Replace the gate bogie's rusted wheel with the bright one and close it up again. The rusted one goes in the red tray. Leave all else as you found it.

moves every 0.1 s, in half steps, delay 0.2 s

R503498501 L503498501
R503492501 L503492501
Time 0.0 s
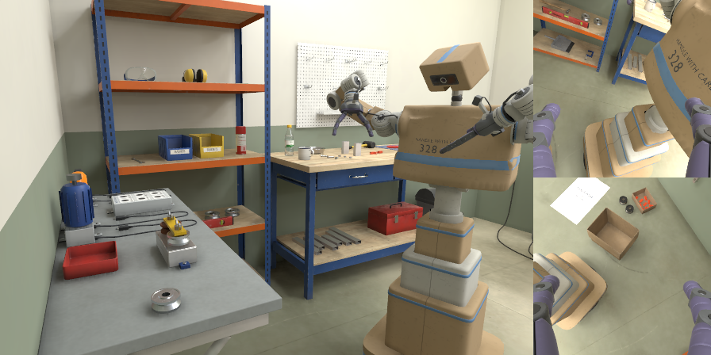C512 R587530612494585448400497506126t500426646i500574647e590494700 L649529527469549582578464551126t500575646i500426647e724509483

R503478501e510474503 L503478501e482494503
R503460503e513456506 L505460502e477484502
R504450500e515446505 L505450502e484464504
R504452500e511448502 L503454503e493456505
R503458501e507454502 L503460501e497456503
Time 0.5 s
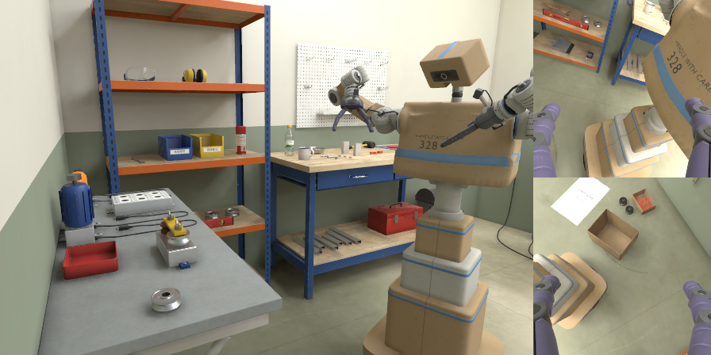C512 R587524612495585448400497506126t500426646i500574647e592489701 L650523527469549582578464551126t500575646i500426647e722507483

R503462501e505456502 L503462501e499458503
R503470501e499462503 L503470501e500466500
Re498478501
hold
hold
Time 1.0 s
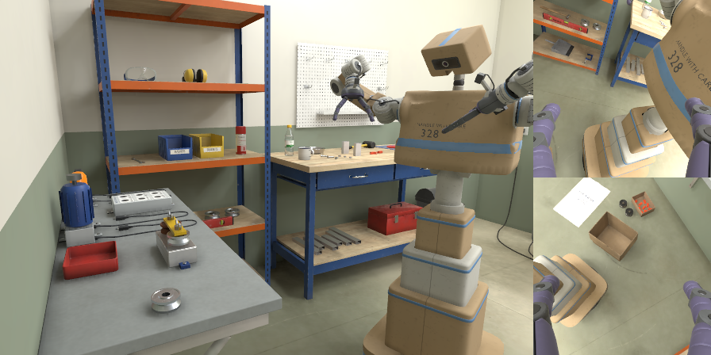C512 R587514612494585448400497506126t500426646i500574647e594477702 L650513527469549582578464551126t500575646i500426647e721496484

L503496501
R503496501
L503496501497502503500
L504500499488508513500e508476504
L504502494476518528500e518462504
L507506489461530544500e525444510
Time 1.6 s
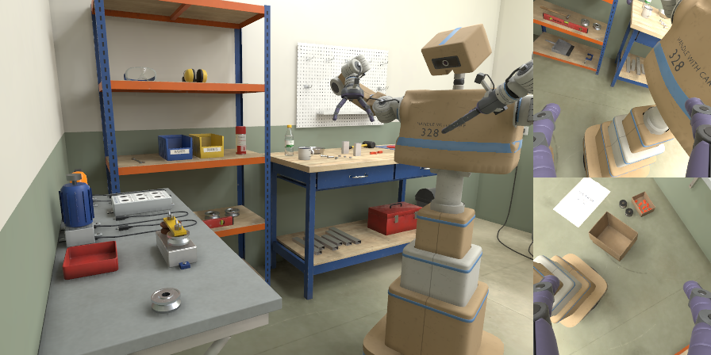C512 R587515612495585448400497506126t500426646i500574647e594476702 L649514526470549581579466551126t500575646i500426647e721495484

L508508486451540552500e522440513
L507508485444548557500
L506508483444552557500
L504510483444556555500
L507510485444558551500
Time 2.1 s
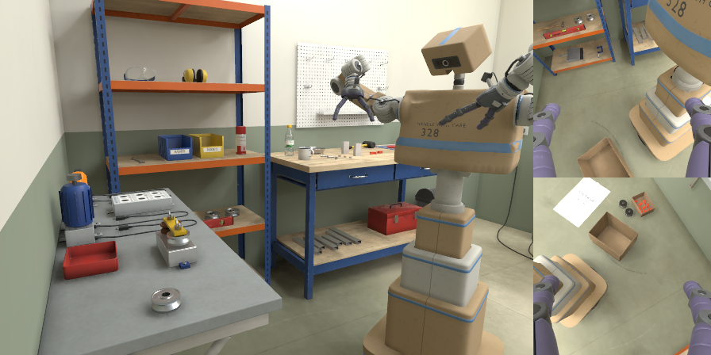C512 R587515612494585448400497506126t500426646i500574647e594476702 L650516523469565570595517526126t500575646i500426647e727482486

L507510485444562549500
L507510485443566547500
L505510485444566540500
L506510483444568538500
L506510483445572536500
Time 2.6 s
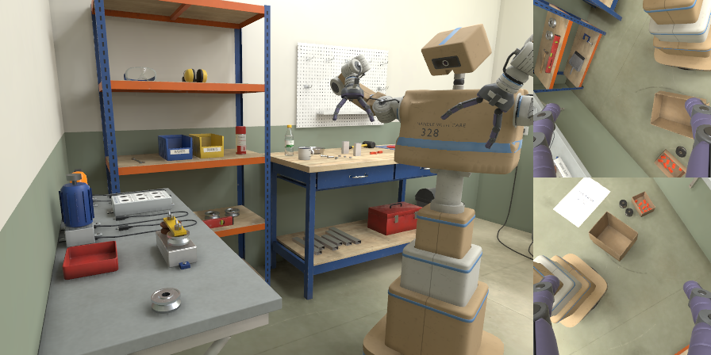C512 R587515612495585448400497506126t500426646i500574647e594476702 L651520518467581549570556454126t500575646i500426647e730473490

L507510485444574532500
L505510485444572527500
L507512485445574525500
L507512485444576521500
L506512483445578518500e507480514
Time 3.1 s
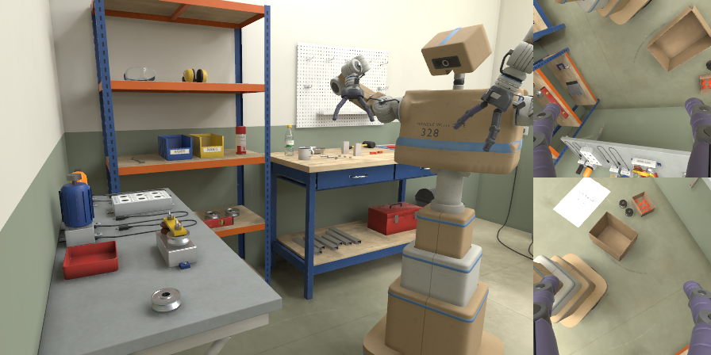C512 R587515612495585448400497506126t500426646i500574647e594476702 L652524512465590526504529405126t500575646i500426647e733466494

L507512485445578514500
L507510485445576512500
L507510485446576510500
L506512483445578506500
L506512483445576501500e502488510
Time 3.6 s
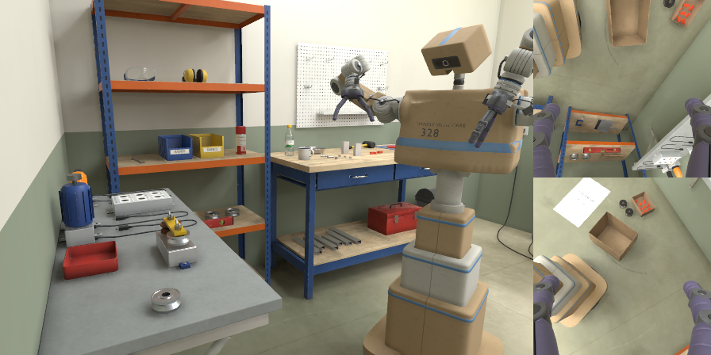C512 R587515612495585448400497506126t500426646i500574647e594476702 L653528507462592505436478426126t500575646i500426647e735462497

L506512483444576499500e504488509
L507512485445574497500e503492507
L507512485445574495500e501496504
L506512483444576493500e501496502
L506512483445574491500e500498500
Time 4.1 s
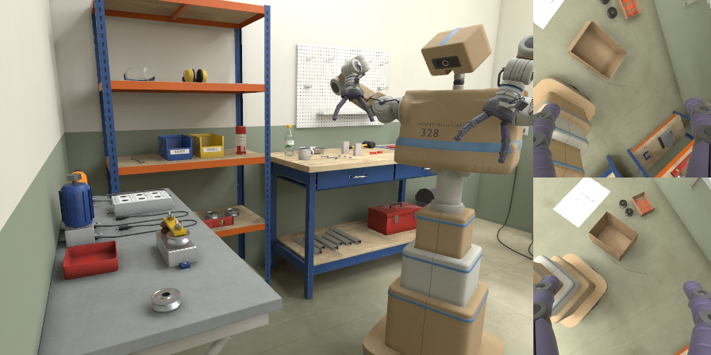C512 R587515612495585448400497506126t500426646i500574647e594476702 L653532502458590489410457496126t500575646i500426647e736459499

L508514482446572486500e498500501
L507512485450564487500
L504508488460552489500
L505504492471534492500
L505502496483518496500
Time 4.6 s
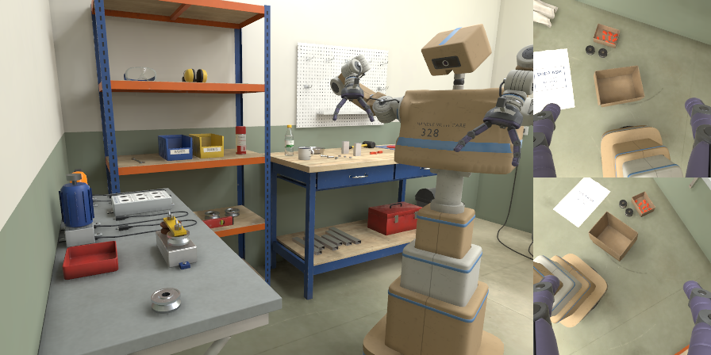C512 R587515612495585448400497506126t500426646i500574647e594476702 L654536497452584474436487576126t500575646i500426647e736459499

hold
hold
hold
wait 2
L505496502
hold
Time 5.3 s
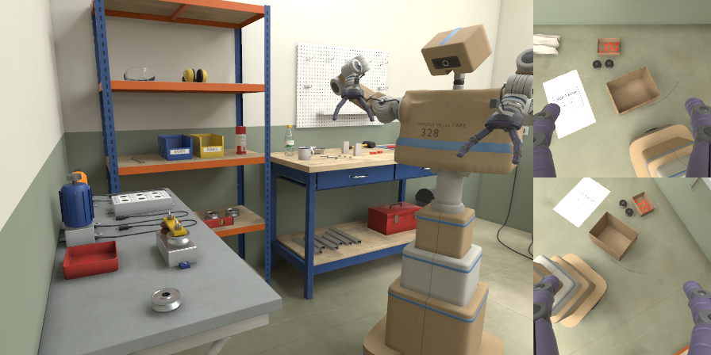C512 R587515612495585448400497506126t500426646i500574647e594476702 L654537495451582470449501586126t500575646i500426647e736459499

L504496500
hold
hold
hold
R502496499497502497500
R500494494494508489500
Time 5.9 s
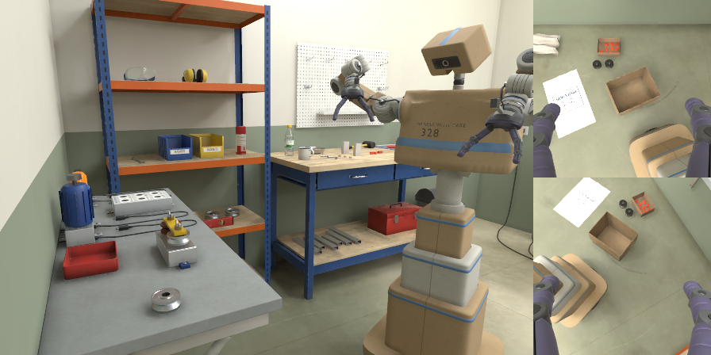C512 R587515612495585448400497506126t500426646i500574647e594476702 L655536495451582470449501586126t500575646i500426647e737459499

R495492487488516479500
R492492479482522468500e473542502
R489490472478526457500e466552494
R487492464478530446500e456562486
R487494454480532435500e445572472
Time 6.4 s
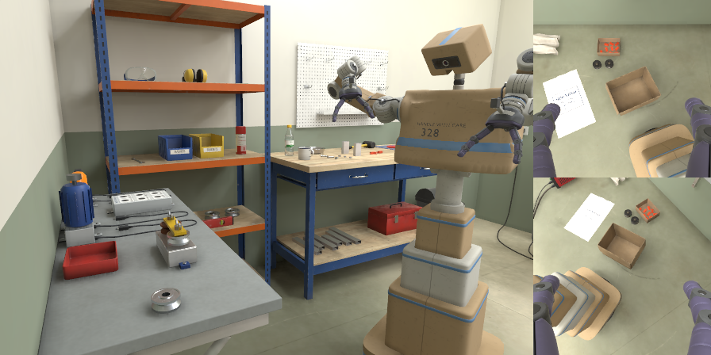C512 R586513609501580440402514516126t500426646i500574647e589482702 L655536495451582470449500586126t500575646i500426647e737459499

R489498442486532428500e440570460
R495502429492530422500e435570441
R503508418502526420500e435568422
R512516408513522420500e438554408
R528520398525518424500e440532392
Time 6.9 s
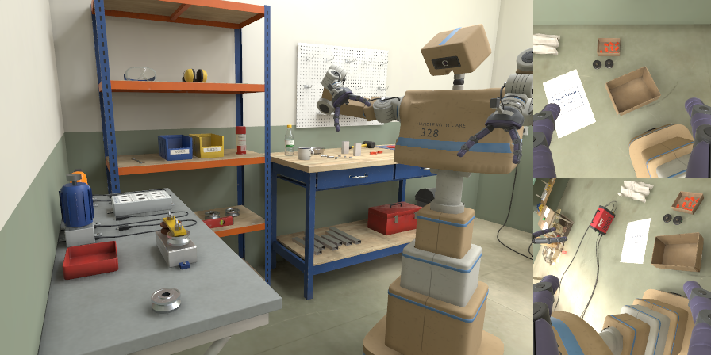C512 R583513594527561425438570535126t500426646i500574647e574500693 L655536496451582470449501586126t500575646i500426647e737459499

R541528397535516434500e453518385
R553534401544514445500e463502377
R557540408548514458500e478488378
R558544416551516470500e486472383
R554546428552520480500e497464390
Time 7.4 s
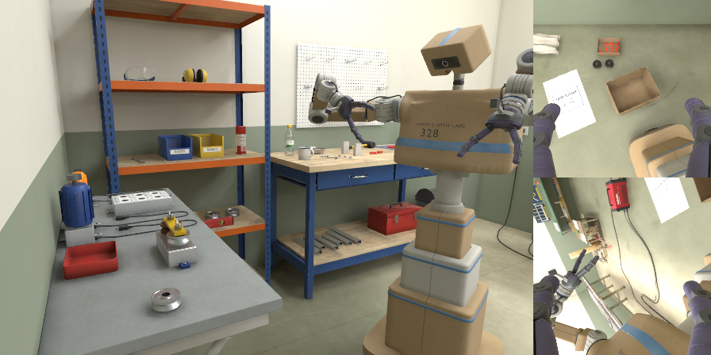C512 R591520568553553433499579562126t500426646i500574647e560509663 L655536495451582470449501586126t500575646i500426647e737459499

R547546442550520490500e504458402
R534544455542520497500e513456420
R522538468534520504500e517460436
R515530477528518507500e516466447
R510520486519514506500e515476460
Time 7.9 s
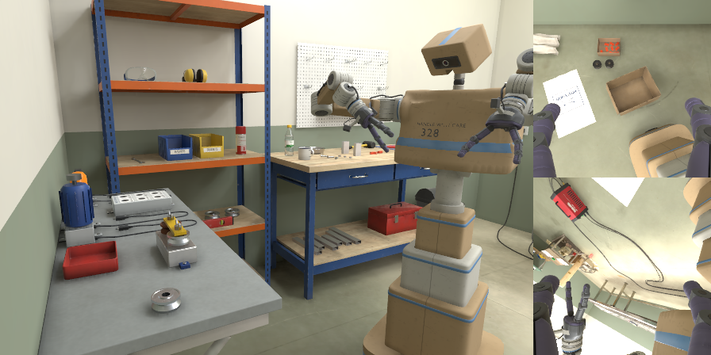C512 R603533549554570453523542588126t500426646i500574647e560499635 L655537495451582470449501586126t500575646i500426647e737459499

R504510494510508505500e509486478
R502504499503504503500e505494490
hold
R501496502500500500500
hold
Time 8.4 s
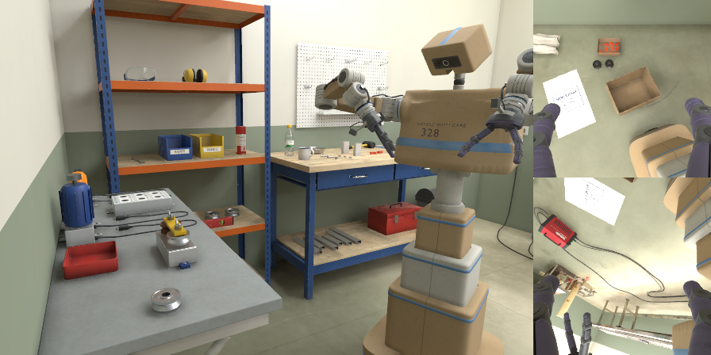C512 R605539545546579459532528591126t500426646i500574647e562493627 L655537495451582470449500586126t500575646i500426647e737459499

hold
B502497499
B505490497
B508481494
B512473492
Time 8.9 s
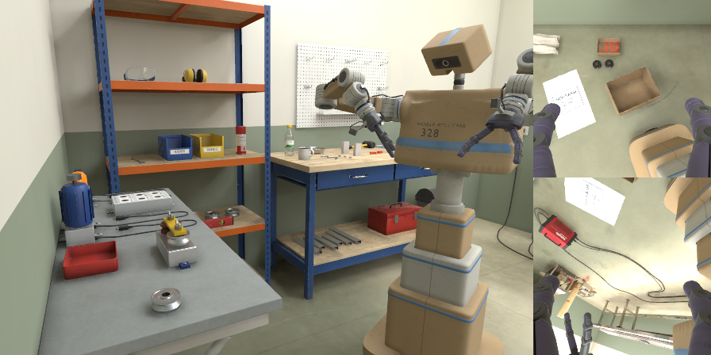C512 R605539545546579459532528591126t500426646i500574647e562493627 L655536495451582471449500586126t500575646i500426647e736459499

B516466490
B519459488
B522453486
B524447484
R500498504 B526443483
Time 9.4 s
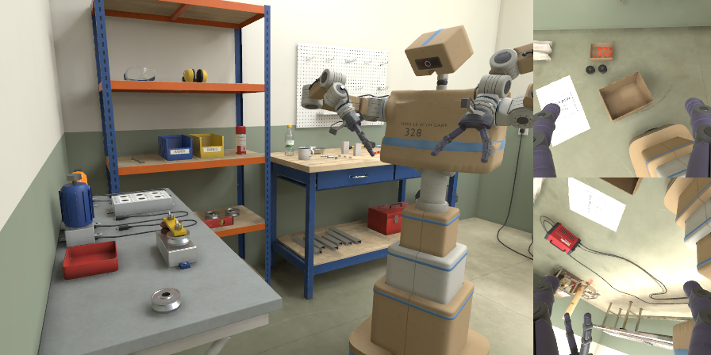C512 R586539553545579458535528590126t500426646i500574647e546493636 L634537502450582472452500588126t500575646i500426647e716459503

B527441482
B528439481
B528438481
B528438482
B528439482
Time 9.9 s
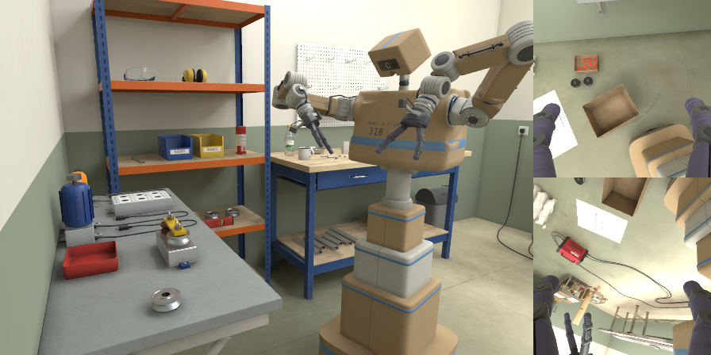C512 R550539571542579455541528587126t500426646i500574647e516493656 L594537516448582476458500591126t500575646i500426647e676459512

B527441482
B524446483
B522451485
B520455487
B517462489
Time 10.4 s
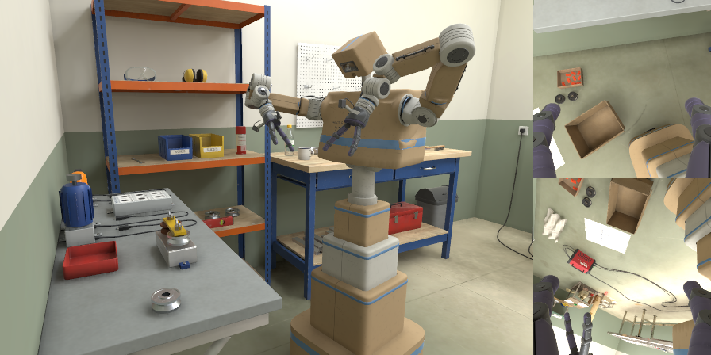C512 R513539591539579452547528584126t500426646i500574647e486493679 L554537534447582479464501593126t500575646i500426647e636459524

B514471491
B511478493
B507486496
hold
B502499499
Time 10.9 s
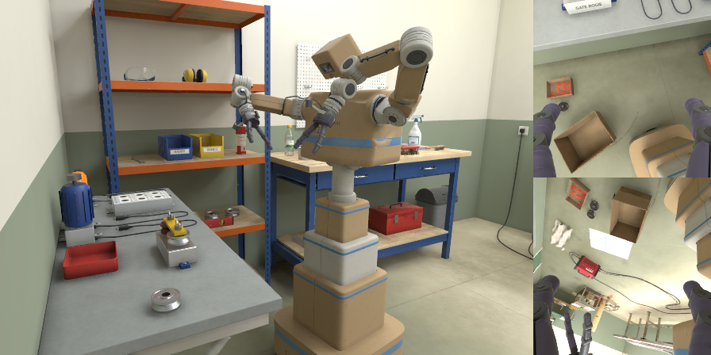C512 R493539604537579451550528582126t500426646i500574647e469493693 L532536545446582481468501595126t500575646i500426647e614459532

B505500499
B509501499
B513501499
B517501499
B521501499
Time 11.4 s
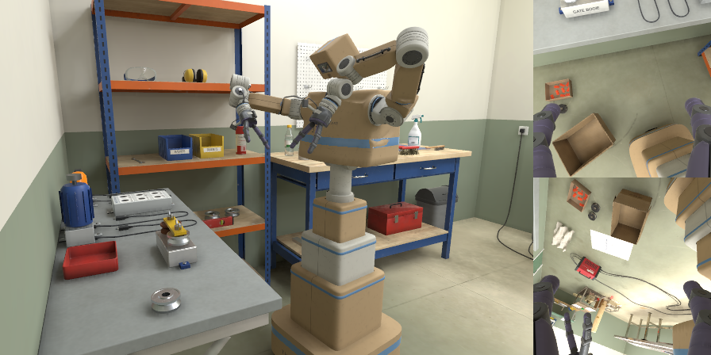C512 R491539604537579450550528582126t500426646i500574647e466493693 L529536545445582481469501595126t500575646i500426647e609459531

B525501498
B528500497
B532500497
B533501497
B536501497
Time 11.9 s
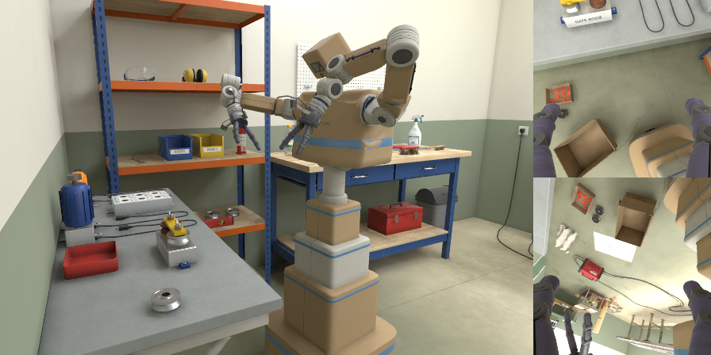C512 R481539597536579450551528581126t500426646i500574647e457493686 L518536538445582482469500595126t500575646i500426647e599459523

B539501497
B542501496
B544502496
B543501496
B544501496
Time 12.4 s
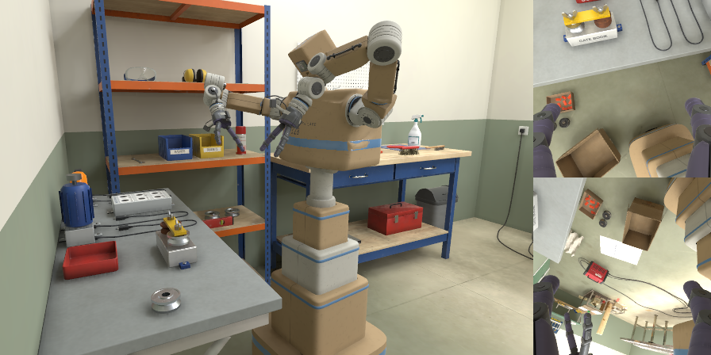C512 R464539586536579450552528581126t500426646i500574647e441493675 L501536526445582483470501596126t500575646i500426647e581459511

B545501496
B546501496
B547501496
B547502496
B546502496
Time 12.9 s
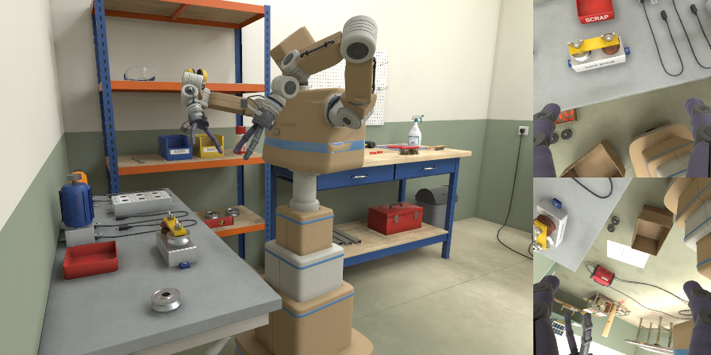C512 R443539573535579449553528580126t500426646i500574647e422493662 L479536512445582483472501596126t500575646i500426647e560459496

B545501496
B544501496
B542501496
B540501496
B538501497
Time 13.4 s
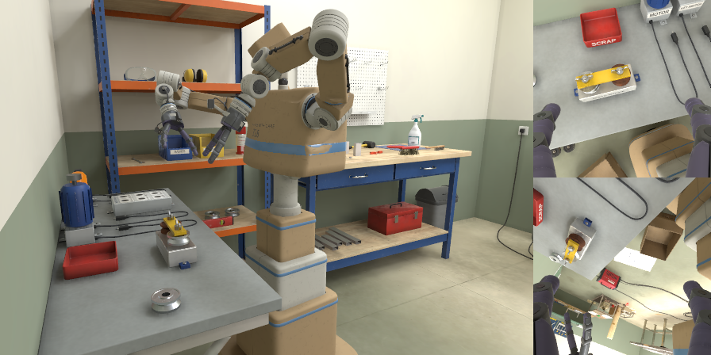C512 R422539560534579449554528579126t500426646i500574647e403493649 L457536498445582484473500596126t500575646i500426647e538459481

B535501497
B533501497
B530501497
B526501498
B523500498
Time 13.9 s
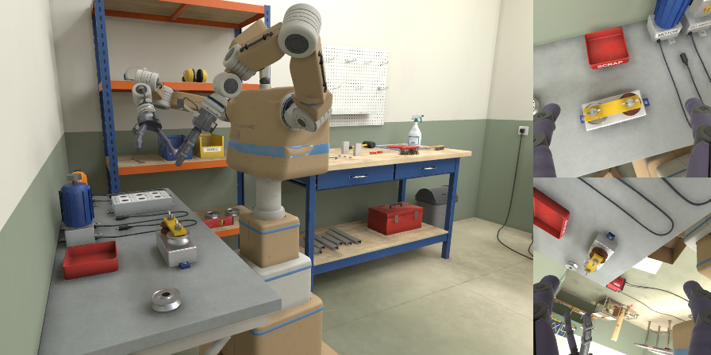C512 R405539549533579448555528579126t500426646i500574647e387493639 L440536488445582485475500597126t500575646i500426647e520459469

B519500498
B516501499
B511501499
B507500499
B504500500
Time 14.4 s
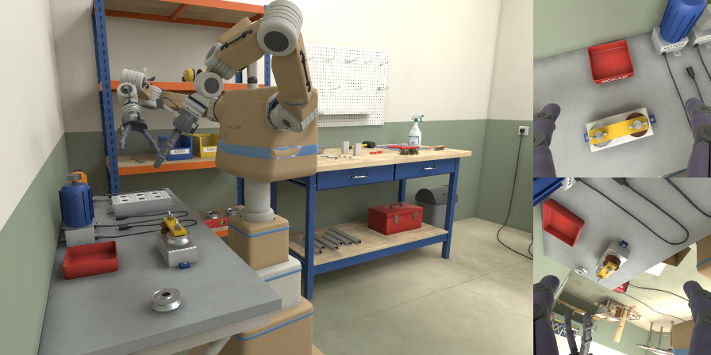C512 R396539544533579448556528578126t500426646i500574647e377493633 L430536482444582485475501597126t500575646i500426647e509459462

hold
hold
hold
R503498501504512492500 L502504506501498497500t500492500i500508500
R501498502511524483500 L504510509502498495500t500488500i500512500
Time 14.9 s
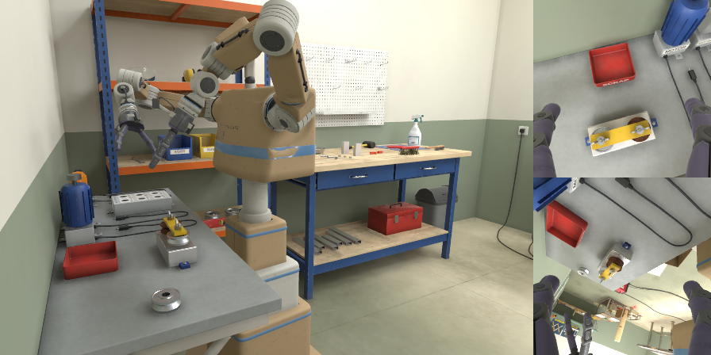C512 R393539542533579448556528578126t500426646i500574647e375493632 L427536480444582485475500597126t500575646i500426647e507459461

R501498502516538475500 L502514512504498492500t500489500i500511500
R503496501522550468500 L503516514505496490500t500492500i500511500
R503498501525556463500 L504520518504496488500t500494500i500511500
R503498501525558463500 L505522519504494488500t500495500i500511500
R503498501525558463500e500496500 L504526522505494485500t500494500i500511500
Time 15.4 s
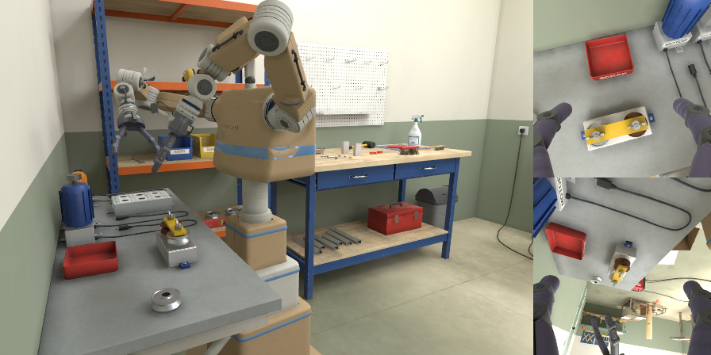C512 R393539542533579448579507561126t500426646i500574647e375494632 L428540482450585486473500596104t500561646i500440647e503459462

R504496500524558461500 L505528524507494485500t500493500i500511500
R503496501524558461500 L505532524508494482500t500492500i500511500
R503498501526560460500e499500498 L505534526508494482500t500492500i500511500
R503498501525558463500e501492502 L505532526508492482500t500492500i500512500
R504496500525558463500 L505532526506492483500t500492500i500505500
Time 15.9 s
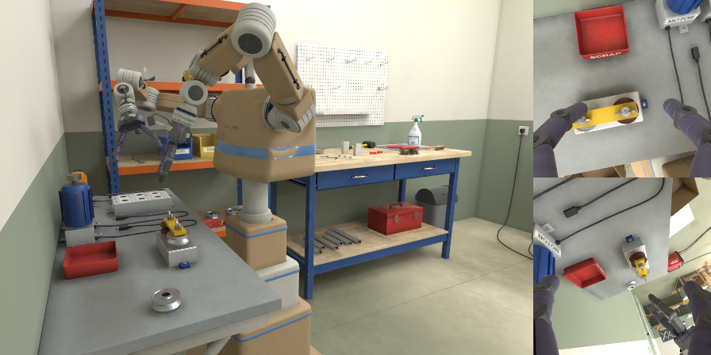C512 R393539542533579448594466508126t500426646i500574647e375495631 L429548488464592489468499595076t500550646i500457647e493460466

R503498501524560461500 L505534524506494483500t500493500i500505500
R503498501526560460500 L505536524508494482500t500489500i500503500
R503498501526558460500e500494500 L505534524508492482500t500497499i500507498
R504498500524558461500 L507534523508492482500t500487497i500522494
R503496501524560461500 L507534525508494482500t500495499i500505499
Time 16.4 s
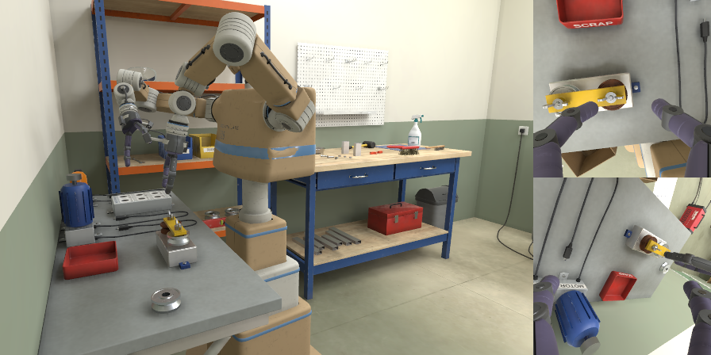C512 R393539542533579448564441450126t500426646i500574647e375496631 L430559495481598493461499592053t500537647i500468647e482464470

R503498501524558461500 L507532523506494483500t500487498i500512497
R503498501526558460500e501494497 L504530518505494485500t500502502i500489503
R504498500526560460500 L505528513505496490500t500504501
R504496500526560462500e499498498 L505526509
R504496500525558463500 L503522503
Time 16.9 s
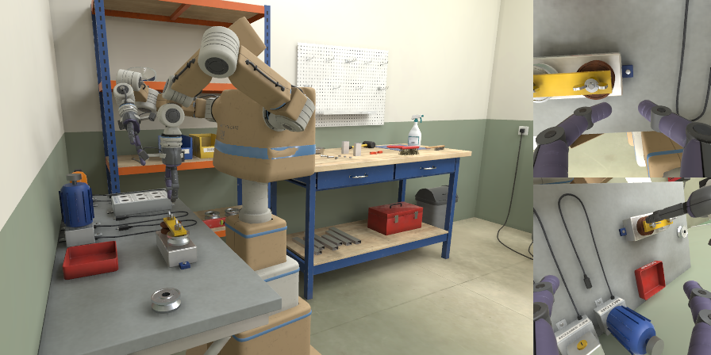C512 R393539542533579448503444417126t500426646i500574647e375495632 L431568501498600499455500589028t500525645i500481644e473471474

R504496499525558463500e499498498 L503520501500500500500i500498500
R502498499523554464500e502490499 L503516501
R503498501519544471500 L502512499
R503498501512530481500 L502508499
R504498500507516489500 L502504499
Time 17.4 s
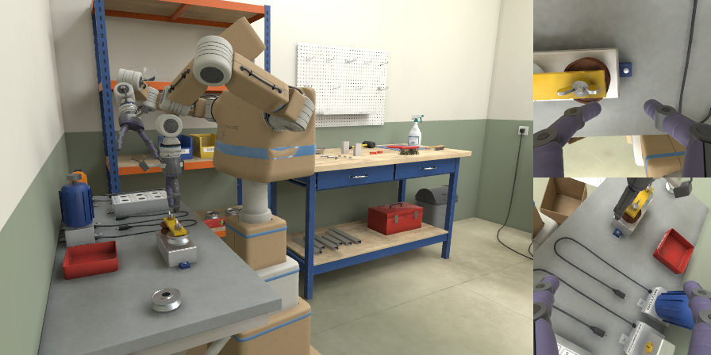C512 R393539542533579448442474423126t500426646i500574647e375494632 L431575502500600500454500589044t500531646i500470647e469476474

hold
L504498500
hold
hold
hold
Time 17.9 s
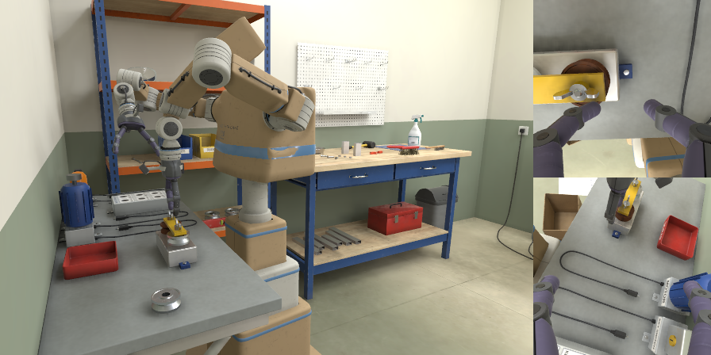C512 R393539542533579448429484431126t500426646i500574647e375495632 L431576502500600500454500589044t500531646i500470647e469477474

R504496500
R506494500
hold
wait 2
L476498498
L453498490
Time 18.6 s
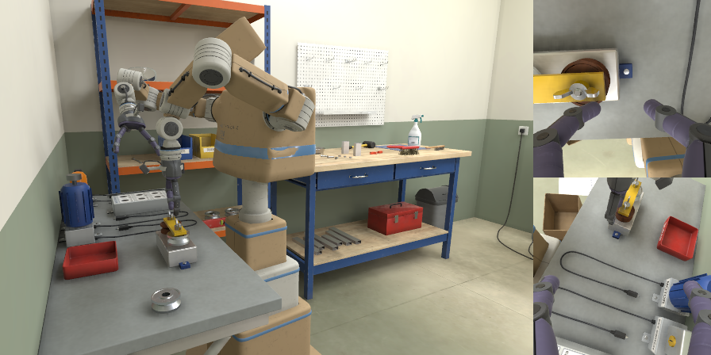C512 R394539542533579448429484431126t500426646i500574647e375495632 L432576502500600500454500589044t500531646i500470647e469477474

L463498469
L481498449e505500492
L514500446
L547500461
L559498497i500495501
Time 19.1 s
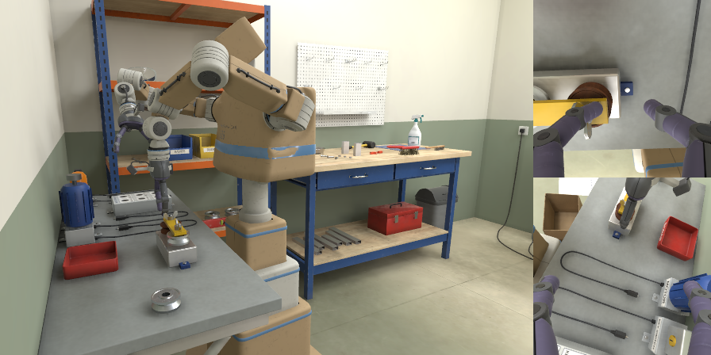C512 R394539543533579448429484431126t500426646i500574647e375494631 L424576498500600500454500589042t500531646i500472646e467477476

L552496532
L521496552i500496501
L484498555i500499500
L457498533
L446498503i500505499
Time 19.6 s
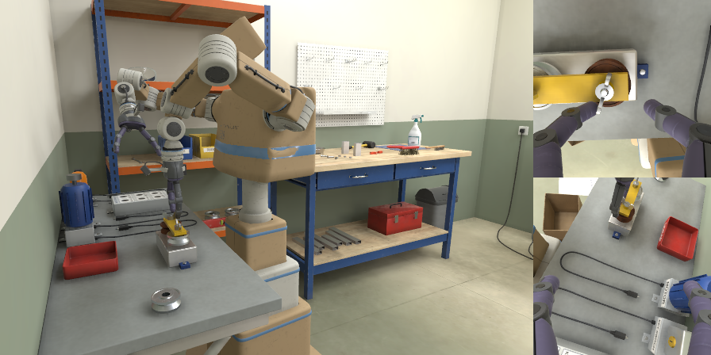C512 R394539542533579448429484431126t500426646i500574647e375494632 L434576498500600500455500589048t500531646i500466647e472475471

L456496467i500506499
L481498443i500505499
L515498443i500503500
L548500458
L559498497i500496501
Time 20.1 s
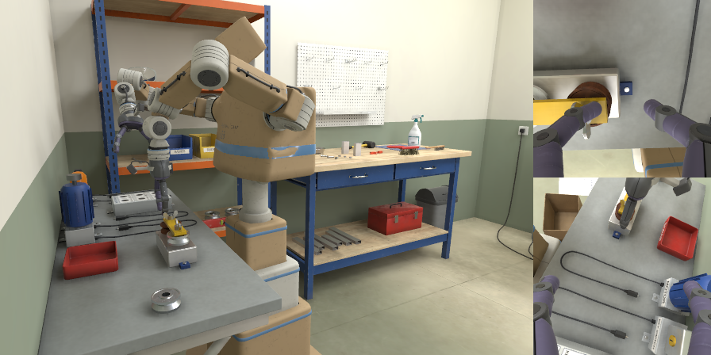C512 R394539543533579448429484431126t500426646i500574647e375494631 L424576497500600500454500589041t500531646i500473646e467477476

L551496532i500496501e511488496
L518496553i500496501
L485498557
L458498531
L445496501i500504499
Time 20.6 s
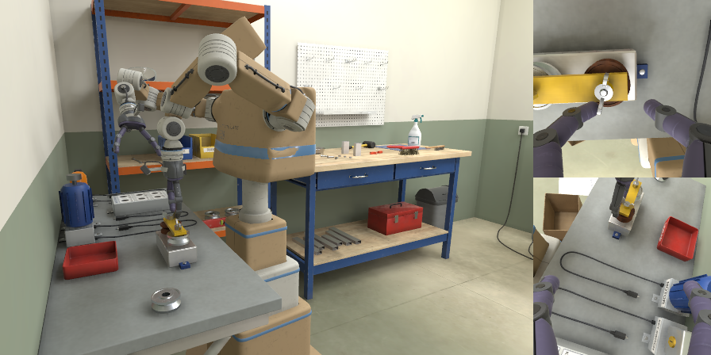C512 R394539542533579448429484431126t500426646i500574647e375495632 L434576498500600500455500589047t500531646i500467647e472475472

L458496467i500505499
L483498444i500504499
L518500444i500502500
L549500460
L557498498i500496501
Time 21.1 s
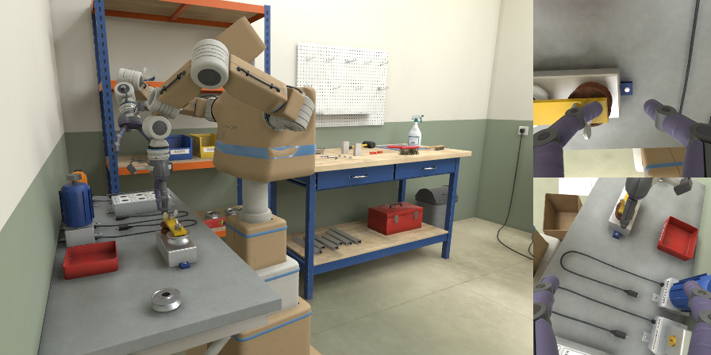C512 R394539543533579448429484431126t500426646i500574647e375494631 L424575497500600500454500589041t500531646i500473646e467477476

L551496532i500496501
L518496553i500496501
L484496555i500499500
L456498531
L445498501i500504499
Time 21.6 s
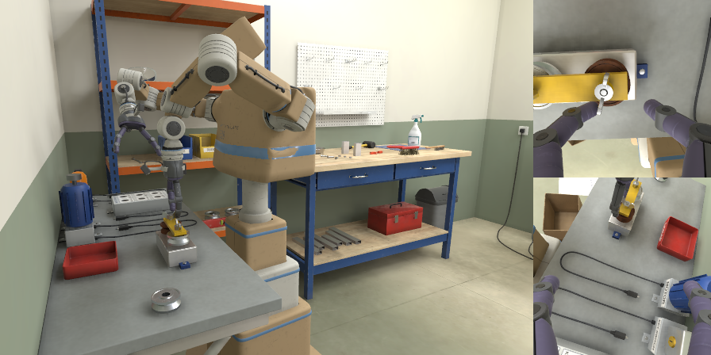C512 R394539542533579448429484431126t500426646i500574647e375495632 L434576498500600500455500589047t500531646i500467647e472475472

L457496465i500505499
L485498442i500505499e508500488
L519500444i500502500
L550500462i500497501
L558498500
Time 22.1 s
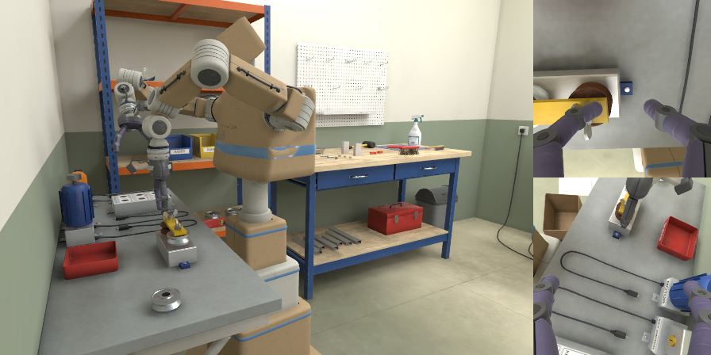C512 R394539543533579448429484431126t500426646i500574647e375495631 L424575497500600500454500589041t500531646i500473646e468477476

L549496535i500496501
L518496553i500496501
L482496554
L455498528
L444498499i500505499
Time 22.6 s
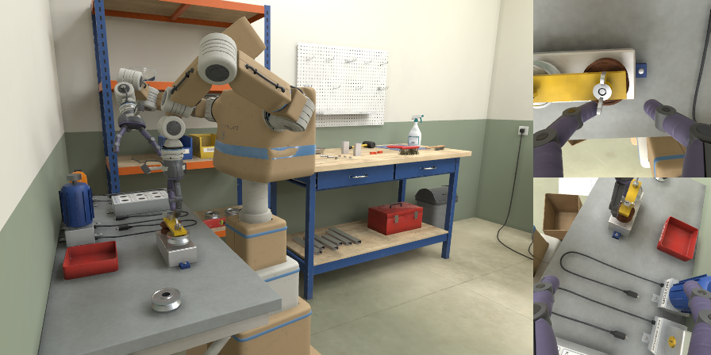C512 R394539542533579448429484431126t500426646i500574647e375495632 L434575498500600500455500589047t500531646i500467647e472475472

L459496464i500505499
L490498444
L523498449
L551496470
L551496506
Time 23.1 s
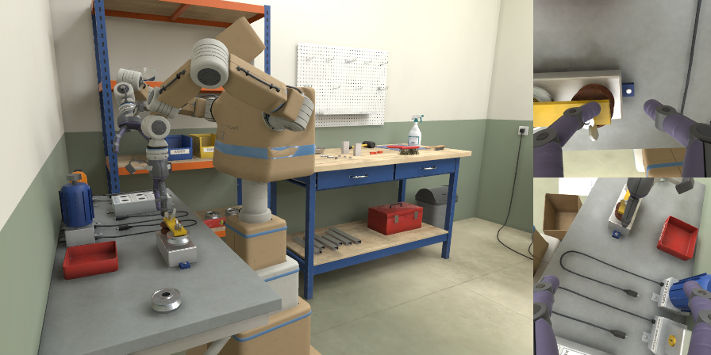C512 R393539542533579448429484431126t500426646i500574647e375495631 L424575496501600500454500589044t500531646i500470646e468477476

L539498535
L519498529
hold
hold
hold
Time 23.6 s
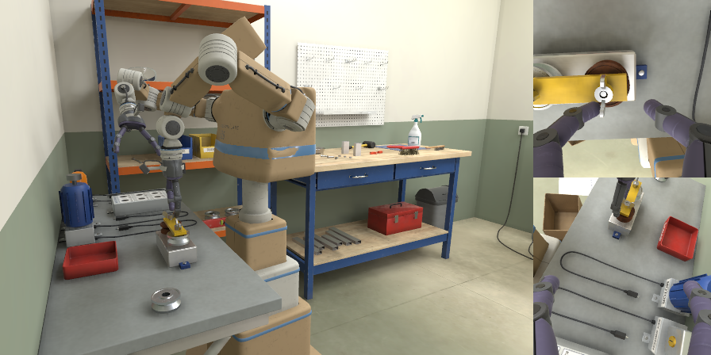C512 R394539542533579448429484431126t500426646i500574647e375495632 L434575496500600500455500589044t500531646i500470646e473475471

L504498488500502500500t500496500i500505500
L502498478500506500500e507496495
L500500477500518500500t500496500i500505500
L497502482500528500500t500496500i500504500
L496504484500532500500i500504499e498510494
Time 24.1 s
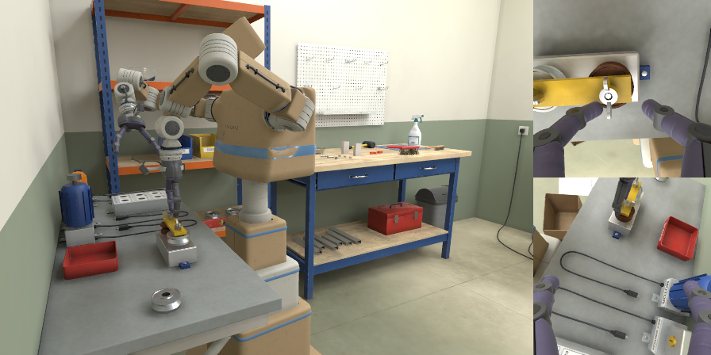C512 R394539542533579448429484431126t500426646i500574647e375495632 L434575494500600500456500590038t500528646i500473646e474474470

L496502489500530500500i500502500e498516490
L500500494500518500500t500496499i500507498e499514492
Lt500501500i500499500
Lt500500501i500498501
Lt500497501i500502501
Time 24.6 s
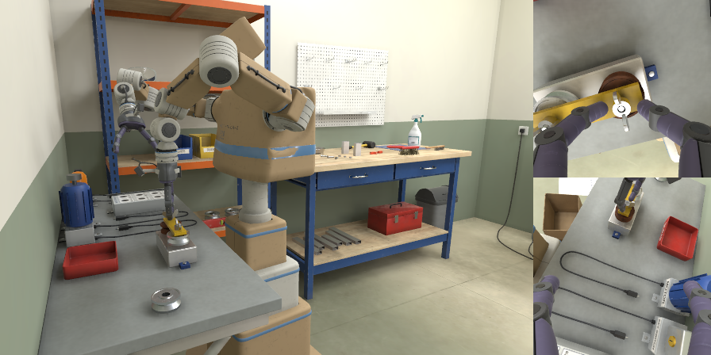C512 R394539542533579448429484431126t500426646i500574647e375495632 L432576490500600500479500598028t500523645i500479646e474476469

Li500503501
Lt500495500i500505500
Lt500495500i500505500
Lt500495500i500505500
Lt500495500i500505500
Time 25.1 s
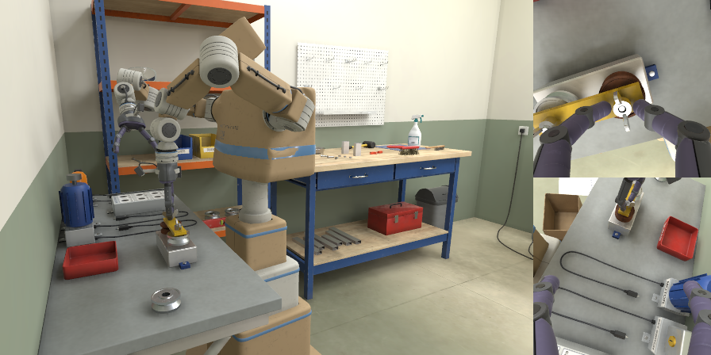C512 R394539542533579448429484431126t500426646i500574647e375495632 L432576490500600500480500598020t500519646i500482647e474476469

Lt500498499i500503499
Lt500493497i500510496
Lt500489495i500517492
Lt500487494i500519491
Li500519492
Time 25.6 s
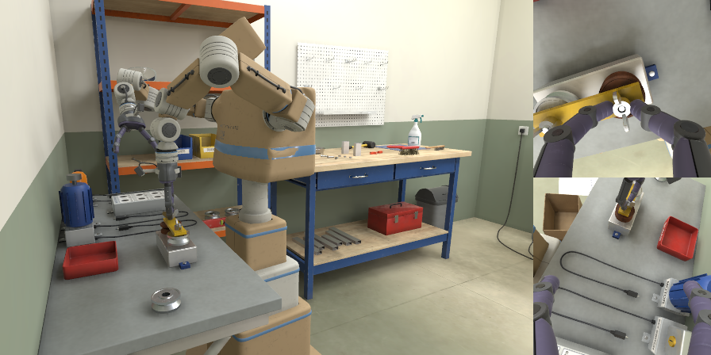C512 R394539542533579448429484431126t500426646i500574647e375495632 L432576490500600500479500598014t500516646i500484647e474476469

Lt500487495
hold
hold
L503498501500492500500
L503496501500478500500
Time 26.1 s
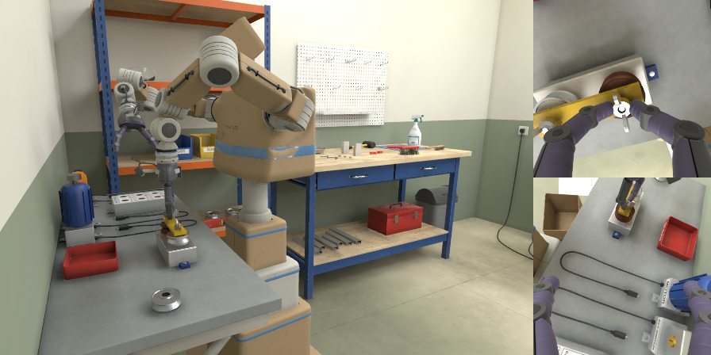C512 R394539542533579448429484431126t500426646i500574647e375495632 L432576490500600500479500598013t500515646i500485646e474476469

L502494499501468502500
L502492499501464502500
L503490501500470500500
L503488501500480500500
L503488501500490500500
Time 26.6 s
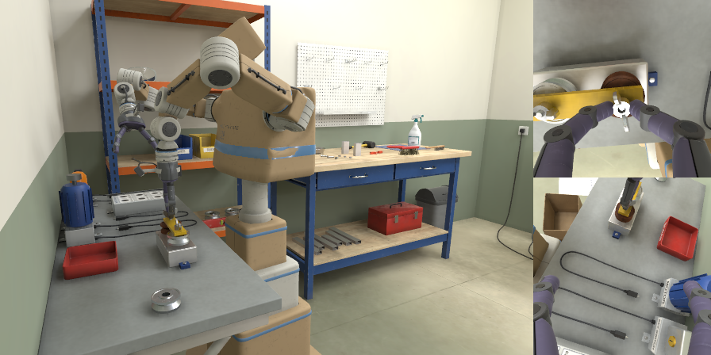C512 R394539542533579448429484431126t500426646i500574647e375495632 L432576490500600500456500590013t500515646i500485646e474477468

L503486501
L502488499
hold
hold
hold
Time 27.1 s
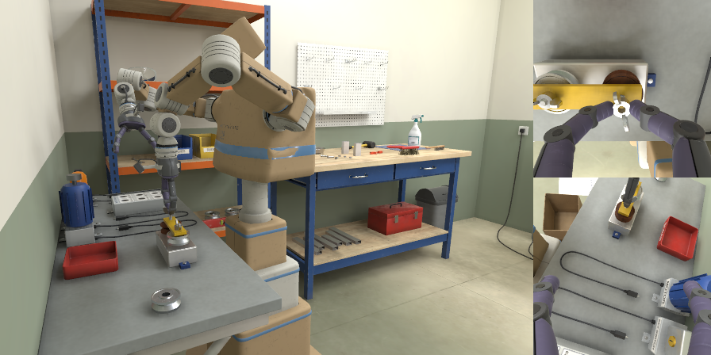C512 R394539542533579448429484431126t500426646i500574647e375495632 L432573490500600500451500587013t500515646i500485646e475476468

L494490496
L481486488500502500500
L455510472499504498500
L433538459499504498500
L432554461499504498500
L448560470498504501500e453568524
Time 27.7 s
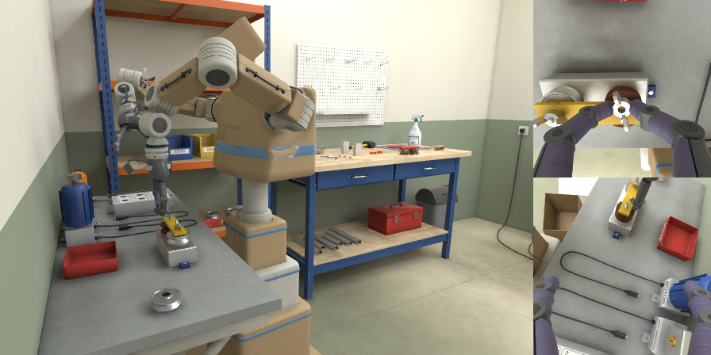C512 R394539542533579448429484431126t500426646i500574647e375495632 L427573487501600500452500588013t500515646i500485646e473477470

L474566482e467576510
L493572492e480570503
L501562497
L502546499
L503530501500500500500
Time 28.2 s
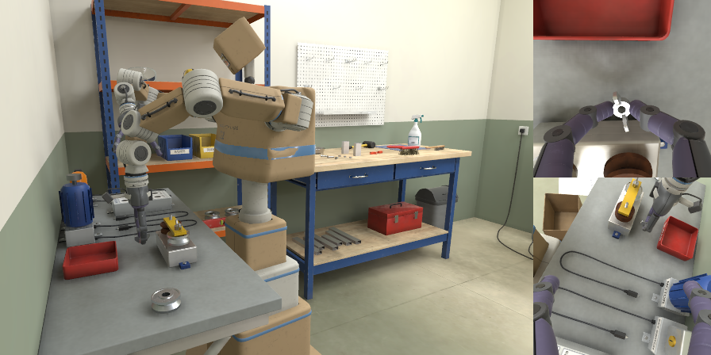C512 R394539542533579448429484431126t500426646i500574647e375495632 L415593480502600500454501589013t500515646i500485646e462494474

L503518501
hold
hold
L504500499
hold
Lt500491496i500515494
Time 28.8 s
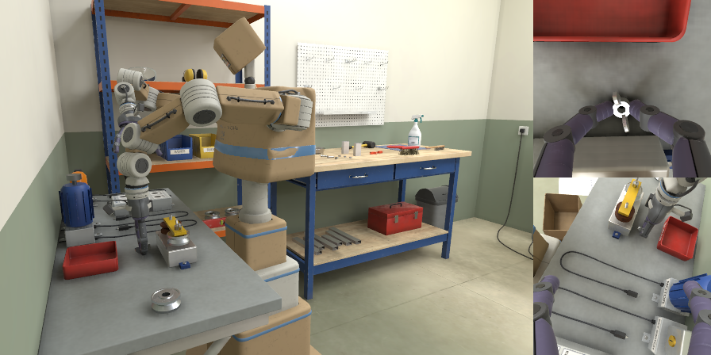C512 R394539542533579448429484431126t500426646i500574647e375495632 L415599480502600500454501589012t500514646i500485646e461500475

L504498500t500497499i500505499
Lt500501500i500499500
L503496501t500503500i500497500
L503494501t500501500i500500499
Lt500502500i500499500
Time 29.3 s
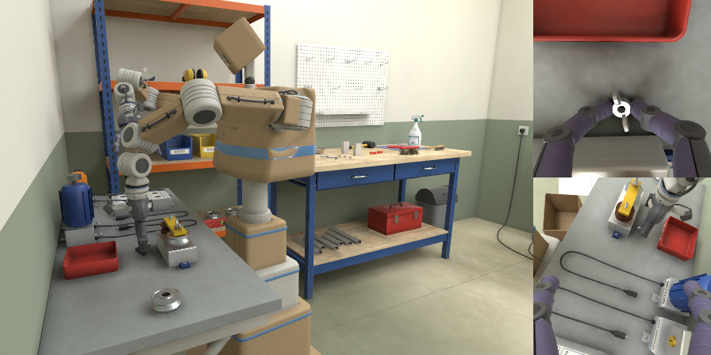C512 R394539542533579448429484431126t500426646i500574647e375495632 L415599480502600500454501589015t500516646i500484647e461500475

L504490500t500506500i500494500
L504470499t500513500i500487500
L509450496
L530442482t500507500i500492500
L551442464t500503500
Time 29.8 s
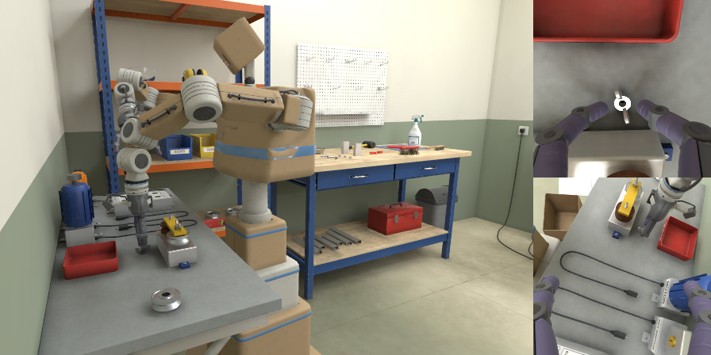C512 R394539542533579448429484431126t500426646i500574647e375495632 L415594480502600500454501589035t500526646i500475646e462498475

L569442451501500502500
L579442443
L581442442
L578446445500500500500
L565462452
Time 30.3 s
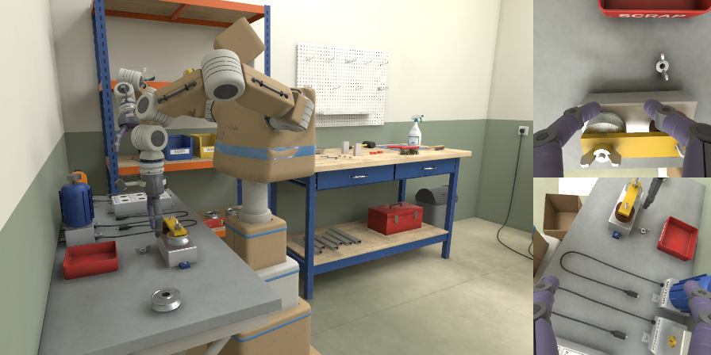C512 R394539542533579448429484431126t500426646i500574647e375495632 L430579468500600500454500589044t500531646i500470646e477485462

L551482464
L527508481
L509526496e496530489
L503520501e493526492
Le495512498
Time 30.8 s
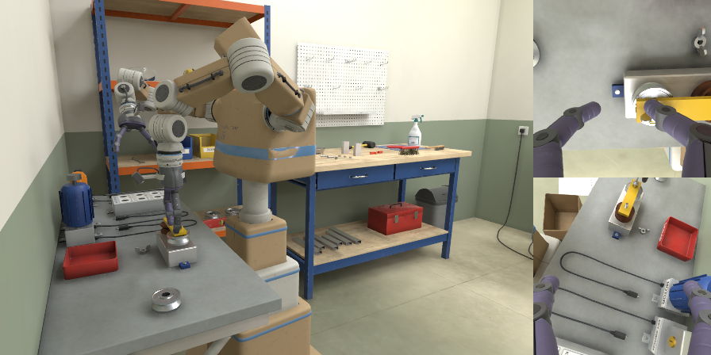C512 R394539542533579448429484431126t500426646i500574647e375495632 L443574458500600500454500589044t500531646i500470646e493480453

hold
hold
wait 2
L501498502
L499498503
hold
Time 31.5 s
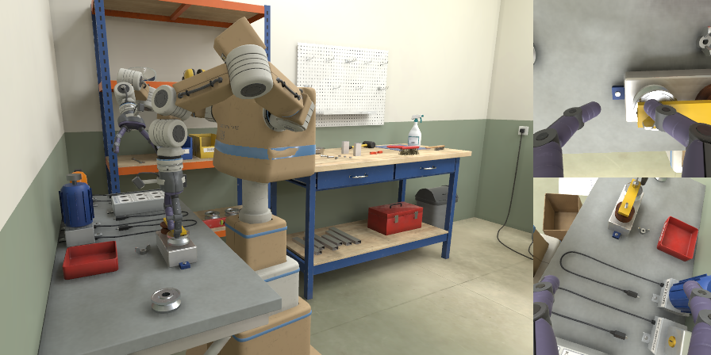C512 R394539542533579448429484431126t500426646i500574647e375495632 L443576458500600500454500589044t500531646i500470646e492484452

hold
hold
L530496506
L554496512
L547496534
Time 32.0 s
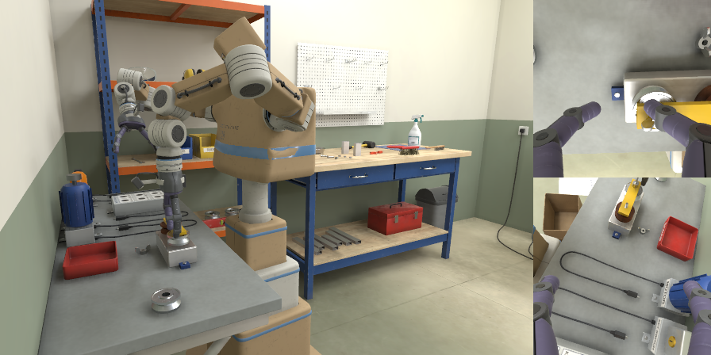C512 R394539542533579448429484431126t500426646i500574647e375495632 L443576458500600500454500589044t500531646i500470646e492484452

L525498555
L489498555
L456498538t500503501
L444498504
L453496471t500503501
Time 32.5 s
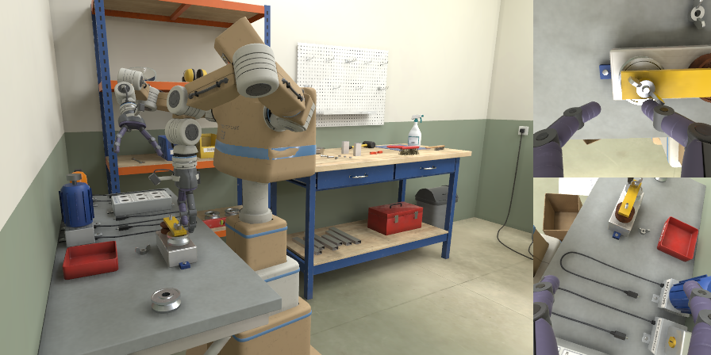C512 R394539542533579448429484431126t500426646i500574647e375495632 L448576468500600500454500589042t500529645i500470646e495483450

L486496450t500503500
L518496446t500501500
L548498467
L559498499t500496499e543492484
L547498536t500495499
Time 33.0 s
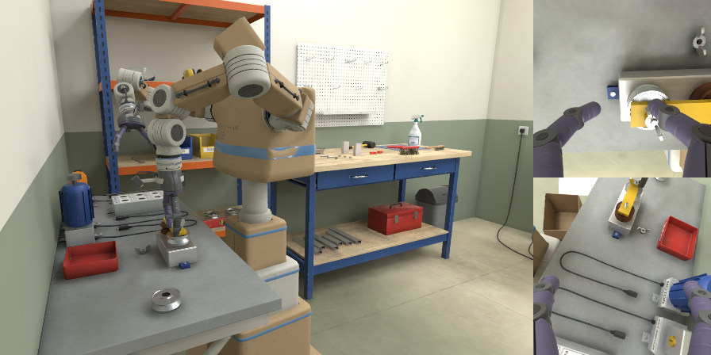C512 R394539542533579448429484431126t500426646i500574647e375495632 L443576459500600500454500589049t500536647i500470646e491484452

L524498557
L487498556
L457498540t500503501
L446498503t500504501
L455496470t500504501
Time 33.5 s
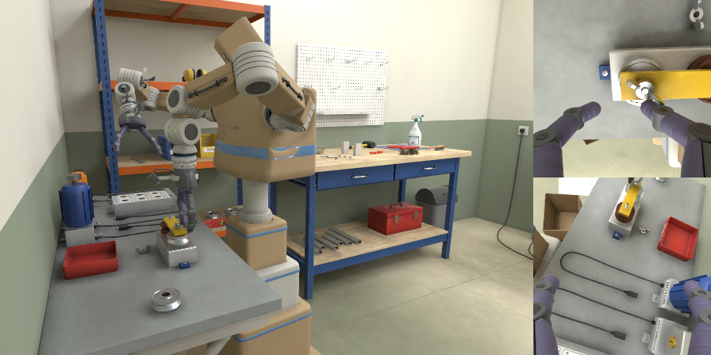C512 R394539542533579448429484431126t500426646i500574647e375495632 L448576468500600500454500589041t500528645i500470646e495482451

L488496451
L523498447
L548498469
L560498501t500497499
L547496536t500496499
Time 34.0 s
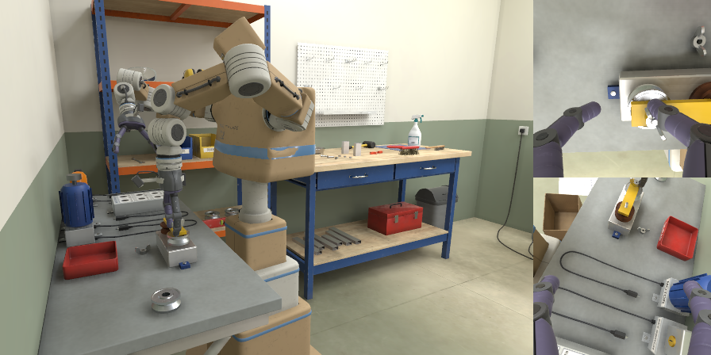C512 R394539542533579448429484431126t500426646i500574647e375495632 L443576459500600500454500589048t500535647i500470646e492483452

L522498558
L485498557
L455498538t500502501
L446496503t500503501
L455496470t500503501
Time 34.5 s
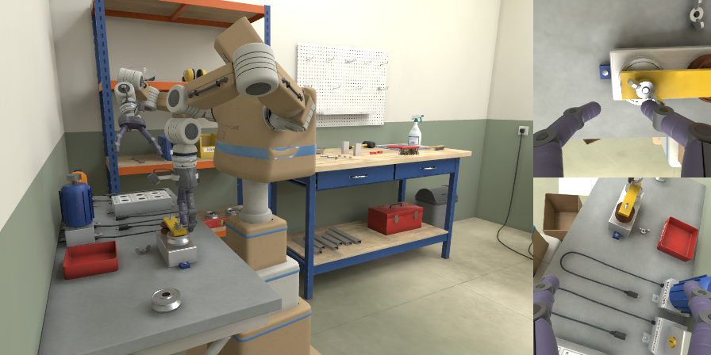C512 R394539542533579448429484431126t500426646i500574647e375495632 L448576468500600500454500589041t500528645i500470646e495483451

L487498449t500503501e498500501
L523498447e526496488
L549496471t500499500
L559496504t500497499
L547498536t500496499
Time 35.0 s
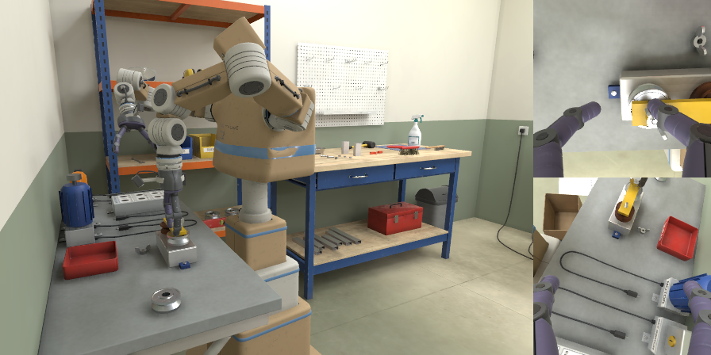C512 R394539542533579448429484431126t500426646i500574647e375495632 L444576459500600500454500589048t500535647i500470646e492483452

L522498558
L484498555
L454498536
L445496501t500504500
L456496469
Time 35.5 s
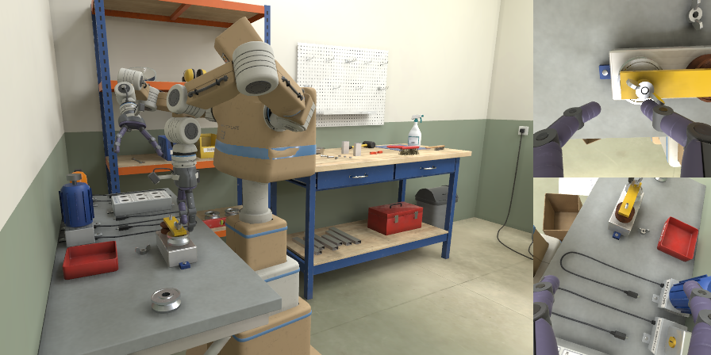C512 R394539542533579448429484431126t500426646i500574647e375495632 L448575468500600500454500589041t500528646i500470646e495482451

L489496448t500503500
L523498449
L550498473
L560498505t500496500
L546498538
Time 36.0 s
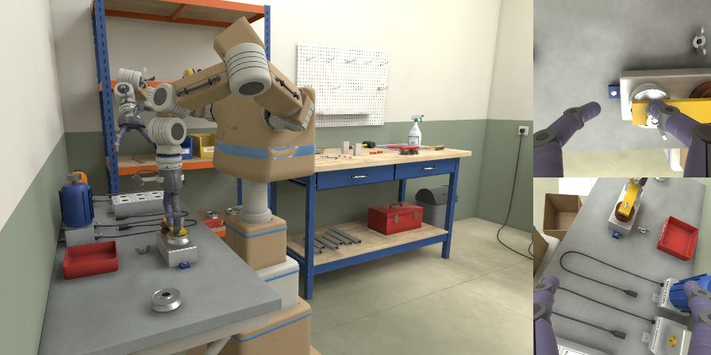C512 R394539542533579448429484431126t500426646i500574647e375495632 L444575459500600500454500589049t500535646i500470646e492483452

L517496558e491494505
L479496553e460492519
L452498533e445498525
L454498496e458500520
L467496470e478502510
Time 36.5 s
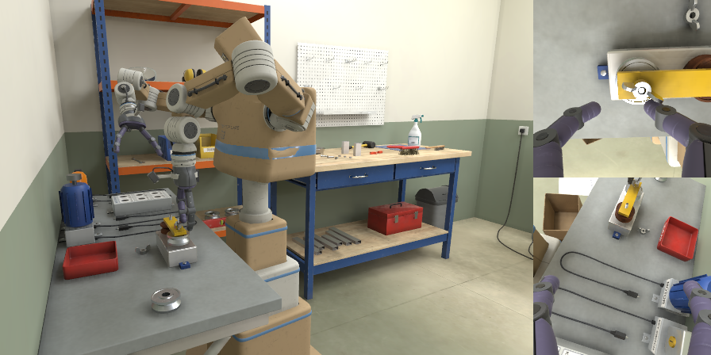C512 R394539542533579448429484431126t500426646i500574647e375495632 L449575468500600500454500589045t500531646i500470646e495482451

L485496471
hold
hold
hold
L502498516500506500500t500495500i500504500
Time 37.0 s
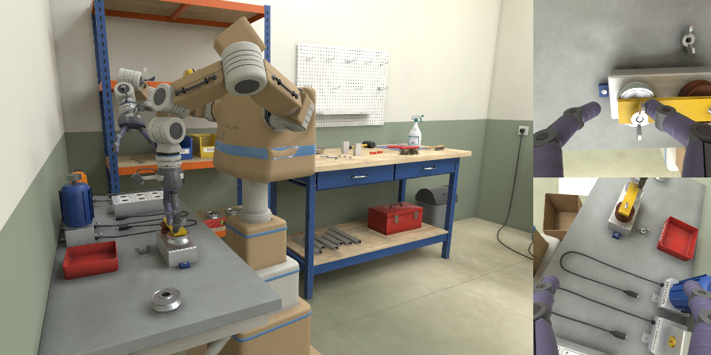C512 R394539542533579448429484431126t500426646i500574647e375495632 L441575464500600500454500589045t500531646i500470646e489482454

L502500529500512500500
L505500526500524500500t500495500i500504500
L507502519501536502500t500496500i500504500
L507502514501542502500t500498500
L509502512500538500500t500494498i500509498
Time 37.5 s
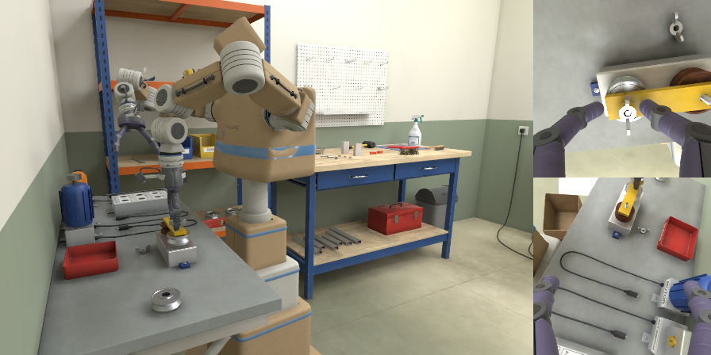C512 R394539542533579448429484431126t500426646i500574647e375495632 L441576469500600500467500594035t500526646i500474646e488482455

L505500509500522500500t500495500i500504500
Li500503501
Lt500497501i500502501
L502498499t500496500i500504500
Lt500495500i500505500
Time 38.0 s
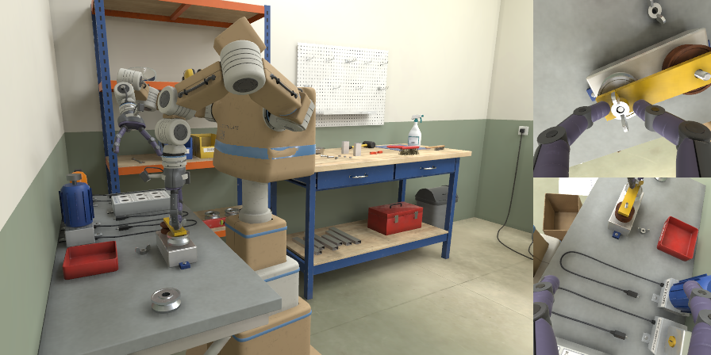C512 R394539542533579448429484431126t500426646i500574647e375495632 L442576471500600500488500599023t500519646i500480646e489481455

L503498501t500495500i500504500
Lt500500501i500501500
Lt500496498i500507497
Lt500491496i500515494
Lt500487494i500519492
Lt500488495
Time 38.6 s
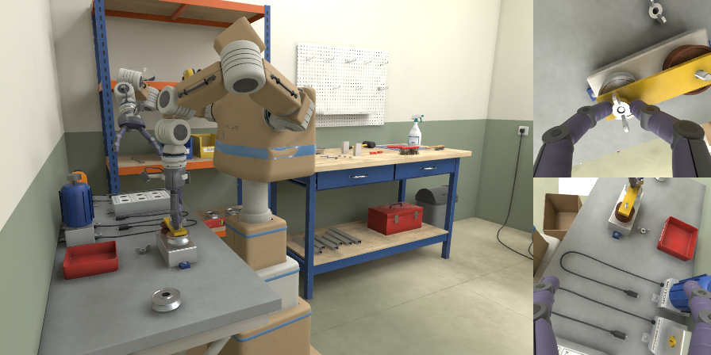C512 R394539542533579448429484431126t500426646i500574647e375495632 L442576470500600500488500599015t500515646i500483647e489481455

Lt500488495
hold
hold
L503496501500492500500
L503496501500478500500
L501494502500468500500
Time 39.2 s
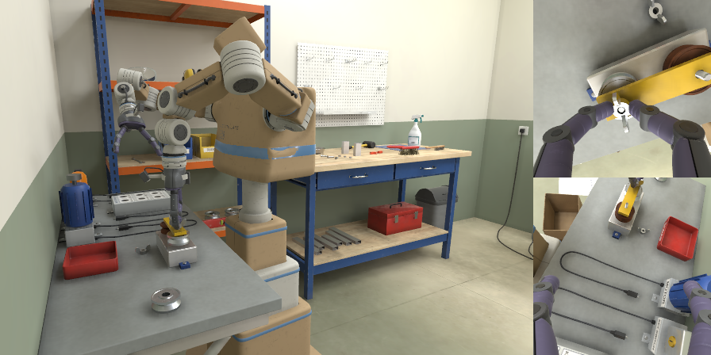C512 R394539542533579448429484431126t500426646i500574647e375495632 L442576470500600500488500599013t500514646i500485646e489481455

L501492502500464500500
L503490501500470500500
L503490501500480500500
L503488501500490500500
L503486501
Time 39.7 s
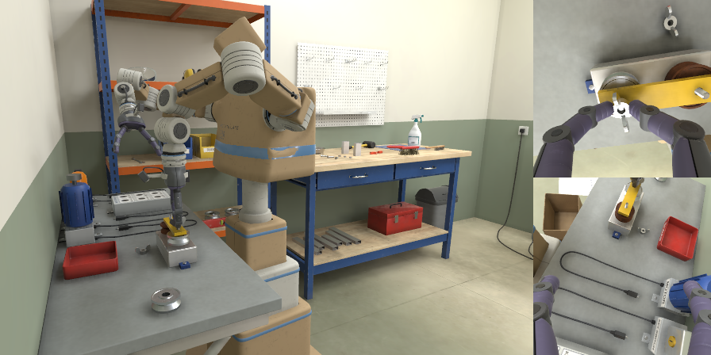C512 R394539542533579448429484431126t500426646i500574647e375495632 L442575470500600500462500593013t500514646i500485646e489482454

L503488501
hold
hold
hold
L492490496
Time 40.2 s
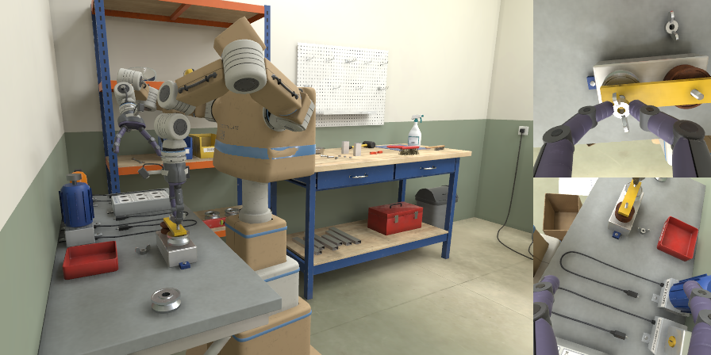C512 R394539542533579448429484431126t500426646i500574647e375495632 L442573470500600500458500591013t500514646i500485646e490481454

L479486489498498501500
L453508473498496501500
L432536461499496498500
L432554461497496499500
L448560470498496501500
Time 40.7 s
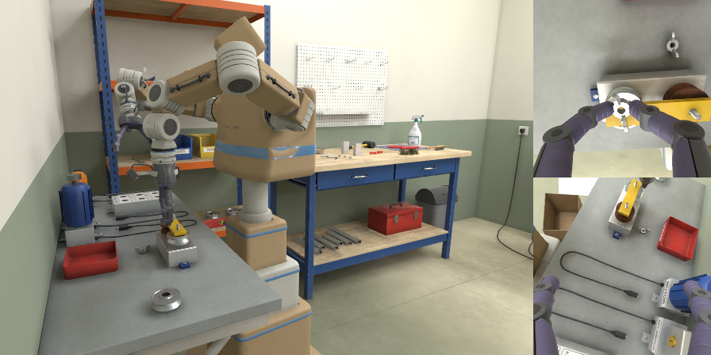C512 R394539542533579448429484431126t500426646i500574647e375495632 L435574466500600500456500590013t500514646i500485646e486481456

L472568483
L489572493
L499562498
L503546501
L503530501
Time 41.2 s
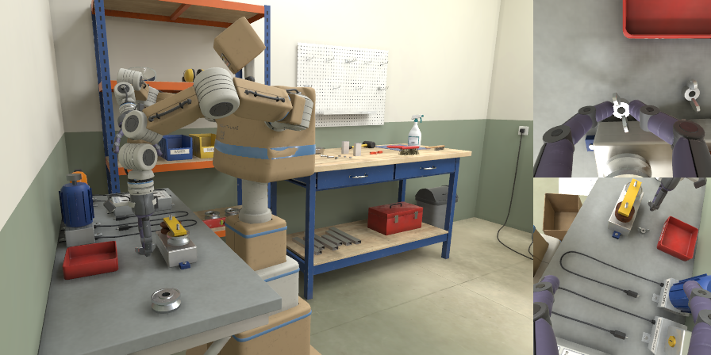C512 R394539542533579448429484431126t500426646i500574647e375495632 L425592460502600500454501589013t500514646i500485646e473495462

L503518501
hold
R503498501
hold
hold
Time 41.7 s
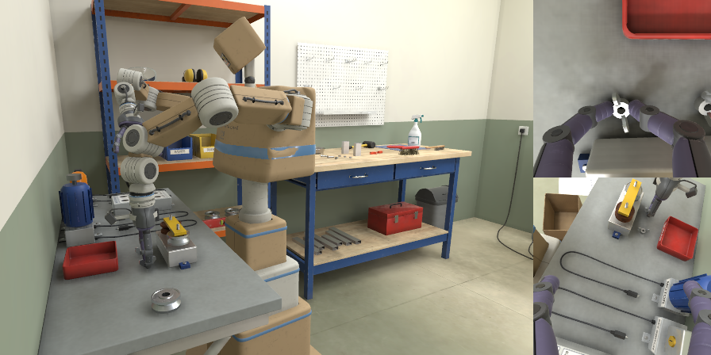C512 R394539542533579448429484431126t500426646i500574647e375495632 L424599460501600499454501589013t500514645i500485646e472500462

hold
hold
L504498500
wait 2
R509502490499502498500t500505500i500494500 Lt500491496i500514495
R518508480t500512500i500488500 Lt500497499i500505499
R527514469499504496500t500511500i500489500 L503496501t500501500i500499500
R531520463499506496500t500509499i500490499
R536524454498506494500t500507500i500489500 L503494501t500502500i500498500
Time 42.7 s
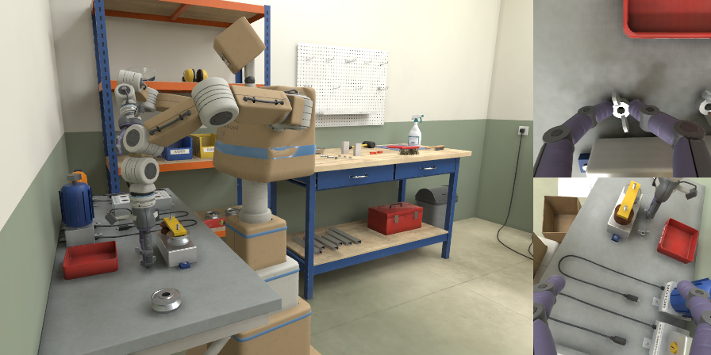C512 R396540539533578447428485432113t500434646i500564647e375496630 L425599460501600499454501589014t500515646i500484646e472500462

R539524451497508493500t500506500i500489500 L503488501t500500499i500500499
R541526449495508493500t500506500i500488500 L503470501t500508500i500493500
R542528448496508495500t500507500i500489500 L504450499497496503500t500520500i500481500
R542528448498508494500t500507500i500489500 L512438491488488513500t500525501i500476501e539468473
R544528445497508493500t500508500i500488500 L519430482479478525500i500482500e562462460
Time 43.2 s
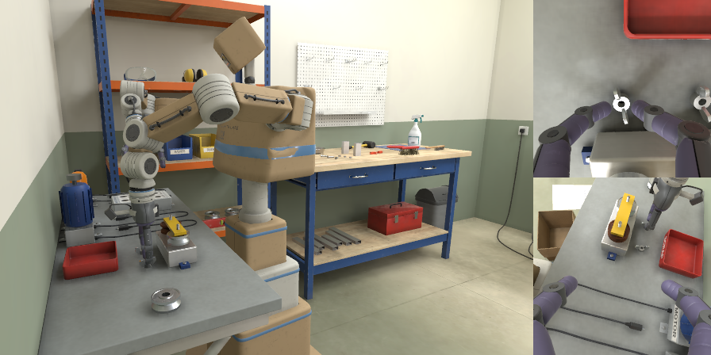C512 R406548525535575444423488437085t500446646i500548647e376502619 L425595460500600499454501589025t500521646i500479646e472498462

R542526446495508493500t500508500i500490500 L522430475474472533500t500509500
R542526448496508495500t500508500i500495500e517520453 L524430474472468538500
R540528447498508494500t500508500i500497500 L521432475472470538500
R540528447497508493500i500499500 L518440478474472533500
R541528449495508493500t500507499i500486497 L513454484479478525500
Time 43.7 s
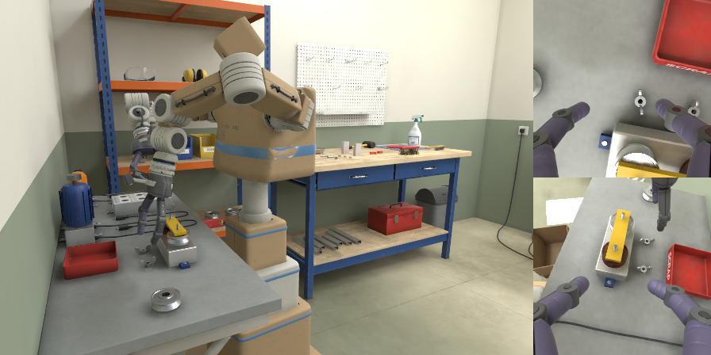C512 R417556510535572440418492443060t500458646i500535647e379509606 L429576453476594475434503575069t500543646i500458647e488487452

R541528449495508493500t500504500i500499500e532546454 L509468490485486516500
R541528449495508493500t500508499i500491498e539558451 L507482495492492507500
R541528449495508493500t500501500i500506501e543556454
R539526451496508495500e548554457 L501498504
R536524454498506494500i500506501e549548460
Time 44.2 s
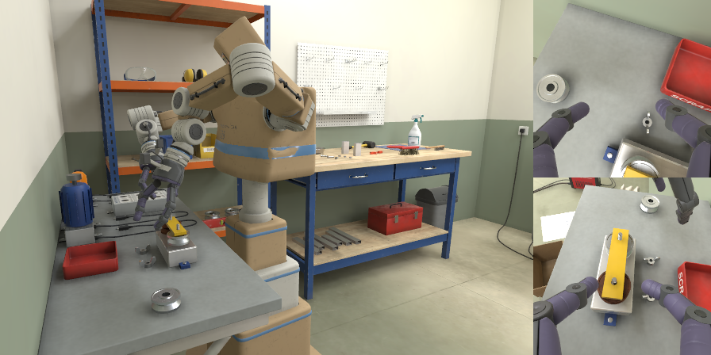C512 R427564494536568436414496449042t500468646i500527646e387519593 L431567449465584459424500564069t500543646i500457647e494483451

R531520463498506494500e541532468
R525516469497506497500
R519510478497504499500
R514506486499502498500
R507502495499502498500
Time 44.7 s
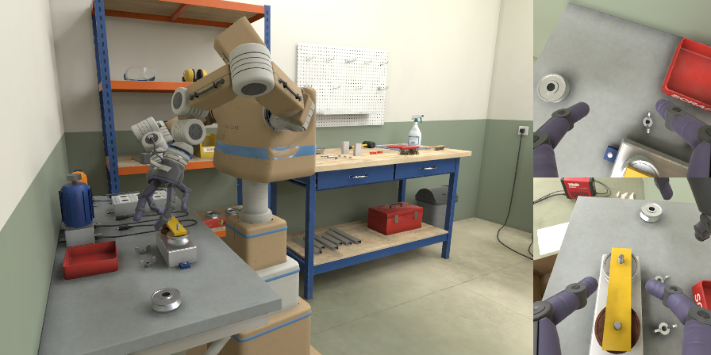C512 R436571482535565433412499453050t500466646i500533647e398529583 L431567449465584459424500564069t500543646i500457647e493483451

R503498501
hold
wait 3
R500496504
R498496507 L500496504
R500496506
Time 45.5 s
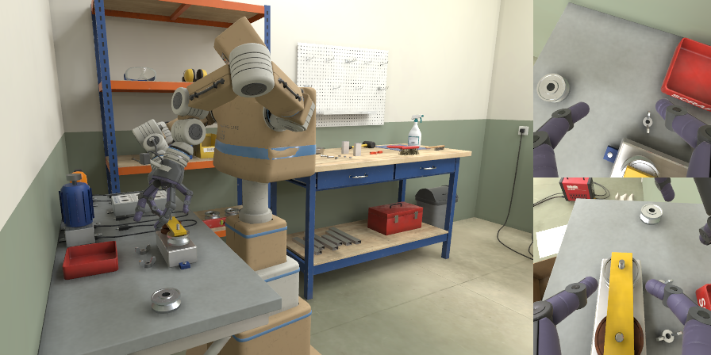C512 R437572481535565432411500454050t500466646i500533647e401530582 L431567449465584459424500565069t500543646i500457647e493483451

hold
hold
R501518504i500499500
R501540504t500504500i500494499
R501544504t500502500i500498500
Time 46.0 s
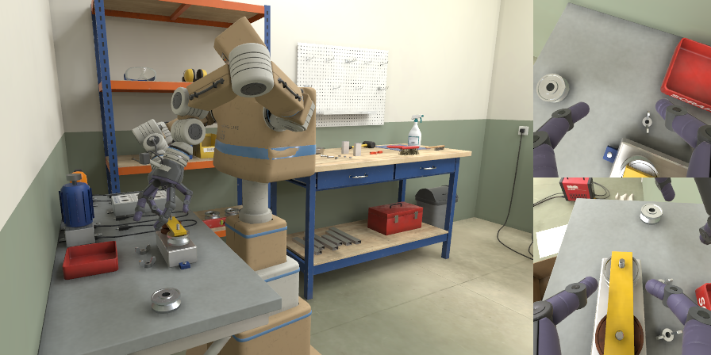C512 R437572481535564432411500454050t500466646i500533647e400530582 L431567449465584459424500565069t500543646i500457647e493483452

R501536504t500505500i500493499
R501520504t500500501i500502500
R501504504t500499500
Rt500498500
Rt500505500i500496501
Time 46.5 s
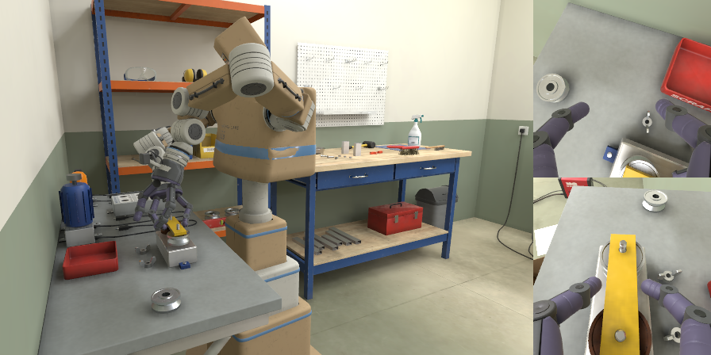C512 R437581481535565432411500454042t500470646i500529646e402536583 L431567449465584459424500565069t500543646i500457647e493483452

Rt500505500i500496501
Rt500505500i500496500
Rt500505500i500495500
Rt500505500i500495500
Rt500505500i500495500
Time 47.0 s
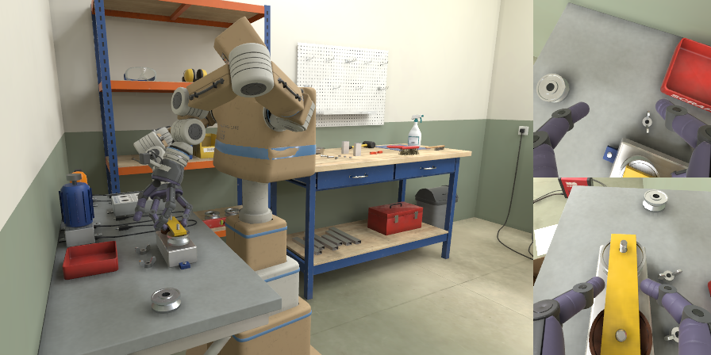C512 R437581481535565432411500454036t500474646i500527647e402536583 L431567449465584459424500565069t500543646i500457647e493483452

Rt500501500i500495500
Rt500506498i500491497
Rt500516494i500477491
R501498504t500525488i500465482
Rt500527487i500463480
hold
Rt500526488i500462480
hold
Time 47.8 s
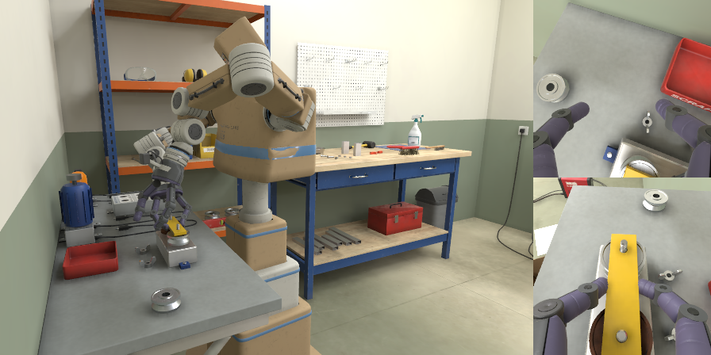C512 R437581481535565432411500454025t500480645i500521646e402536583 L431567449465584459424500564069t500543646i500457647e493483452

hold
R501478504
R501458504
R501448502
R500448504
R497454514e484476504
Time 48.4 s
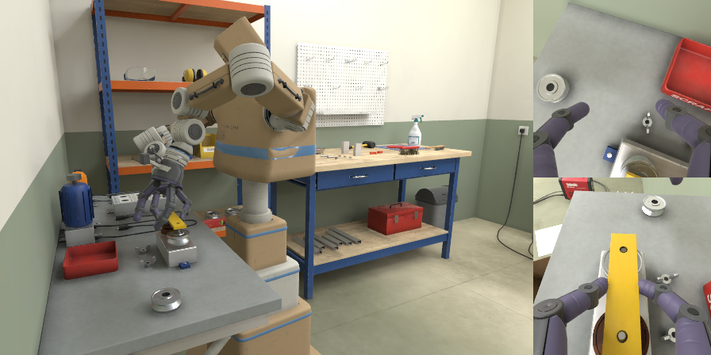C512 R437576481535565432411500454025t500480645i500521646e401534583 L431567449465584459424500564069t500543646i500457647e493483452

R489466528e476484515 L501496508
R472480555e462504542 L502498529
R457490584e448518571 L501502555
R446496606e443520592 L499504584e438476547
R441498616e447516603 L502506602e423466567
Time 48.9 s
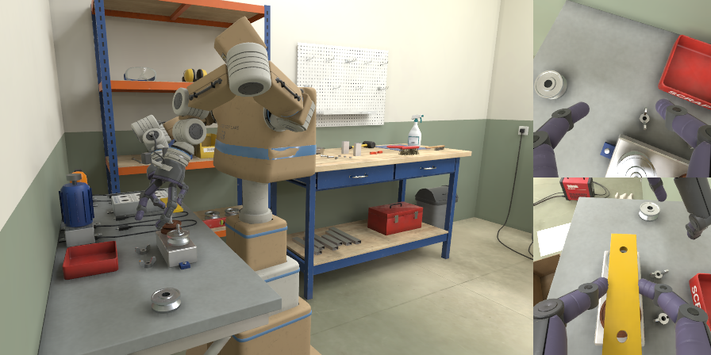C512 R433568489535565432411500455025t500480645i500521646e395531587 L431568453465584459424500564069t500543646i500457647e492482452

R443496617e454510607 L505508611e417466587
R445496615e462506610 L506510613500500500500e418468605
R441496616e471500617 L506510607e428476610
R441498616e481496620 L503510593e445492593
R445498610e490490617 L503518561
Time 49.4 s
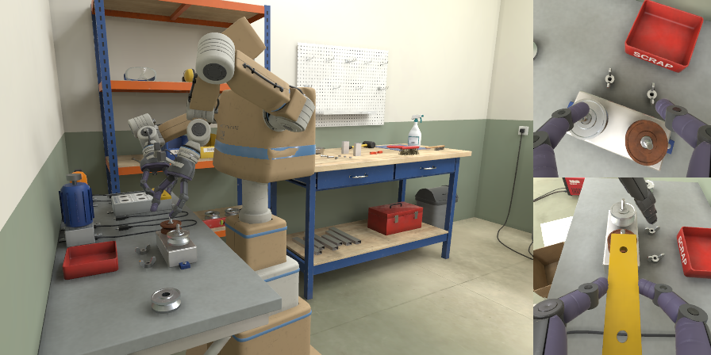C512 R417568520535564432411500455025t500480645i500521646e382535616 L432570480464584458424500565069t500543646i500457647e471474474

R450496600e498486608 L504524528
R462496576e503484582 L503516507
R475498552
R488496526
R497496510 L504498499
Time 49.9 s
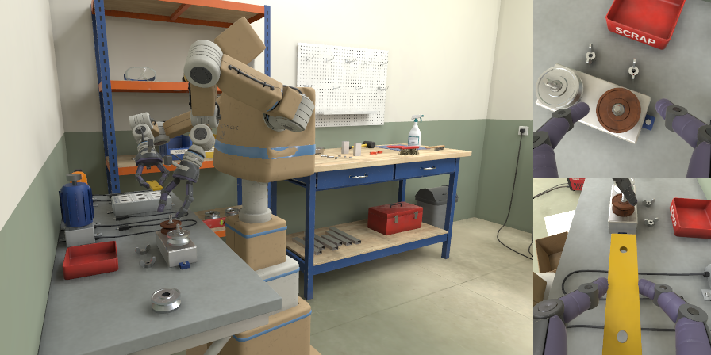C512 R404568546535564432411500455025t500480645i500521646e380532645 L432575492465584458424500565069t500543646i500457647e461475489

hold
R502496499
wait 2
R504498499 L504498499
R505498496 L505498496
hold
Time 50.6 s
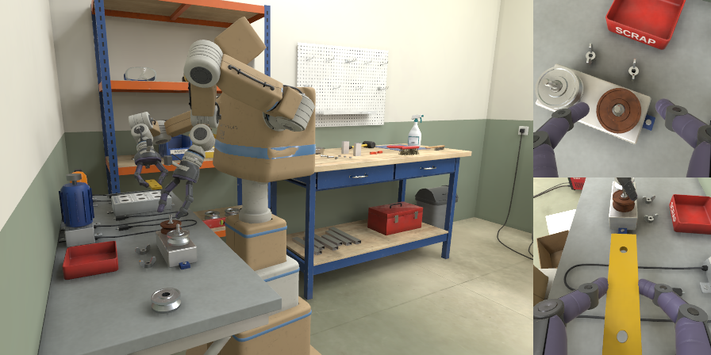C512 R402568548535564432411500454025t500480645i500521646e381531649 L432575492465584458424500565069t500543646i500457647e461475489

hold
hold
L503520501
L504544500
L506548498
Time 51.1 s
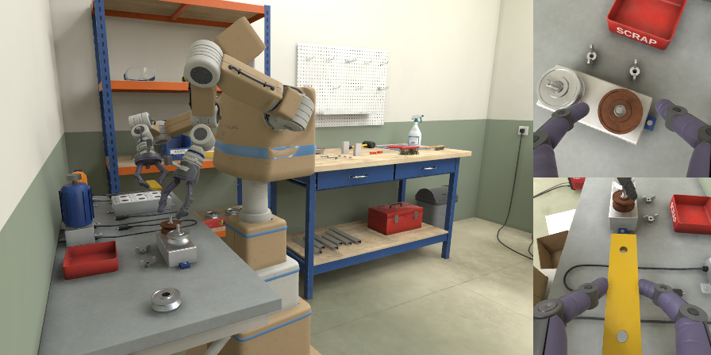C512 R403568548535564432411500454025t500480645i500521646e381532648 L432576491465584458424500565069t500543646i500457647e462475488

L504538499
L504520500
hold
L504498500
Lt500495500i500505500
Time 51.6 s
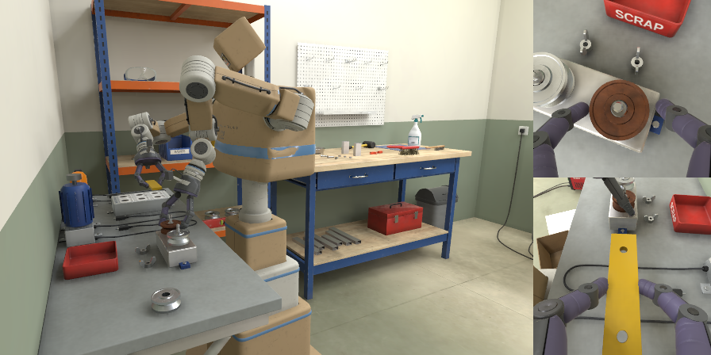C512 R403568548535564432411500454025t500480645i500521646e381532648 L432586491465584458424500565069t500543646i500457647e457485489

hold
L502498499t500495500i500505500
Lt500495500i500505500
Lt500495500i500505500
Lt500495500i500505500
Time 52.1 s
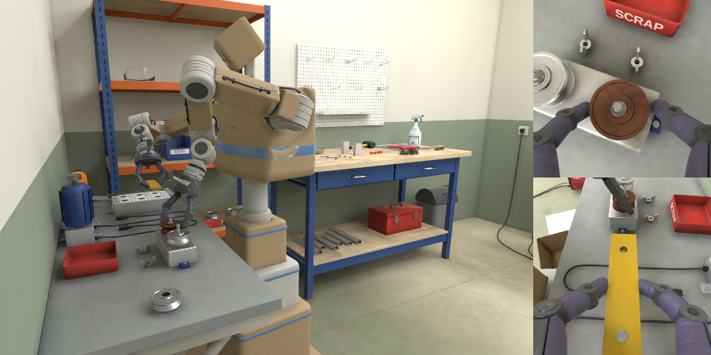C512 R403568548535564432411500454025t500480645i500521646e381532648 L432586491465584458424500565059t500538646i500462647e457485489

Lt500495500i500505500
Lt500495500i500505500
Lt500495500i500499500
Lt500497499i500505499
Lt500492498i500514497
Lt500488497i500522495
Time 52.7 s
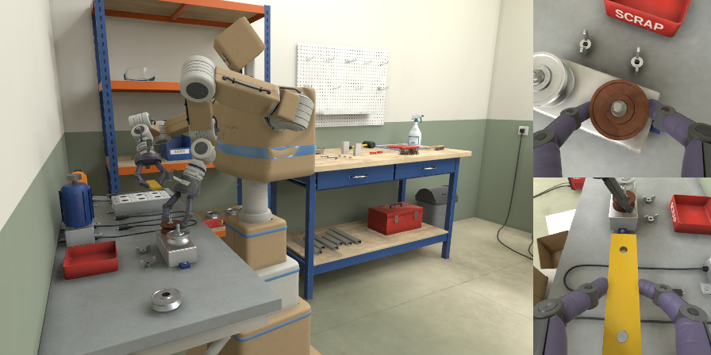C512 R403568548535564432411500454025t500480645i500521646e381532648 L432585491465584458424500565048t500531646i500465647e457485489

Lt500488497i500521495
Lt500486496i500521495
Li500520495
hold
hold
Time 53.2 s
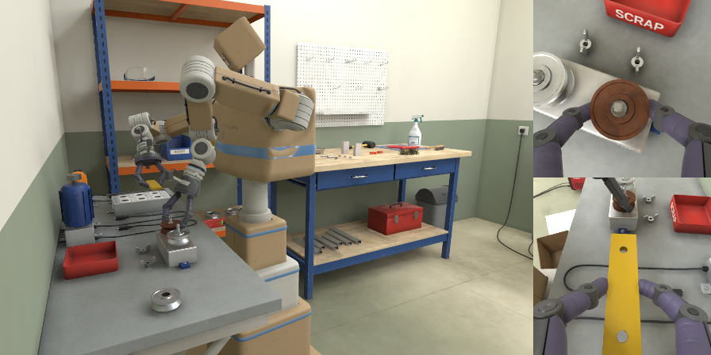C512 R403568548535564432411500454025t500480645i500521646e381532648 L432586491465584458424500565044t500529646i500469646e457485489

L503472501
L503448501
L504432500
L503430501
L496436495e533444496
L487448488500498500500e532454494
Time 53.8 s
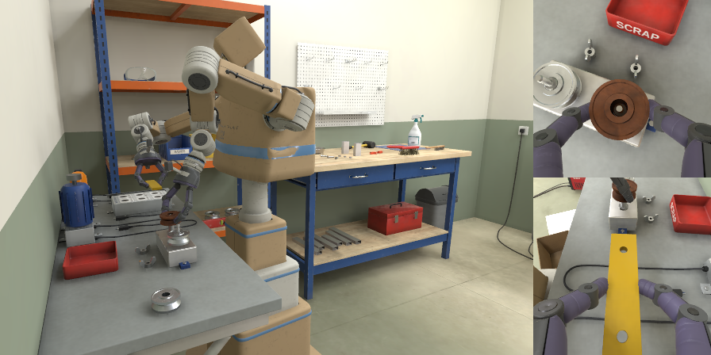C512 R403568548535564432411500454025t500480645i500521646e381532648 L432577491465584459424500565043t500529645i500469646e461477488

L463464469500494500500e522484479
L437480451500492500500e510508471
L414490436500488500500e498522477
L402494426501486502500e486532490
L399494425499486503500e476542498
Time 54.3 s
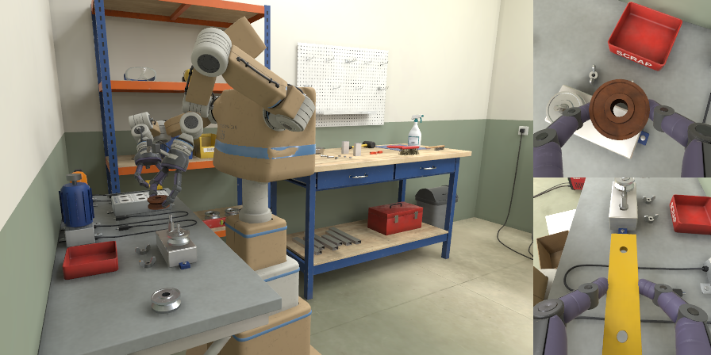C512 R403568548535564432411500454025t500480645i500521646e381532648 L424566485467584457421500562043t500529645i500469646e467469484

L399496425499488503500e467560502
L408508432499488503500e461574510
L423526443499490503500e458588520
L449550461499494503500e464594518
L475570478497496503500e473592514
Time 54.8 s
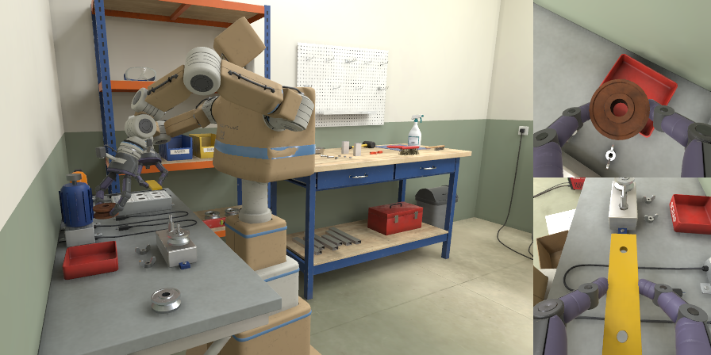C512 R403568548535565432411500454025t500480645i500521646e381532648 L396567465473585454414501551043t500529645i500469646e460482484

L492566490497498503500e485572510
L502552499
L505526502
L505506502
hold
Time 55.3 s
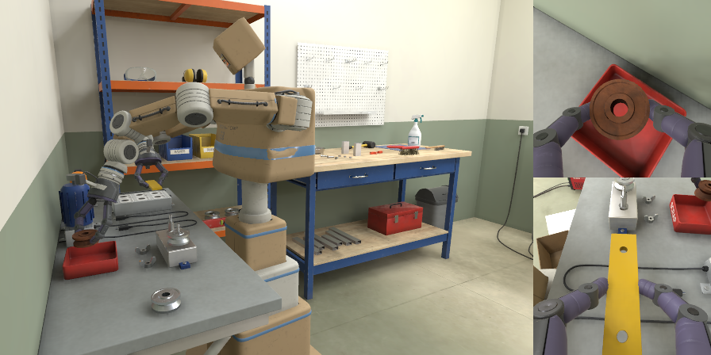C512 R403568548535564432411500454025t500480645i500521646e380532648 L388583459475584452412500547043t500529645i500469646e455502487

hold
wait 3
L506498500
hold
hold
L504494500
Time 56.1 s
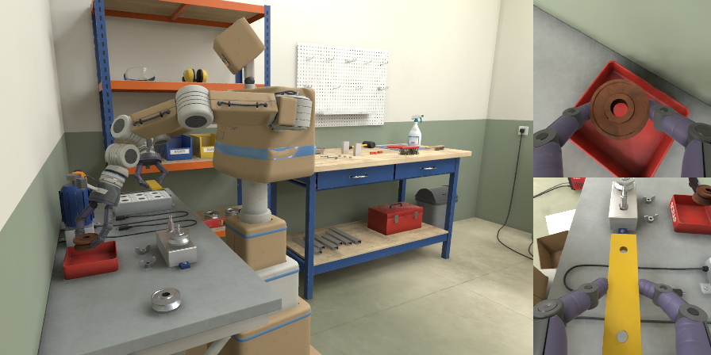C512 R403568548535564432411500454025t500480645i500521646e380532648 L388584459474584452412500548043t500529645i500469646e455503487

hold
L504506500498500501500
L506526500494500500500e495538510
L506538500492500501500
L506544500
L505538502
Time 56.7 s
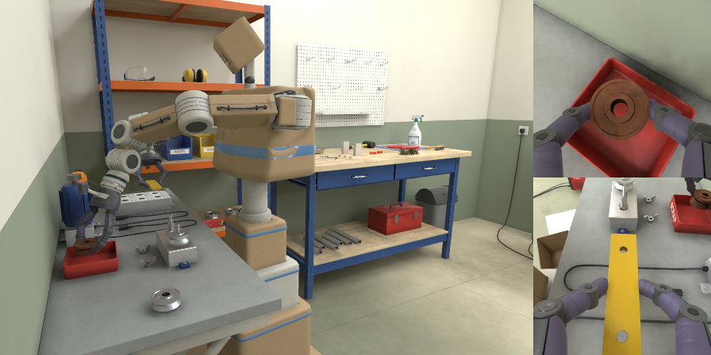C512 R403568548535564432411500454025t500480645i500521646e381532648 L388589459474582450412502547043t500529645i500469646e454506487

L505524502
L504514500t500493499i500511498
Lt500499500i500501500
Lt500502500i500498500
Lt500504500i500496500
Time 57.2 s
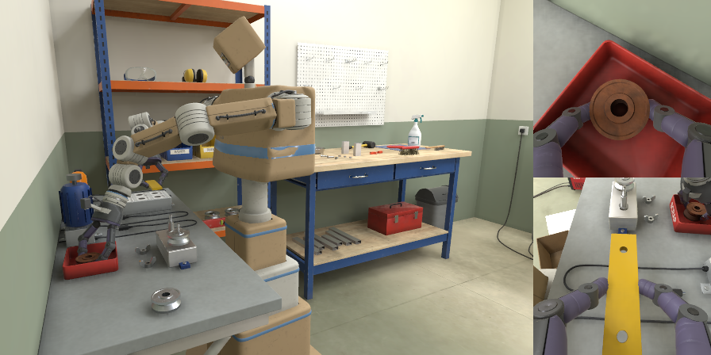C512 R403568548535564432411500454025t500480645i500521646e381532648 L388597459474582448412502547044t500530646i500469646e454514490

Lt500511500i500491500
Lt500511500i500490500
Lt500507500i500493500
Lt500502500i500499500
Rt500525489
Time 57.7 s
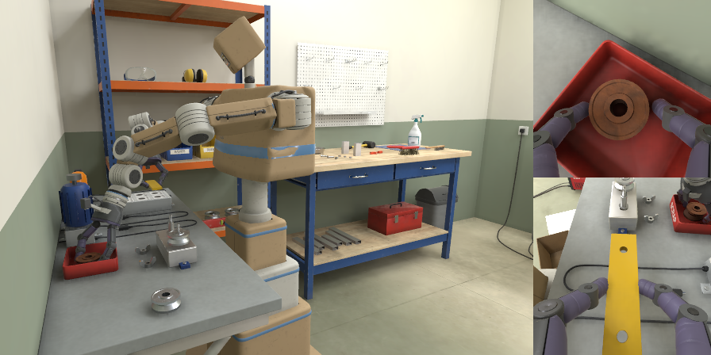C512 R403568548535564432411500454025t500480645i500521646e381532648 L388597459474582449412502548066t500541646i500458647e454514490

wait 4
L506496500
hold
hold
hold
L504468500t500501500i500499500
L507442497
L524440485500502500500
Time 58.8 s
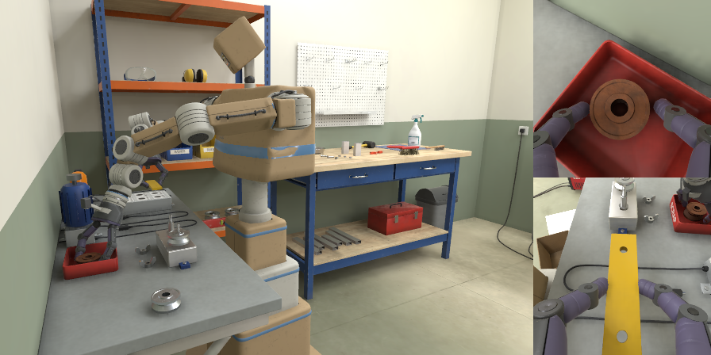C512 R403568548535564432411500454025t500480645i500521646e381532648 L388597459474582449412502548066t500542646i500458647e454514490

L546452470t500501500
L573470449500504500500
L594486433502506499500
L606494424503506501500
L605496427503506501500
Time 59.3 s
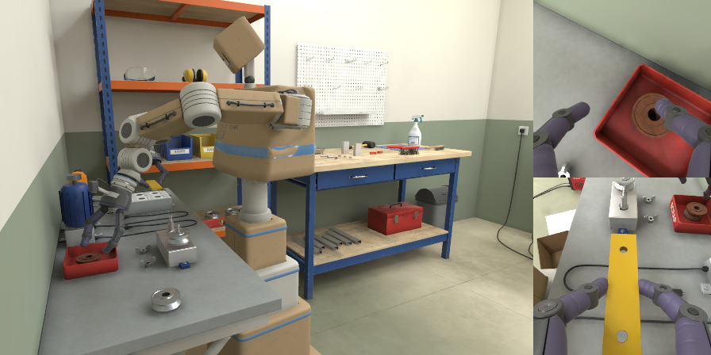C512 R403568548535564432411500454025t500480645i500521646e381532648 L399585451472581449413502550068t500543646i500458647e461501475

L605496427502506499500
L605496427500506500500
L605494427500506500500
L606494428502506499500e629510452
L598496431502506499500e626516466
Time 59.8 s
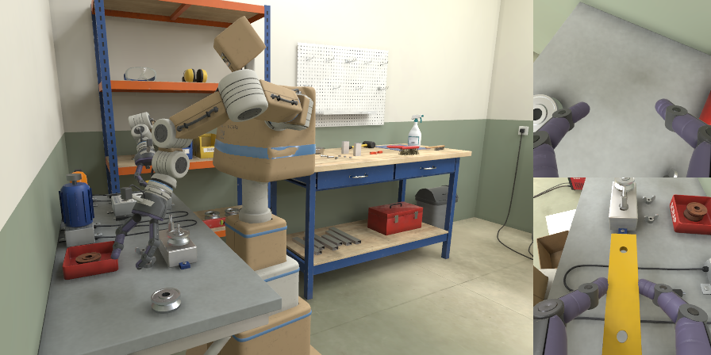C512 R403568548535564432411500454025t500480645i500521646e381532649 L427584430468582452417500555068t500543646i500458647e489496450

L586498438500504500500e612528480
L557508459
L531520480500502500500
L509514495
hold
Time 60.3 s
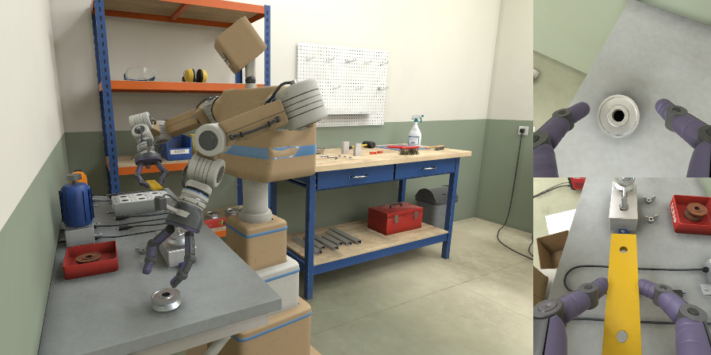C512 R403568548535565432411500454025t500480645i500521646e381532648 L448585415466582454419500558068t500543646i500458647e520501441

hold
hold
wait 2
L498496505
hold
hold
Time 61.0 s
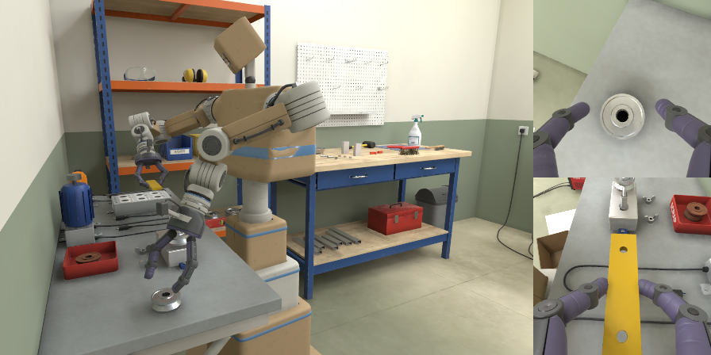C512 R403568548535565432411500454025t500480645i500521646e381532648 L449587414466582454419500559068t500543646i500458647e521502441

hold
L505520507
L506544511
L505548509
L504542505
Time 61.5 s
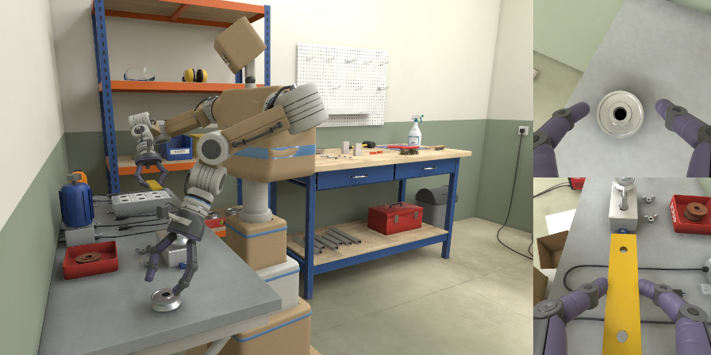C512 R403568548535565432411500454025t500480645i500521646e381532648 L449590415466582454419500559068t500543646i500458647e520503441

L501524504
L501504502
L501496502
Lt500495500i500505500
hold
Lt500495500i500505500
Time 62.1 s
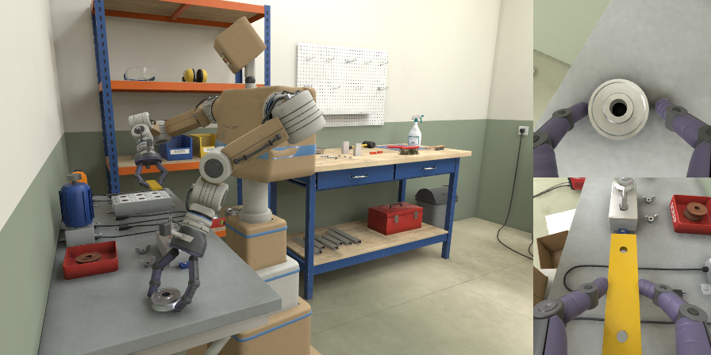C512 R403568548535565432411500454025t500480645i500521646e381532648 L449598416466582454419500559068t500543646i500458647e519508441

Lt500495500i500505500
Lt500495500i500505500
Lt500495500i500505500
Lt500495500i500499500
Lt500495500i500499500
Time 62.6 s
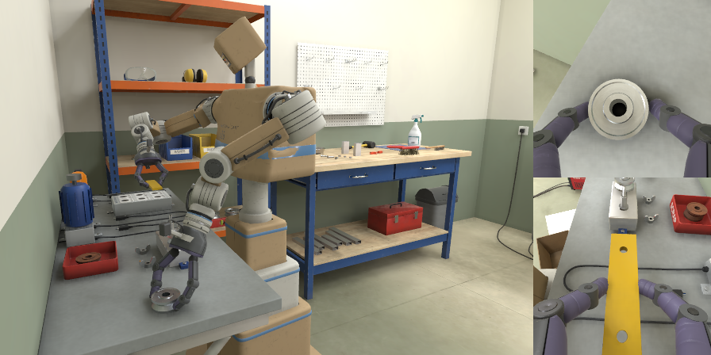C512 R403568548535565432411500454025t500480645i500521646e381532648 L449598416466582454419500559054t500535646i500464647e519508441

Lt500495500
Lt500499500i500502500
Lt500495499i500510499
Lt500490497i500518496
Lt500487496i500521495
hold
Lt500486497i500520496
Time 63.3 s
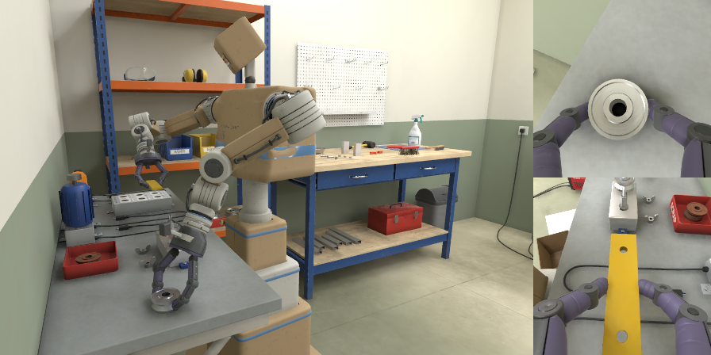C512 R403568548535565432411500454025t500480645i500521646e381532648 L449598416466582454419500559045t500529646i500467646e519508441

hold
Lt500487497i500519496
L503492501
L501472502
L501448502
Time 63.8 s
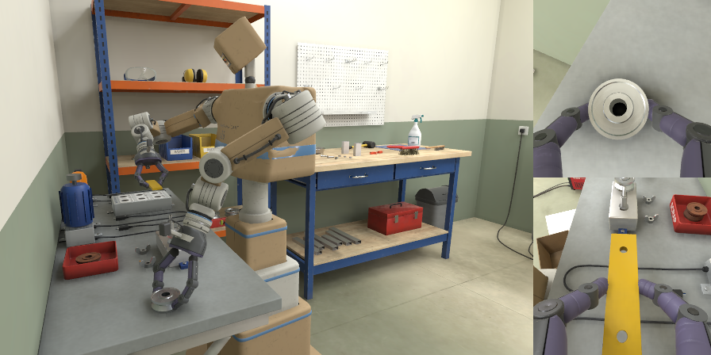C512 R403568548535565432411500454025t500480645i500521646e381532648 L449598416466582454419500559043t500528646i500468646e518508441

L501442502
L501448504
L501468504
hold
R501496502
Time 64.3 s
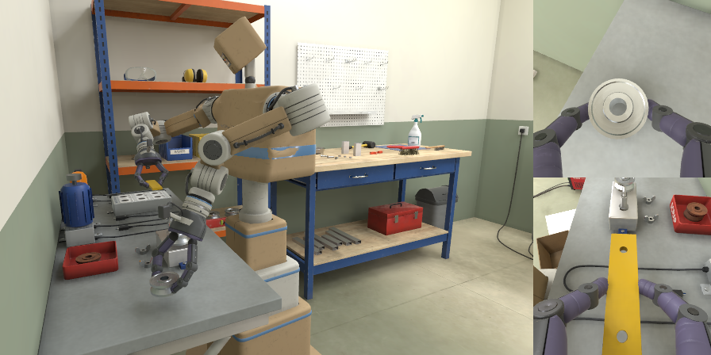C512 R403568548535565432411500454025t500480645i500521646e381532648 L449588416466582454419499559043t500528646i500468646e521503441

hold
L501490502
L501466504
L501440504
L499418513e497462503
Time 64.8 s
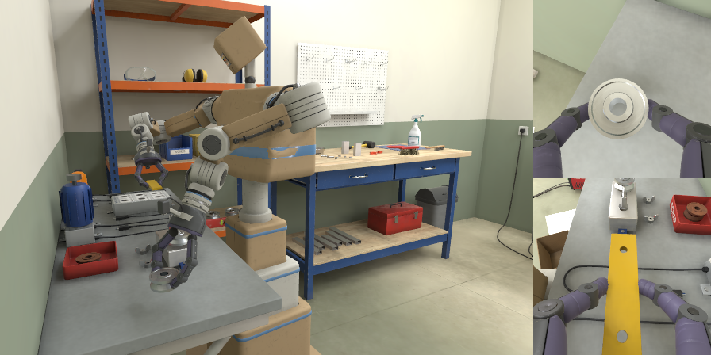C512 R403568547535565432411500454025t500480645i500521646e381532648 L449586416466582454419500559043t500528646i500468646e522503441

L495410526e491456505
L490424548497502499500e479462506
L484444572497504499500e464464507
L478466596498506501500e440462512
Ri500461479 L474484612498506501500e416452521
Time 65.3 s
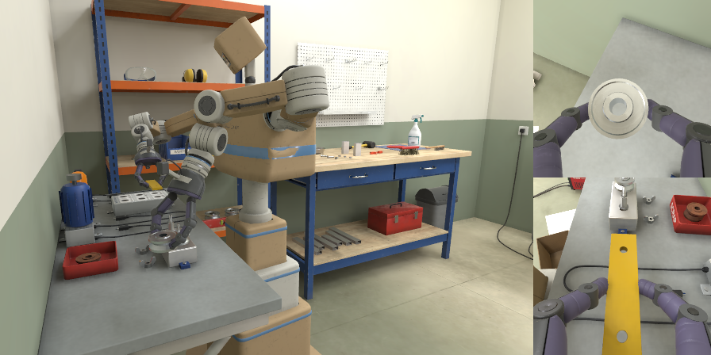C512 R403568547535565432411500454025t500480645i500521646e381532648 L448568421466582454420500560043t500528646i500468646e522494442

L473494621498508501500e394438537
L472496626499508498500e380434556
L474496625499508498500e373434577
L474498625500508500500e375438600
L475496627500508500500e384448618
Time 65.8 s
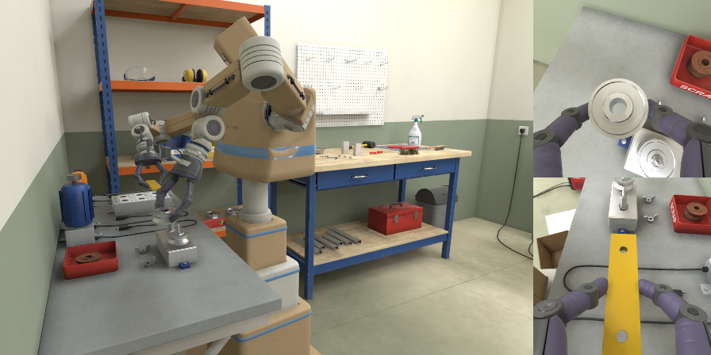C512 R403568547535565432411500454025t500480645i500521646e380532648 L440564453462581455424501565043t500528646i500468646e499480450

L477496622500506500500e402458633
L479502615500506500500e421474630
L482510601498506501500e437498605
L488532564e447530565
L496552529e456548531
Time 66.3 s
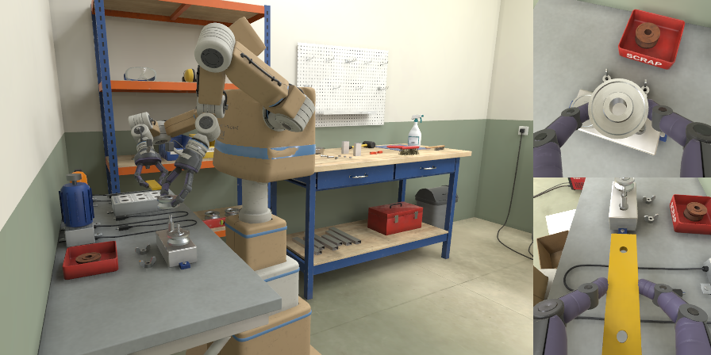C512 R403568548535564432411500454025t500480645i500521646e380532648 L433565486459580456428501570043t500528646i500468646e470466483

L502550506502502499500e471546509
L504538500
L504516500
hold
L504496500
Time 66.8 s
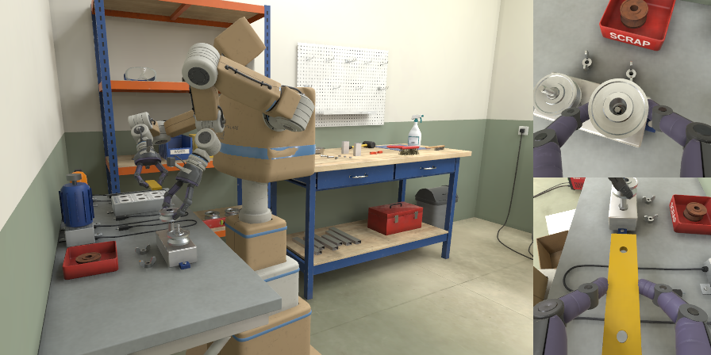C512 R403568548535565432411500454025t500480645i500521646e380532648 L432577492458580457429501571043t500528646i500468646e459476494

hold
hold
hold
L504498499
L506498498
hold
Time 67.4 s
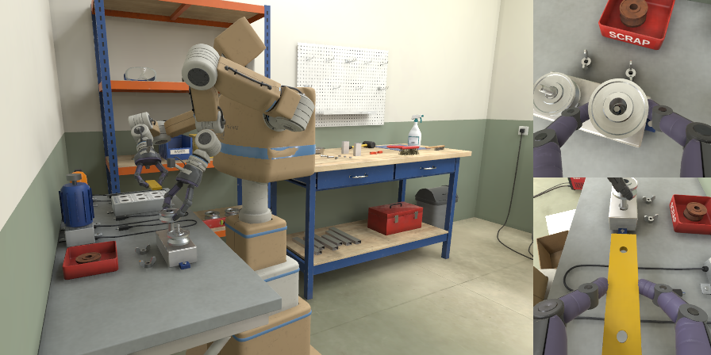C512 R403568548535564432411500454025t500480645i500521646e380532648 L432577492458580457430501571043t500528646i500468646e459477494

hold
hold
L504498500499500503500
L504500500
L504502500498500501500
L504504499498500501500
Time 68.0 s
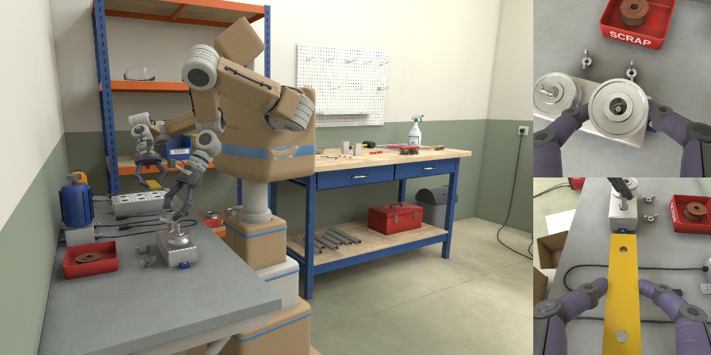C512 R403568548535564432411500454025t500480645i500521646e380532648 L432577491458580457429501571043t500528646i500468646e459477494

L502506499
L503506501
L504506500
L504508500
L504508500
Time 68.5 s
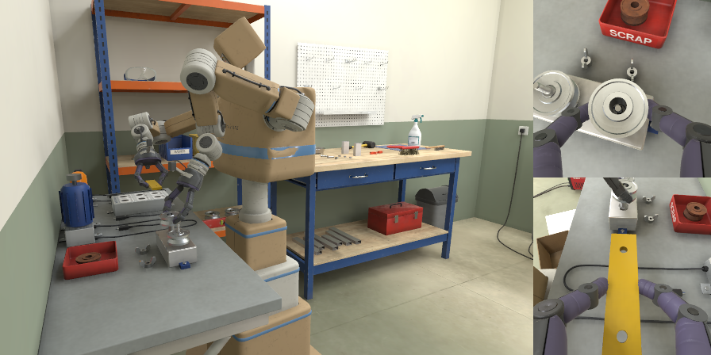C512 R403568548535564432411500454025t500480645i500521646e380532648 L432579491457579456430501571043t500527646i500468646e457480495

L504506500
L503506501
L503506501
L504506500
L504506499
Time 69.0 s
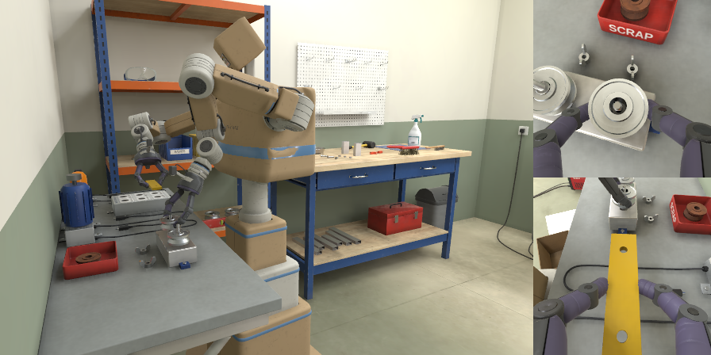C512 R403568548535564432411500454025t500480645i500521646e380532648 L432583491457579456430502571043t500527646i500468646e456482496

L502508499
L502508499
L502504499
L502500499
hold
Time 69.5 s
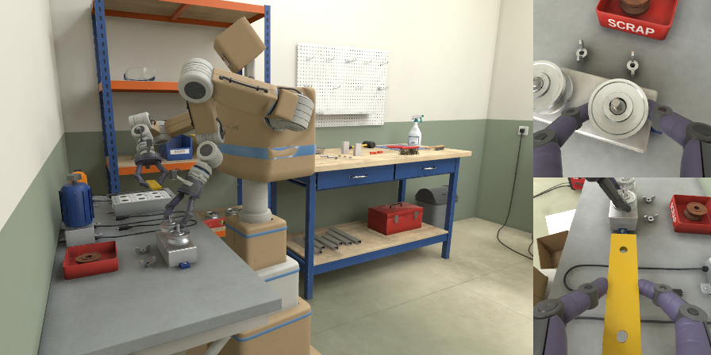C512 R403568548535564432411500454025t500480645i500521646e380532648 L432586491457579456430502571043t500527646i500468646e455485496

L504498500
hold
hold
L504496500
hold
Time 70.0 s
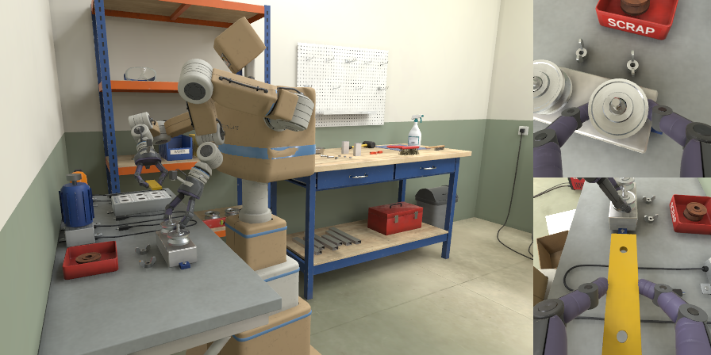C512 R403568548535564432411500454025t500480645i500521646e380532648 L432586491457579456430502571043t500527646i500468646e455486496

hold
hold
L504496500
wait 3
L503498501t500490497i500514497
L502500499t500497499i500505499
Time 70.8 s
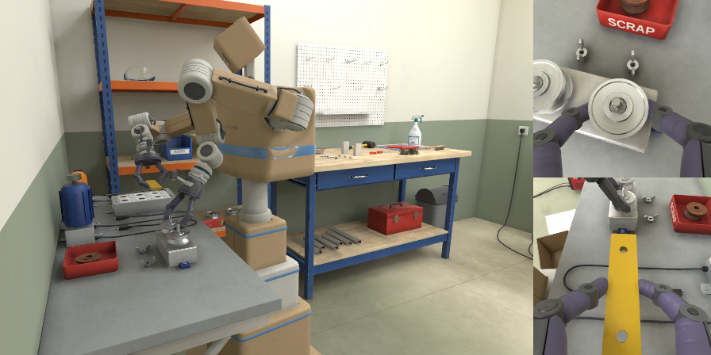C512 R403568548535564432411500454025t500480645i500521646e380532648 L432586491457579456430501571043t500527646i500468646e455485496

Lt500501500i500499500
L501500497t500503500i500497500
Lt500505500i500495500
Lt500514500i500489500
Lt500513500i500489500
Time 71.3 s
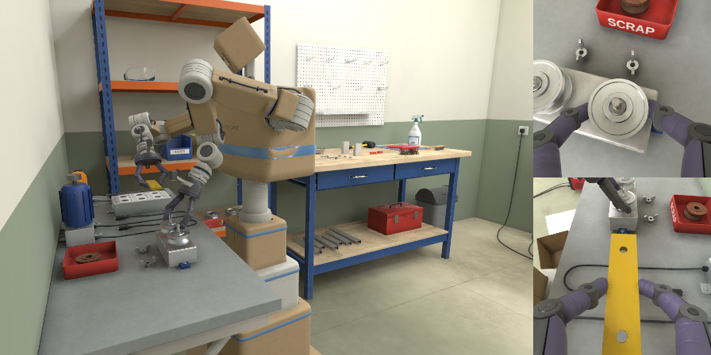C512 R403568548535564432411500454025t500480645i500521646e380532648 L432586491457579456430501571047t500529646i500466646e455486496

Lt500507500i500494500
R505496496 L504494500t500501500i500501500
R516498475 L504472500
R531498446 L504448499
R546500419 L503438486503502497500i500502500
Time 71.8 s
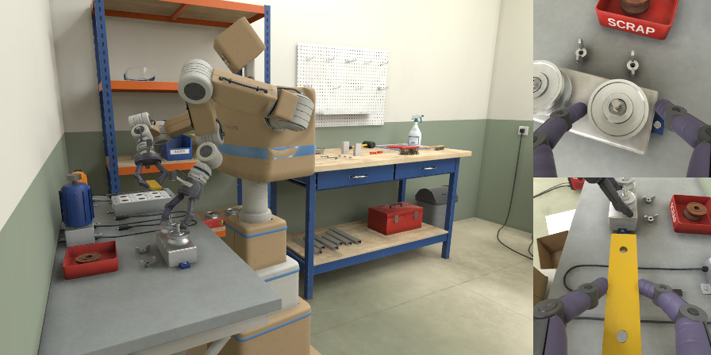C512 R403568547535564432411500454025t500480645i500521646e380532648 L432586491457579456430502571070t500542646i500456646e455486496

R557500400501500502500 L501440470509506490500e563438423
R560500392 L501462434517510477500e597452372
R561498390501502502500 L498482403525518465500e625494338
R562498387 L493492385530524461500e625542344
R562500387 L497494377534526460500t500495500i500505500e590562394
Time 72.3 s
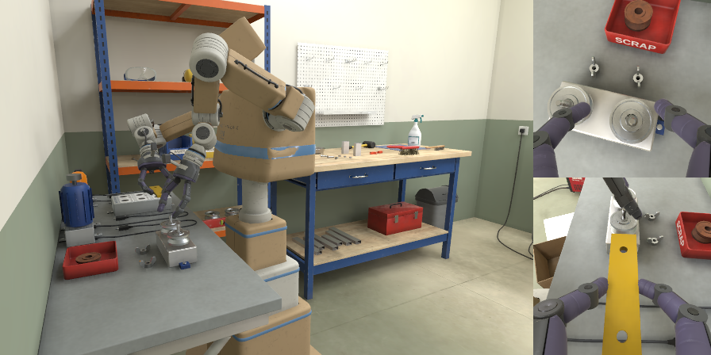C512 R414569525535565433411500454025t500480645i500521646e381535623 L432573484463585463433503574066t500542646i500459646e469471479

R561502390501502502500 L500498385532522460500t500488500i500512500e533546456
R560500392 L498498398527522464500t500488500i500512500e480534497
R556498404 L496502431519516476500t500489500i500511500e461532510
R548498416 L498510467510508488500t500496499i500505499
R532510448 L500508487502504495500t500497500i500503500
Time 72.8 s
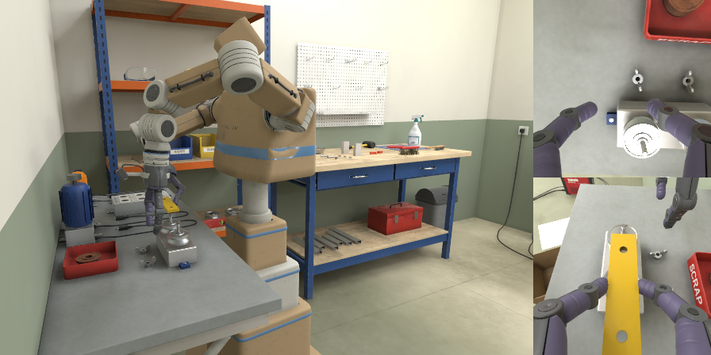C512 R431571493534566434411500455025t500480645i500521646e392533592 L431573453494600495451501587047t500532646i500468646e486482456

R514518480 L502502499t500497499i500504499
R501514497 Lt500492498i500511497
R499502503 Lt500499500i500502500
L501496502t500496499i500507499
Lt500504501i500495502
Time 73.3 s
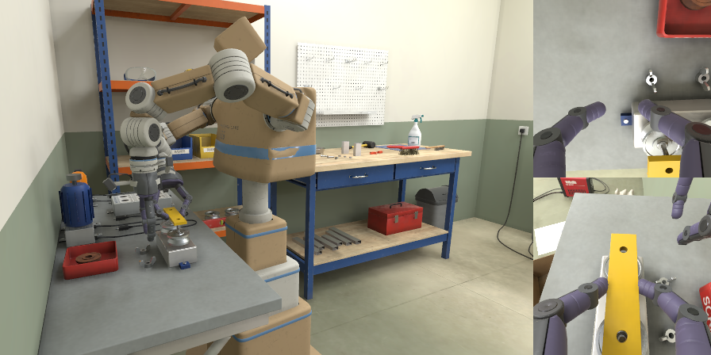C512 R438574480534566433411500455025t500480645i500521646e402531581 L431575448500600500454500589030t500524645i500477645e482485457

R501496504 Lt500503501
hold
R500496506 L502496506
R499496509 L501496508
hold
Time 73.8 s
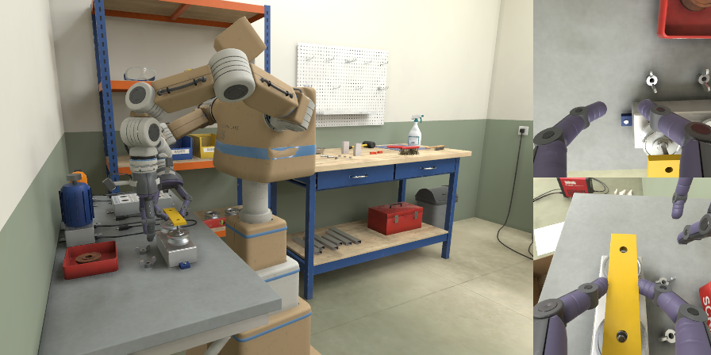C512 R438574480534566433411500455025t500480645i500521646e402531581 L431575448500600500454500589033t500525646i500476646e482485457

hold
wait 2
R500498504
R500500504
R501504504
R501506504
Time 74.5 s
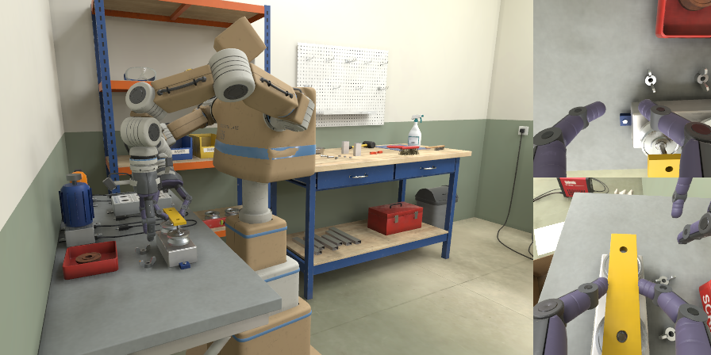C512 R437574481534566433411500455025t500480645i500521646e402532581 L431575449500600500454500589034t500525646i500475646e482485457

R501506504 L501496504
R500506504
R500506504
R501506504
R501504504
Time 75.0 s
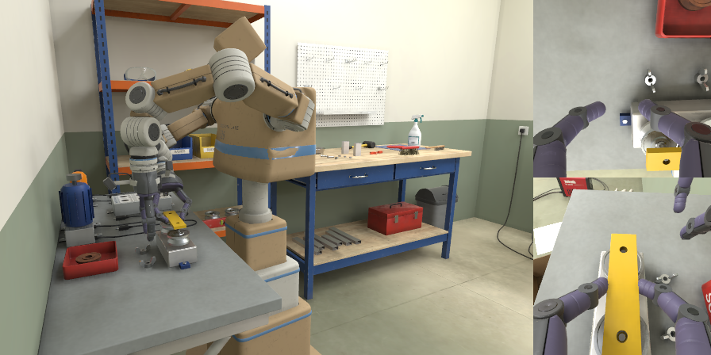C512 R437577481534566433411500455025t500480645i500521646e402533582 L431575449500600500454500589034t500525646i500475646e482485457

R501504504
R501506504
R501506504
R500504504
R500504504
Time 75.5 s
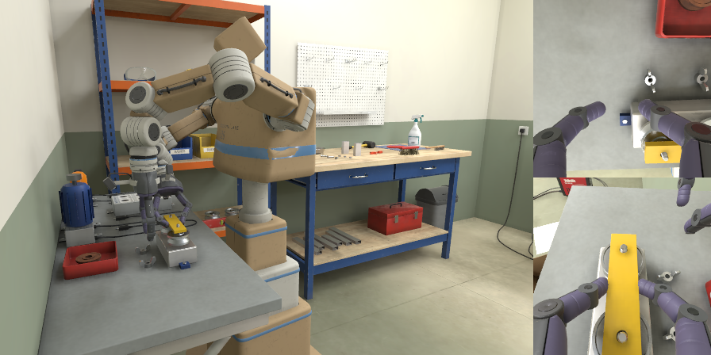C512 R437580481534566433411500455025t500480645i500521646e403535582 L431575449500600500454500589034t500525646i500475646e482485457

hold
R501498504
hold
R501498504501500502500
hold
hold
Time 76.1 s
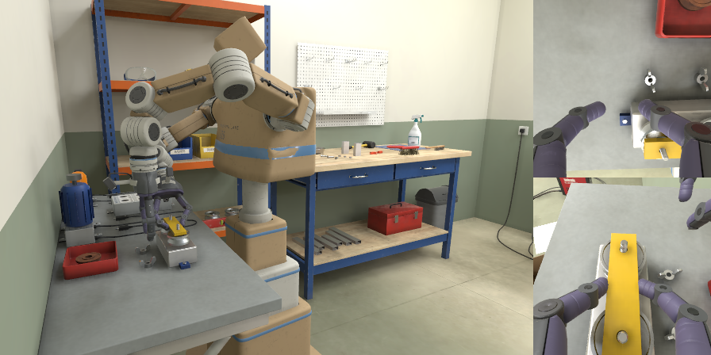C512 R437581481534566433411500455025t500480645i500521646e403535582 L431575449500600500454500589034t500525646i500475646e482485457

Rt500519493i500469485
Rt500506498i500489496
Rt500499500i500501500
Rt500497500i500503500
Rt500496500i500504500
Rt500493500i500506500
hold
Ri500503500
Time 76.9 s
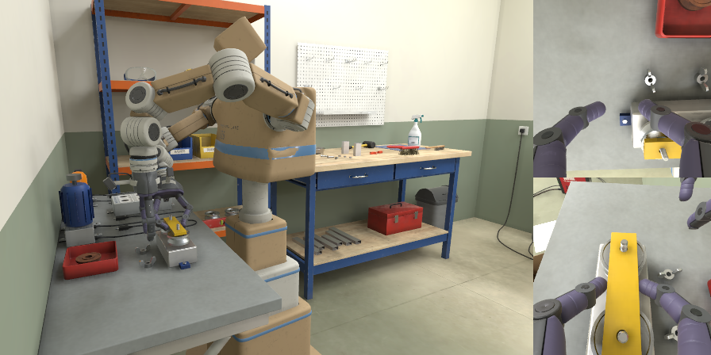C512 R437582481533567433411499455032t500476646i500525646e403535582 L431575449500600500454500589034t500525646i500475646e482485457

R501492504t500494500i500506500 L500500506
R500470504t500483500i500517500 L494516519
R496450512t500482500i500518500e482474503 L485534535
R480458544t500488500i500513500e462488529 L478550549
R461476579e446508561 L475558554500498500500
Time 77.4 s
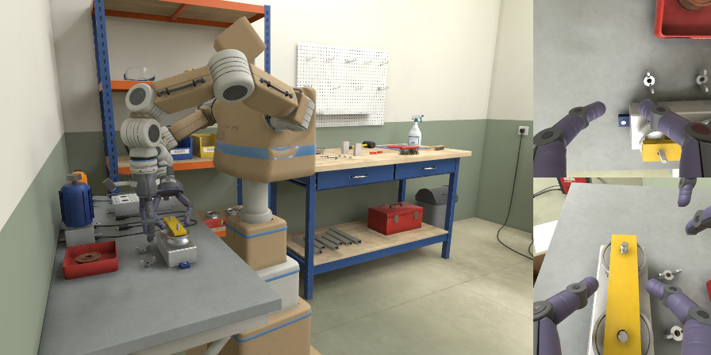C512 R437579481533567433411499455055t500464646i500535647e402534582 L430577450500600500454500589034t500525646i500475646e481486458

R448488601e440516584 L481552539
R443494611e441516599 L492540520
R443496611e449514604 L501520508
R444496613e455508609
R443498615e464502614
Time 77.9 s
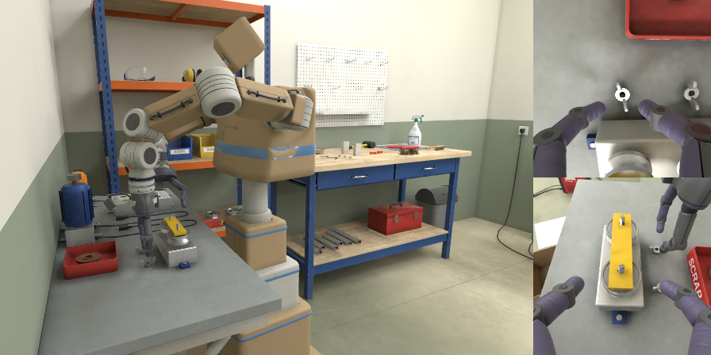C512 R427573501533566433410499455079t500452646i500548647e389535600 L425590460500600500453500588034t500525646i500475646e474495461

R442498613e473498615
R447498605e483492609
R453496597
R462496574
R474498550
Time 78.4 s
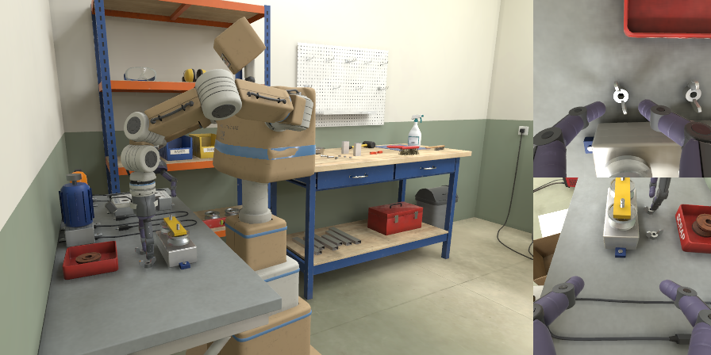C512 R411573531533566433411499455079t500452646i500548647e380536630 L425591460500600500453500588034t500525646i500475646e474495461

R488498526
hold
R503498501
hold
hold
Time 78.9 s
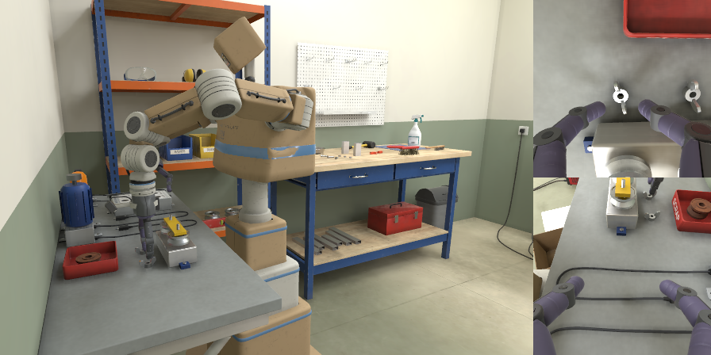C512 R405572543533566433411499455079t500452646i500548647e380534643 L425591460500600500453500588034t500525646i500475646e474495461

hold
R502498499 L502498499
R503498497 L504498499
hold
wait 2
L500514500500502500500t500499500i500503500
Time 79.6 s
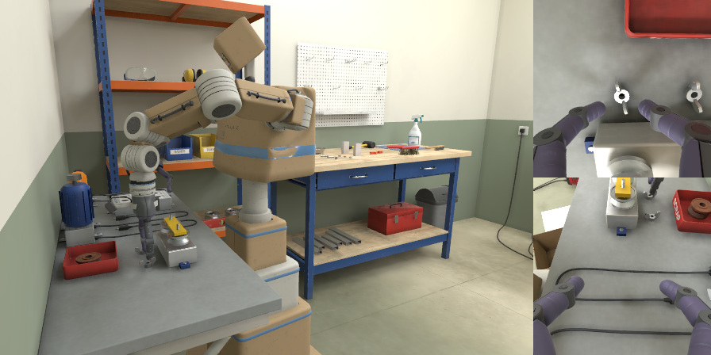C512 R405573543533566433411499455079t500452646i500548647e380534643 L425591460500600500453500589034t500525646i500475646e474495461

L500530500t500494499i500509498
L502532499t500498500i500503500
L503524501t500493498i500509497
R503496501 L503514501t500501501i500498501
hold
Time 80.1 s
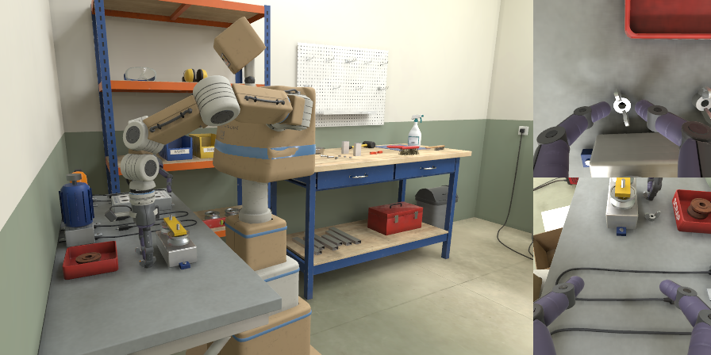C512 R405573543533566433411499455079t500452646i500548647e380534643 L425598460500600500454500589025t500522645i500480646e473499461

hold
Lt500497501i500503501
Lt500496500
Lt500495500i500505500
Lt500495500i500505500
Lt500495500i500505500
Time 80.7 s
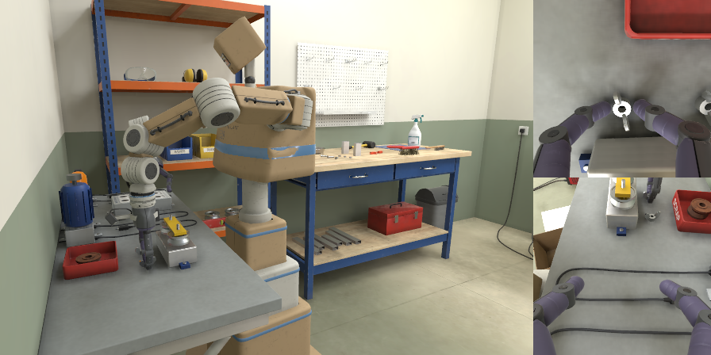C512 R405572543533566433411499455079t500452646i500548647e380534643 L425599460500600500454500589021t500519646i500481647e472500461

Lt500499500i500501500
Lt500496498i500508497
Lt500491496i500515494
Lt500487494i500520491
hold
hold
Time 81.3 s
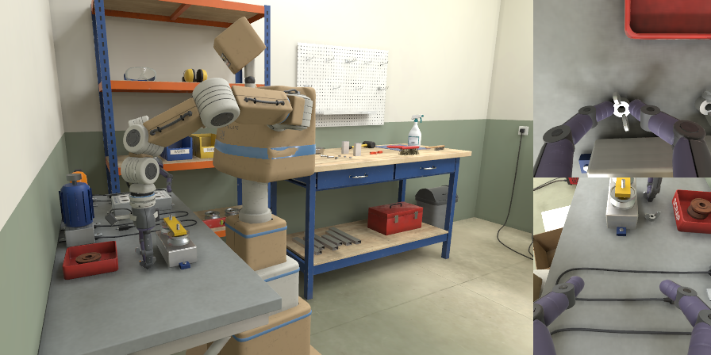C512 R405572543533566433411499455079t500452646i500548647e380534643 L425599460500600500454500589013t500515646i500485646e472500461

hold
L504470500
L505440502
L508422505
L519420510
L538422522
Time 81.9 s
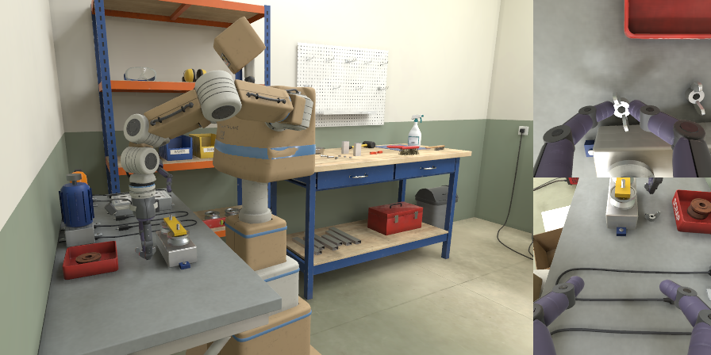C512 R405572543533566433411499455079t500452646i500548647e380534643 L425591460500600500454500589013t500514645i500485646e474496461

L558426536
L571436542
L571452542
L549484529
L522510513
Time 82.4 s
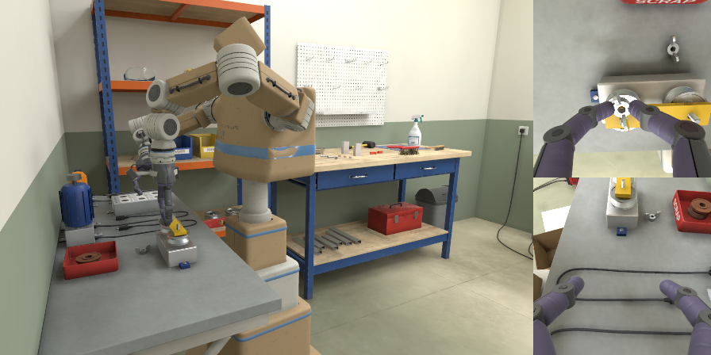C512 R405572543533566433411499455079t500452646i500548647e380534643 L438572468499600500454500589013t500514645i500485646e486483455

L506512504
hold
hold
L503498503
hold
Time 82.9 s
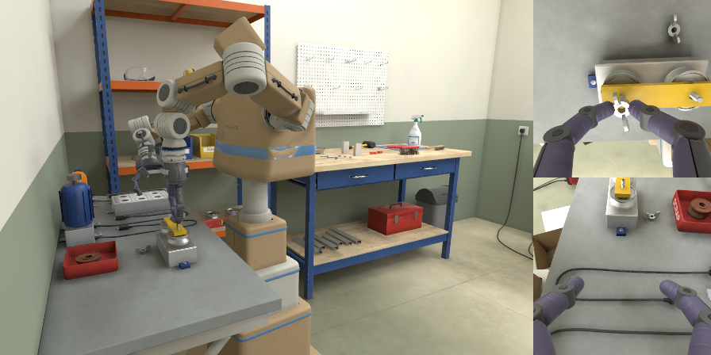C512 R405572542533566433411499455079t500452646i500548647e380534642 L442573470500600500454500589013t500514645i500485646e490482453

hold
hold
L501500502
hold
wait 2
L503496501497500499500
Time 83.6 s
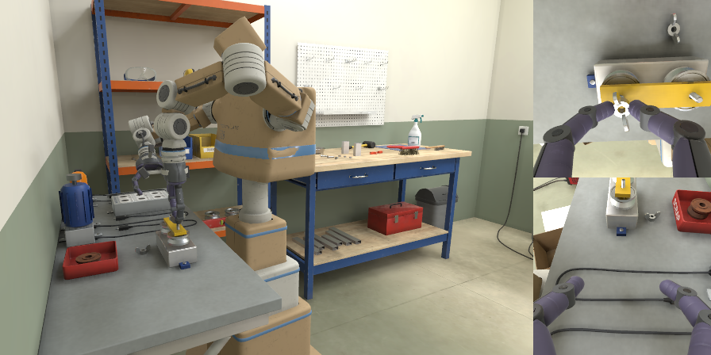C512 R405572543533566433411499455079t500452646i500548647e380534643 L442573470500600500454500589013t500514645i500485646e489482454

L500496500
hold
hold
L503498501
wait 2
L503500503
L505504502
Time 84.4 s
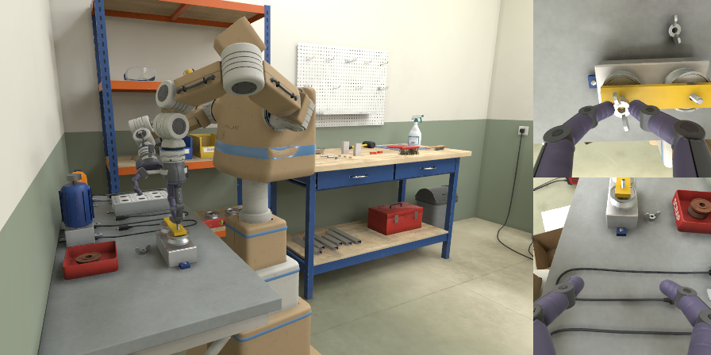C512 R405572543533566433411499455079t500452646i500548647e380534643 L442573470501600499454501589013t500514645i500485646e488482454

L504506500
L503506501
L503506501
L503506501
L503506501
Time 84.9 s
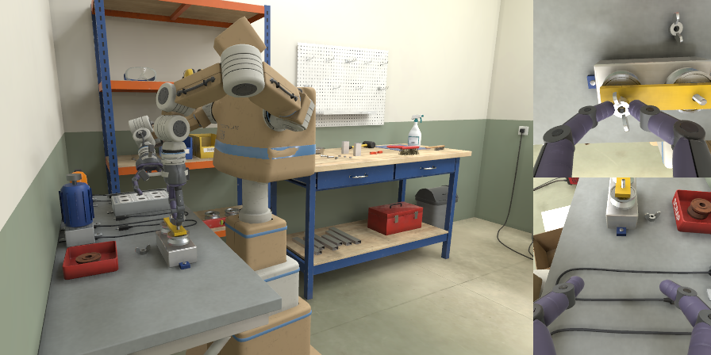C512 R405572543533566433411499455079t500452646i500548647e380534643 L442575470501600499454501589013t500514645i500485646e488483454

L503506501
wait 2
Lt500491497i500514495
Lt500497499i500505499
Lt500501500i500499500
Lt500503500i500497500
Lt500504500i500496500
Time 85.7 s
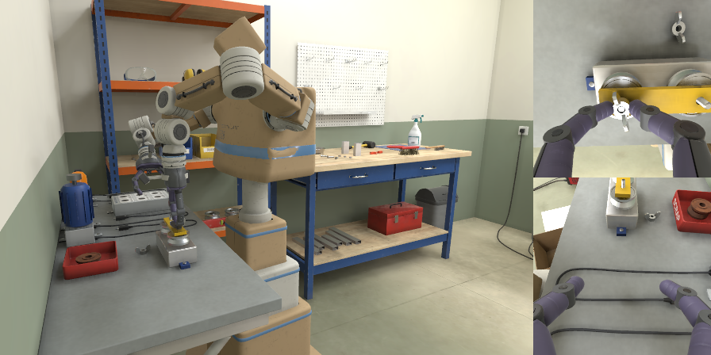C512 R405572543533566433411499455079t500452646i500548647e380534643 L442576470501600499454501589014t500515646i500484646e488484454

hold
Lt500503500
hold
Lt500506500i500495500
L502496499t500511500i500490500
L503494497503500501500
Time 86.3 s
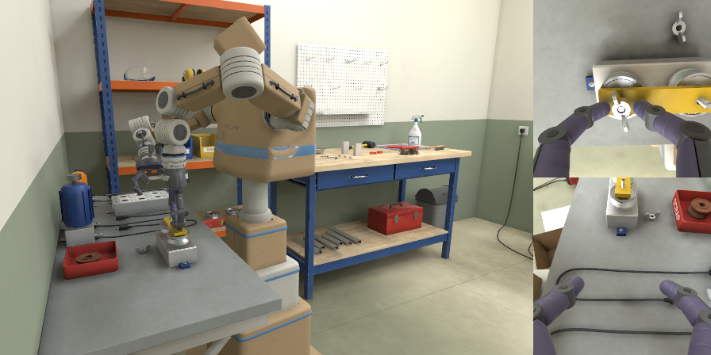C512 R405572543533566433411499455079t500452646i500548647e380534643 L442577470501600499454501589023t500520646i500480647e488484454

L506492493
L506490493
hold
hold
L503496501
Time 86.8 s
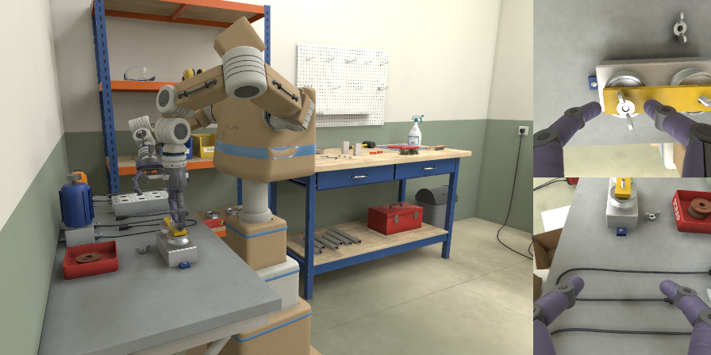C512 R405572543533566433411499455079t500452646i500548647e380534643 L443576469500600500454500589044t500531646i500470647e490484453

hold
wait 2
L525498499
L547498493
L545498477
L528498462
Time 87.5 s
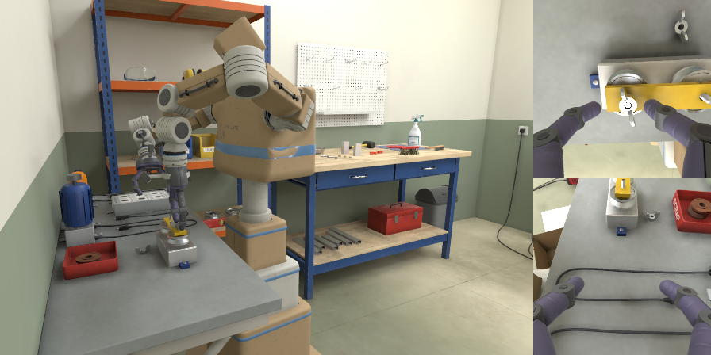C512 R405572543533566433411499455079t500452646i500548647e380534643 L445575469500600500454500589044t500531646i500470647e492484452

L504500454t500498500
L480498458t500496500
L459498477
L449498500t500497500
L459498526
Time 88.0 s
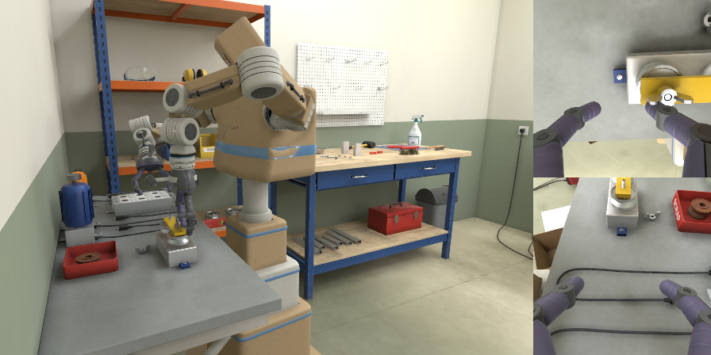C512 R405572543533566433411499455079t500452646i500548647e380534643 L450575461501600501455500589046t500533646i500470647e498485449

L477498547t500502500e468494518
L504498552
L529498545t500504501
L544498522t500504501
L551498498
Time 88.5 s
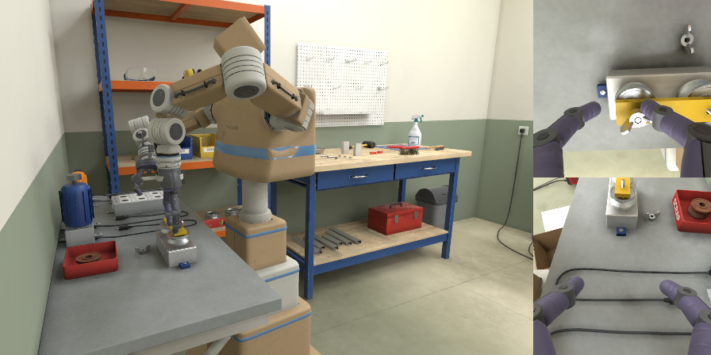C512 R405573542533566433411499455079t500452646i500548647e380534642 L441576466500600500454500589041t500528646i500470647e489484453

L541498474500500500500
L524498457
L498498454t500498499
L473498461t500496499
L453498483t500496499
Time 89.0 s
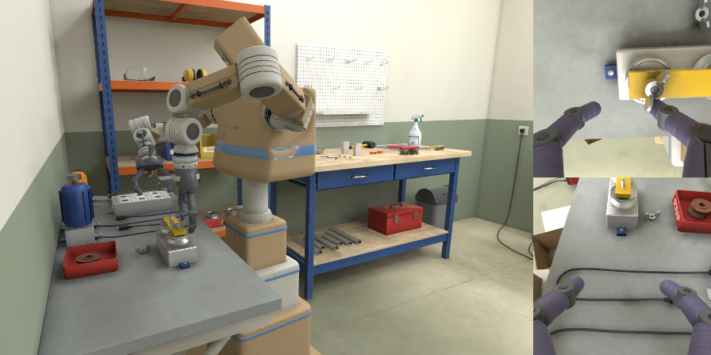C512 R405572543533566433411499455079t500452646i500548647e380534643 L451576463500600500454500589048t500535647i500470647e498485449

L450498508
L461498532
L482498549
L511498552t500503501
L534498539t500504501
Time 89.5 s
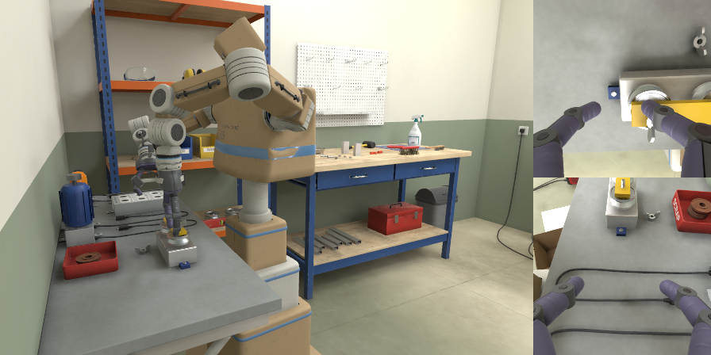C512 R405573542533567433411499455079t500452646i500548647e380534642 L442576460500600500454500589041t500528645i500470647e491485452

L549498516
L550498492
L537498467e534496487
L517498453
L490498455
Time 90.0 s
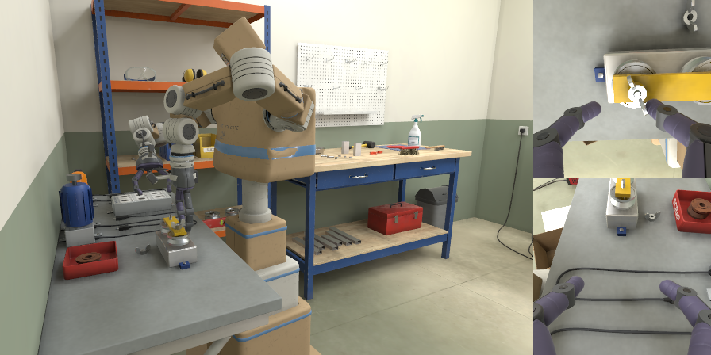C512 R405572543533566433411499455079t500452646i500548647e380534643 L448576468500600500454500589046t500533646i500470647e495485450

L466498466t500496500
L449498489t500497500
L450498514
L467498538
L490496553t500502500
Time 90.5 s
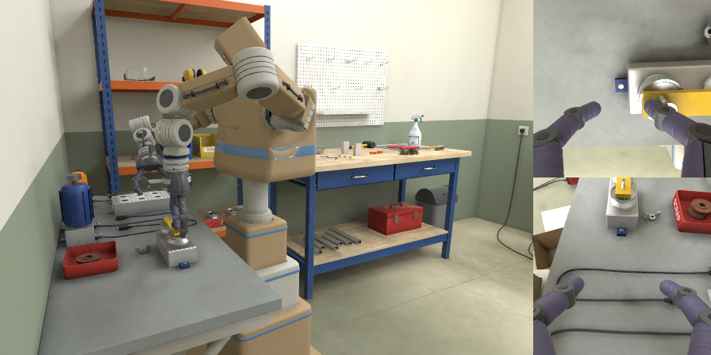C512 R405572542533567433411499455079t500452646i500548647e380534642 L445576458501600500454500589043t500530646i500470647e494485450

L518498549t500503500
L538498533t500503500
L550498507t500503500
L548498484
L531498463
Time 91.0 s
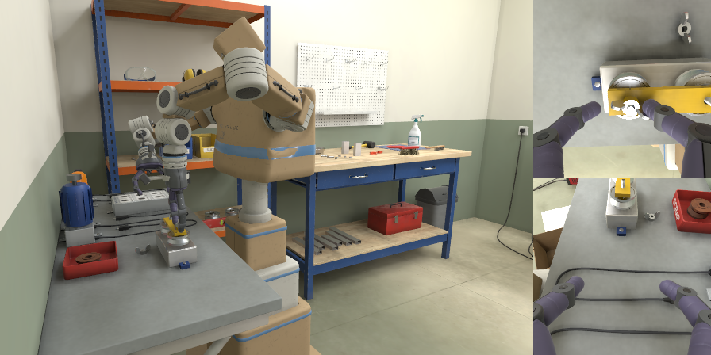C512 R405572543533566433411499455079t500452646i500548647e380534643 L445576469500600500454500589044t500530646i500470647e491485452

L510498452
L484498457t500497500
L462498472t500496500
L450500497t500497500
L453498524t500498500
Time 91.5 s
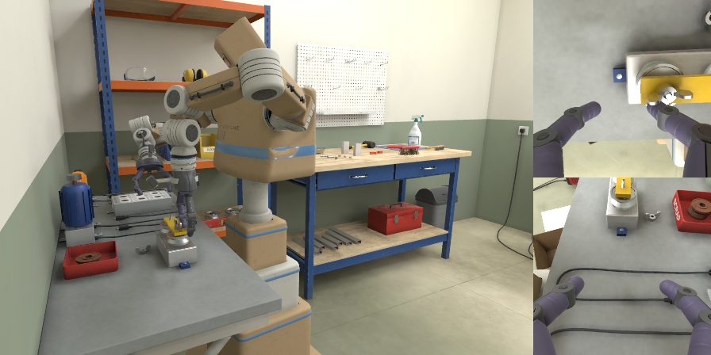C512 R405572543533566433411499455079t500452646i500548647e380534643 L450576460500600501454500589047t500533646i500470647e498486449

L473498542
L497496550t500502500
L524498540t500503500
L540498526t500504500
L532498511t500504501e517494494
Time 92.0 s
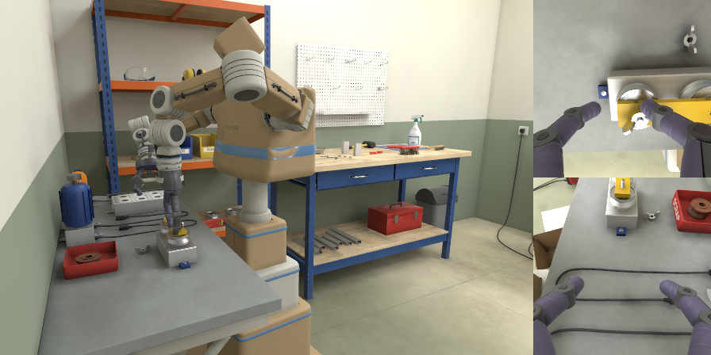C512 R405573542533567433411499455079t500452646i500548647e380534642 L441576464500600500454500589041t500528646i500470647e490486452

hold
hold
Lt500499500
hold
L506498500t500498500
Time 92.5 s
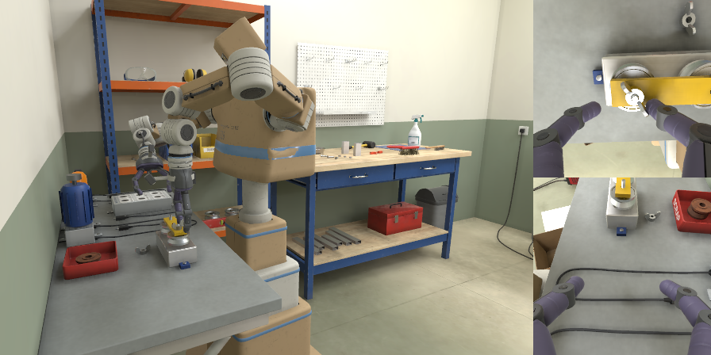C512 R405572543533566433411499455079t500452646i500548647e380534643 L446576468500600500454500589046t500533647i500470647e493485451

L510498498
L513498495t500497499
L513498495
L513498495
L512496493t500497499
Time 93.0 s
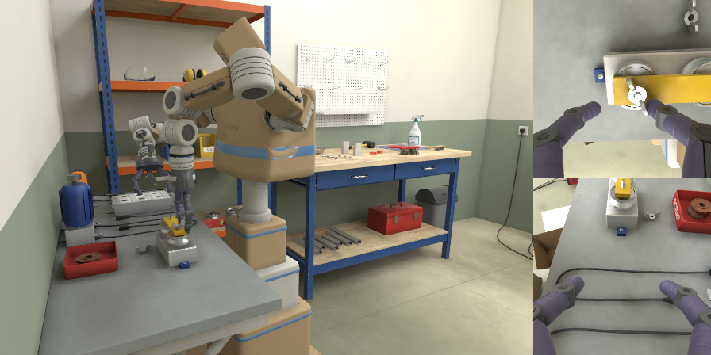C512 R405572543533566433411499455079t500452646i500548647e380534643 L448577468500600500454500589046t500533647i500470647e494485450

L512496491t500496499
L510498492t500495499
L509498490t500494499
L507498489t500494499
L506498487t500493499
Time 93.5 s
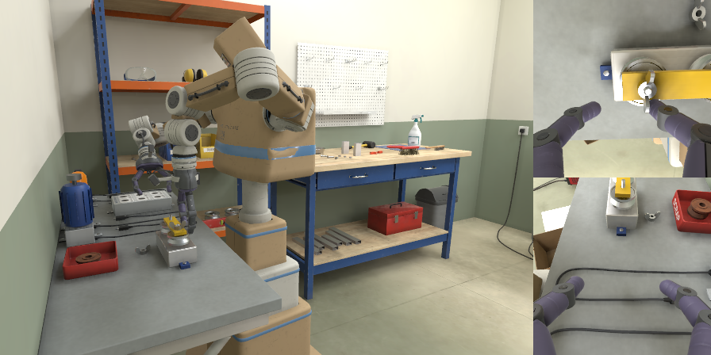C512 R405572543533566433411499455079t500452646i500548647e380534643 L450576466500600500454500589047t500534646i500470647e496485449

L506498487
L503498486t500492499
L503498484t500491499
L500498483t500490499
L503498501500500500500t500488498
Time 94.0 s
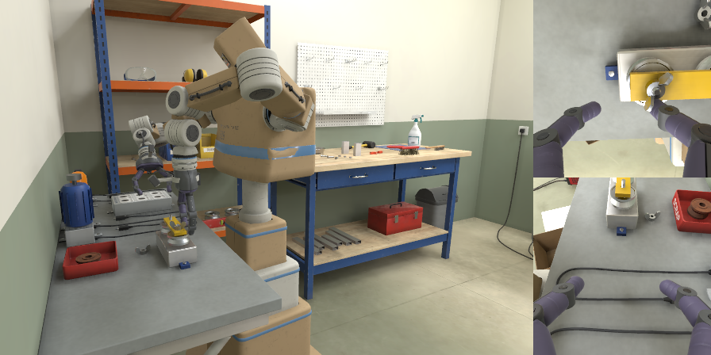C512 R405572543533566433411499455079t500452646i500548647e380534643 L450576464500600500455500589048t500535646i500470647e498486449

L503498503t500487498
L504498499498498501500t500488498
hold
Lt500489498
hold
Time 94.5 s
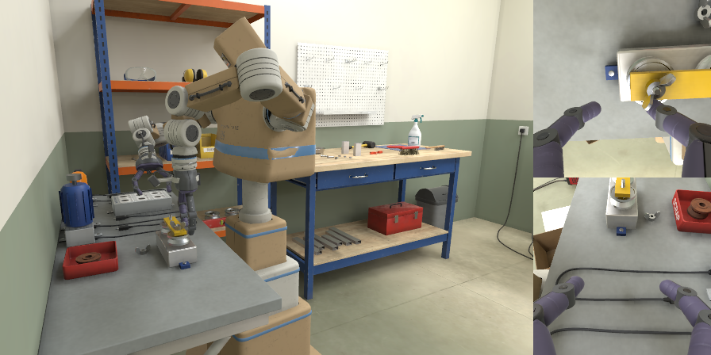C512 R405572543533566433411499455079t500452646i500548647e380534642 L450576464500600501455499589046t500532646i500470647e498486449

L504498494
L505494496t500490497
L504488500t500494499i500505500
L502468499i500506499
L493452503t500491498i500512497
L461460517t500486496i500517495
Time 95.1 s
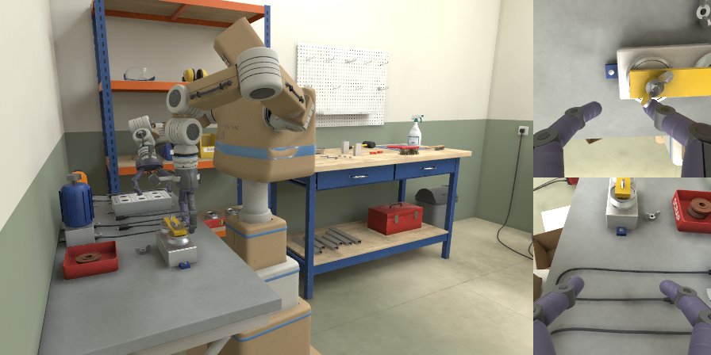C512 R405572543533566433411499455079t500452646i500548647e380534642 L451576465500600500455500589043t500531646i500471647e498485449

L431476532500498500500t500488497i500516495e430476541
L408488541t500504502i500493503e410478557
L399496544
L404506545
L413516541499500503500i500495501
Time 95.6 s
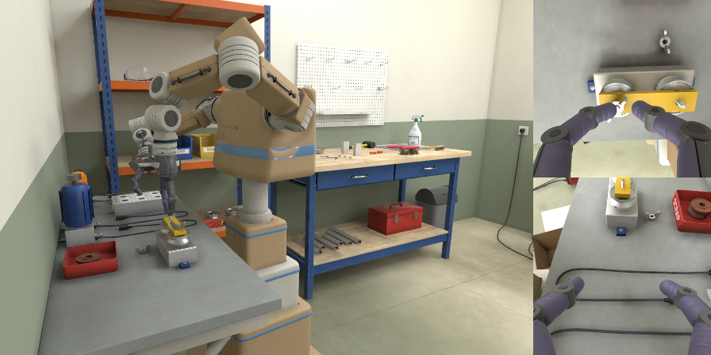C512 R405572542533567433411499455079t500452646i500548647e380534642 L435568471501600500454500589021t500521645i500483645e486479457

L435536531
L456558521
L476576511
L493580503
L500562500
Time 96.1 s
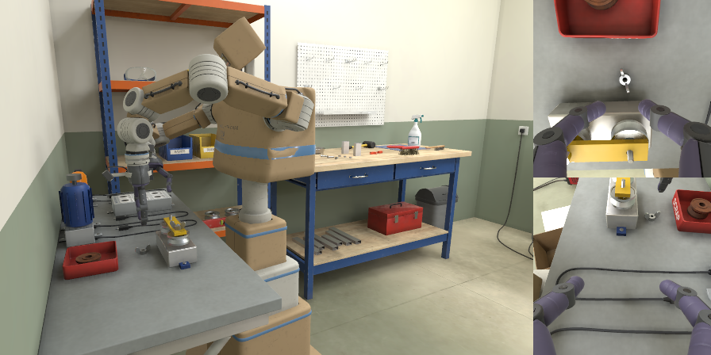C512 R405572543533566433411499455079t500452646i500548647e380534642 L415579480501600500454500589033t500525646i500475647e467486472

L504544500
L504520500
hold
hold
hold
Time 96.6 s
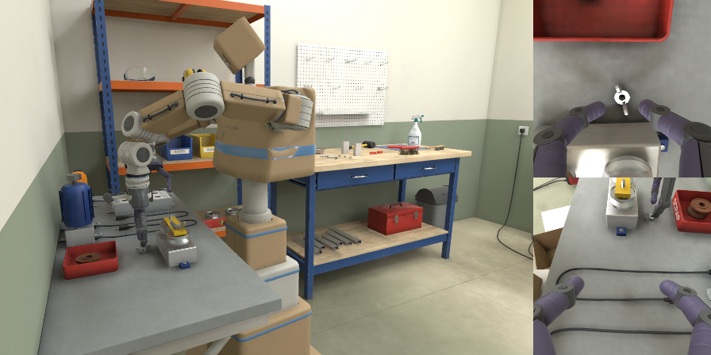C512 R405572543533566433411499455079t500452646i500548647e380534643 L415592480500600500454500589034t500525646i500475647e463496473

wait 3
L506496498
hold
L504498500
hold
L503502501t500499500i500501500
L503516501t500495499i500507498
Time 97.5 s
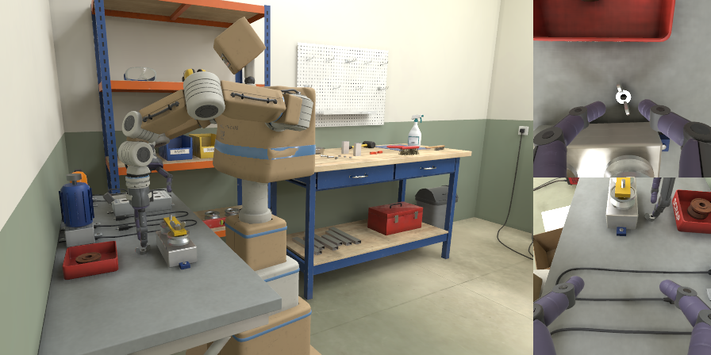C512 R405572543533566433411499455079t500452646i500548647e380534643 L415591480500600500454500589034t500525646i500475647e464496472

L503530501t500499500i500501500
L503532501t500495499i500508498
L503526501t500499500i500501500
Lt500500501i500499501
Lt500502501i500497501
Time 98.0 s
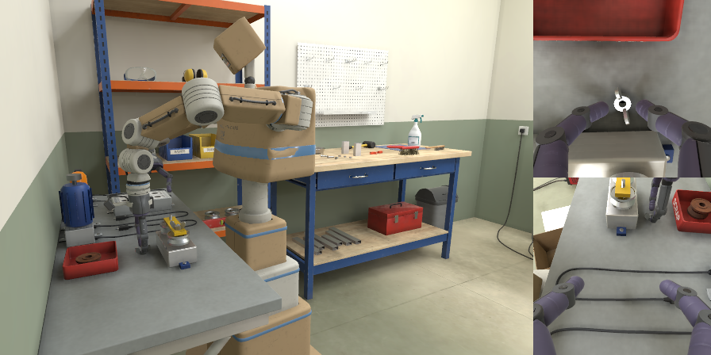C512 R405572543533566433411499455079t500452646i500548647e380534643 L415597480500600500454500589026t500522646i500479646e463500473

Lt500496501i500503501
L503500501
Lt500495500i500505500
Lt500494500i500506500
Lt500494500i500506500
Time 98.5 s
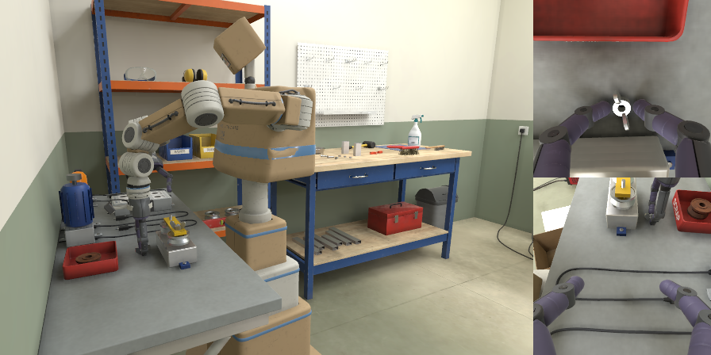C512 R405572543533566433411499455079t500452646i500548647e380534643 L414599480500600500454500589021t500519647i500481647e462501473

Lt500498499i500501499
Lt500494497i500508496
Lt500489495i500515493
Lt500486494i500519492
hold
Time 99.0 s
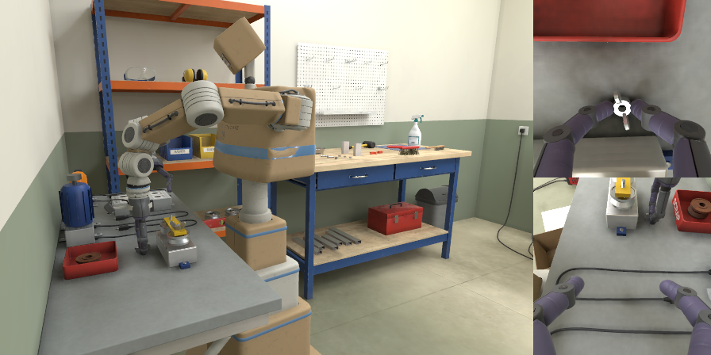C512 R405572543533566433411499455079t500452646i500548647e380534642 L414599480500600500454500589015t500516646i500485646e462501473

hold
L506470498
L506440500
L510422505
L519420510
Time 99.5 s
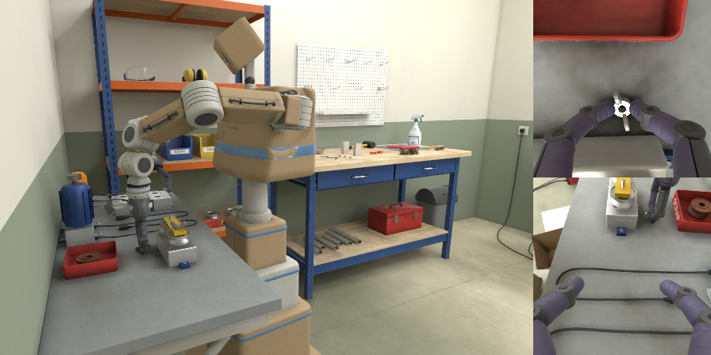C512 R405573543533566433411499455079t500452646i500548647e380534643 L415597480500600500454500589013t500515646i500486646e463500473

L539422519
L559426531
L572436539
L572452539
L548484527
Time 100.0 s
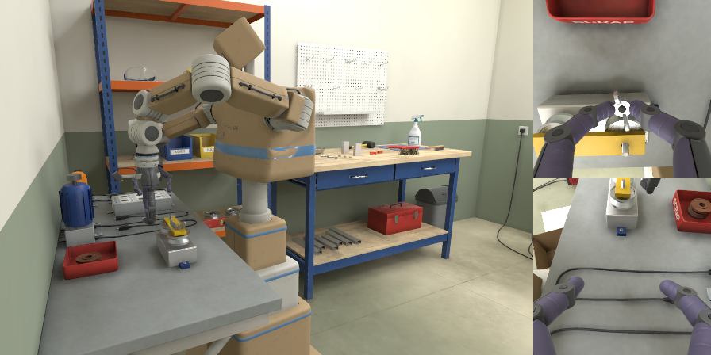C512 R405572543533566433411499455079t500452646i500548647e380534643 L422576484499600499454500589013t500515646i500486646e470485468

L522510513
L506512504
hold
hold
hold
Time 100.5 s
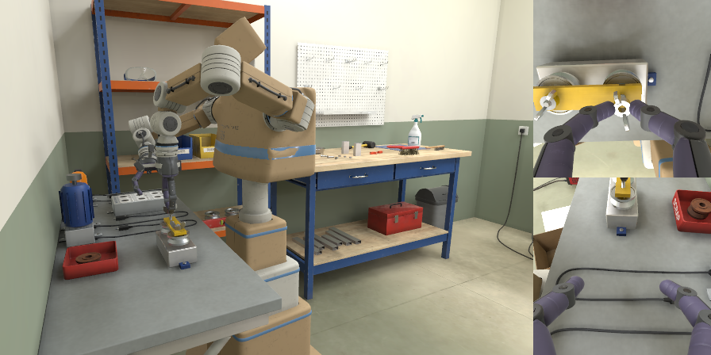C512 R405572543533566433411499455079t500452646i500548647e380534642 L432573490500600499454500589013t500515646i500486646e475482464

hold
L503500501
L503502501499500498500
L502504499
L502506499
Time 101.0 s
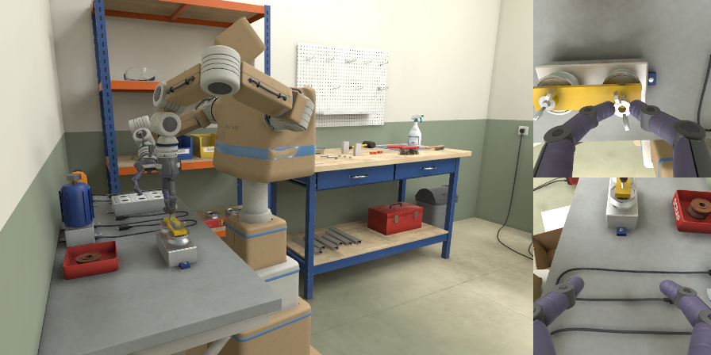C512 R405572543533566433411499455079t500452646i500548647e380534643 L432573490500600500454500589013t500515646i500486646e475482464

L503506501
L503506501
L504506500
L504508499
L502506499
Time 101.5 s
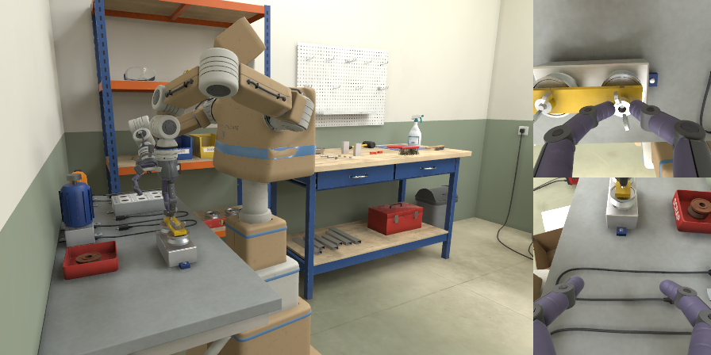C512 R405572543533566433411499455079t500452646i500548647e380534643 L432575490501600499454501589013t500515646i500486646e474484465

L503502501
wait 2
Lt500490497i500514495
Lt500497499i500505499
Lt500501500i500499500
Lt500503500i500497500
Lt500504500i500496500
hold
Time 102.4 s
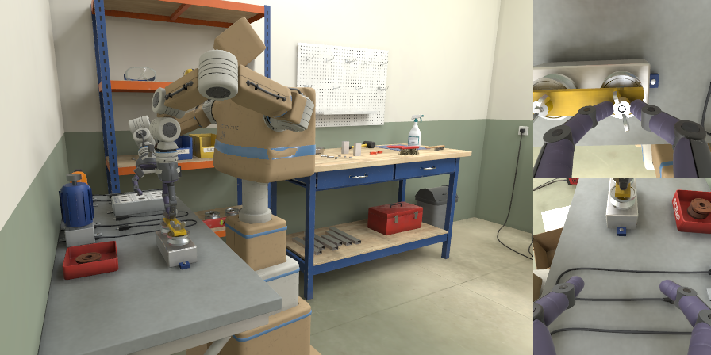C512 R405572543533566433411499455079t500452646i500548647e380534643 L432576490501600499454501589016t500516646i500484646e474484464

L502498499t500502500
Lt500502500i500498500
Lt500506500i500494500
L503496503t500511500i500489500
L501494504501500502500t500509500
L500490506
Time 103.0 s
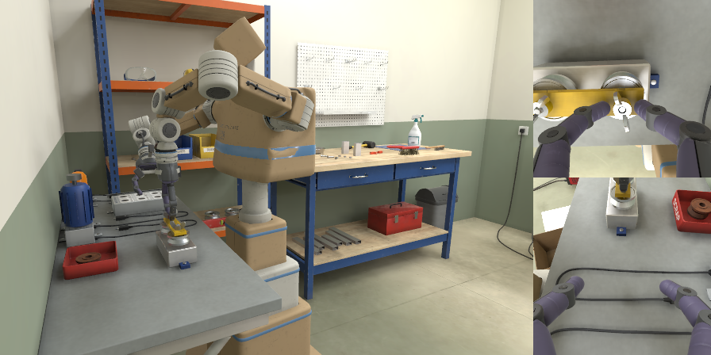C512 R405572543533566433411499455079t500452646i500548647e380534643 L432577490501600499454501589024t500521646i500480647e474485464

L498490507
L500492506
hold
hold
hold
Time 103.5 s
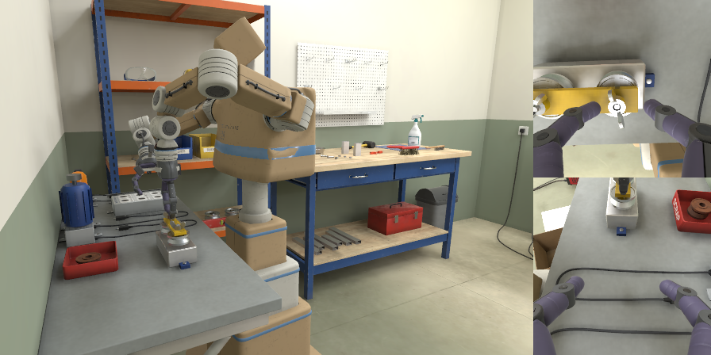C512 R405572543533566433411499455079t500452646i500548647e380534643 L432575492500600500454500589045t500531646i500470647e473484465

L479498501
L458498507
L460498525
L475498541
L501498549i500503500
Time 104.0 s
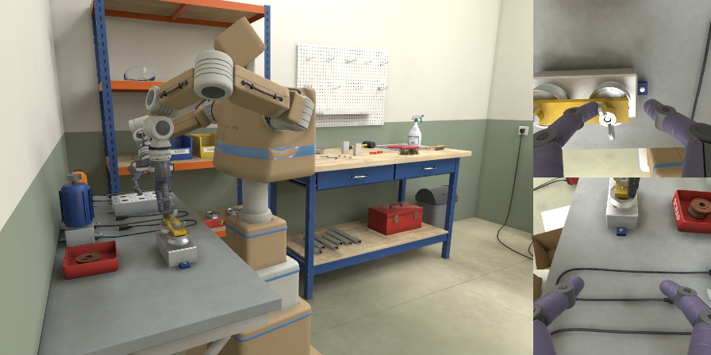C512 R405572543533566433411499455079t500452646i500548647e380534642 L426575493501600500454500589046t500531646i500468647e470484468

L525498544
L543498524i500506499
L554498501i500506499
L549500477
L531500456
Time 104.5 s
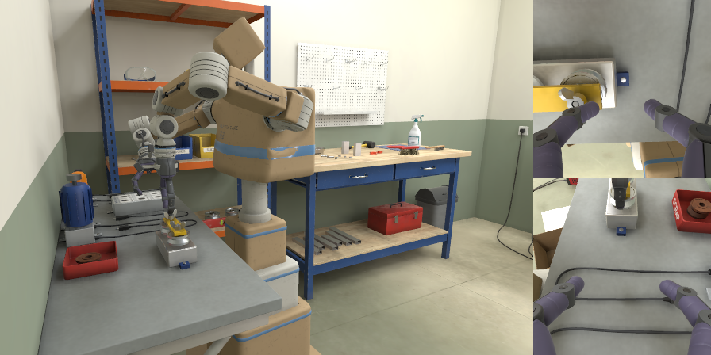C512 R405572543533566433411499455079t500452646i500548647e380534643 L429575502500600499454500589044t500531646i500471646e467484472

L504500447500498500500i500496501
L479500455i500495501
L460500479i500494501
L455498504i500494501
L462498529
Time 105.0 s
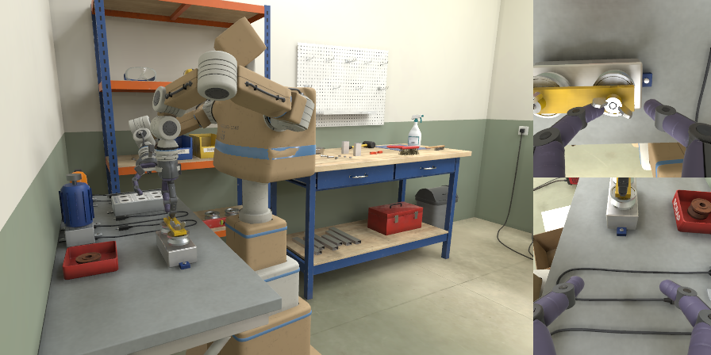C512 R405572543533566433411499455079t500452646i500548647e380534642 L430575492500600500453500588042t500531646i500472646e473485465

L481498546
L509498548i500503500
L534498539i500506499
L550498520i500506499
L555498494i500505499
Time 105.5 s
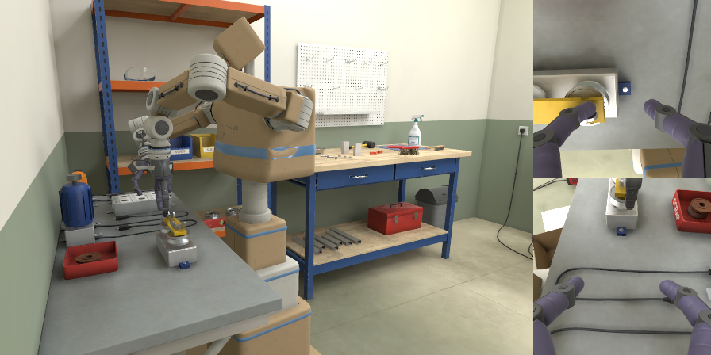C512 R405573543533566433411499455079t500452646i500548647e380534642 L425575500500600499454501589048t500531646i500466647e466485472

L546500470i500503500
L525502452
L494502451i500496501
L471500462i500495501
L458498486i500495501
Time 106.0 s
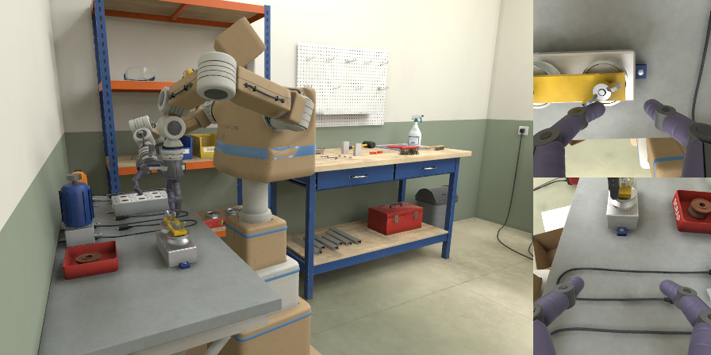C512 R405572543533566433411499455079t500452646i500548647e380534643 L434575497499600499454500589040t500531646i500474646e472485465

L456498512i500496501
L470498535
L490496548
L516496548i500504499
L537498535i500506499
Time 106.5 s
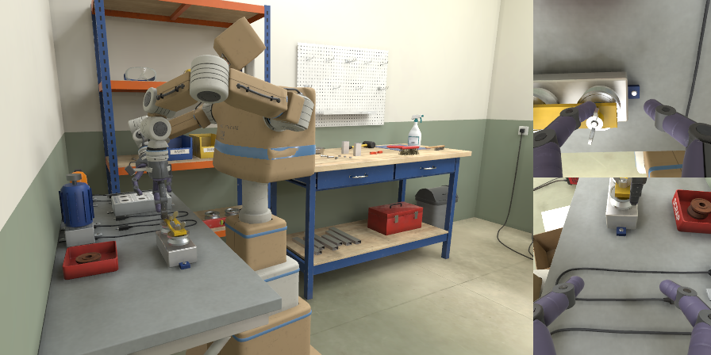C512 R405572543533566433411499455079t500452646i500548647e380534642 L424576496500600499453501588050t500531646i500464648e468486470

L551500511i500505499
L553498489i500505499
L540500464
L517502449e526498473
L489500453i500496501
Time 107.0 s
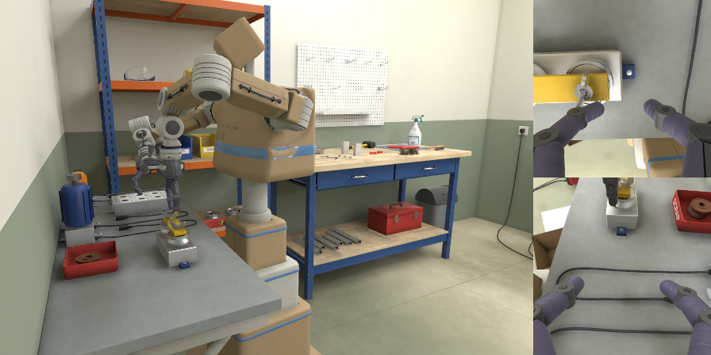C512 R405572543533566433411499455079t500452646i500548647e380534643 L433576500499600499454500589040t500531646i500474646e469486468

L466498466i500495501
L455498493i500494501
L456498521
L474498540i500499500
L497498548
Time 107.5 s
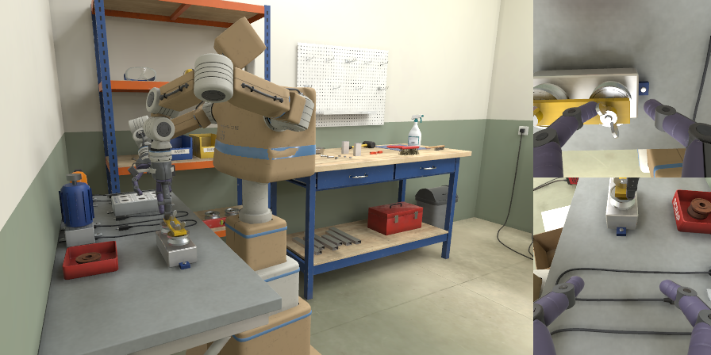C512 R405572542533567433411499455079t500452646i500548647e380534642 L426576493500600500453500588047t500531646i500467647e470486467

L522498543i500504499
L543498529i500506499e509490495
L553498504i500506499e522480483
L552498480i500505500e530486472
L536500459i500501501
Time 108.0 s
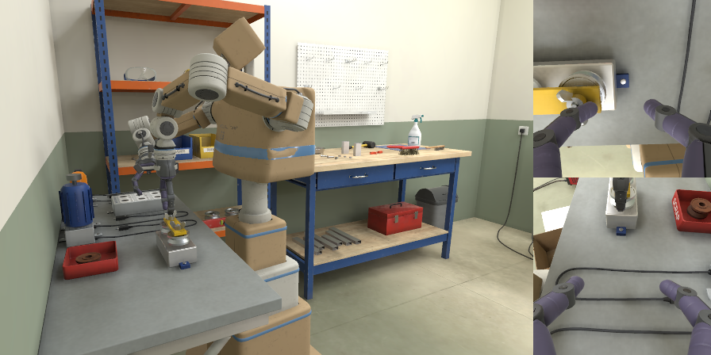C512 R405573543533566433411499455079t500452646i500548647e380534643 L427576502499600499454501589048t500531646i500466646e467485472

L509502450i500497501
L481500460i500495501
L466500477i500495501
L473498491i500495501
Li500497501
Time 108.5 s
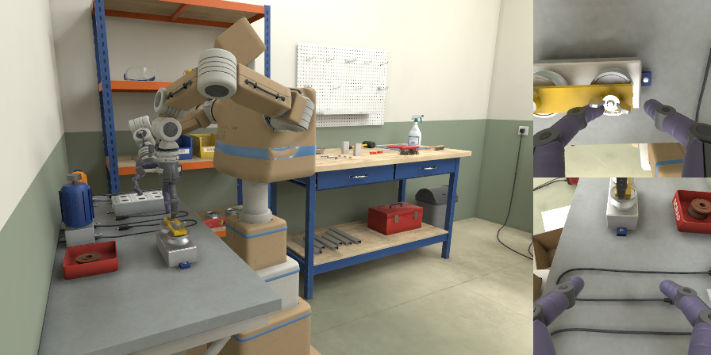C512 R405572543533566433411499455079t500452646i500548647e380534642 L431576493500600500453500589042t500531646i500472646e473484466

Li500499500
hold
Li500501500
L498498501i500502500
L494498502
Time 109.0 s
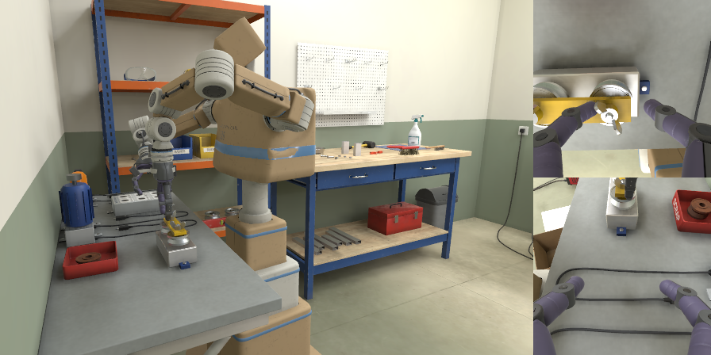C512 R405572543533566433411499455079t500452646i500548647e380534642 L428576492500600499453500589047t500531646i500467647e471484467

L491498505i500503499
L492498507
L492498507i500504499
L495498508
L495496508i500505499
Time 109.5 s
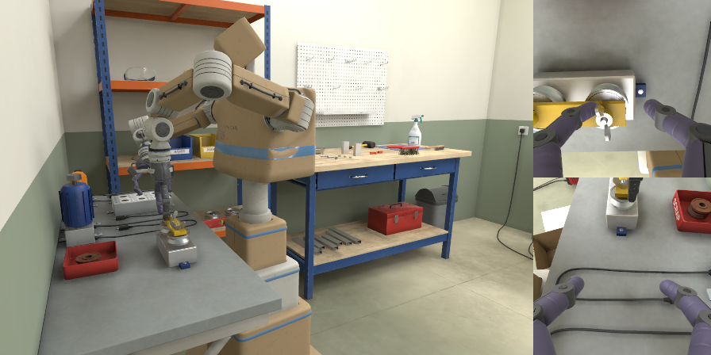C512 R405572543533566433411499455079t500452646i500548647e380534642 L426576493500600499453500588047t500531646i500467647e470484469

L495496510
L496498512i500506499
L498498511i500507499
L499496513i500508499
L501496515i500509499
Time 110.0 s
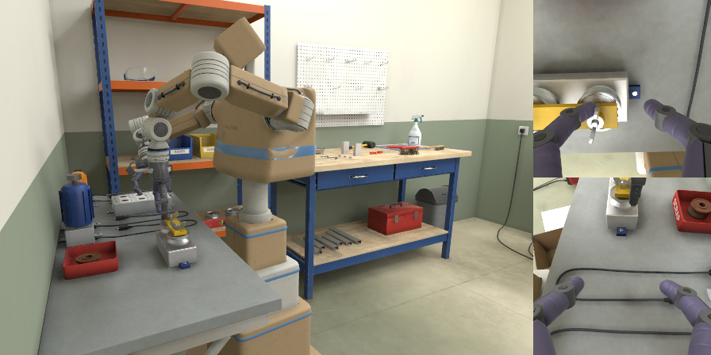C512 R405572543533566433411499455079t500452646i500548647e380534642 L425576495500600499453501588048t500531646i500466647e468484471

L501498515i500511498
L502498516i500513498
L504498518i500514498
L507498519i500516497
L501498502i500518497
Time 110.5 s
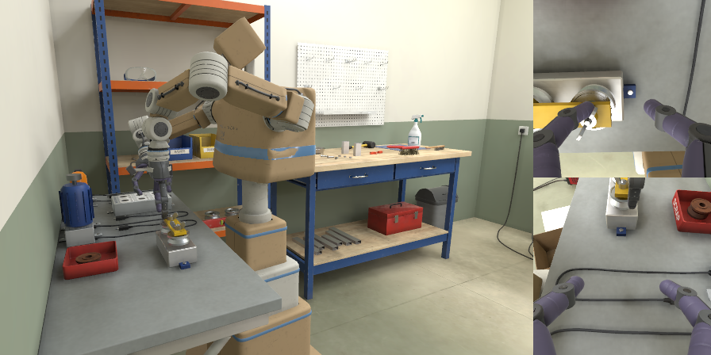C512 R405572542533567433411499455079t500452646i500548647e380534643 L424576497500600499454501589051t500531646i500463647e467484472

Li500519497
L501496504i500519496
hold
Li500518496
Li500518496
L498496507i500518496
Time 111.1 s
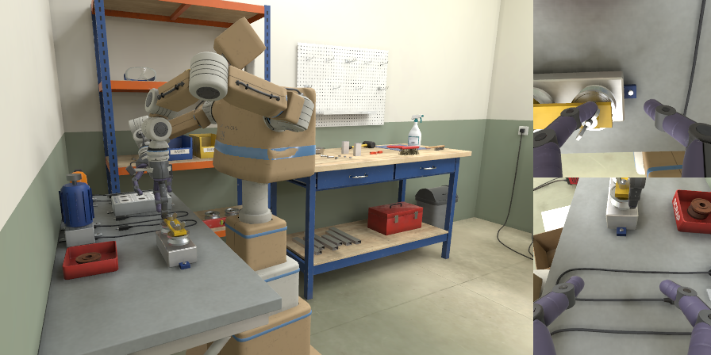C512 R405572542533567433411499455079t500452646i500548647e380534643 L424576497500600499454501589047t500531646i500467647e467485472

L498492505i500519496
L500480504
L501460504
L505444492497502510500t500511500i500505498
L513434461489508523500t500523500i500487500
L519434431485512535500t500525500i500468502
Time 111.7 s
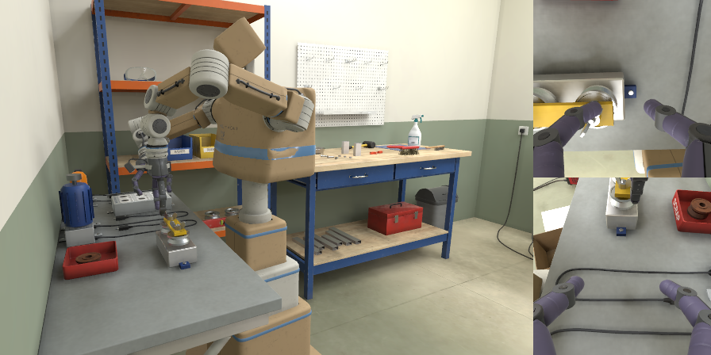C512 R405572542533567433411499455079t500452646i500548647e380534643 L423573496499600499454500589042t500531646i500473646e468482472

L521434413483514545500i500470502
L520438411481514546500i500480500
L517442421482512543500
L516450434486510537500i500496499
L512464453488508526500
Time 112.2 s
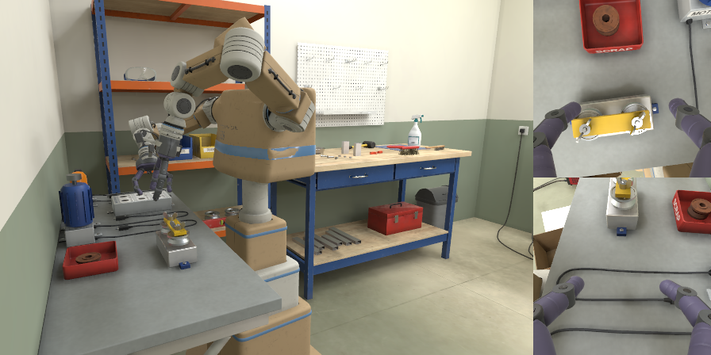C512 R405572543533566433411499455079t500452646i500548647e380534643 L426557481470595490463498593093t500558646i500448648e491474457

L508476469491506516500
hold
hold
hold
hold
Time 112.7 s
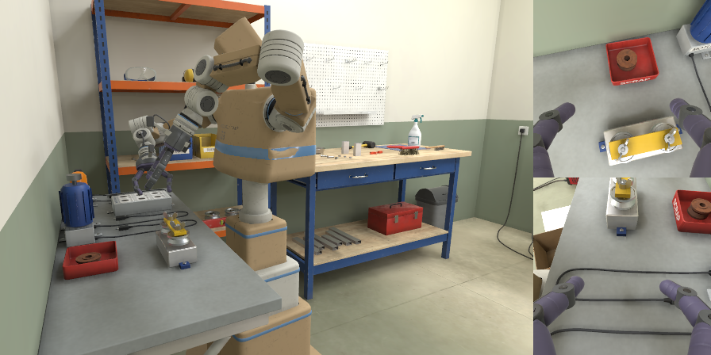C512 R405572542533566433411499455079t500452646i500548647e380534642 L428547466445582484471499596100t500558646i500442647e509477449

hold
L501498504
hold
hold
hold
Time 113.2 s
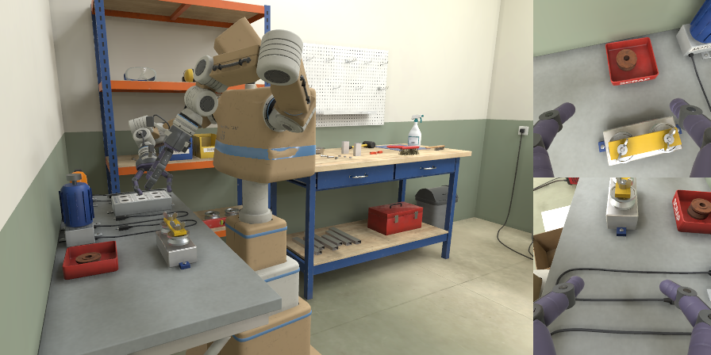C512 R405572542533566433411499455079t500452646i500548647e380534642 L428547467446582484471500596100t500558646i500442647e509477449

hold
hold
hold
hold
hold
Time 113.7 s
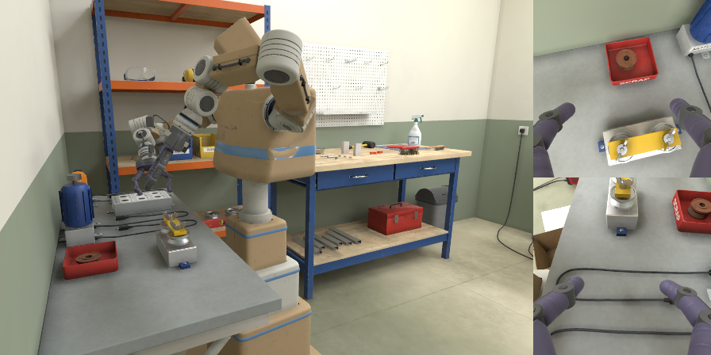C512 R405572543533566433411499455079t500452646i500548647e380534642 L428547467446582484471500596100t500558646i500442647e509477449

hold
hold
hold
hold
hold
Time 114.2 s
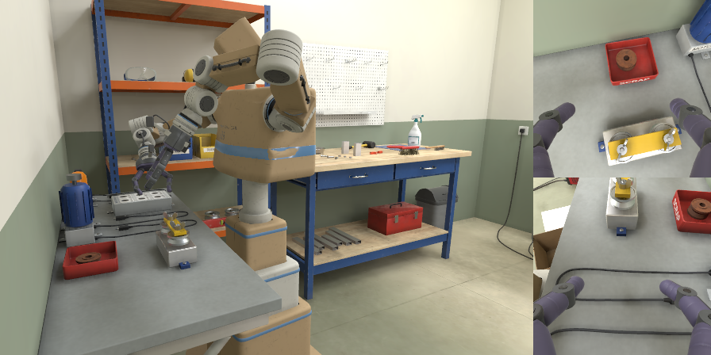C512 R405572543533566433411499455079t500452646i500548647e380534642 L428547467446582484471500596100t500558646i500442647e509477449

done
